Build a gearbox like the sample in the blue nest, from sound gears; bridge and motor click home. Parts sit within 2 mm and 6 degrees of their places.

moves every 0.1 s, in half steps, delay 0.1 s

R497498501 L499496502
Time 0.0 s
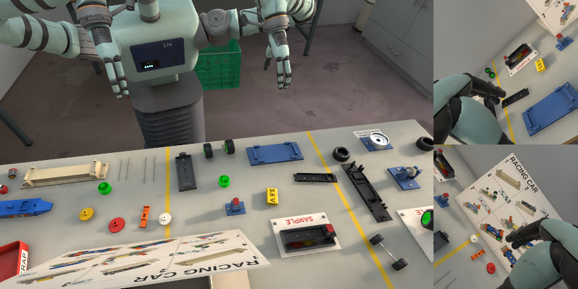C549 R442577364500600500532500405081t513490603i518589604m503590605e361548384 L537595395500600500468500595081t513510603i518411604m503410605e571579473

R497490503 L497490503e498490499
R497474507498500499500e499478508 L496474505498500499500e496468509
R496456509e498458514 L497456507e492450514
R496444509498500499500e499448517 L496444509498500499500e492442510
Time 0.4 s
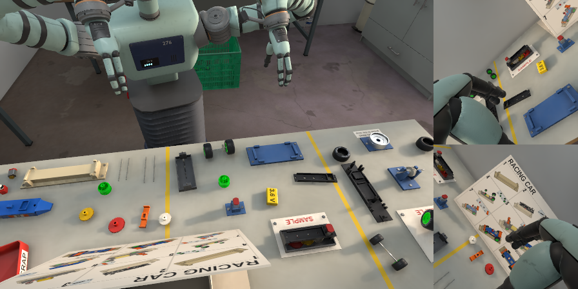C549 R442572365500600499532499405081t513490603i518589604m503590605e361543386 L537590396500600499468501595081t513510603i518411604m503410605e570572476

R496440505e501446518 L498440506e492442503
R498452499e503452514 L498448499e493450501
R500462496e502458512 L499462497e496458500
R500466496e501460509 L499464497e495460502
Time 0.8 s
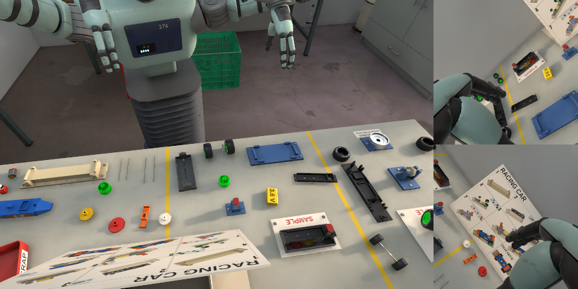C549 R442560365500600499532499405081t513490603i518589604m503590605e360531390 L537579396500600499468501595081t513510603i518411604m503410605e568560478

R498464499e502458510 L498462499e495456502
R498468499500500500500e501458509 L498468499500500500500e494456504
R498484499502500501500e503472503 L500484500e497470503
R501498498 L500498500502500501500e499492497
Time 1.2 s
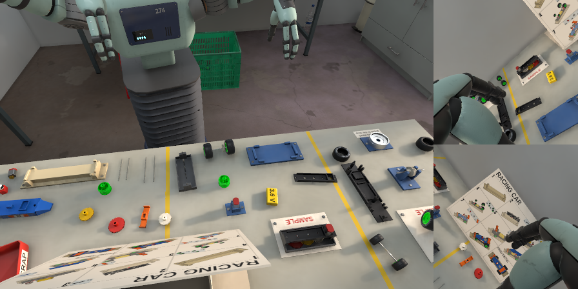C549 R442555365500600500532500405081t513490603i518589604m503590605e360522392 L537573396500600500468500595081t513510603i518411604m503410605e567551479

L499502497e500504494
R499498497 Le500502496
hold
hold
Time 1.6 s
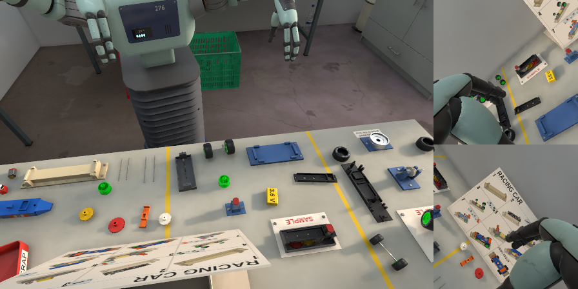C549 R443556364499600500532500405081t513490603i518589604m503590605e361523391 L537574395499600501468499595081t513510603i518411604m503410605e567551479

L477508493498514499500t500495501i500505501m500505500
L454528476498530499500
L436546460500544500500i500505501m500505500
L426556450500552500500t500494500i500505500m500505500
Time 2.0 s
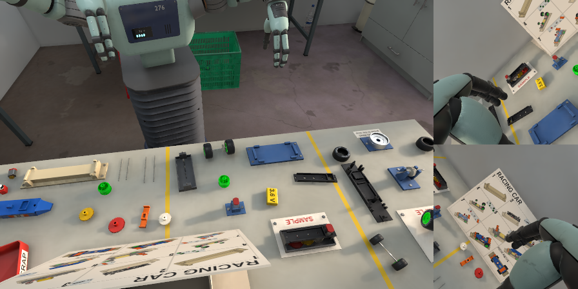C549 R442555364500600500532500405081t513490603i518589604m503590605e361523392 L529580390500600500488500599078t513506604i518416605m503415605e567556472

L418560446500556500500m500505500
L416560448498556499500t500489501i500506501
L415562449498558499500t500499500i500501500
L415562449498558499500
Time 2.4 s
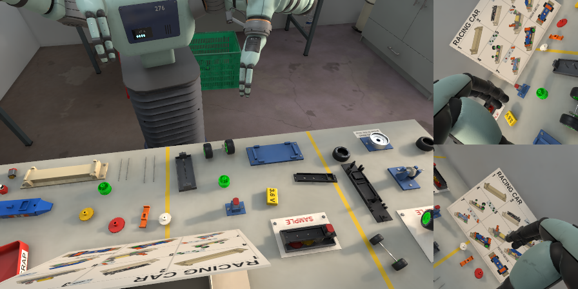C549 R442555364500600500532500405081t513490603i518589604m503590605e361523392 L511594378501600501530499595064t513498605i518422606m504420605e562570455

L415562449497558501500
L416562448497558501500
L418562448499558502500
L418564448500558500500
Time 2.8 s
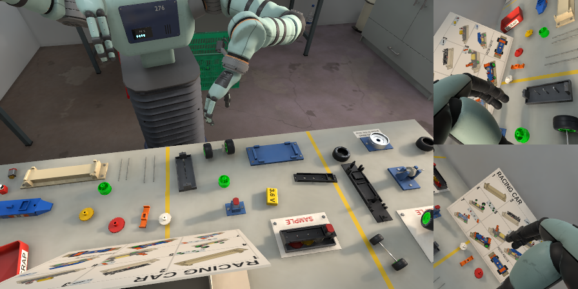C549 R442555364500600500532500405081t513490603i518589604m503590605e361523392 L493609366501600501568499573068t513501604i518421606m504420605e551583439

L418564448498558499500
L418564448497558501500
L428568455497554501500
L441568465498548499500
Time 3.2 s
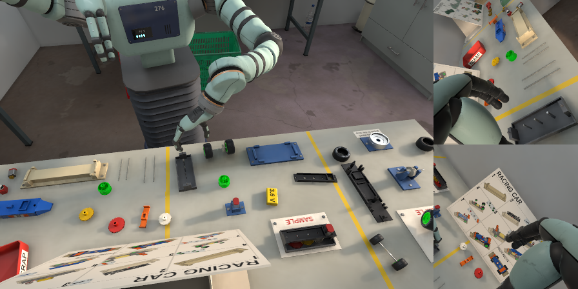C549 R442555364500600500532500405081t513490603i518589604m503590605e361523392 L476624354500600501593500538068t513501604i518421605m504420605e531592425

L465562481498536499500
L485550494496520498500
L497526501498508499500
hold
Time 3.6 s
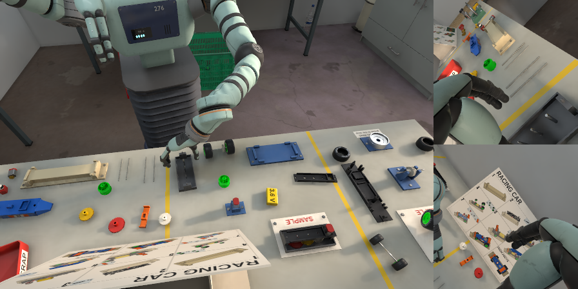C549 R442555364500600500532500405081t513490603i518589604m503590605e361523392 L471635351501600500598499520068t513501604i518421605m504420605e521595421

hold
hold
hold
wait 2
L500494504
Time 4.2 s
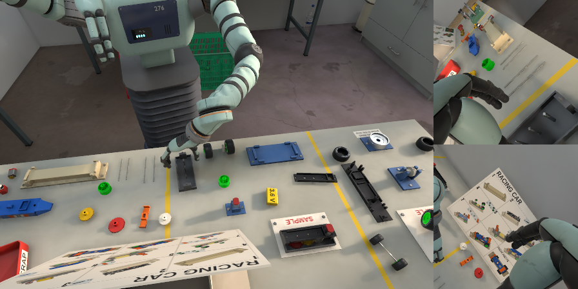C549 R442555364500600500532500405081t513490603i518589604m503590605e361523392 L471635351501600500598499520068t513501604i518421605m504420605e521595421

hold
L501494503
L501496503
hold
L501506503
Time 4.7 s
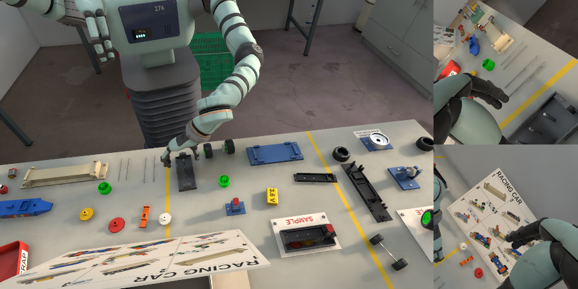C549 R442555364500600500532500405081t513490603i518589604m503590605e361523392 L471635351501600500598499520068t513501604i518421605m504420605e521595421

L501524503499500502500
L499538502
L499544502
L500542504
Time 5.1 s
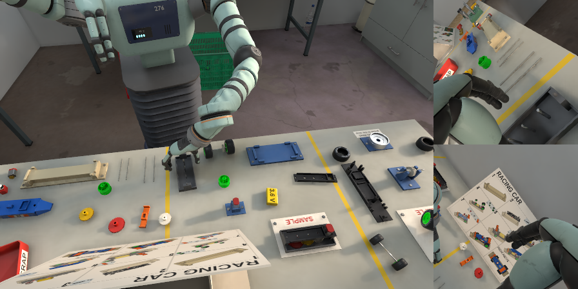C549 R442555364500600500532500405081t513490603i518589604m503590605e361523392 L471641351500600500598500520068t513501604i518421605m504420605e519599422

L500532504
L501518503
L501506503
hold
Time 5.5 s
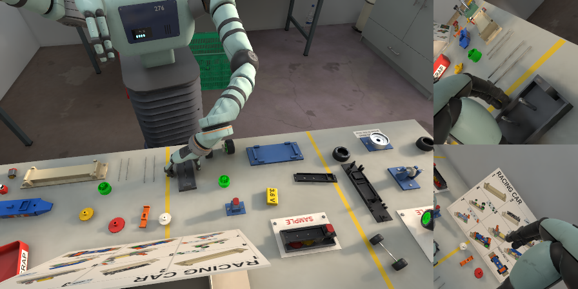C549 R442555364500600500532500405081t513490603i518589604m503590605e361523392 L471648351500600500598500520068t513501604i518421605m504420605e518601423

hold
Lt500498500i500501500m500502500
Lt500495500i500504500m500505500
Lt500495500i500504500m500505500
Lt500495500i500504500m500505500
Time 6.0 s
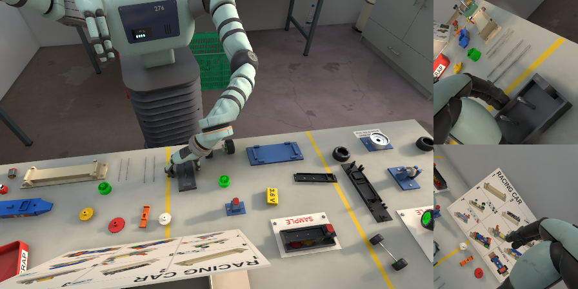C549 R442555364500600500532500405081t513490603i518589604m503590605e361523392 L471648351500600500598500520061t513497604i518424605m504424605e518601423

Lt500495500i500504500m500505500
Lt500495500i500504500m500505500
Lt500495500i500504500m500505500
Lt500496500i500504500m500505500
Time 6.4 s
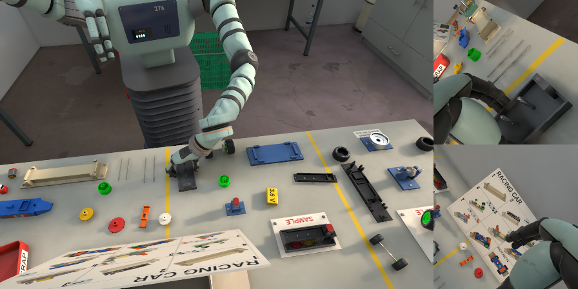C549 R442555364500600500532500405081t513490603i518589604m503590605e361523392 L471648351500600500598500520050t513492604i518429605m504429605e518601423

Lt500501500i500504500m499500500
Li500505500m500499500
Lt500495500i500502500m500502500
Lt500486499i500505499m500504499
Lt501480498i500508499m500507499
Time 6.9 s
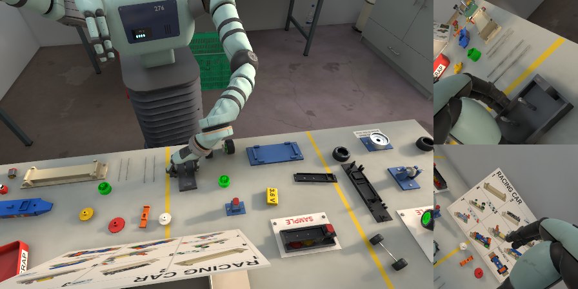C549 R442555364500600500532500405081t513490603i518589604m503590605e361523392 L471648351500600500598500520049t513492605i518431605m503430605e518601423

Lt501482498i500509499m500506499
Lt501482498i500511499m500507499
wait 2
L501464503
L501432503
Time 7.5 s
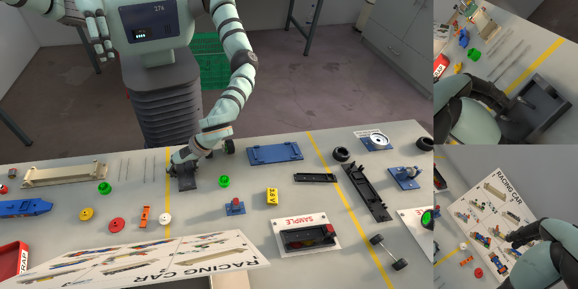C549 R442555364500600500532500405081t513490603i518589604m503590605e361523392 L471645351500600500598500520047t513490605i518431605m503430605e519600422

L510420506500492500500
L524420510500480500500
L556432517500462500500
L586448523499446502500
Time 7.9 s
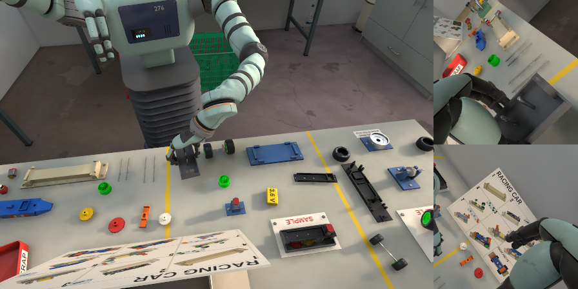C549 R442555364500600500532500405081t513490603i518589604m503590605e361523392 L478629353501600499593499536047t513490605i518431605m503431605e530595425

L608470528501438503500
L620488530502436501500
L621498531502436501500
L620498530500436500500
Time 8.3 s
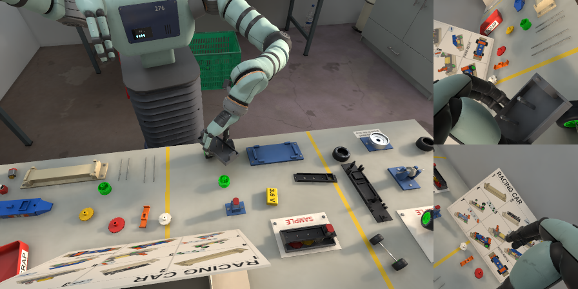C549 R442555364500600500532500405081t513490603i518589604m503590605e360523392 L503626359500600499566500575047t513490605i518431605m503431605e549593441

L620496530500434500500
L620498530500434500500e543492568
L618508530502436501500
L610520528502438501500
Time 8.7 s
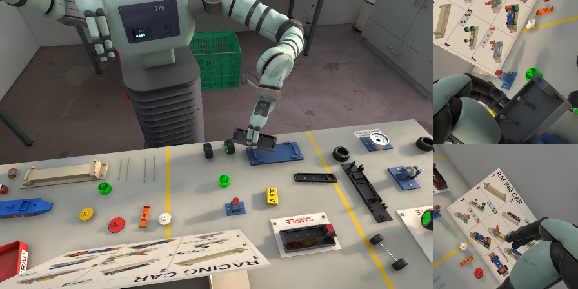C549 R442555364500600500532500405081t513490603i518589604m503590605e360523392 L529627366500600499522501598047t513490605i518431605m503431605e560591457

L582540521501444498500
L549556512501454498500
L520558504501472498500
L502548501
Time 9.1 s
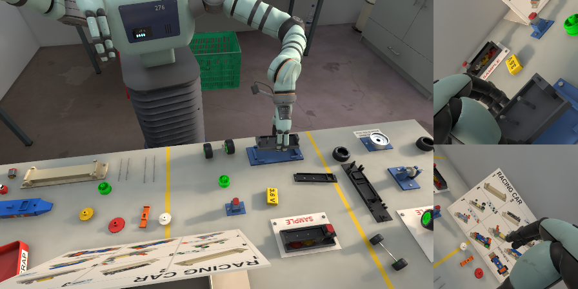C549 R442555364500600500532500405081t513490603i518589604m503590605e361523392 L542637369500600500488500599047t513490605i518431605m503431605e561594463

L497528503
L497506503498500499500
hold
hold
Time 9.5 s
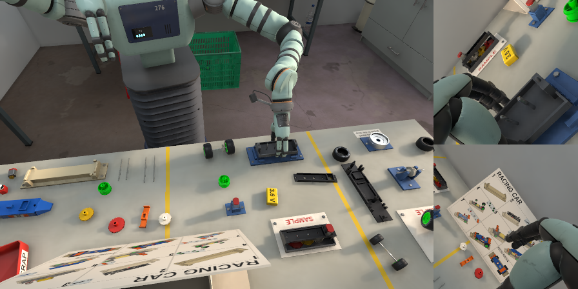C549 R442555364500600500532500405081t513490603i518589604m503590605e361523392 L542641369500600499487501599047t513490605i518431605m503431605e561596464

hold
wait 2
L497498501
hold
L497496501
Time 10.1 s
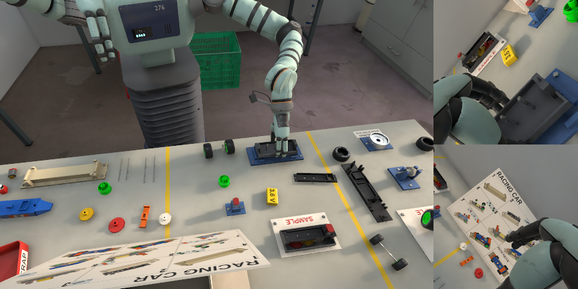C549 R442555364500600500532500405081t513490603i518589604m503590605e361523392 L542642369500600499487501599047t513490605i518431605m503431605e561597463

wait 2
L499500502
L498502504503498499500
L498500504
hold
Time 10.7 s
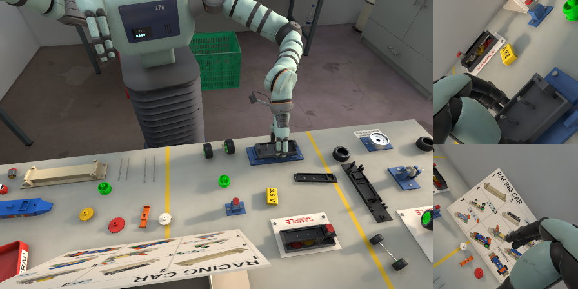C549 R442555364500600500532500405081t513490603i518589604m503590605e361523392 L542642369501600501487499599047t513490605i518431605m503431605e560597463

hold
L497498501
L497500501
L499502502
L499504502
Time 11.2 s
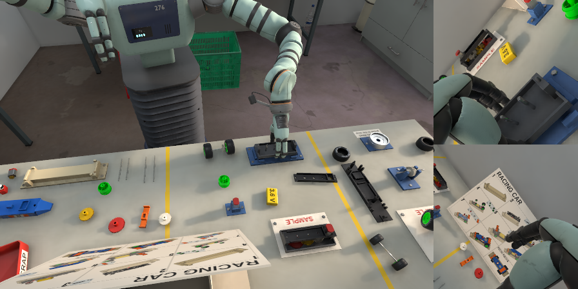C549 R442555364500600500532500405081t513490603i518589604m503590605e361523392 L542643369500600501486499599047t513490605i518431605m503431605e560597463

L499506502
L499506502
L497506501
L497506501
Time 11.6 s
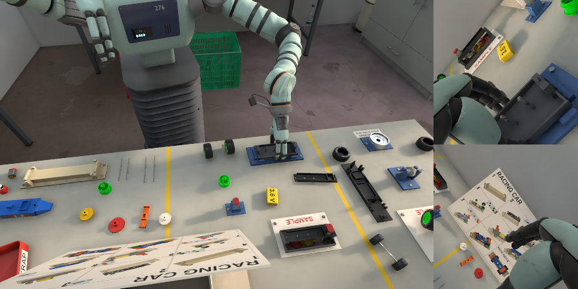C549 R442555364500600500532500405081t513490603i518589604m503590605e361523392 L542645369500600501486499599047t513490605i518431605m503431605e560598463

L499504502
hold
hold
Lt501491499i499506500m500504500
Lt500501500i500501500m500501500
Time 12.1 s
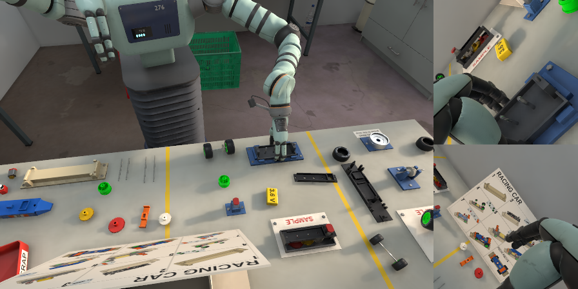C549 R442555364500600500532500405081t513490603i518589604m503590605e361523392 L542646369501600501487499599049t513492605i518430605m503430605e560599463

Li500499500m500499500
Lt500501500i500498500m500498500
Lt500501500i500497500m500497500
Lt500502500i500497500m500496500
Lt500505500i500494500m500493500
Lt500504500m500493500
Li500497500m500494500
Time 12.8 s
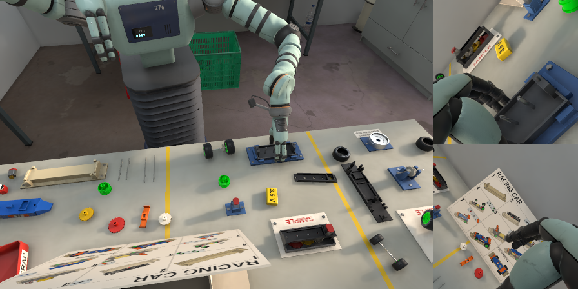C549 R442555364500600500532500405081t513490603i518589604m503590605e361523392 L542646369501600501486500599059t513496605i518424605m503425605e560599463

Li500501500
L499492502i500501500m500501500
L499482502t500497500i500502500
L497468501t500492500i500505500m500504500
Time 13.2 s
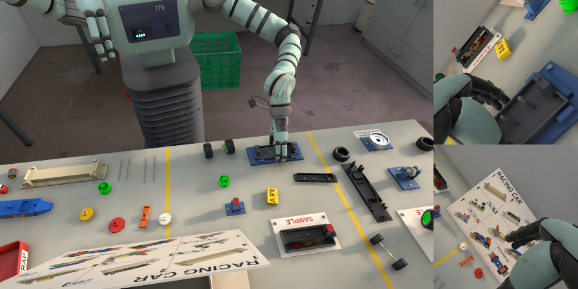C549 R442555364500600500532500405081t513490603i518589604m503590605e361523392 L542645369501600501486499599061t513497605i518424605m503422605e560598463

L497452501t500501500i499500500m500502500
L497444503t500503500i500499500
L498442504
L499456502
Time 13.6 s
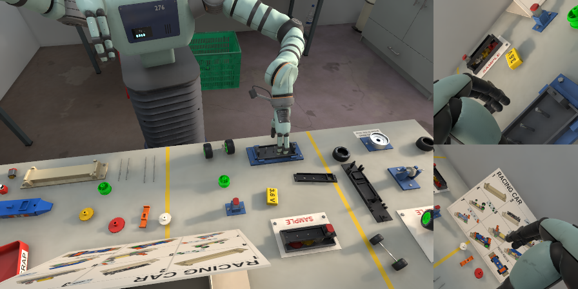C549 R442555364500600500532500405081t513490603i518589604m503590605e361523392 L542634369501600500486500599059t513497605i517425605m503424605e562593463

L497478501
hold
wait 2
Ri499500500m500494500
Ri497500500m500472495 L499496502
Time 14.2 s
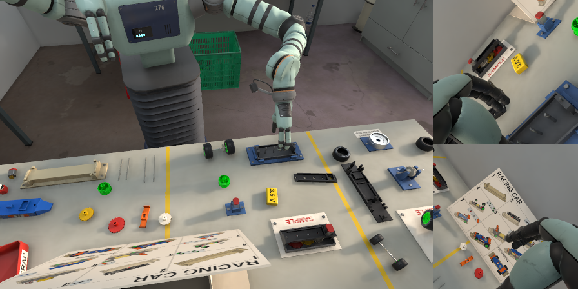C549 R442555364500600500532500405081t513490603i518589604m503589605e361523392 L542632369501600501486499599060t513497605i518425605m503424605e562592462

Ri496500500m501453477
Ri496500500m502456463
Rm503475466
hold
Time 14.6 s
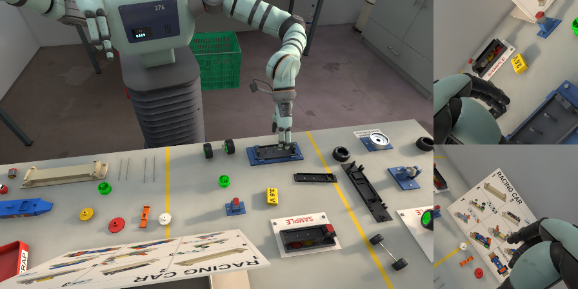C549 R442555364500600500532500405062t513490603i514589604m505540578e361523392 L542632369501600501486499599060t513497605i518425605m503424605e562591462

Rm500498493
Rm500499495
R498500499t500502501i500497501 L497494503
R494520484t500508501i500492499 L489480506500502500500
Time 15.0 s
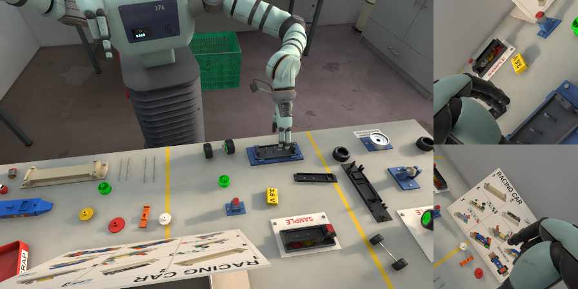C549 R442555364500600500532500405060t513489603i513588604m505537564e361523392 L542632369500600501486499599060t513497605i518425605m503424605e562591462

R490542468t500510498i500488493 L476464512
R484564450t500512494i500488489 L450464522500508500500
R480578440i500490488 L428470533498516499500
R479584435i500490492 L422478537499518502500
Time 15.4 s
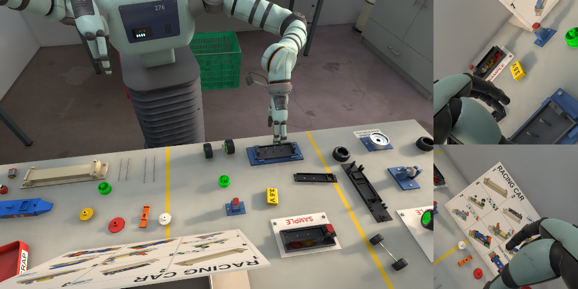C549 R440567355499600500532500405039t513503602i513572597m505536563e358530388 L534626372501600500491500600060t513497605i518425605m503424605e563589463

R482586434t497498492i501490496 L426484536501516503500
R483588432i501491499 L440488529500514500500
R481588431t499499488i501495500 L456492523500512500500
R481588431t499506492i500495500 L475494513
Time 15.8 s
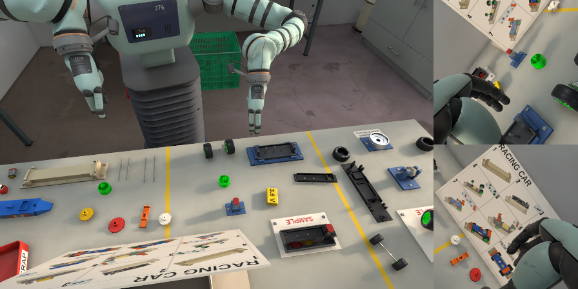C549 R437586340499600501532501405030t513507597i514561592m505536563e357541383 L520623379501600499502501600060t513497605i518425605m503424605e563588463

R481588431t500510495i500496500 L490496504
R480588433497500497500t501510497
R482588434t501509499i500498500
R482588434t500505499i500498499
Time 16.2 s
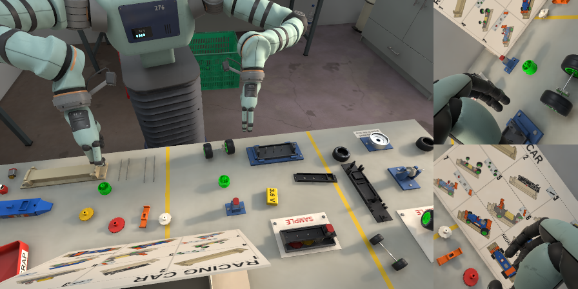C549 R433606325500600500532500405018t513516591i514557592m505536562e358553379 L518623380500600500504500600060t513497605i518425605m503424605e563588463

R483588437t500507498i502490496m500500498
R486590446t500499500i500499500m500501500
R489588459t501502500i500502501
R493574475i499505502m500500501
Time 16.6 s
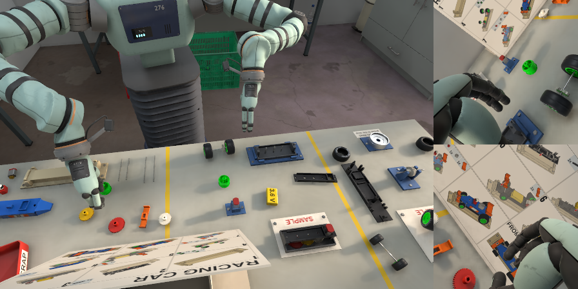C549 R430626312500600501532500405011t514521590i515552590m505537562e363566376 L518623380500600500504500600060t513497605i518425605m503424605e563588463

R497556492
R500528500
R499506502
hold
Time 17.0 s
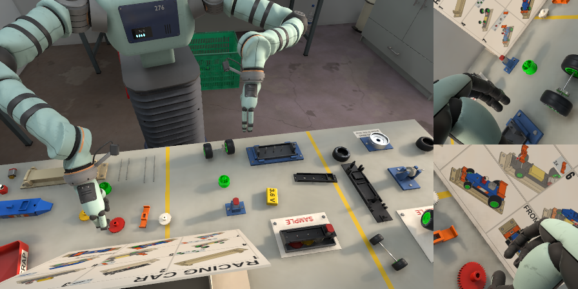C549 R429637309501600500532500405011t514523590i514556591m505537562e365570376 L518623380500600500504500600060t513497605i518425605m503424605e563588463

hold
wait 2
R498494504
R498492504
hold
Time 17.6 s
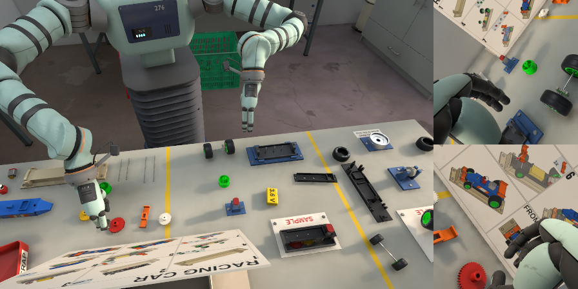C549 R429637310501600500532499405011t514523590i514556591m506537562e364570376 L518623380500600500504500600060t513497605i518425605m503424605e563588463

hold
hold
R501516503
R501538503
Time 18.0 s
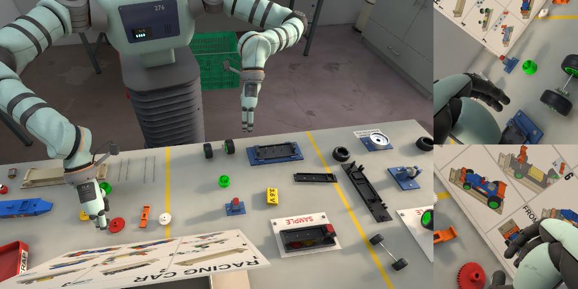C549 R429638310501600500532499405011t514523590i514556591m506537562e365571376 L518623380500600500504500600060t513497605i518425605m503424605e563588463

R501546503502500501500
R501544503
R498538504
R498526504
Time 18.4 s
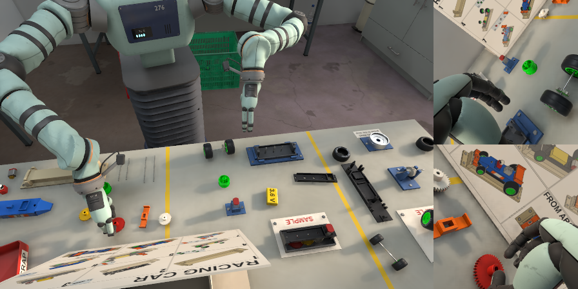C549 R429648310500600501532501405011t514523590i514556591m506537562e367577375 L518623380500600500504500600060t513497605i518425605m503424605e563588463

R498512504
hold
R499496502
hold
Rt500502500i500497500
Rt500505500i500495500
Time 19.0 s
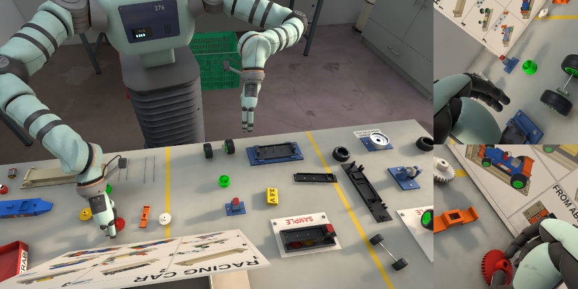C549 R429650310500600500532500405011t514523590i514556591m506537562e368578376 L518623380500600500504500600060t513497605i518425605m503424605e563588463

R499494502
Ri500495500
Ri500495500
Rt500501500i501495500
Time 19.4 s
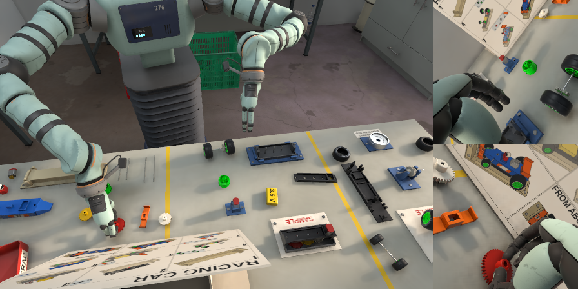C549 R430650310500600500532500405004t515527590i515550592m506536562e368578376 L518623380500600500504500600060t513497605i518425605m503424605e563588463

Rt500498500i500499499
Rt501501499i501498498m500500499
Rt501504497i501497497m500500497
hold
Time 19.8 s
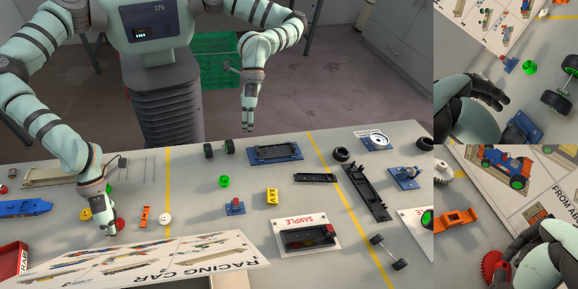C549 R430650310500600500532500405004t515526590i516548591m506536562e368578376 L518623380500600500504500600060t513497605i518425605m503424605e563588463

Rt500505498i500495498m500500497
Rm500500497
hold
Rt500503499i500497499m500500497
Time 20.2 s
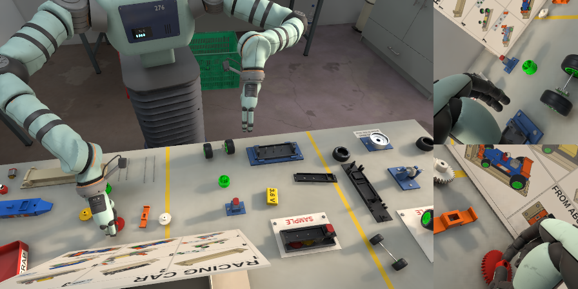C549 R430650310500600500532500405002t515528589i515548591m506537558e368578376 L518623380500600500504500600060t513497605i518425605m503424605e563588463

Rt500502500i500498500
hold
hold
R499466502t500503499i500496498 L518478508
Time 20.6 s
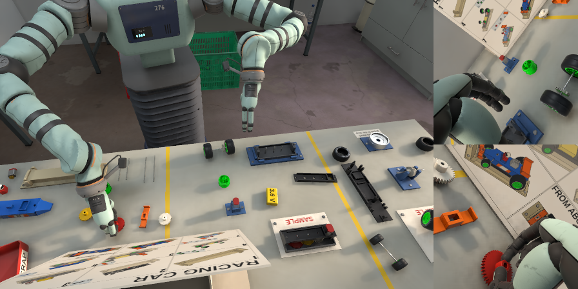C549 R430650310500600500532500405003t515527590i515548592m506537556e368578376 L518623380500600500504500600060t513497605i518425605m503424605e563588463

R500434504500502500500 L541460517
R508408516500504500500 L554446522
R519398532499506502500t501504499i501496498 L562442524
R537418557499506502500t501505498i501495498m500501499 L554448520
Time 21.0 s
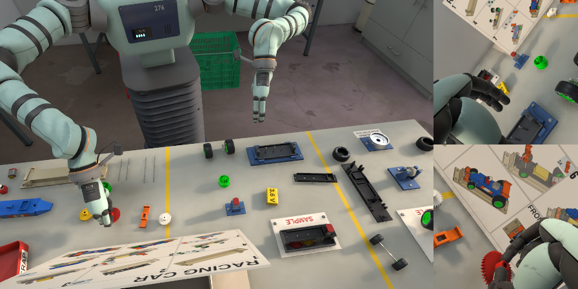C549 R432632313500600500529500404002t515527590i515548592m506537555e365567376 L529613383500600500504500600060t513497605i518425605m503424605e567580471

R555444581500506500500 L540460514
R565468594502506501500t500506498i501494497m500501498 L521478507
R569484600502506501500
R568490602502508501500t500507497i501493496 L499496502
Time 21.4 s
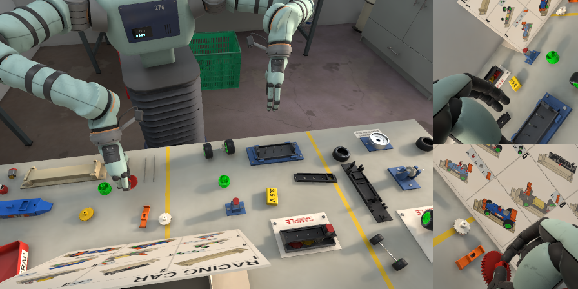C549 R445624332500600499525499403002t515528590i515547592m506538554e369560375 L535608385500600500504500600060t513497605i518425605m503424605e568575475

R568488602500508500500m500500499
R570488603500506500500
R570490603502506501500
R568490602502506501500
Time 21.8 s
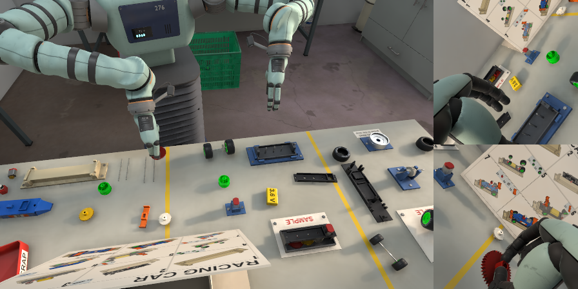C549 R460622354500600499519499402002t514528590i515547592m506538553e384556374 L534608385500600500504500600060t513497605i518425605m503424605e568575475

R567488599500506500500
R566488597500506500500e594480518
R559490592500506500500e590482522
R547490574500506500500e573490522
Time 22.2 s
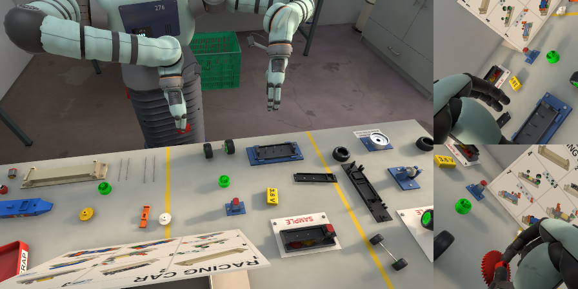C549 R474621375500600499514499401002t514528590i515547592m506538553e404551378 L535608385500600500504500600060t513497605i518425605m503424605e568575474

R534492553503504499500e553498518
R516494528
Rt501505498i501494497
R497496501t501503499i501496498
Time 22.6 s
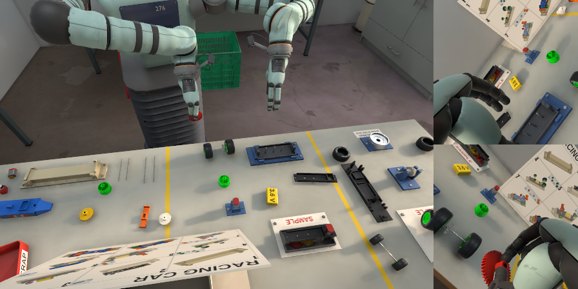C549 R479620382500600500512500401002t514528590i515548592m506538553e410550381 L535608385500600500504500600060t513497605i518425605m503424605e568576474

Ri501497498m500500501
Rm500500502
Rm500499503 B504506500
B511516500
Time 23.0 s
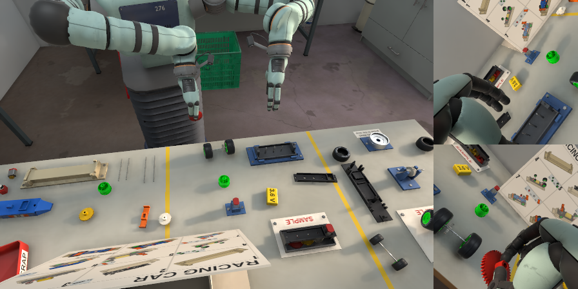C549 R480620382500600500513500401003t515528590i516548592m506537555e412550380 L535607385501600500504500600060t513497605i518425605m503424605e569576474

R504500500 B518527500
Ri500496498 B524537500
R511500500499500502500 B529545500
L506500502 B532549500
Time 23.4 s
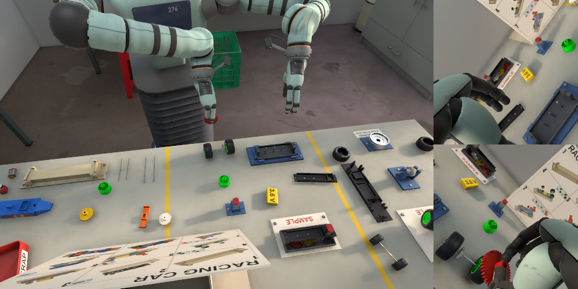C549 R498620377500600500513500401002t515528590i515548592m506537556e429551376 L553608380500600500504500600060t513497605i518425605m503424605e587576469

R498496504m500501499 B534551500
Rt501504499 B533550500
B530546500
Ri501495498 B526540500
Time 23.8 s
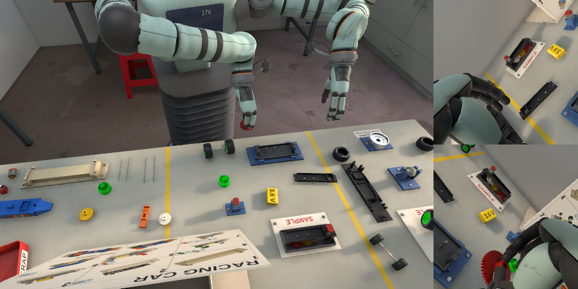C549 R524620371500600500513500401003t515528591i515548592m506538555e454550369 L579608374500600500504500600060t513497605i518425605m503424605e612576463

Rt500504498m500500499 B521532500
Ri501495497 B515522500
B507510500
Rt500505498m500500499
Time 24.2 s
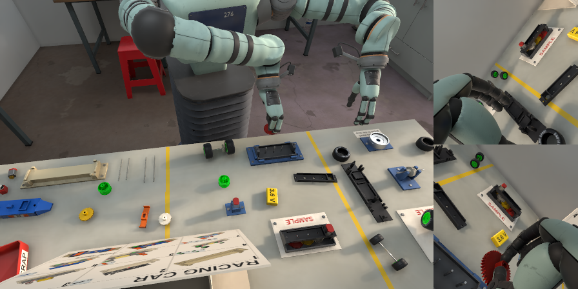C549 R536620367499600500513500401003t515527590i515547592m506538554e465550366 L591608371500600500504500600060t513497605i518425605m503424605e623575460

hold
hold
hold
hold
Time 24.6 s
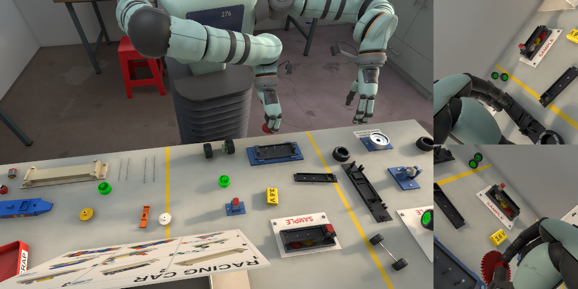C549 R534620368500600500513500401003t515528590i515547592m506538553e466550366 L589608371500600500504500600060t513497605i518425605m503424605e623576460

hold
hold
hold
hold
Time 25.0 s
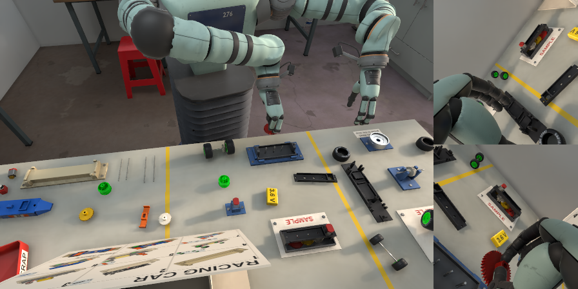C549 R534620368500600500513500401003t515528590i515547592m506538553e466550366 L590608371500600500504500600060t513497605i518425605m503424605e623576460

R497520501e506508500
R497546501e513518501
R497558501e516522502
R496562500e518524503
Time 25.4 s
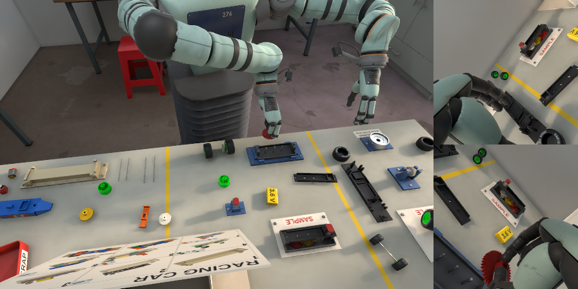C549 R534629368500600500513500401003t515528590i515547592m506538553e468553367 L590608371500600500504500600060t513497605i518425605m503424605e623576460

R496554500i501495497e514524502
R497538503t501506498i501494497
R497516501m500500499
hold
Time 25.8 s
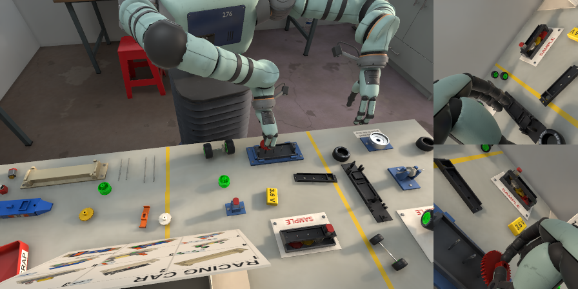C549 R534638368500600500513500401002t515528591i515547592m506538553e471557367 L590608371500600500504500600060t513497605i518425605m503424605e623576460

R497498501
hold
hold
R497498501497500503500
R498498499491498505500e521486513
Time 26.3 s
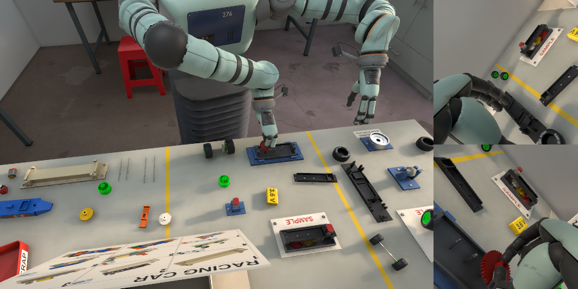C549 R534638368500600499513499401002t515528591i515548592m506538552e471557367 L590608371500600500504500600060t513497605i518425605m503424605e623576460

R500498500490498504500
R499498502490500504500e522490514
hold
R497498501497500501500
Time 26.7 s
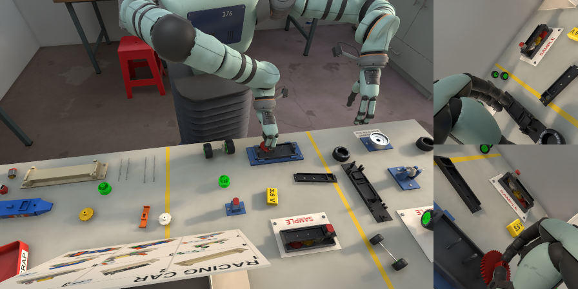C549 R534638367496600492514493401002t515528591i515548592m506538552e476554370 L590608371500600500504500600060t513497605i518425605m503424605e623576460

hold
hold
hold
R497498501
R497500501
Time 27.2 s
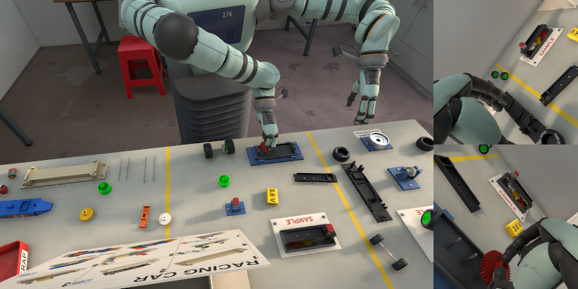C549 R534639367496600492514492401002t515528591i515548592m506538552e476554370 L590608371500600500504500600060t513497605i518425605m503424605e623576460

R497504501
R497508503
R497508501
R497508501499500502500
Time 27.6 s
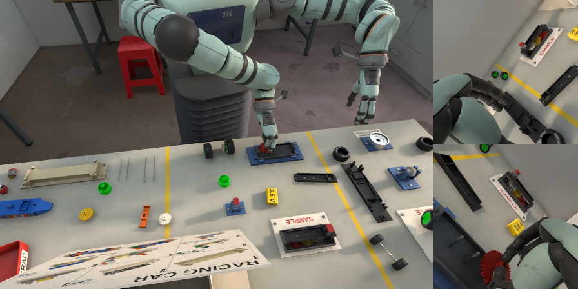C549 R534640367496600492514492401002t515528591i515548592m506538552e476556370 L590608371500600500504500600060t513497605i518425605m503424605e623576460

R497508501e510500506
R497508501e508498506
R497506501e508498506
R497508501e506504502
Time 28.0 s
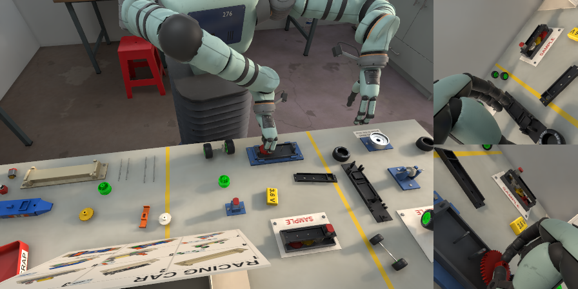C549 R534643367495600491514492401002t515528591i515548592m506538552e478555372 L590608371500600500504500600060t513497605i518425605m503424605e623576460

R497508501e504506502
R497508501t499504498i501495497
R497506501t499503499i501496498m500500501
R497508501m500500502
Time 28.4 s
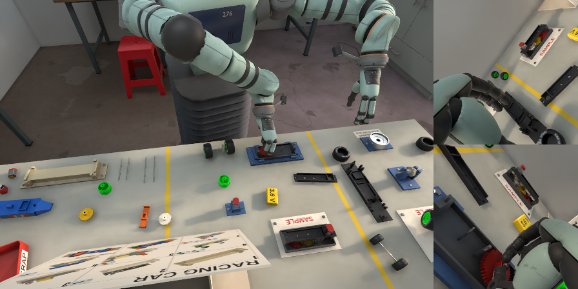C549 R534645367495600492514492401002t515528591i515548592m506538552e479556372 L590608371500600500504500600060t513497605i518425605m503424605e623576460

R497508501m500500503
R497506501
R497502501
hold
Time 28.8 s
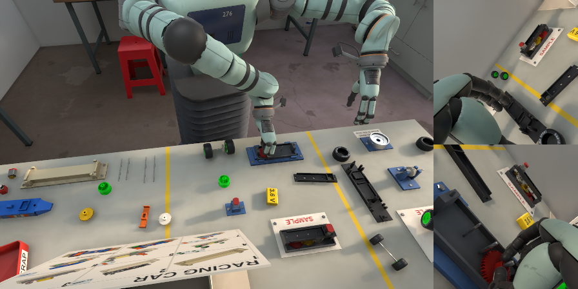C549 R534647367495599491514492401003t514528591i516547592m506538555e480558372 L590608371500600500504500600060t513497605i518425605m503424605e623576460

Ri501495497
Rt501505498m500500499
Rt501504499i501496498
Rt500501500i500499500
Rt500499500i500501500m500500501
Rt500498500m500500501
Rt500498500i500502500
Rt500497500i500503500
Rt499496500i499504500
Rt499495500
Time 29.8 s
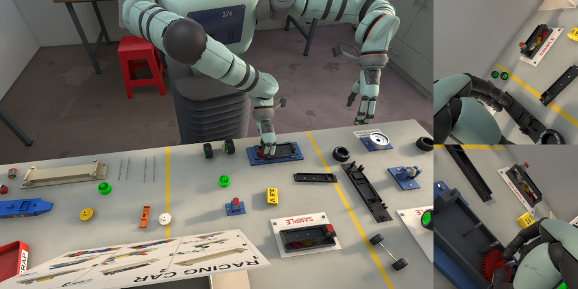C549 R534647367495600492514492401008t515524590i516551592m506538555e480558372 L590608371500600500504500600060t513497605i518425605m503424605e623576460

hold
hold
Rt500498501
R497490501
R497476503
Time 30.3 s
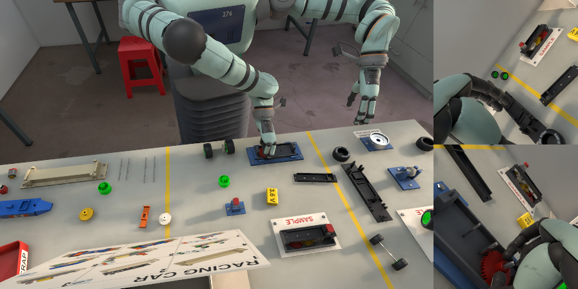C549 R534647367495600492514492401011t514521590i515553592m506538555e479557372 L590608371500600500504500600060t513497605i518425605m503424605e623576460

R497458501t501501501i500502500m500499502
R497444501t501504500m500499504
R497438501m500500505
R497442501m500500504
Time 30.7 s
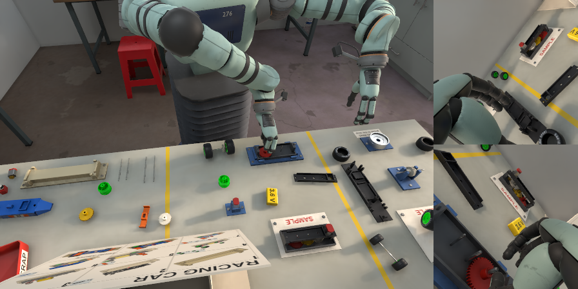C549 R534638367495600491514492401010t515523591i515554592m506537558e477549372 L590608371500600500504500600060t513497605i518425605m503424605e623575460

R497464501m500500503
hold
hold
R499498502
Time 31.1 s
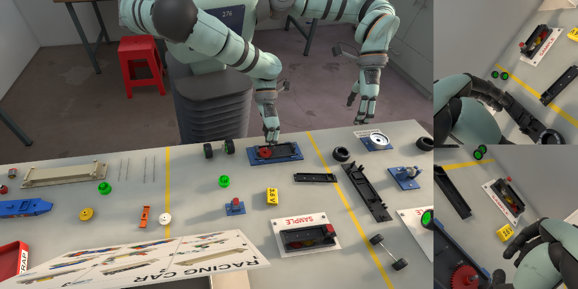C549 R534632367495600492514492401009t515525591i515555592m506537562e476546373 L590608371500600500504500600060t513497605i518425605m503424605e623576460

Re498512495
Re484536480
Re475556472
Re469568470
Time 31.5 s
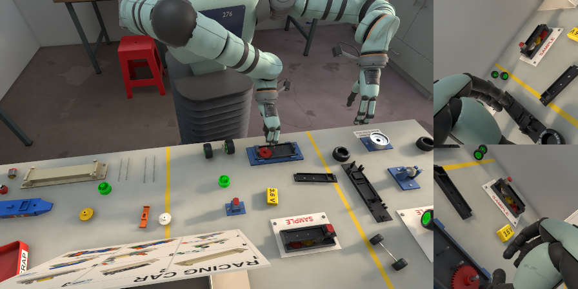C549 R534632367495600492514492401009t515525591i515555592m506537562e473552369 L590608371500600500504500600060t513497605i518425605m503424605e623575460

Re473572476
Re477564482
hold
hold
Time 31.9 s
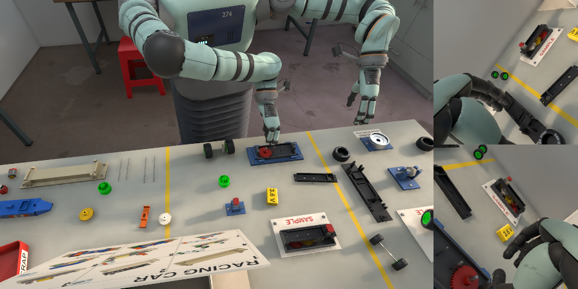C549 R534632367495600492513493401009t515525591i515555592m506537562e469564366 L590608371500600500504500600060t513497605i518425605m503424605e623576460

hold
hold
R494494500t500499500
R479480493t500498500i500501499e483478495
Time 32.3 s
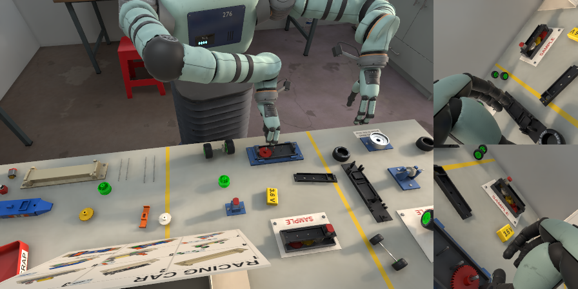C549 R534632367495600492514492401009t515525591i515555592m506537562e469563365 L590608371500600500504500600060t513497605i518425605m503424605e623576460

R458466487e464448492
R426470474503498499500e436440486
R401484463503496499500
R388494458503496499500
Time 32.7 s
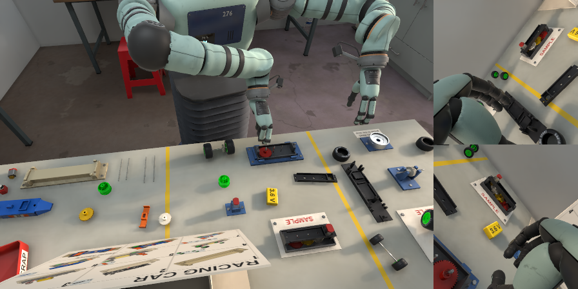C549 R522627363496600492515493401011t515523591i515555591m506537562e454553362 L590608371500600500504500600060t513497605i518425605m503424605e623576460

R384496456503496499500
R384498456503496499500
R385498459502496501500
R387496459502496501500
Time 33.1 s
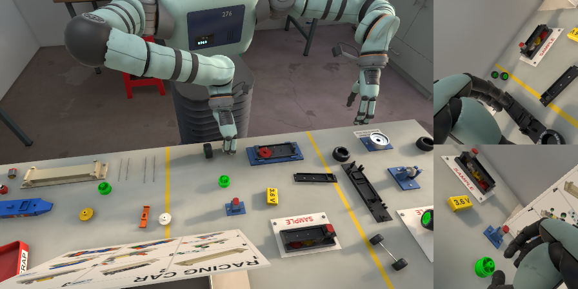C549 R498627352497600494518494402011t515523591i515556591m506537562e426551362 L590608371500600500504500600060t513497605i518425605m503424605e623575460

R385498459502496501500
R386498457503496499500
R386498457503496499500
R385498459503496499500
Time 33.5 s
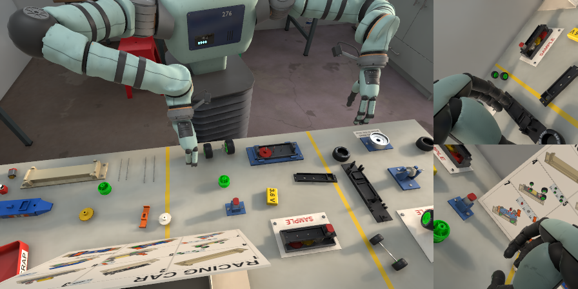C549 R473626343498600495522496402011t515523591i515556591m506537562e398550373 L589608371500600500504500600060t513497605i518425605m503424605e623576460

R385498459502496501500
R388498458502496501500
R388496458503496499500
R386496457503496499500
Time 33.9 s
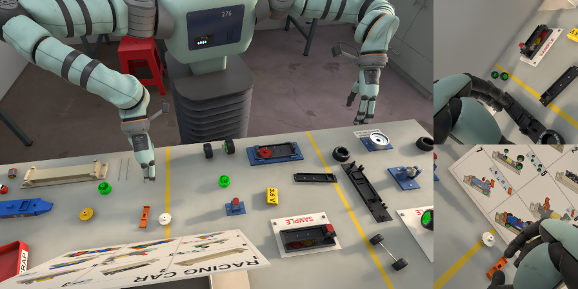C549 R448627333498600497525498403011t515523591i515556591m506537562e381550388 L589608371500600500504500600060t513497605i518425605m503424605e623576460

R388498458501496498500
R388498458501496498500
R388498458502494501500
R393510460502494501500
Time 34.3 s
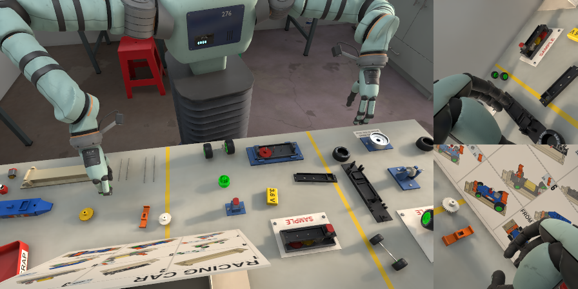C549 R423627323500600499529499404011t515523591i515556591m506537562e374549398 L589608371500600500504500600060t513497605i518425605m503424605e623576460

R406524465
R440538477500498500500
R475544492500498500500
R494528500
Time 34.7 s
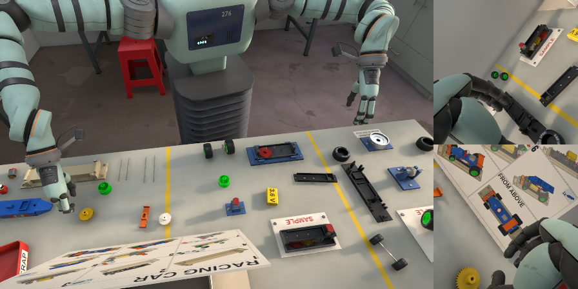C549 R406634316500600500532500405011t515523591i515556591m506537562e375552396 L589608371500600500504500600060t513497605i518425605m503424605e623576460

hold
hold
hold
hold
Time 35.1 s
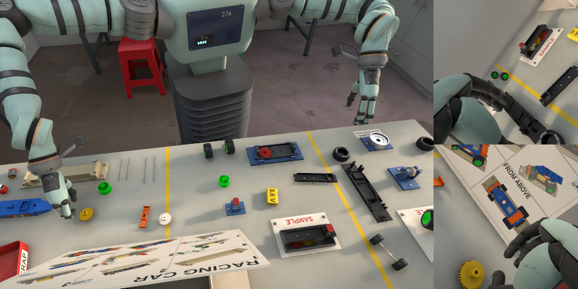C549 R406636316500600500532500405011t515523591i515556591m506537562e375552395 L589608371500600500504500600060t513497605i518425605m503424605e623576460

hold
hold
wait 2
R507514505
R510534506
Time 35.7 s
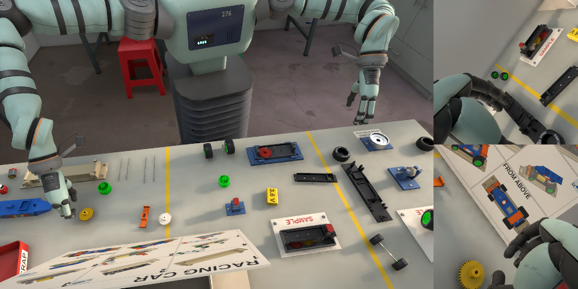C549 R407638316500600500532500405011t515523591i515556591m506537562e375553395 L589608371500600500504500600060t513497605i518425605m503424605e623576460

R507542503e516512472
R504542502
R503532503
R500522504
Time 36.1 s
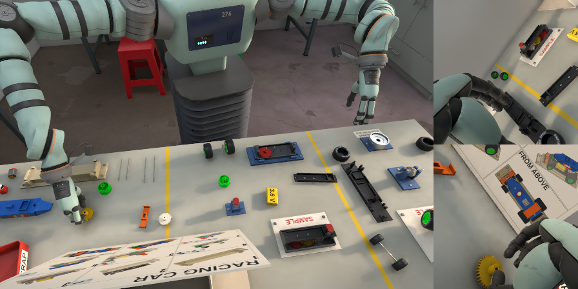C549 R408647317500600500532500405011t515523591i515556591m506537562e378555390 L589608371500600500504500600060t513497605i518425605m503424605e623576460

R500510504
R501500503
hold
hold
Rt500505500i500496501
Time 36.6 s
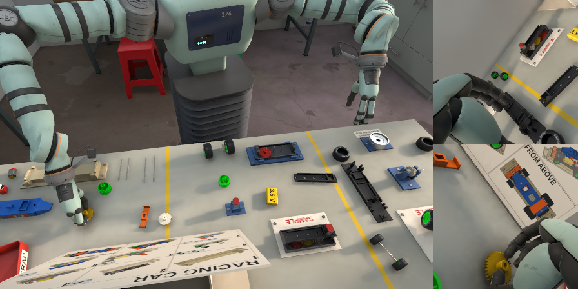C549 R408649317500600500532500405011t515523591i515556591m506537562e378556390 L589608371500600500504500600060t513497605i518425605m503424605e623576460

R500496500
Ri500495500
Ri500494500
Rt500501500i501494500
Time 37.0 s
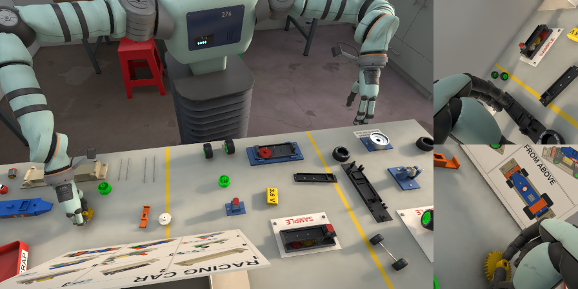C549 R408649316500600500532500405004t515528591i515550592m506537562e378556389 L589608371500600500504500600060t513497605i518425605m503424605e623576460

Rt500501500i501495500
Rt500499499i500499499
Rt500502497i500498497m500500498
Rt501505496i501496496m500500497
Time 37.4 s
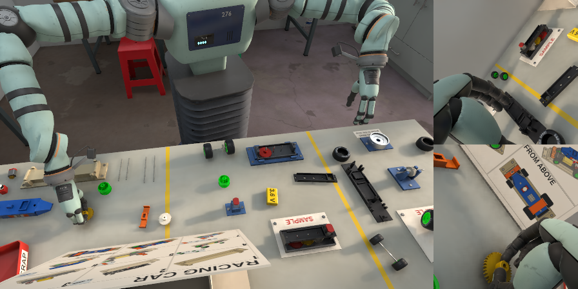C549 R408649316500600500532500405003t514526590i515548592m506537562e378556389 L589608371500600500504500600060t513497605i518425605m503424605e623576460

Rt501505497
Rt501506498i501495498m500500497
hold
Rm500500497
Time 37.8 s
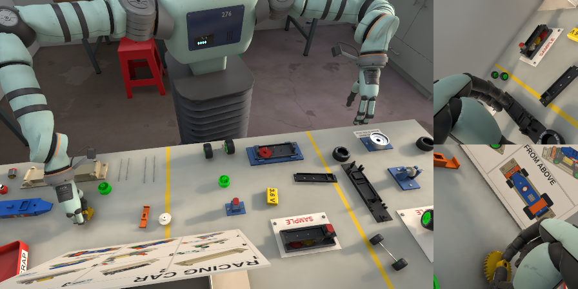C549 R408649316500600500532500405002t515527590i516547591m506537558e378556389 L589608371500600500504500600060t513497605i518425605m503424605e623576460

hold
hold
R499464502m500500498
R503430503
R521406513
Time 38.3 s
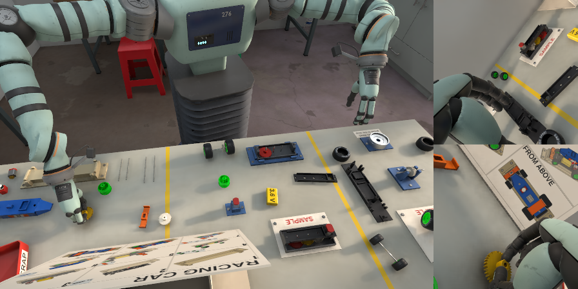C549 R407644316500600500532500405002t515528590i516547591m506537555e376553393 L589608371500600500504500600060t513497605i518425605m503424605e623576460

R545402521500498500500m500501498
R578428532
R606462542500498500500
R619484543
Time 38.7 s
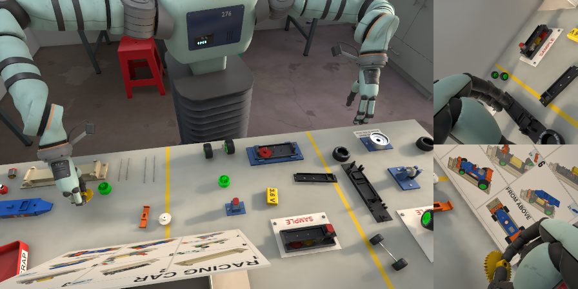C549 R420627322500600499533500405002t515528590i516547591m506538553e375549397 L589608371500600500504500600060t513497605i518425605m503424605e623576460

R620494544499498497500
R619496547e539498447
R618496549498498499500
R619496547
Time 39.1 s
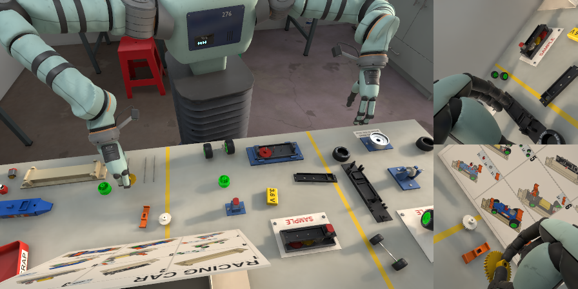C549 R446626331500600498533498406002t515528590i516547591m506538553e382549387 L589608371500600500504500600060t513497605i518425605m503424605e623576460

R619496547500498500500
R617496547501496498500
R617496547e596504432
R617498547498498499500e608502434
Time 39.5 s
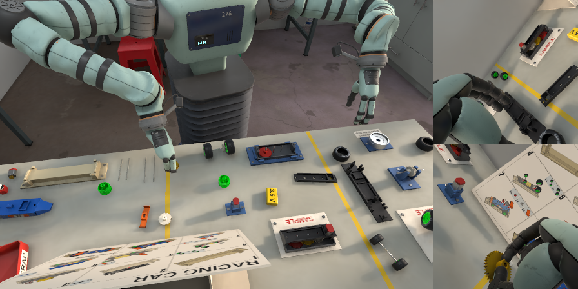C549 R472626342501600498535498406002t515528590i516547591m506538553e399550372 L589608371500600500504500600060t513497605i518425605m503424605e623576460

R617496547e617506443
R617496547498498499500e623508454
R617496547e627504466
R617496547498498499500
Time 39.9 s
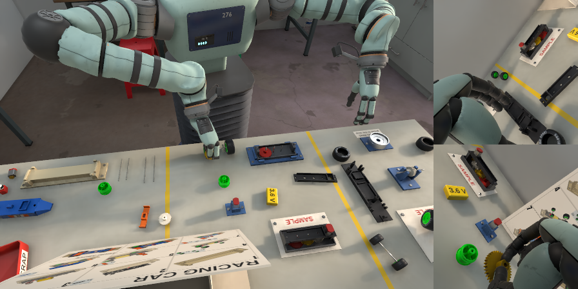C549 R498626352500600497536497407002t515528590i516547591m506538553e427551362 L590608371500600500504500600060t513497605i518425605m503424605e623576460

R614496548498496499500
R614496548
R615500546499498497500
R606512542e614514524
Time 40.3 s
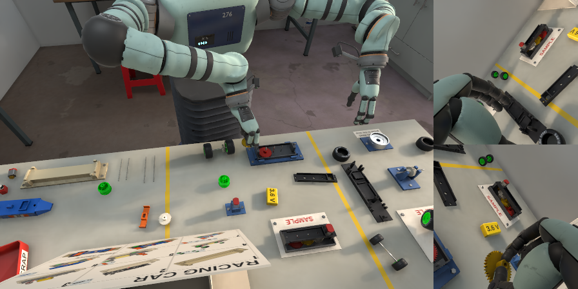C549 R524626362500600496537496407002t515528590i516547591m506538553e455552362 L590608371500600500504500600060t513497605i518425605m503424605e623576460

R590528538499498497500e602516530
R555540523e569520522
R518544508e538518514
R500528500
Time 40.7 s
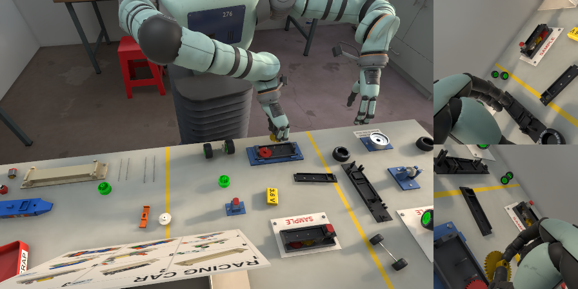C549 R541633369501600496538496408002t515528590i516547591m506538553e471555368 L590608371500600500504500600060t513497605i518425605m503424605e623576460

hold
hold
hold
hold
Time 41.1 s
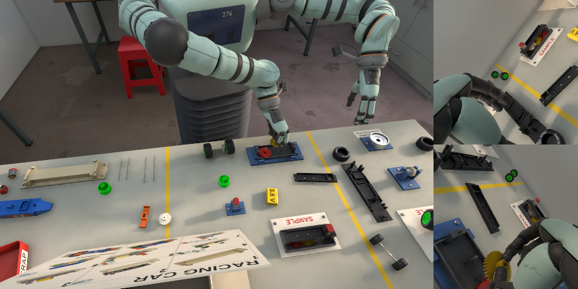C549 R541636368501600496538495408002t515528590i516547591m506538553e471556368 L590608371500600500504500600060t513497605i518425605m503424605e623576460

hold
R496496500
R494496500
R494496500499500502500
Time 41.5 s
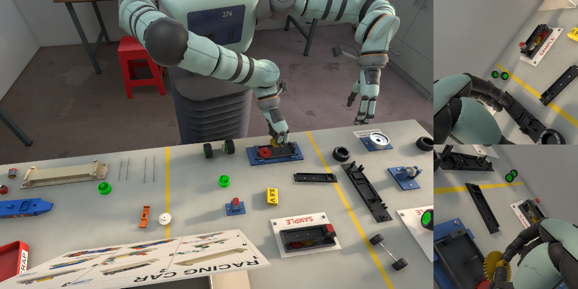C549 R541636368501600496538495408003t515528590i516547591m506538553e471556367 L590608371500600500504500600060t513497605i518425605m503424605e623576460

hold
hold
R499498502
R499500502497500501500
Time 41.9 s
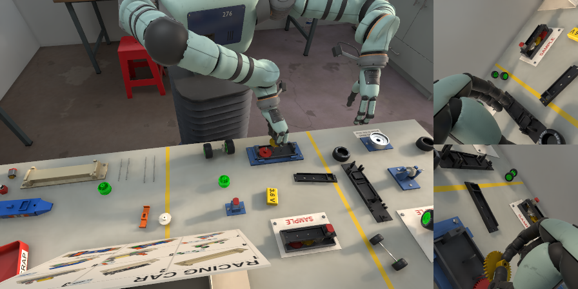C549 R541636368500600495538496408003t515528590i516547591m506538553e471555368 L590608371500600500504500600060t513497605i518425605m503424605e623576460

R498502504
R498504504497500501500
R498506504
R499508502t502505498
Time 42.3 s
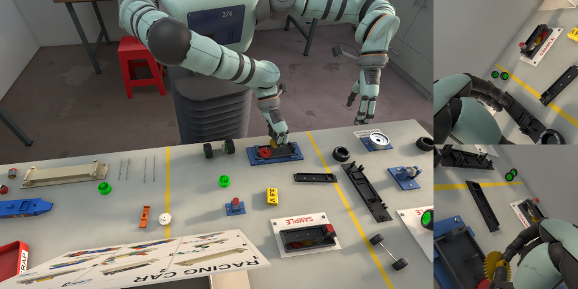C549 R541637368499600494538494408003t515528590i516547591m506538553e473556368 L590608371500600500504500600060t513497605i518425605m503424605e623576460

R497510501e507502503
R497508501e510494506
R497506501e510496506
R497508501e506506502
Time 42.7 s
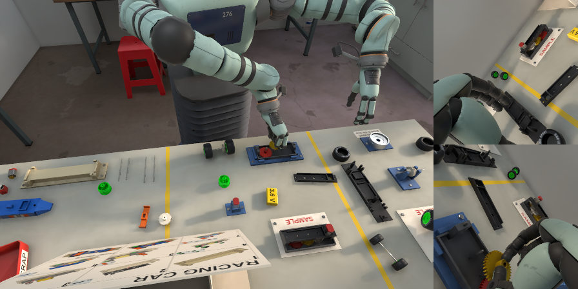C549 R541640368499600494538494408003t516528590i516547591m506538553e475555370 L590608371500600500504500600060t513497605i518425605m503424605e623575460

R499508502
R497508501
R497508501
R497508501
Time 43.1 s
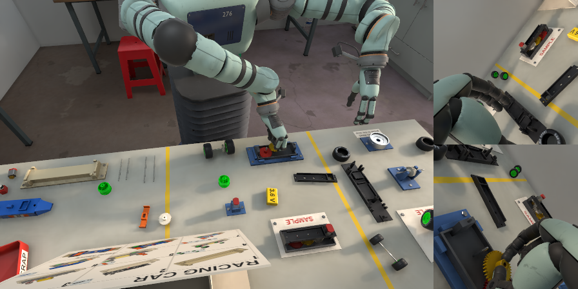C549 R541642368499600494538494408003t516528590i516547591m506538553e475557370 L590608371500600500504500600060t513497605i518425605m503424605e623576460

R497508501
R497508501
R499508502t500504499i500496498
R499508502t500502500i500497499m500500501
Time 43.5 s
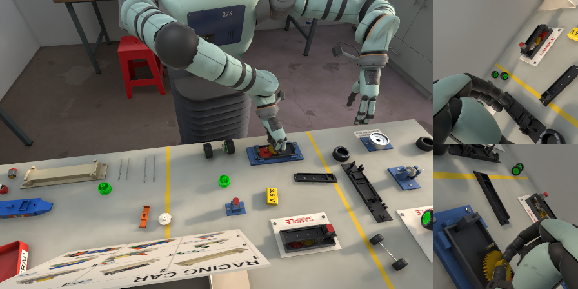C549 R541645368499600494538494408003t516527590i515547591m506538553e476559370 L590608371500600500504500600060t513497605i518425605m503424605e623576460

R497508503m500500502e506504502
R497504503m500499502e506502502
Rt500503499m500499502e504500502
hold
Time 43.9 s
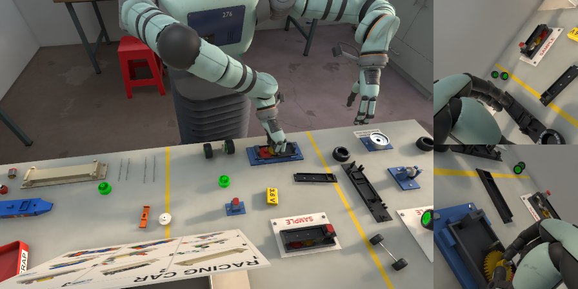C549 R541646368499600494538494408002t516527590i515547592m506537555e477559370 L590608371500600500504500600060t513497605i518425605m503424605e623576460

Rt500504499i501496498
Rt500503499m500500499
Rt500501500i500499500
Rt500499500i500501500m500500499
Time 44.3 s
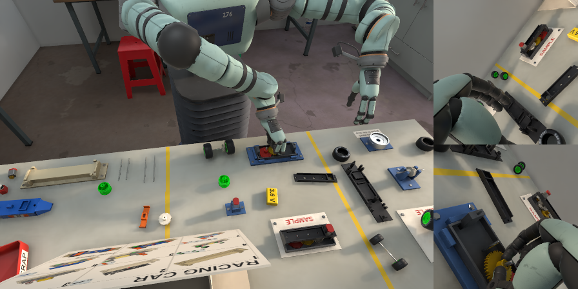C549 R541646368499600494538494408002t515528590i515548592m506537555e477559370 L590608371500600500504500600060t513497605i518425605m503424605e623576460

Rt500498500m500500501
Rt500497500i500502500m500500501
Rt500497500i499502500
Rt500496500i499503500
Rt500496500i499503500
R497496501i500503500
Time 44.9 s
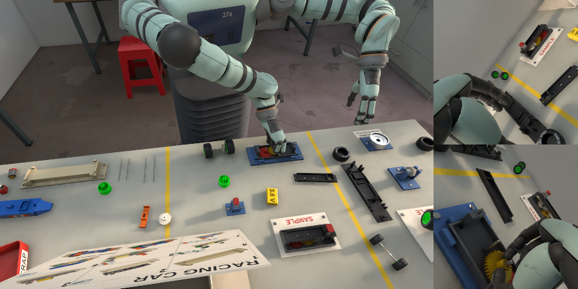C549 R541646369499600494538494408008t515524590i515551592m506537555e477559370 L590608371500600500504500600060t513497605i518425605m503424605e623576460

R497488501i500501500
R497478501i500501500
R497460501t500502501i500501500m500500503
R497446501t500503500m500500505
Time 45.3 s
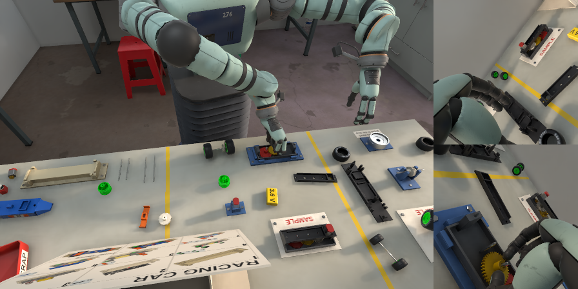C549 R541643368499600494538494408011t515522590i515553592m506537555e476555370 L590608371500600500504500600060t513497605i518425605m503424605e623576460

R499442502m499500505
R497446501t500502500m499500504
R497466501t499501500
hold
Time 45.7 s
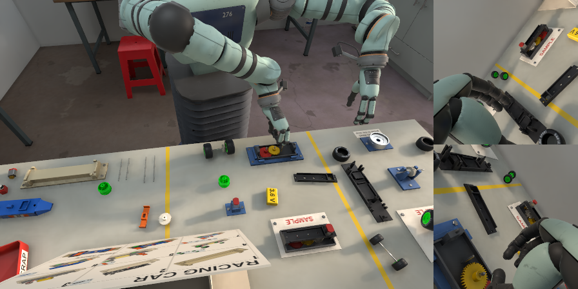C549 R541632368500600493538494408008t515524590i515554592m505536561e474548371 L590608371500600500504500600060t513497605i518425605m503424605e623576460

Rm500500501
hold
R496494500t500498500i500502500
R482480490
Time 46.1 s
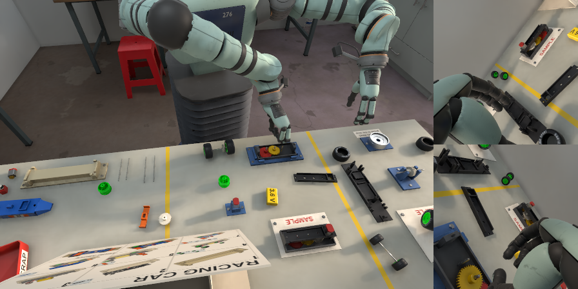C549 R541632368499600494538494408008t515525590i515554592m505536562e473548371 L590608371500600500504500600060t513497605i518425605m503424605e623576460

R462466478
R435472458
R414486442503502499500
R401494435504504500500
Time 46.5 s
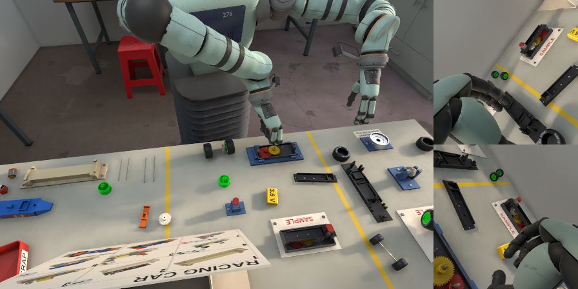C549 R528627360500600494538494408011t515523590i515556592m505536562e459543366 L590608371500600500504500600060t513497605i518425605m503424605e623576460

R398496432
R400496432502502501500
R400498434502504501500
R400498434502504501500
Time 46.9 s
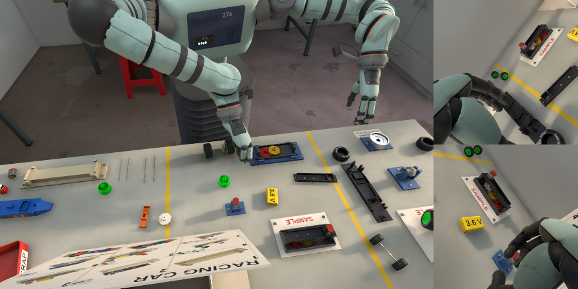C549 R507627344500600496536496407011t515523590i515556592m505536562e436542363 L590608371500600500504500600060t513497605i518425605m503424605e623576460

R400498434502502501500
R400498432503502499500
R400498432503504499500
R400498432
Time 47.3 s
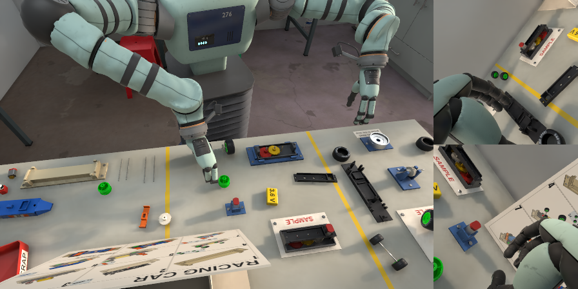C549 R485627329500600498534498406011t515523590i515556592m505536562e415543367 L589608371500600500504500600060t513497605i518425605m503424605e623576460

R401500435502502501500
R407506437502504501500
R417516444
R444532464500502500500
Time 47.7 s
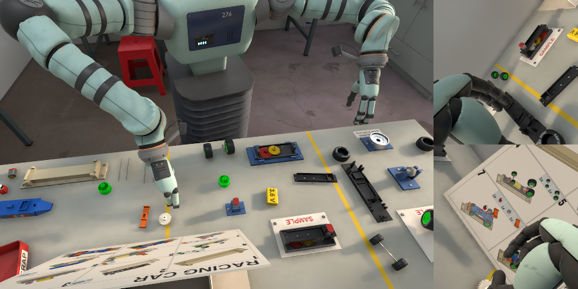C549 R465629315500600500532500405011t515523590i515556592m505536562e403546371 L589608371500600500504500600060t513497605i518425605m503424605e623576460

R472540484
R491528496
hold
hold
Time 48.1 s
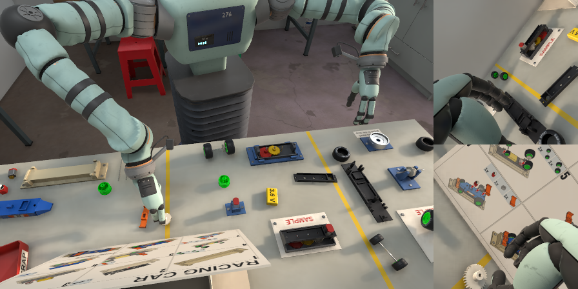C549 R461636312500600500532500405011t515523590i515556592m505536562e403550370 L589608371500600500504500600060t513497605i518425605m503424605e623576460

hold
hold
hold
R502498501
hold
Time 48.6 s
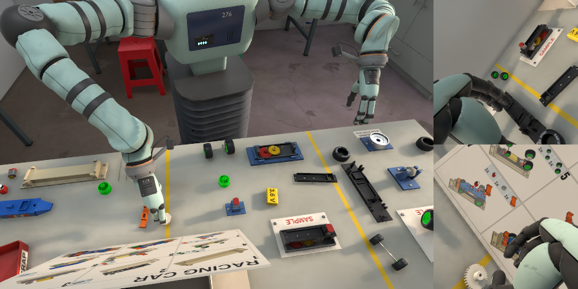C549 R462635312500600500532500405011t515523590i515556592m505536562e403550370 L589608371500600500504500600060t513497605i518425605m503424605e623576460

R501496503
hold
hold
hold
R497516503
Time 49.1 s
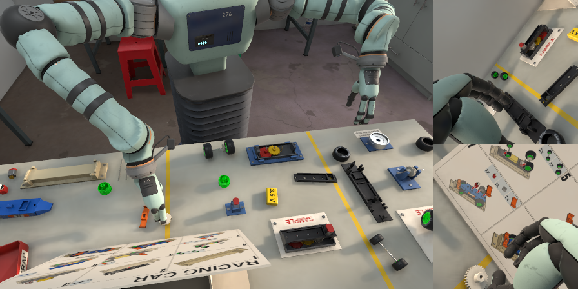C549 R462635312500600500532500405011t515523590i515556592m505536562e403550370 L589608371500600500504500600060t513497605i518425605m503424605e623576460

R495534502
R497540501
R499538502
R499532502
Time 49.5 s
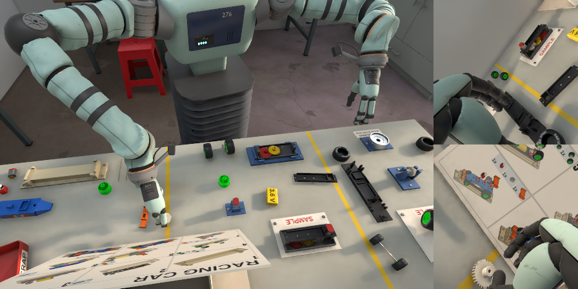C549 R462643312500600500532500405011t515523590i515556592m505536562e404555368 L589608371500600500504500600060t513497605i518425605m503424605e623576460

R498522504
R498510504500500500500
hold
R499498502
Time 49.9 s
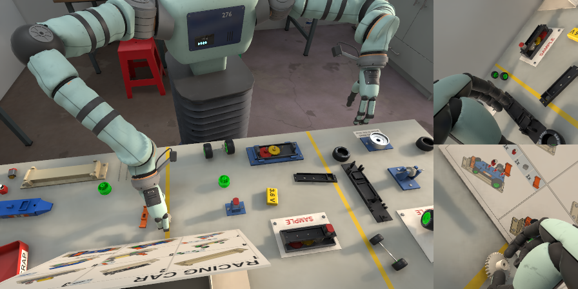C549 R461647313500600500532500405011t515523590i515556592m505536562e405557367 L589608371500600500504500600060t513497605i518425605m503424605e623576460

hold
Rt500502500i500497500
Rt500505500i500495500
R500496500i500495500
Ri500495500
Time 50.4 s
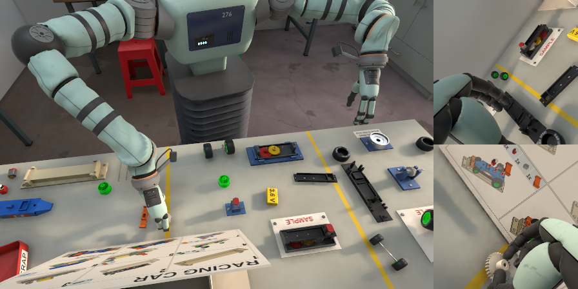C549 R461647312500600500532500405005t515527590i515552592m505536562e405557367 L589608371500600500504500600060t513497605i518425605m503424605e623576460

Ri501495500
Rt500501500i501495500
Rt500497500i500499499
Rt500500499i500498498m500500499
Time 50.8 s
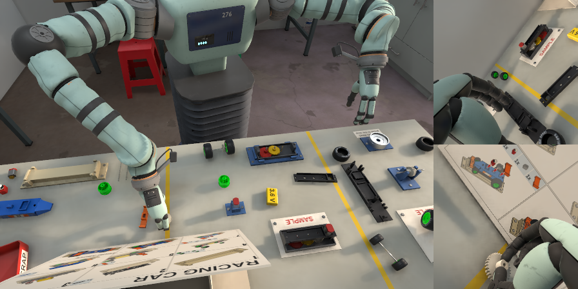C549 R462647312500600500532500405003t514527591i516548592m505536562e405557367 L589608371500600500504500600060t513497605i518425605m503424605e623576460

Rt501504497i501496497m500500497
Rt501506497
Rm500500497
Rt501506498i501495498m500500497
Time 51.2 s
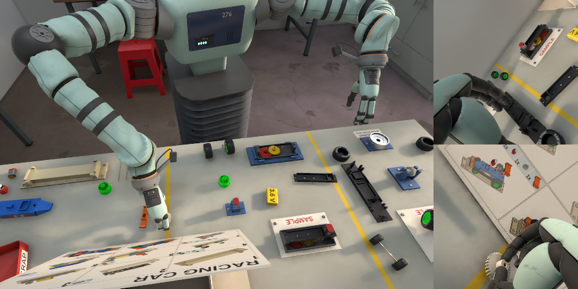C549 R462647312500600500532500405002t515528589i516548591m505536559e405557367 L589608371500600500504500600060t513497605i518425605m503424605e623576460

hold
Rm500500497
Ri500494498
hold
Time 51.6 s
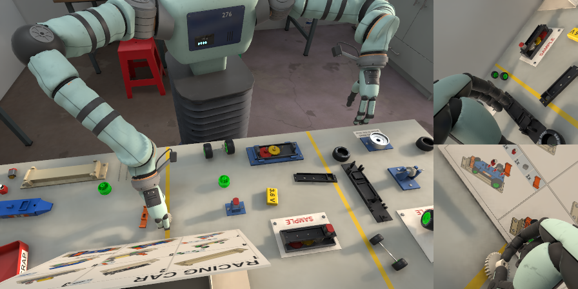C549 R462647312500600500532500405002t515528590i516548592m505537556e405557367 L589608371500600500504500600060t513497605i518425605m503424605e623576460

Rm500500498
R499492502
R499468502
R501440503i501494497m500501499
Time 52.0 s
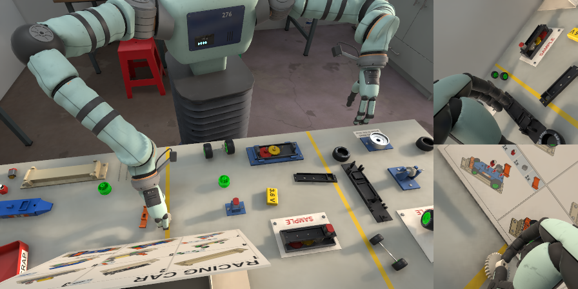C549 R462645312500600500532500405002t515528590i515547592m505537554e404556368 L589608371500600500504500600060t513497605i518425605m503424605e623576460

R512416512e499446513
R529408523e505442515
R555426540500498500500e520454504
R579458555
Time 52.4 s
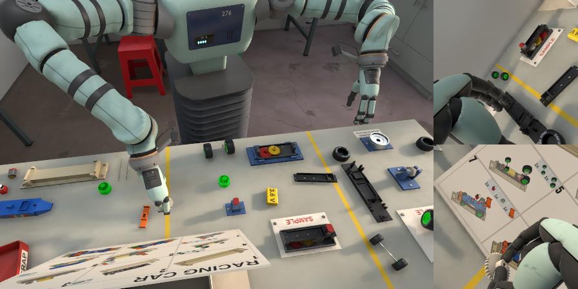C549 R468628317500600500532499405002t515528590i515547592m505537553e405545370 L589608371500600500504500600060t513497605i518425605m503424605e623576460

R595476559498498499500
R597492564
R596496566500498500500
R596496566500496500500
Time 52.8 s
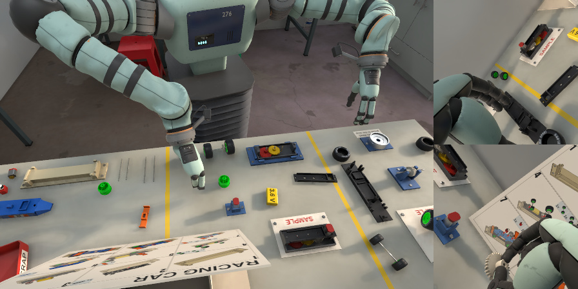C549 R489625330500600499533499406002t515528590i515547592m505537553e418542366 L590608371500600500504500600060t513497605i518425605m503424605e623576460

R596496566
R596496566498498499500
R595498563498498499500
R597498564498498499500
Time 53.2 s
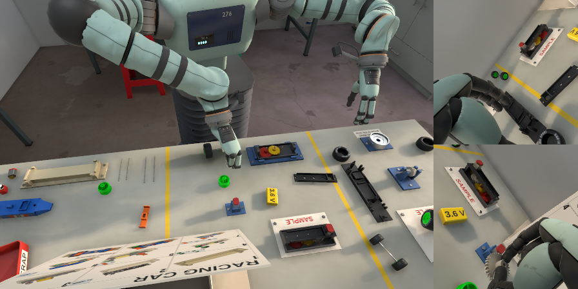C549 R510625345500600498535498406002t515528590i515547592m505537553e438542363 L590608371500600500504500600060t513497605i518425605m503424605e623576460

R596496566498496499500
R594496565
R594496565498498499500
R591500562
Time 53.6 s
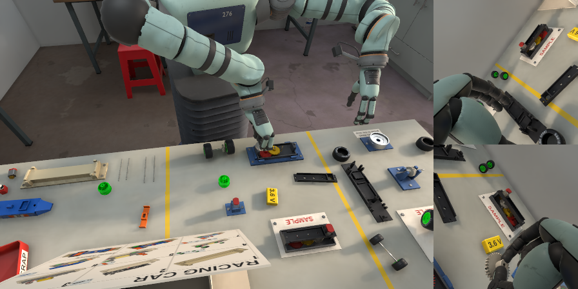C549 R532625359500600496537497407002t515528590i515547592m505537553e461543367 L590608371500600500504500600060t513497605i518425605m503424605e623576460

R583516556498498499500
R569532548
R540540530499498497500
R512538512
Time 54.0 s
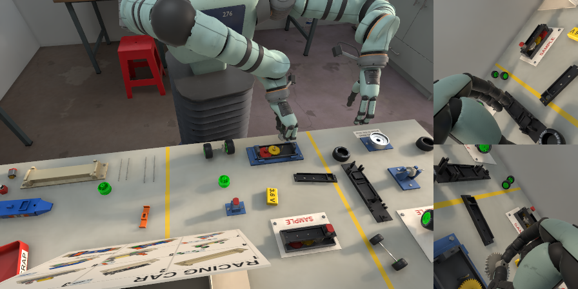C549 R547632369500600496538496407002t515528590i515547592m505537553e477549373 L590608371500600500504500600060t513497605i518425605m503424605e623576460

R497522501
R496506500
hold
hold
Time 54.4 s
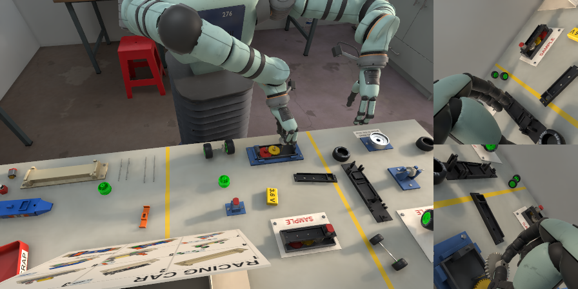C549 R547635369501600496538496408002t515528590i515547592m505537553e478551372 L589608371500600500504500600060t513497605i518425605m503424605e623576460

R497498501
hold
R496498500
R494498500
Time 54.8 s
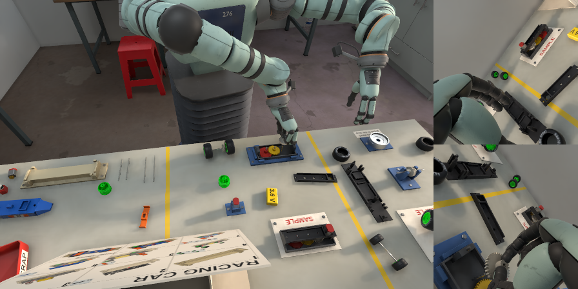C549 R547635369501600495538496408002t515528590i515547592m505537553e478552372 L590608371500600500504500600060t513497605i518425605m503424605e623576460

hold
hold
hold
R499498502499500502500
R500500504498500504500
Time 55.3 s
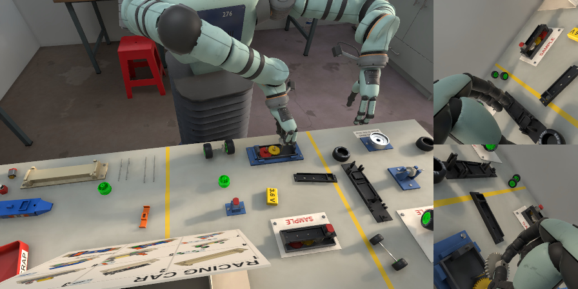C549 R547635369500600495538496408002t515528590i515547592m505537553e478552372 L590608371500600500504500600060t513497605i518425605m503424605e623576460

R500502504
R499504502497500501500
R497506501
R497506501
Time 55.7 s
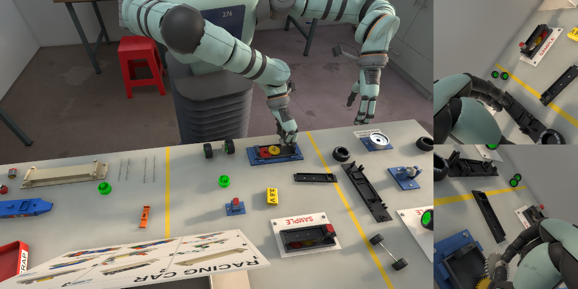C549 R547637369498600494538495408002t515528590i515547592m505537553e480552373 L590608371500600500504500600060t513497605i518425605m503424605e623576460

R497508501
R497508501
R497508501
R497508501
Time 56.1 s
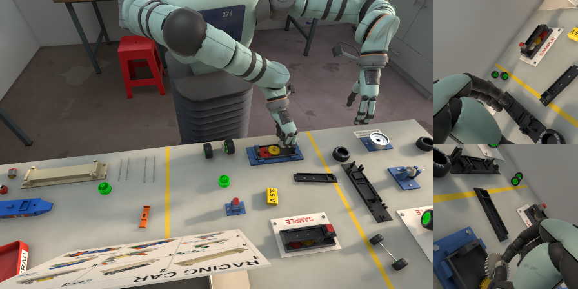C549 R547639369498600494538495408002t515528590i515547592m505537553e480554373 L590608371500600500504500600060t513497605i518425605m503424605e623576460

R497508501
R497506501
R497506501
R497508501
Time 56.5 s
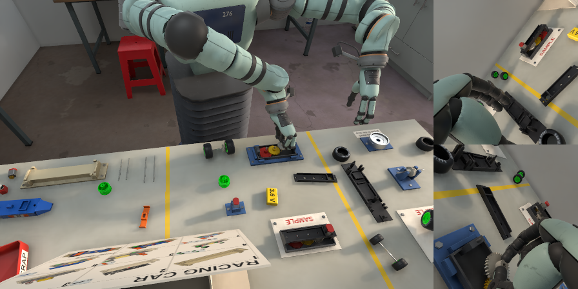C549 R547641369498600494538495408002t515528590i515547592m505537553e481556373 L590608371500600500504500600060t513497605i518425605m503424605e623576460

R499508502
R499508502
R497508501
R497508501
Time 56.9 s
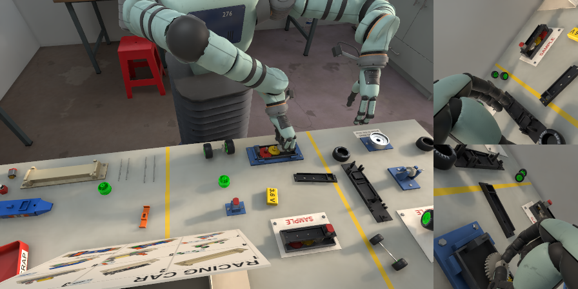C549 R547644369498600494538495408002t515528590i515547592m505537553e481558373 L590608371500600500504500600060t513497605i518425605m503424605e623576460

R497504501
hold
hold
Rt500503499i500497498
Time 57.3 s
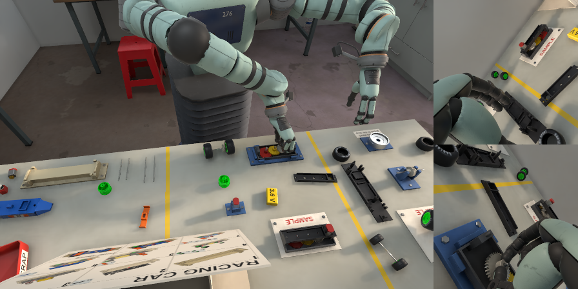C549 R547645369498600494538495408003t515527590i515547592m505537553e481558373 L590608371500600500504500600060t513497605i518425605m503424605e623576460

Rt499500500i500499500
Rt500499500i500501500
Rt500498500i500502500
Rt501498500i500503500
Rt500497500i499503500
Rt500497500i499504500
Ri499504500
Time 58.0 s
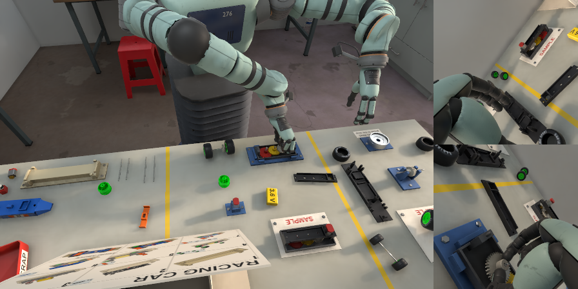C549 R547645369498600494538495408008t515524590i515551592m505537553e481558373 L590608371500600500504500600060t513497605i518425605m503424605e623576460

R497494501
R497486501t500501500i500501500
R497470501t500502500i500501500m500499503
R497456503m500499506
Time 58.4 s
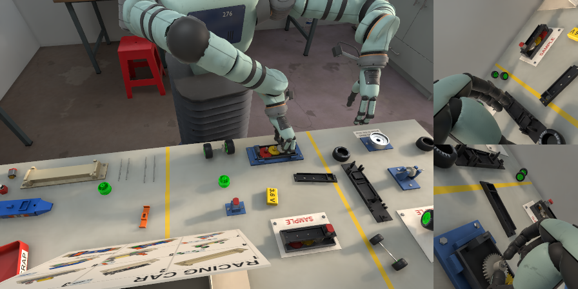C549 R547642369499600494538495408009t515524590i515554592m505537554e481556373 L590608371500600500504500600060t513497605i518425605m503424605e623576460

R498448504m500499506
R499446502m500500505
R498460499m500500504
R497480501
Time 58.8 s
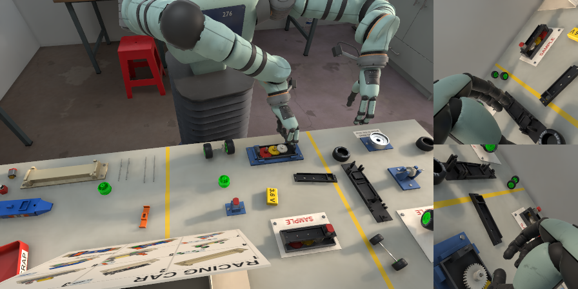C549 R547632369499600494538495408008t515525590i515554592m505536561e479549374 L590608371500600500504500600060t513497605i518425605m503424605e623576460

Rt500500501
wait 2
Li500499500
Lt500503500i501495500m501498500
Lt500508500i501492501m501493501
Lt500511499i502488499m502489500
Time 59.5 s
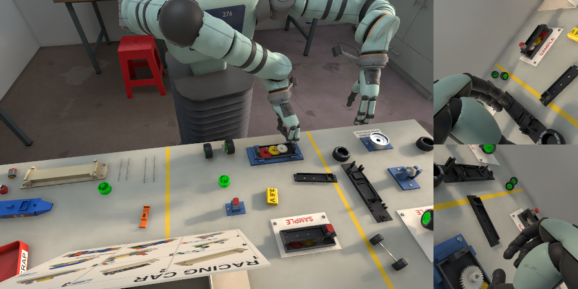C549 R547632369498600494538495408008t515525591i515554592m505536562e479548374 L590608371500600500504500600063t513499605i518422605m504424605e623576460

Lt500510498i501493499m502488500
Li501495499
hold
Lm500499500
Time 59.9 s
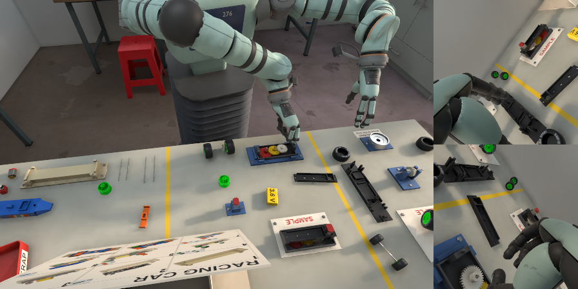C549 R547632369498600494538495408008t515525591i515554592m505536562e479548374 L590608371500600500504500600081t513509603i519413605m506411605e623576460

Lt500501500
hold
hold
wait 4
R478478495 L483510484t500492501i500507501m500503500
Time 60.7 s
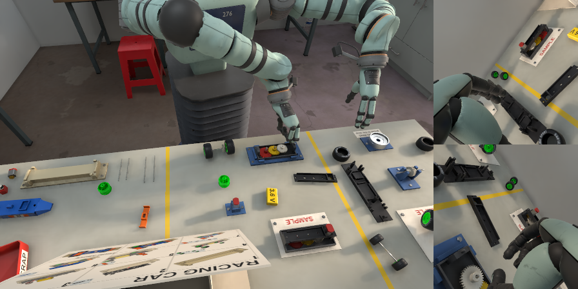C549 R547632369498600494538495408008t515525591i515554592m505536562e479548374 L590608371500600500504500600081t513511603i520411604m506411605e623576460

R455462488 L467524465t500486501i500512501m500509500
R422468478503500499500 L454534448t500484501i500514501m500512500
R396480470 L446542438t500486500i500512500m500512500
R384488467502500501500e395482465 L442546432t500488500i500512500m500512500
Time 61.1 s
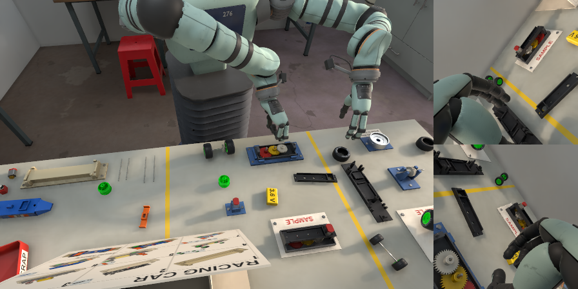C549 R532626364499600495538495408008t515525591i515555592m505536562e464541369 L581616360500600500504500600059t513495604i520426605m506422605e619584447

R382492466504500502500 L443550435t500493500i500504500m500512500
R379494467 L448556442t500496500i500505500m500505500
R379492467502500501500 L458560454t500498500m500505500
R381492468502500501500 L474556474t500496500m500501500
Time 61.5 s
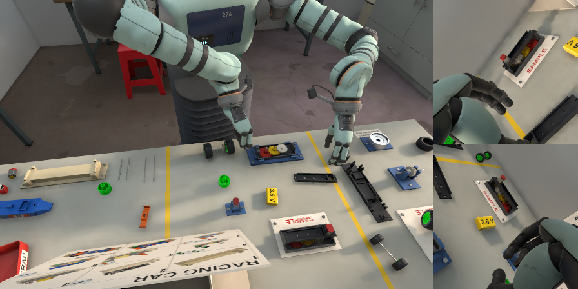C549 R507625356500600497539497408008t515525591i515555592m505536562e438538365 L571629347500600501504499600043t513488604i520433605m505432605e610593434

R379492467504500502500 L489544491t500499500m500502500
R379494467 L497524501t500496500i500503500m500503500
R382494466502502501500 Lt500501500i500501500m500502500
R386492468502502501500 L499498502m500501500
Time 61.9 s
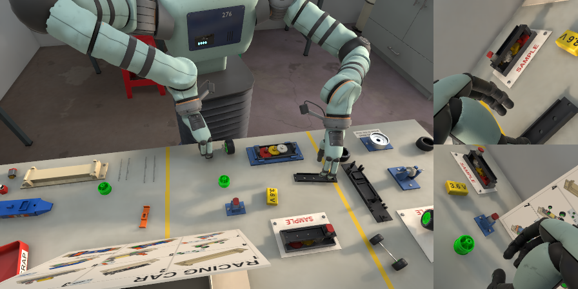C549 R481624348500600498538498408008t515525591i515555592m505536562e409538371 L569635346500600500504500600037t513485604i520435605m505435605e608597433

R393494471502500501500
R412494476502500501500e418518550
R438494483
R469496491
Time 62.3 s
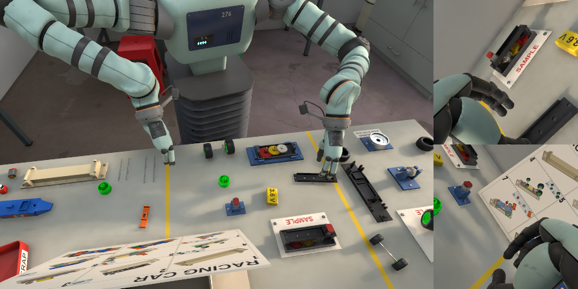C549 R461623343500600500538500408008t515525591i515555592m505536562e390541382 L569635345500600500504500600039t513487604i520435605m505435605e608597433

R492496499
hold
hold
hold
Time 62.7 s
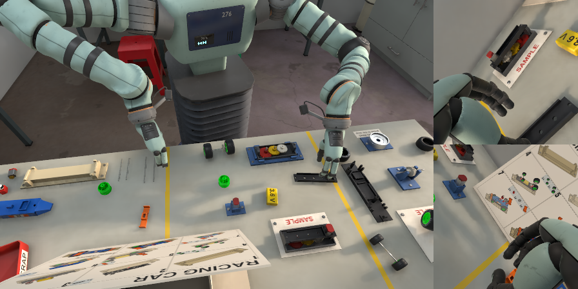C549 R460623342500600500538500408008t515525591i515555592m505536562e389541383 L569635345500600500504500600039t513487604i520435605m505435605e608597433

hold
R501496503 L501496503
R503496503
hold
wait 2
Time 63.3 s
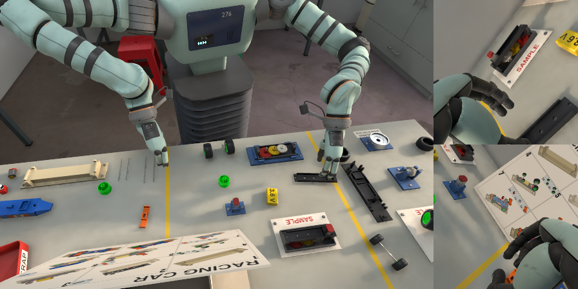C549 R461623343500600500538500408008t515525591i515555592m505536562e390541383 L569635345500600500504500600039t513487604i520435605m505435605e608597433

L501516503500498500500
L501534503
L501542503
L501542503
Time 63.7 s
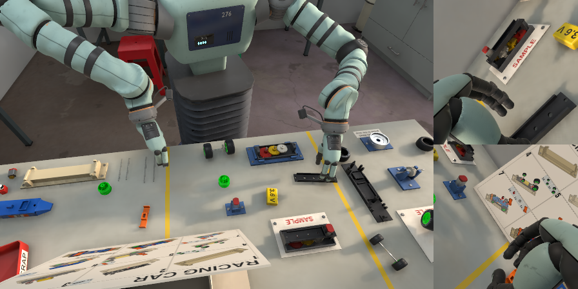C549 R461623343500600500538500408008t515525591i515555592m505536562e390541383 L570642345500600500503500600039t513487604i520435605m505435605e607601434

L501534503500500500500
L498524504
L499512502
hold
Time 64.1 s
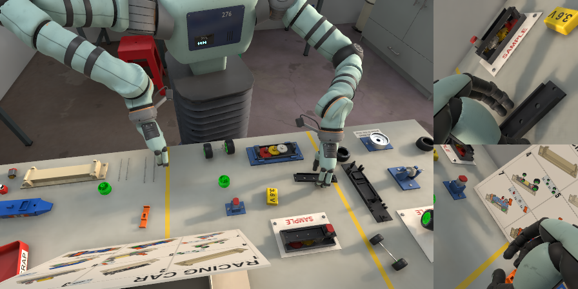C549 R461623343500600500538500408008t515525591i515555592m505536562e390541383 L570648345500600500503500600039t513487604i520435605m505435605e605604435

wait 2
Lt500495500i500505500m500505500
hold
Li500505500m500505500
Lt500496500i500505500m500506500
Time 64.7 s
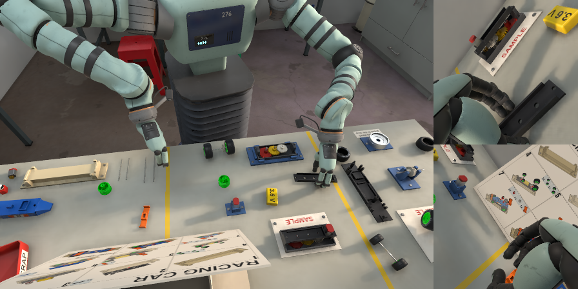C549 R461623343500600500538500408008t515525591i515555592m505536562e390541383 L570648345500600500503500600032t513483604i520439605m505439605e605604435

Lt500496500i500505500m500505500
Lt500496500i500505500m500506500
Lt500496500i500505500m500506500
Lt500499500i500501500m500501500
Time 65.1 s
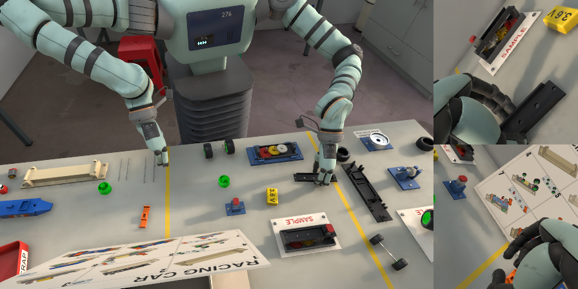C549 R461623343500600500538500408008t515525591i515555592m505536562e390541383 L570648345500600500503500600024t513480605i520444606m505444606e605604435

Lt500493498i500503499m500503498
Lt501486496i499505498m500505497
Lt501483495i499508497m499507496
Lm499507497
Lt501484496i499508498m499508497
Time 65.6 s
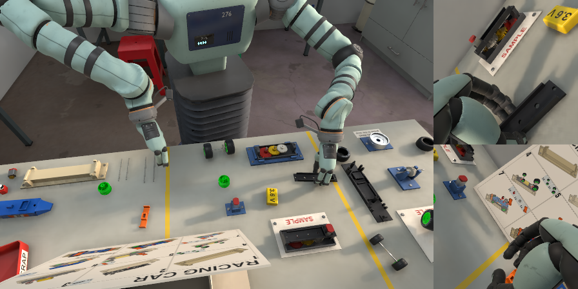C549 R461623343500600500538500408008t515525591i515555592m505536562e390541383 L570648345500600500503500600021t513479604i520445605m505445605e605604435

hold
hold
hold
L501470503
L498440504
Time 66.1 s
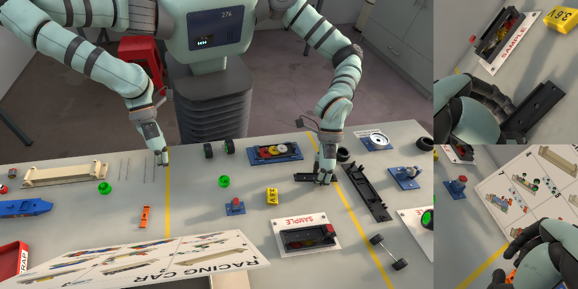C549 R461623343500600500538500408008t515525591i515555592m505536562e390541383 L570646345500600500503500600021t513478604i520445605m505445605e606603434

L489418511500498500500
L477410523500494500500
L454424542500492500500
L433448561500490500500
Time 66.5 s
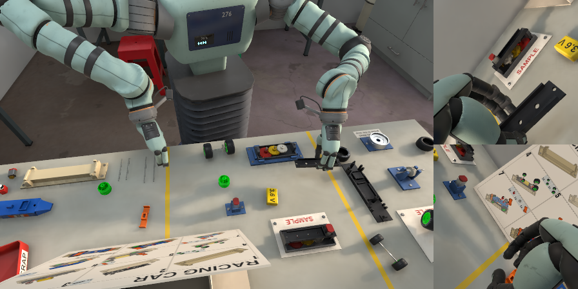C549 R461623343500600500538500408008t515525591i515555592m505536562e390541383 L564629350500600499500501600021t513478604i520445605m505445605e609595433

L422476572502488501500
L420496573502488501500
L427516567502488501500
L440530555502490501500
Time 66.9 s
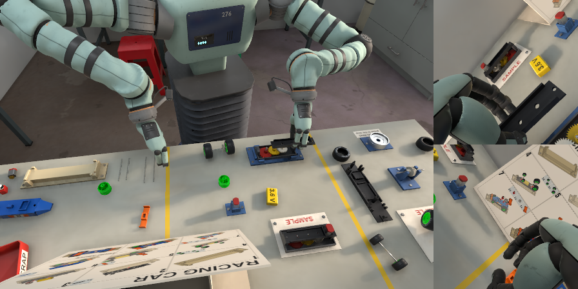C549 R461623343500600500538500408008t515525591i515555592m505536562e390541383 L548628365500600499490501600021t513478604i520445605m505445605e606596431

L464538535
L487538516
L498522506
L499506502
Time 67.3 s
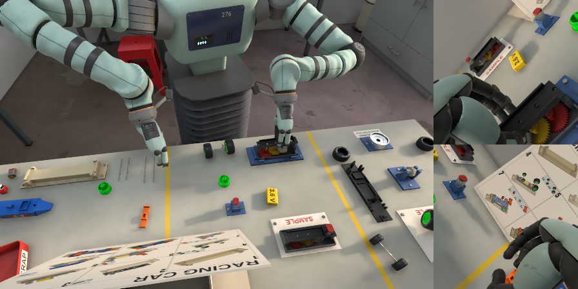C549 R461623343500600500538500408008t515525591i515555592m505536562e390541383 L543635369500600500488500599021t513478604i520445605m505445605e604601431

L499498502
hold
hold
L502500501499498502500
L504502500498498504500
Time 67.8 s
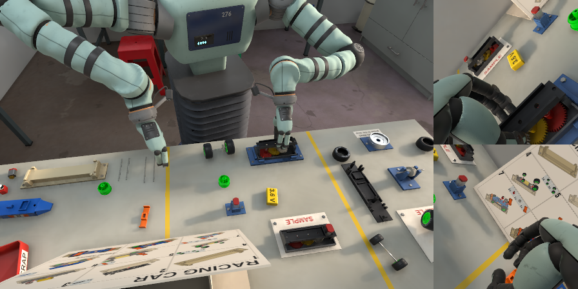C549 R461623343500600500538500408008t515525591i515555592m505536562e390541383 L543636369499600500488500599021t513478604i520445605m505445605e604601431

hold
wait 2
L499498502
L499500502
L499504502500502500500
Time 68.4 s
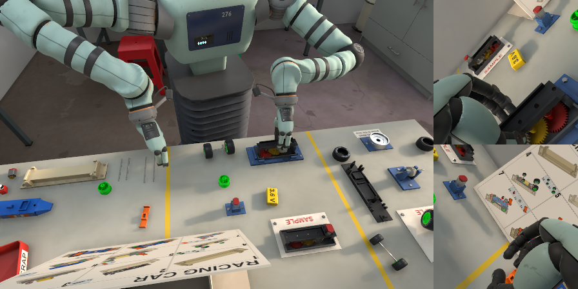C549 R461623343500600500538500408008t515525591i515555592m505536562e390541383 L543636369498600500488500599021t513478604i520445605m505445605e604602432

L501506503
L501508503
L499508502
L499504502
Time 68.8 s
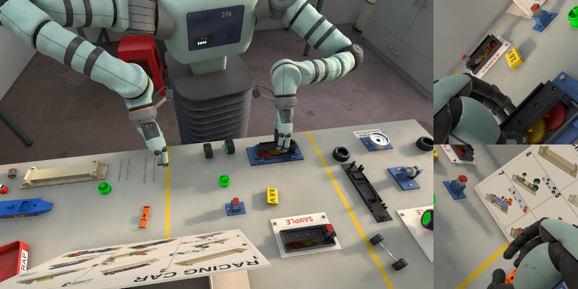C549 R461623343500600500538500408008t515525591i515555592m505536562e390541383 L543639369498600500488500599021t513478604i520445605m505445605e604603432

Li499509497m500507498
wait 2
Lt500492498i500504499m500504499
Lt500499500i500500501m499500500
Lt500501500i500499500m500499500
Lt500501500i500498500m500498500
Lt500502500i500498500m500498500
Lt500503500i500497500m500497500
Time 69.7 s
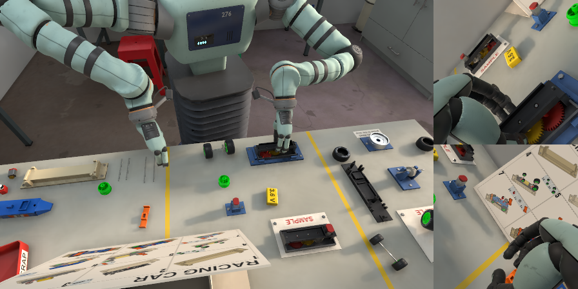C549 R461623343500600500538500408008t515525591i515555592m505536562e390541383 L543639369498600500488500599026t513481604i520443605m505443605e604603432

hold
Lt500501500i500497500m500497500
hold
hold
L501490503
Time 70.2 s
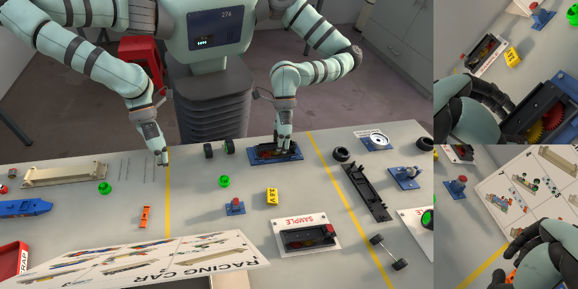C549 R461623343500600500538500408008t515525591i515555592m505536562e390541383 L543639369498600500488500599031t512483604i520439606m505439605e604603432

L501474503m501500500
L499472502
L499484502
hold
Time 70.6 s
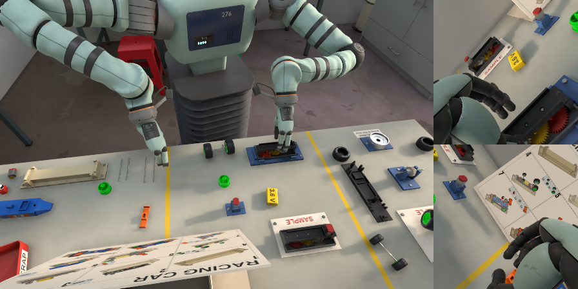C549 R461623343500600500538500408008t515525591i515555592m505536562e390541383 L543635369498600500488500599031t512482604i520439606m506439605e604601431

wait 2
Lt500495500i500506500m500505500
hold
Lt500495500i500506500m500505500
Lt500496500i500506500m500505500
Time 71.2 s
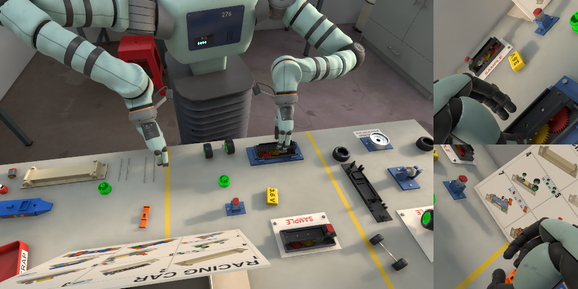C549 R461623343500600500538500408008t515525591i515555592m505536562e390541383 L543635369498600500488500599023t513479604i520444606m506443605e604601431

Lt500496500i500506500m500505500
Lt500496500i500506500m500506500
Lt500496500i500507500m500506500
Lt500496500i500507500m500506500
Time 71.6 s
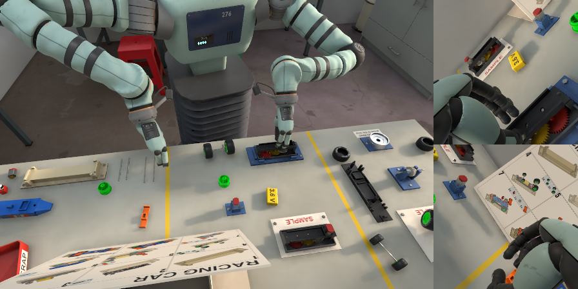C549 R461623343500600500538500408008t515525591i515555592m505536562e390541383 L543635369498600500488500599012t513474604i520450606m506449606e604601431

Lt500496500i500507499m500506500
Lt500496500i500505499m500506500
Lt500495500
Lt500495500
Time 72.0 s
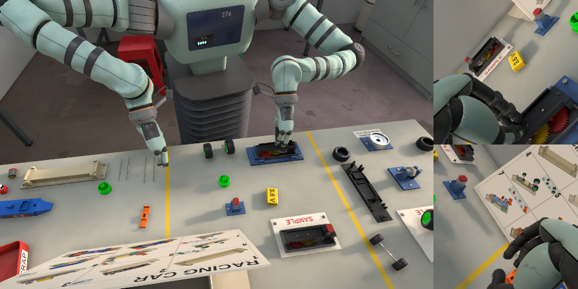C549 R461623343500600500538500408008t515525591i515555592m505536562e390541383 L543635369498600500488500599000t513470604i520458605m506456606e604601431

L498502504t500495500
L497510503499500497500t500497500m500501499
L497514503500500496500t500493498i499504499m499504498
L499514502t501485494i498507497m499508496
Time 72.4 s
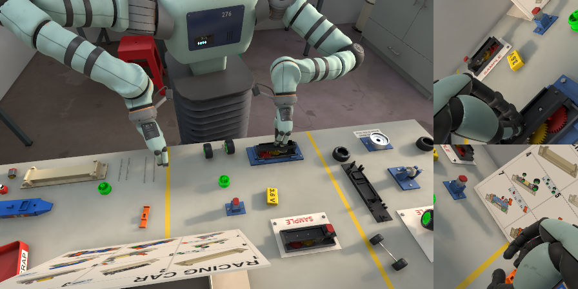C549 R461623343500600500538500408008t515525591i515555592m505536562e390541383 L542637369500600500489500599000t513466605i520458605m506458605e604602431

L499512502t501492497i498504498m499504498
L501514503t501487494i498506497m499505497
L501518503t503479489i496510495m499509495
L501520503t503479489i496511495
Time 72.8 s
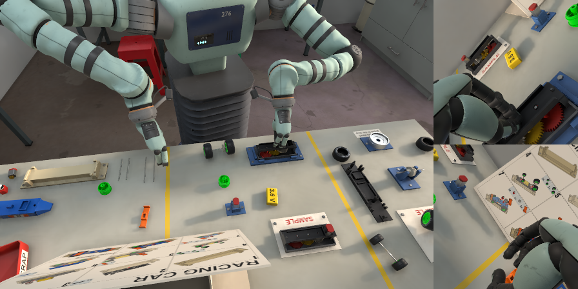C549 R460622343500600500538500408008t515525591i515555592m505536562e390541383 L542638369500600499488501599000t513464604i520459605m505461604e603603432

L502522501
Li501511495
L509516504
L509508504
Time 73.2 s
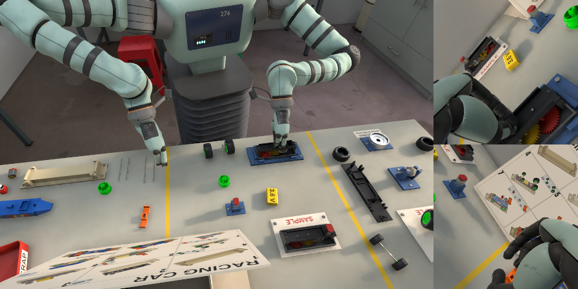C549 R460623343500600500538500408008t515525591i515555592m505536562e390541382 L541639369500600499489501599000t510463603i514460604m503462604e603604431

L507498503
L506490502
L503486503
L500488504m501507495
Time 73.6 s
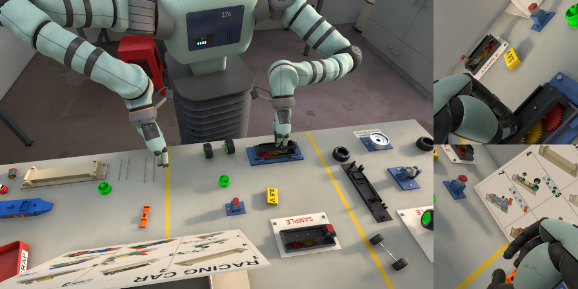C549 R461623342500600500538500408008t515525591i515555592m505536562e390541383 L543638369500600500488500599000t511463603i515458605m503462604e603603431

hold
hold
hold
hold
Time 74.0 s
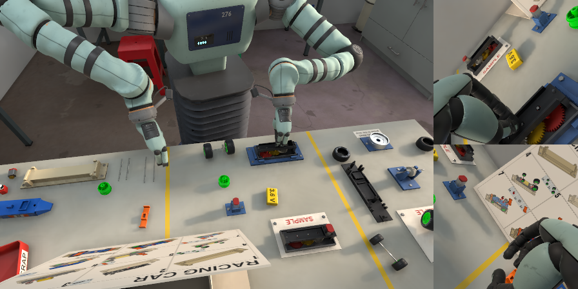C549 R461623343500600500538500408008t515525591i515555592m505536562e390541383 L542637369500600500488500599000t511463603i515457605m504462604e604602431

Lt504483492i502511496m500506496
L502498501t502491496i504506498m500502499
Lt501500500i504502500m500498501
Lt500501500i502501500m499498501
hold
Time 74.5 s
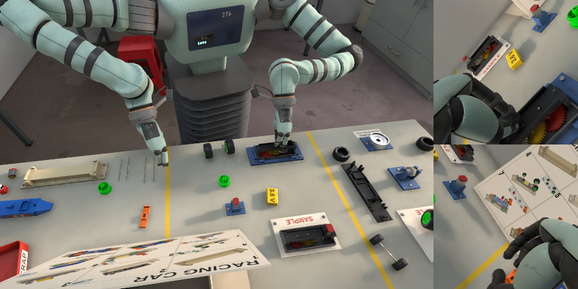C549 R461623343500600500538500408008t515525591i515555592m505536562e390541383 L543637369500600500488500599000t513463603i520457606m504460605e604602431

hold
L494470498t500502500i500499500m499498501
L486444486t500509500i501491501m500490501
L466448456t500518501i502483501m500481502
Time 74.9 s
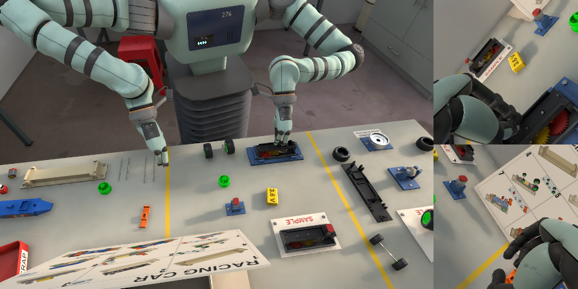C549 R461623343500600500538500408008t515525591i515555592m505536562e390541383 L541631367500600500488500599000t513466603i520457606m504457605e603599428

L446464428500498500500t500518500i501483500m501480500
L433480411i500485499m501487500
L429490405t500506500i499492498
L429496405
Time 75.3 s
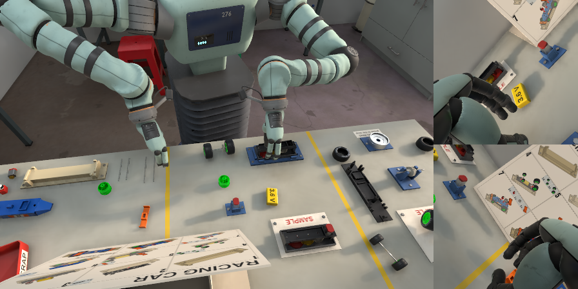C549 R461623342500600500538500408008t515525591i515555592m505536562e390541383 L528627348501600501487499599032t513483604i520439606m505438606e587596412

L430496408
L433496411
L437498417t500499500i500501500m500500499
L448500433
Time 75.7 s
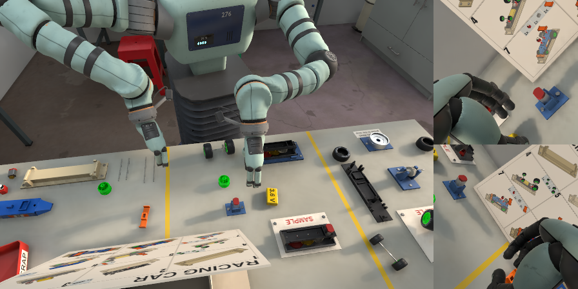C549 R460623342500600500538500408008t515525591i515555592m505536562e390541383 L513627328501600501487499599034t513484604i520438605m505438606e565591402

L464502452496498500500
L482502475
hold
hold
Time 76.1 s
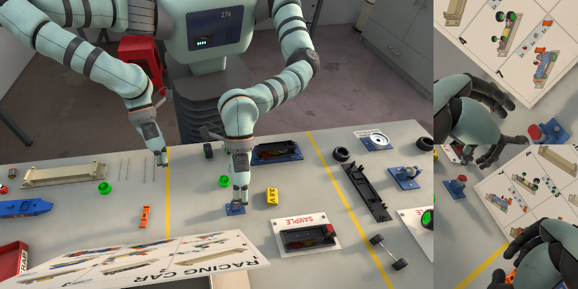C549 R460623342500600500538500408008t515525591i515555592m505536562e390541383 L508628321501600500487500599032t513483604i520439605m505438605e556589399

hold
hold
hold
L500514504
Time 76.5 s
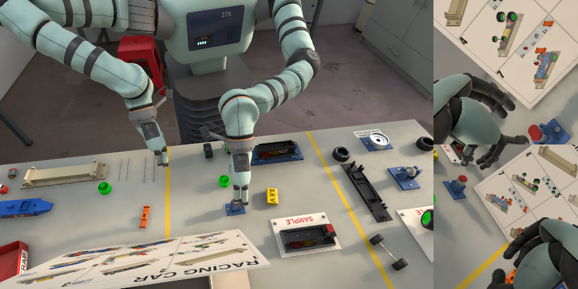C549 R461623342500600500538500408008t515525591i515555592m505536562e390541383 L508628321500600500487500599032t513483604i520439605m505438605e557589399

L502532505
L503540503
L501540503
L500534504
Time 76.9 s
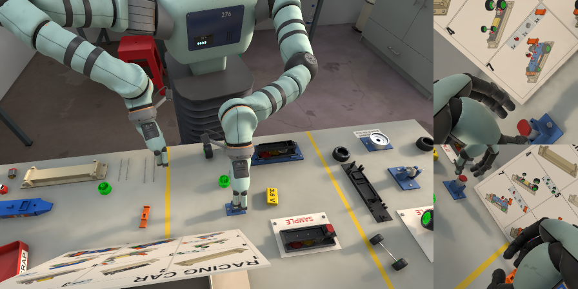C549 R461623342500600500538500408008t515525591i515555592m505536562e390541383 L508637321500600500486500599032t513483604i520439605m505438605e556593401

L500522504
L501510503
hold
hold
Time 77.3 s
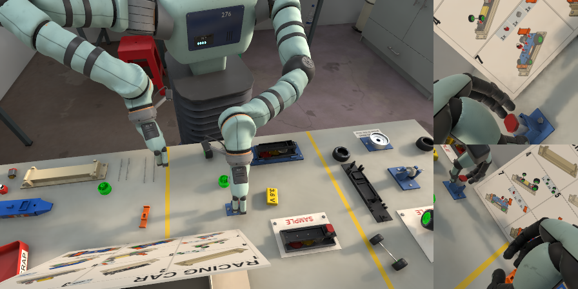C549 R461623342500600500538500408008t515525591i515555592m505536562e390541383 L508640321500600500487500599032t513483604i520439605m505438605e555595401

hold
hold
hold
L502494505
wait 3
Lt500496500i500504500m500504500
hold
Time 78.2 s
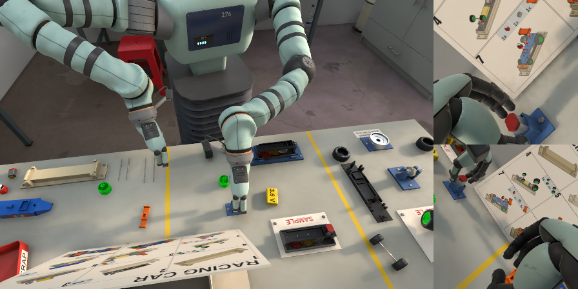C549 R461623342500600500538500408008t515525591i515555592m505536562e390541383 L508640322500600500487500599032t513483604i520439605m505438605e556595401

Li500504500m500504500
Lt500497500i500504500m501504500
Li500504500m501504500
Lt500497500i500504500m500504500
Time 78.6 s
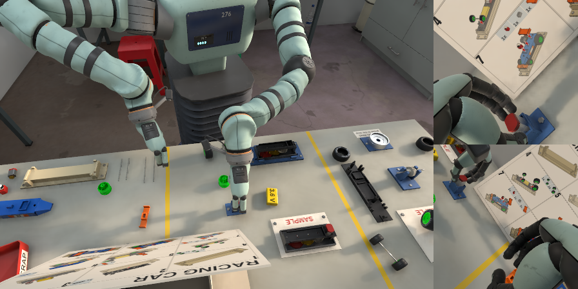C549 R461623342500600500538500408008t515525591i515555592m505536562e390541383 L508640322500600500487500599023t513479604i520444605m505443605e556595401

Li500504500m500504500
Lt500497500i500505500m500504500
Lt500497500i500505500m500504500
Lt500497500i500499500m500505500
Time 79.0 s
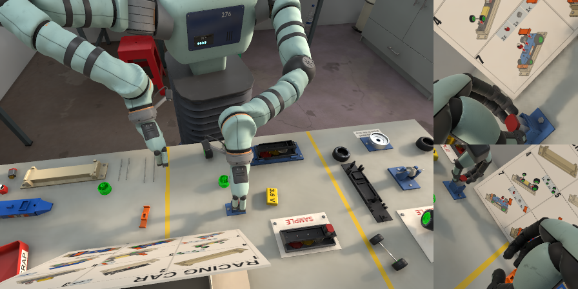C549 R461623342500600500538500408008t515525591i515555592m505536562e390541383 L508640322500600500487500599016t513477604i520448606m506448605e556595401

Lt500498499i499502499m500501499
Lt500494498i499504498m500502498
Lt500493498i499506498m500503498
Li499505499
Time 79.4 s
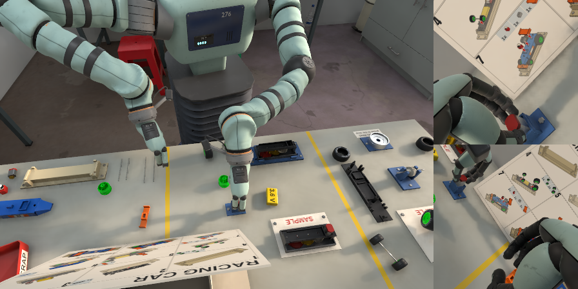C549 R461623342500600500538500408008t515525591i515555592m505536562e390541383 L508640322500600500487500599015t513476604i520449605m506449605e556595401

hold
Lt501493499
hold
hold
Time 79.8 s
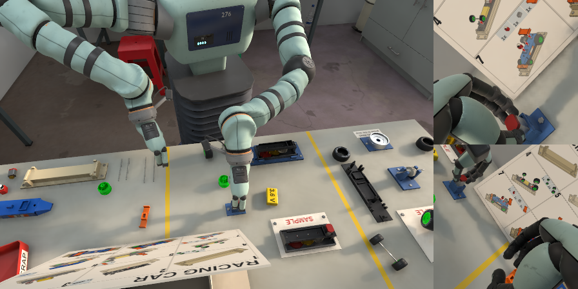C549 R460623342500600500538500408008t515525591i515555592m505536562e390541383 L508640322500600500487500599014t513476604i520449605m506449605e556595401

L503468503
L504436506e512470492
L514416519502500501500e529464493
L529412534e548472498
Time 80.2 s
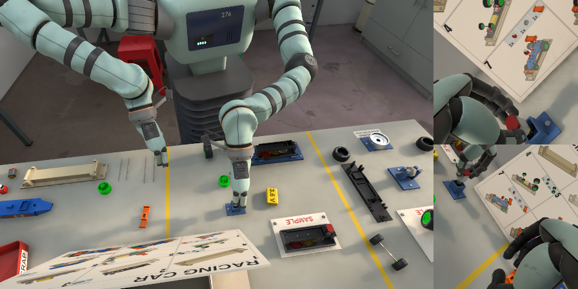C549 R460623342500600500538500408008t515525591i515555592m505536562e390541383 L509631322500600499487501599014t513476604i520449605m506449605e559590400

L553432555502498501500t501491497i499505498m499504498e573490513
L571460575t501490497i499506498
L579482585504498502500t501489497
L581494586
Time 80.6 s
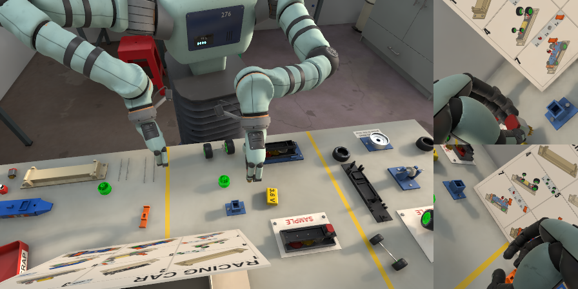C549 R461623342500600500538500408008t515525591i515555592m505536562e390541383 L521619335499600500486500599014t513475604i520449605m505449604e578591406

L581498586504498500500m500504499
L580500588504496500500
L580500588
L579502587504498502500
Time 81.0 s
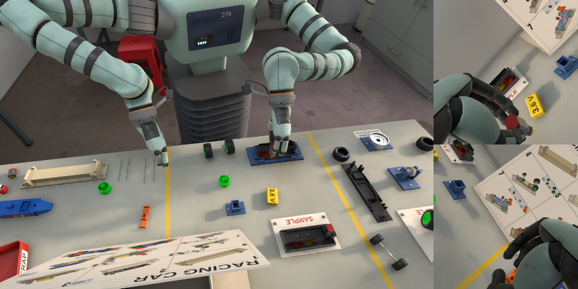C549 R461623342500600500538500408008t515525591i515555592m505536562e389541383 L538619354499600500484499599014t513475604i520449605m505449605e598593419

L573512580504498500500
L563526567504498500500
L539536542
L516538520
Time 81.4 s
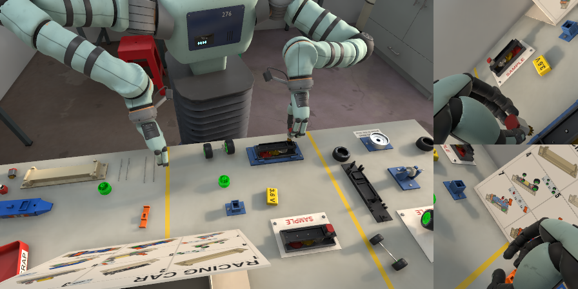C549 R461623343500600500538500408008t515525591i515555592m505536562e390541383 L552623369498600502483498599014t513475604i520449605m505449605e610595435

L504524506
L499508502
hold
hold
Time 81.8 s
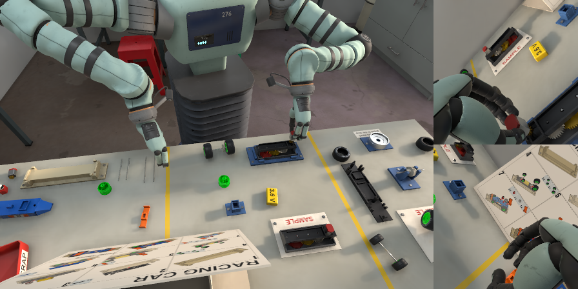C549 R461623342500600500538500408008t515525591i515555592m505536562e390541383 L553628370498600503483497598014t513475604i520449605m505449605e610597436

L501496503500498500500
L499500502499496502500
L497506503497496501500
L497508503497498501500
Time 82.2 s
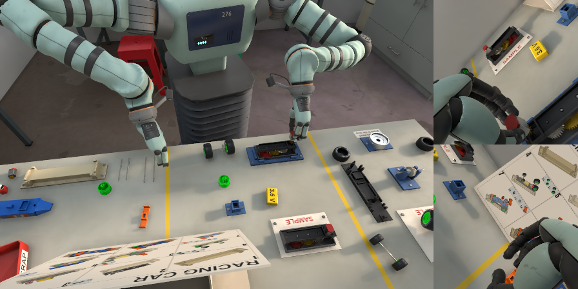C549 R461623343500600500538500408008t515525591i515555592m505536562e390541383 L553629370498600502481497598014t513475604i520449605m505449605e609597436

L499508502
L501508503
L501508503
L499508502
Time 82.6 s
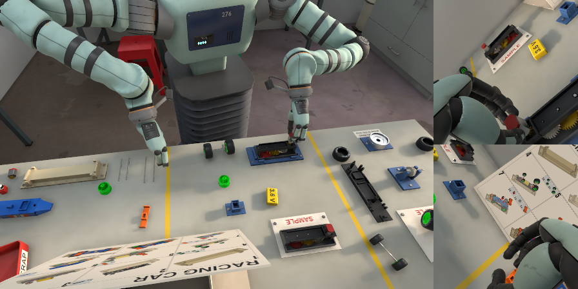C549 R461623343500600500538500408008t515525591i515555592m505536562e390541383 L553631370497600501480498598014t513475604i520449605m505449605e609599437

L499506502
hold
hold
L501498503
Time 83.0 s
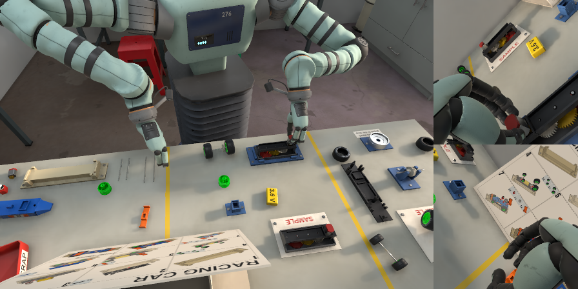C549 R461623343500600500538500408008t515525591i515555592m505536562e390541383 L553633370497600501480498598014t513475604i520449605m505449605e609600437

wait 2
L499498502
L499500502t500490497
L499504502
L499504502
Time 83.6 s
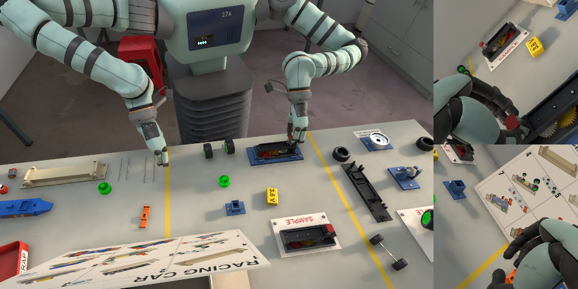C549 R461623343500600500538500408008t515525591i515555592m505536562e390541383 L553634370497600501480498598014t512475604i520449605m505449605e609600437

hold
hold
hold
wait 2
L499498502
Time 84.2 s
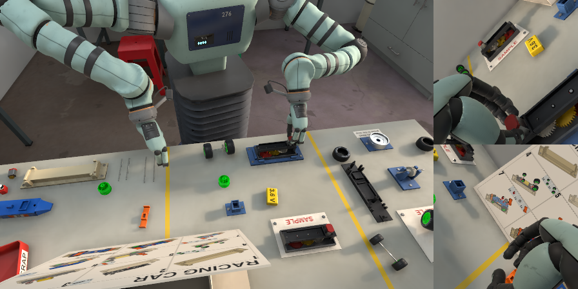C549 R461623343500600500538500408008t515525591i515555592m505536562e390541383 L553634370497600501480498598014t512475604i520449605m505449605e609601437

hold
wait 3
L499498502t501492498i499505498
L501502503t501494499i500504499m500503499
L501506503
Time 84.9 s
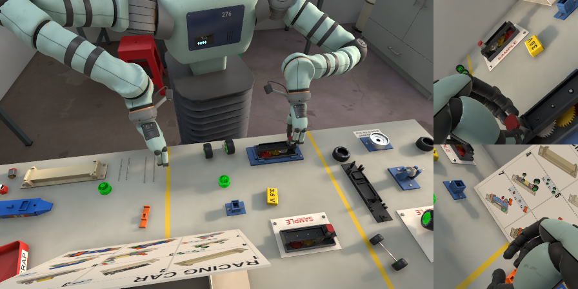C549 R461623343500600500538500408008t515525591i515555592m505536562e390541383 L553634370497600501480498598014t512475604i520449605m505449605e609601438

L499504502
L499500502t501493498
Lt501492498i499504499
Lt502490497i499505498m500504498
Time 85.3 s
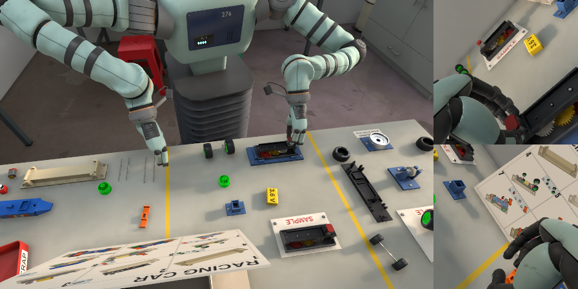C549 R461623343500600500538500408008t515525591i515555592m505536562e390541383 L553635370497600501480498598014t512475604i520449605m505449605e609601438

Lt502489497i499506498m500505498
Lt501495499i499503499m500502499
Lt499500500i500499500m500500501
Lt500501500m500499500
Lt500502500i500498500m500498500
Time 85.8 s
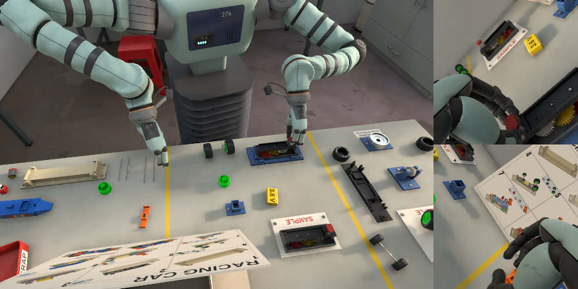C549 R461623343500600500538500408008t515525591i515555592m505536562e390541383 L553635370497600501480498598015t512476604i520449605m505448605e609601438

Lt500502500i500498500m500497500
Lt500503500i500497500m500497500
Lt500504500i500495500m500495500
Lt500502500i500495500
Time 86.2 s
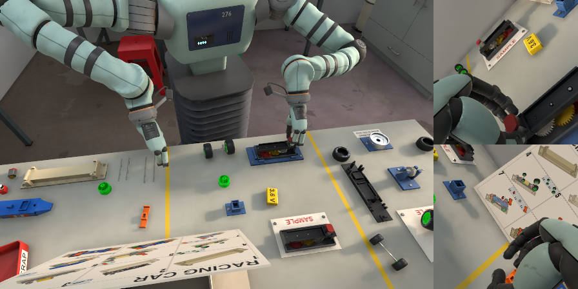C549 R461623343500600500538500408008t515525591i515555592m505536562e390541383 L553636370497600501480498598021t512479604i520446605m505445605e609602438

Lt501500500m500497500
hold
L501492503m500499500
L501484503
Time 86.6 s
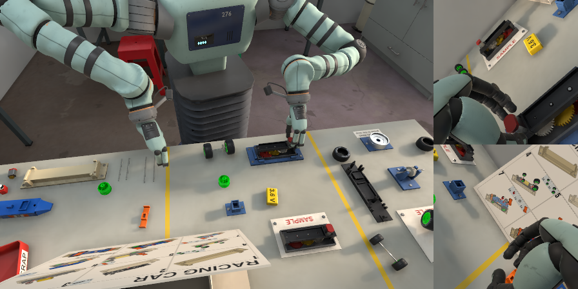C549 R461623343500600500538500408008t515525591i515555592m505536562e390541383 L553635370497600501480498598025t513480604i520442605m505442605e609601438

L499476502
L499474502
L501480503
hold
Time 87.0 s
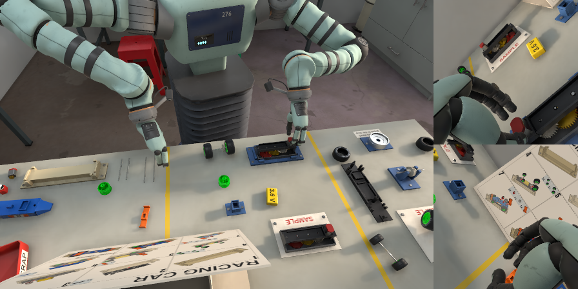C549 R461623343500600500538500408008t515525591i515555592m505536562e390541383 L553631370497600501481498598026t513480604i520442605m505441605e609599437

hold
L499496502
hold
Lt500496500i500505500m500505500
hold
Lt500496500i500505500m500505500
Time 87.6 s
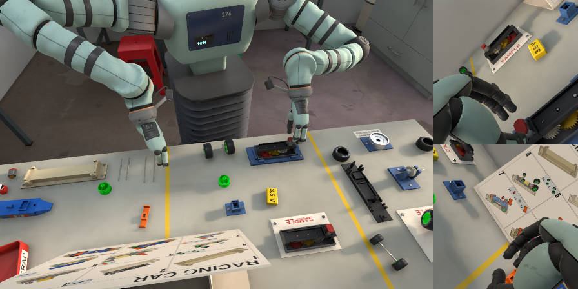C549 R461623343500600500538500408008t515525591i515555592m505536562e390541383 L553631370497600501480498598022t513478604i520444605m505443605e609598436

Lt500496500i500505500m500505500
Li500505500m500505500
Lt500496500i500505500m500505500
Lt500496500i499506500m500505500
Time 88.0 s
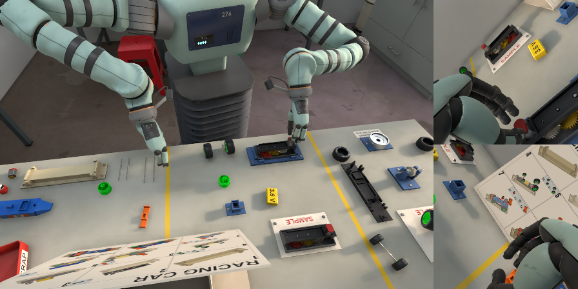C549 R461623343500600500538500408008t515525591i515555592m505536562e390541383 L553631370497600501480498598012t513474604i521450605m505450605e609599436

Lt500496500i499506500m500505500
Lt500496500i500506500m500505500
Lt500496500m500505500
Lt500496500
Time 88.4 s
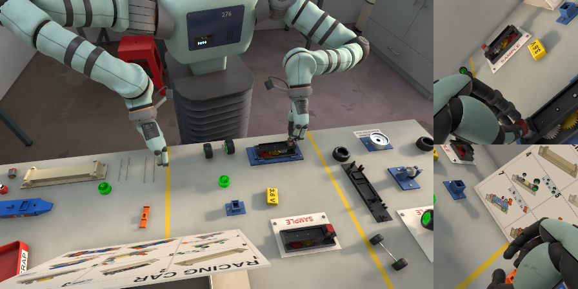C549 R461623343500600500538500408008t515525591i515555592m505536562e390541383 L553631370497600501480498598001t513469604i520456606m505455605e609599436

Lt500496500
L499502502499500497500t500496500
L499510502498500495500t500497499i499503499m500502499
L498514504t501489496i498506498m499506497
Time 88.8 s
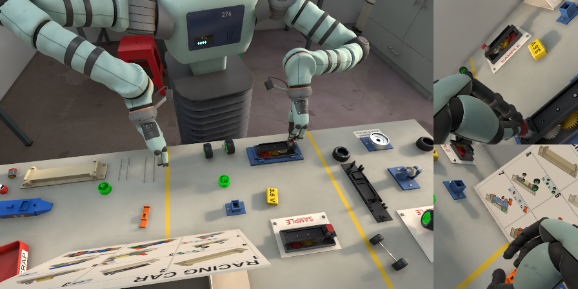C549 R461623343500600500538500408008t515525591i515555592m505536562e390541383 L553631370499600501480499598000t513466605i521457606m505458606e609599436

L498514504
L501518503t502481492i497509496m499509495
L502518501t503478489i496511495m499509494
L501520503
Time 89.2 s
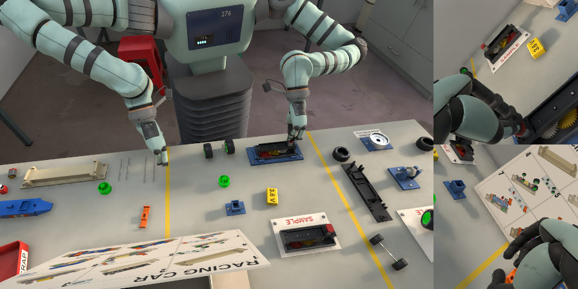C549 R460623343500600500538500408008t515525591i515555592m505536562e390541383 L552632370500600500480500598000t513463604i520459605m504461604e608600436

L503520503
L507516505t504480490
L507508505i501512494m499507496
L507498503
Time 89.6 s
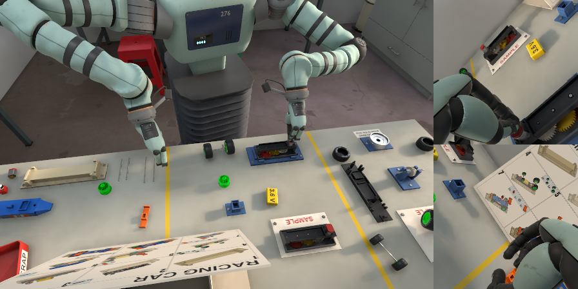C549 R460623343500600500538500408008t515525591i515555592m505536562e390541382 L552632370499600500481500598000t512463603i515458605m505462603e608600436

L506490502
L500486504i498512495m500507496
hold
Li497511495
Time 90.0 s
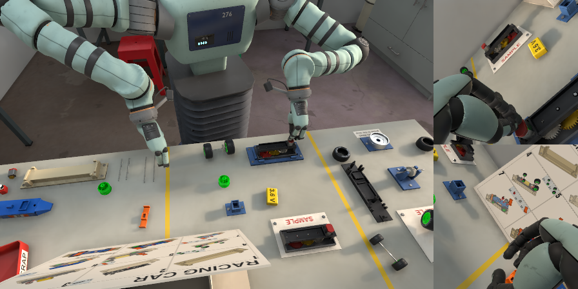C549 R461623342500600500538500408008t515525591i515555592m505536562e390541383 L553631370499600500480499598000t513460602i521460605m504463603e609599436

Lt502487494i496507497m500505498
Lt502488494i496505497m500505497
Lt501492496i496504498m500503498
Lt500499499i498502499m500499500
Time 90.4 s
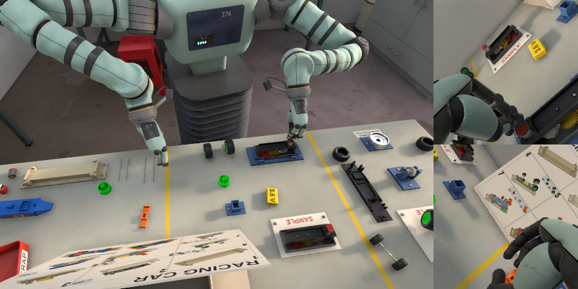C549 R461623343500600500538500408008t515525591i515555592m505536562e390541383 L552631370500600501480499598000t513459602i520461605m504463603e609599436

Lt499503500i501500500m501497501
L498494504t499504500i501499500m500497502
L498474506t498509501i502493502m500492503
L498452510t498518502i503484503m500482504
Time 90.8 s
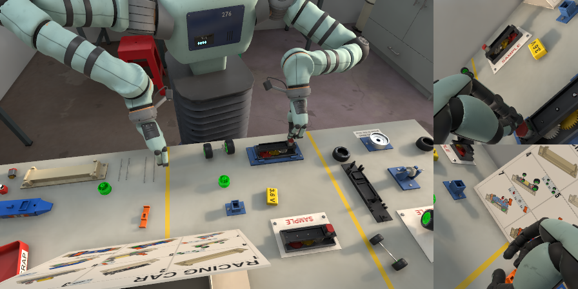C549 R461623343500600500538500408008t515525591i515555592m505536562e390541383 L552630371500600501480499598000t513461602i521460605m504463603e609597435

L494438526t498524502i503478503m500479503
L487432542t498521501i501480501m500479501
L484434548i500485500
L484440548t500504500i499490498
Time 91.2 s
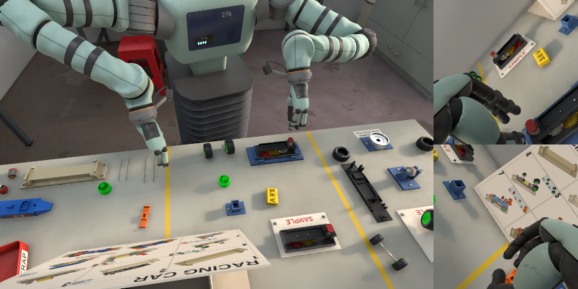C549 R461623343500600500538500408008t515525591i515555592m505536562e390541383 L550617377500600500481500598030t511483604i522441608m504441606e611587433

L487452542t501501500i499497498m501498500
L491466533i499500498
L495482517i499501499
L500492506t501500501
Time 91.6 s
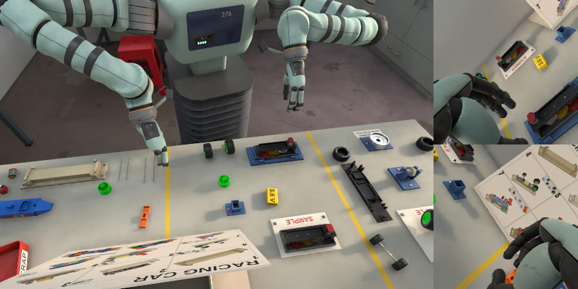C549 R461623343500600500538500408008t515525591i515555592m505536562e390541383 L548608384500600500480500598036t511485603i521437606m505437605e613579433

L499496502t501499501i499500500
hold
hold
hold
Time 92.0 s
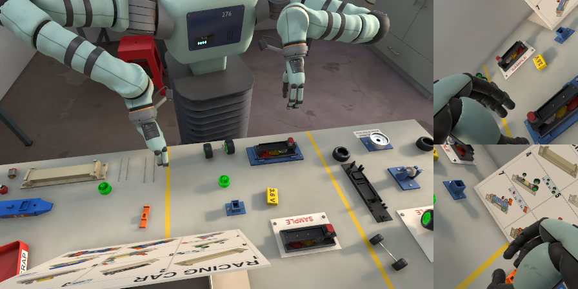C549 R461623343500600500538500408008t515525591i515555592m505536562e390541383 L548608384500600500480499598036t512485604i520436606m505437605e613578432

hold
hold
hold
hold
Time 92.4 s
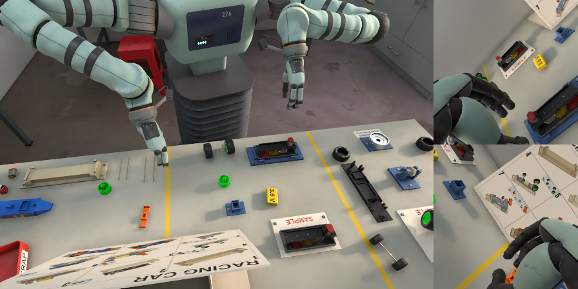C549 R461623343500600500538500408008t515525591i515555592m505536562e390541383 L548608385500600501480499598035t512484604i520436606m505437605e613578432

hold
hold
hold
hold
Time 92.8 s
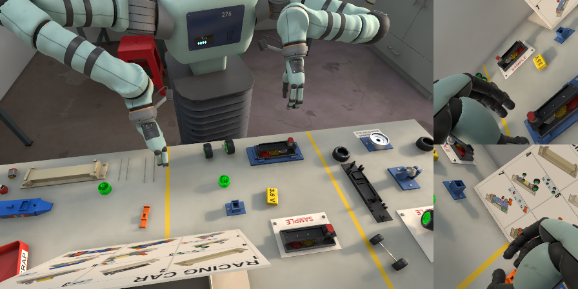C549 R461623343500600500538500408008t515525591i515555592m505536562e390541383 L548608384500600501480499598035t512484604i520436606m505437605e613578432

done
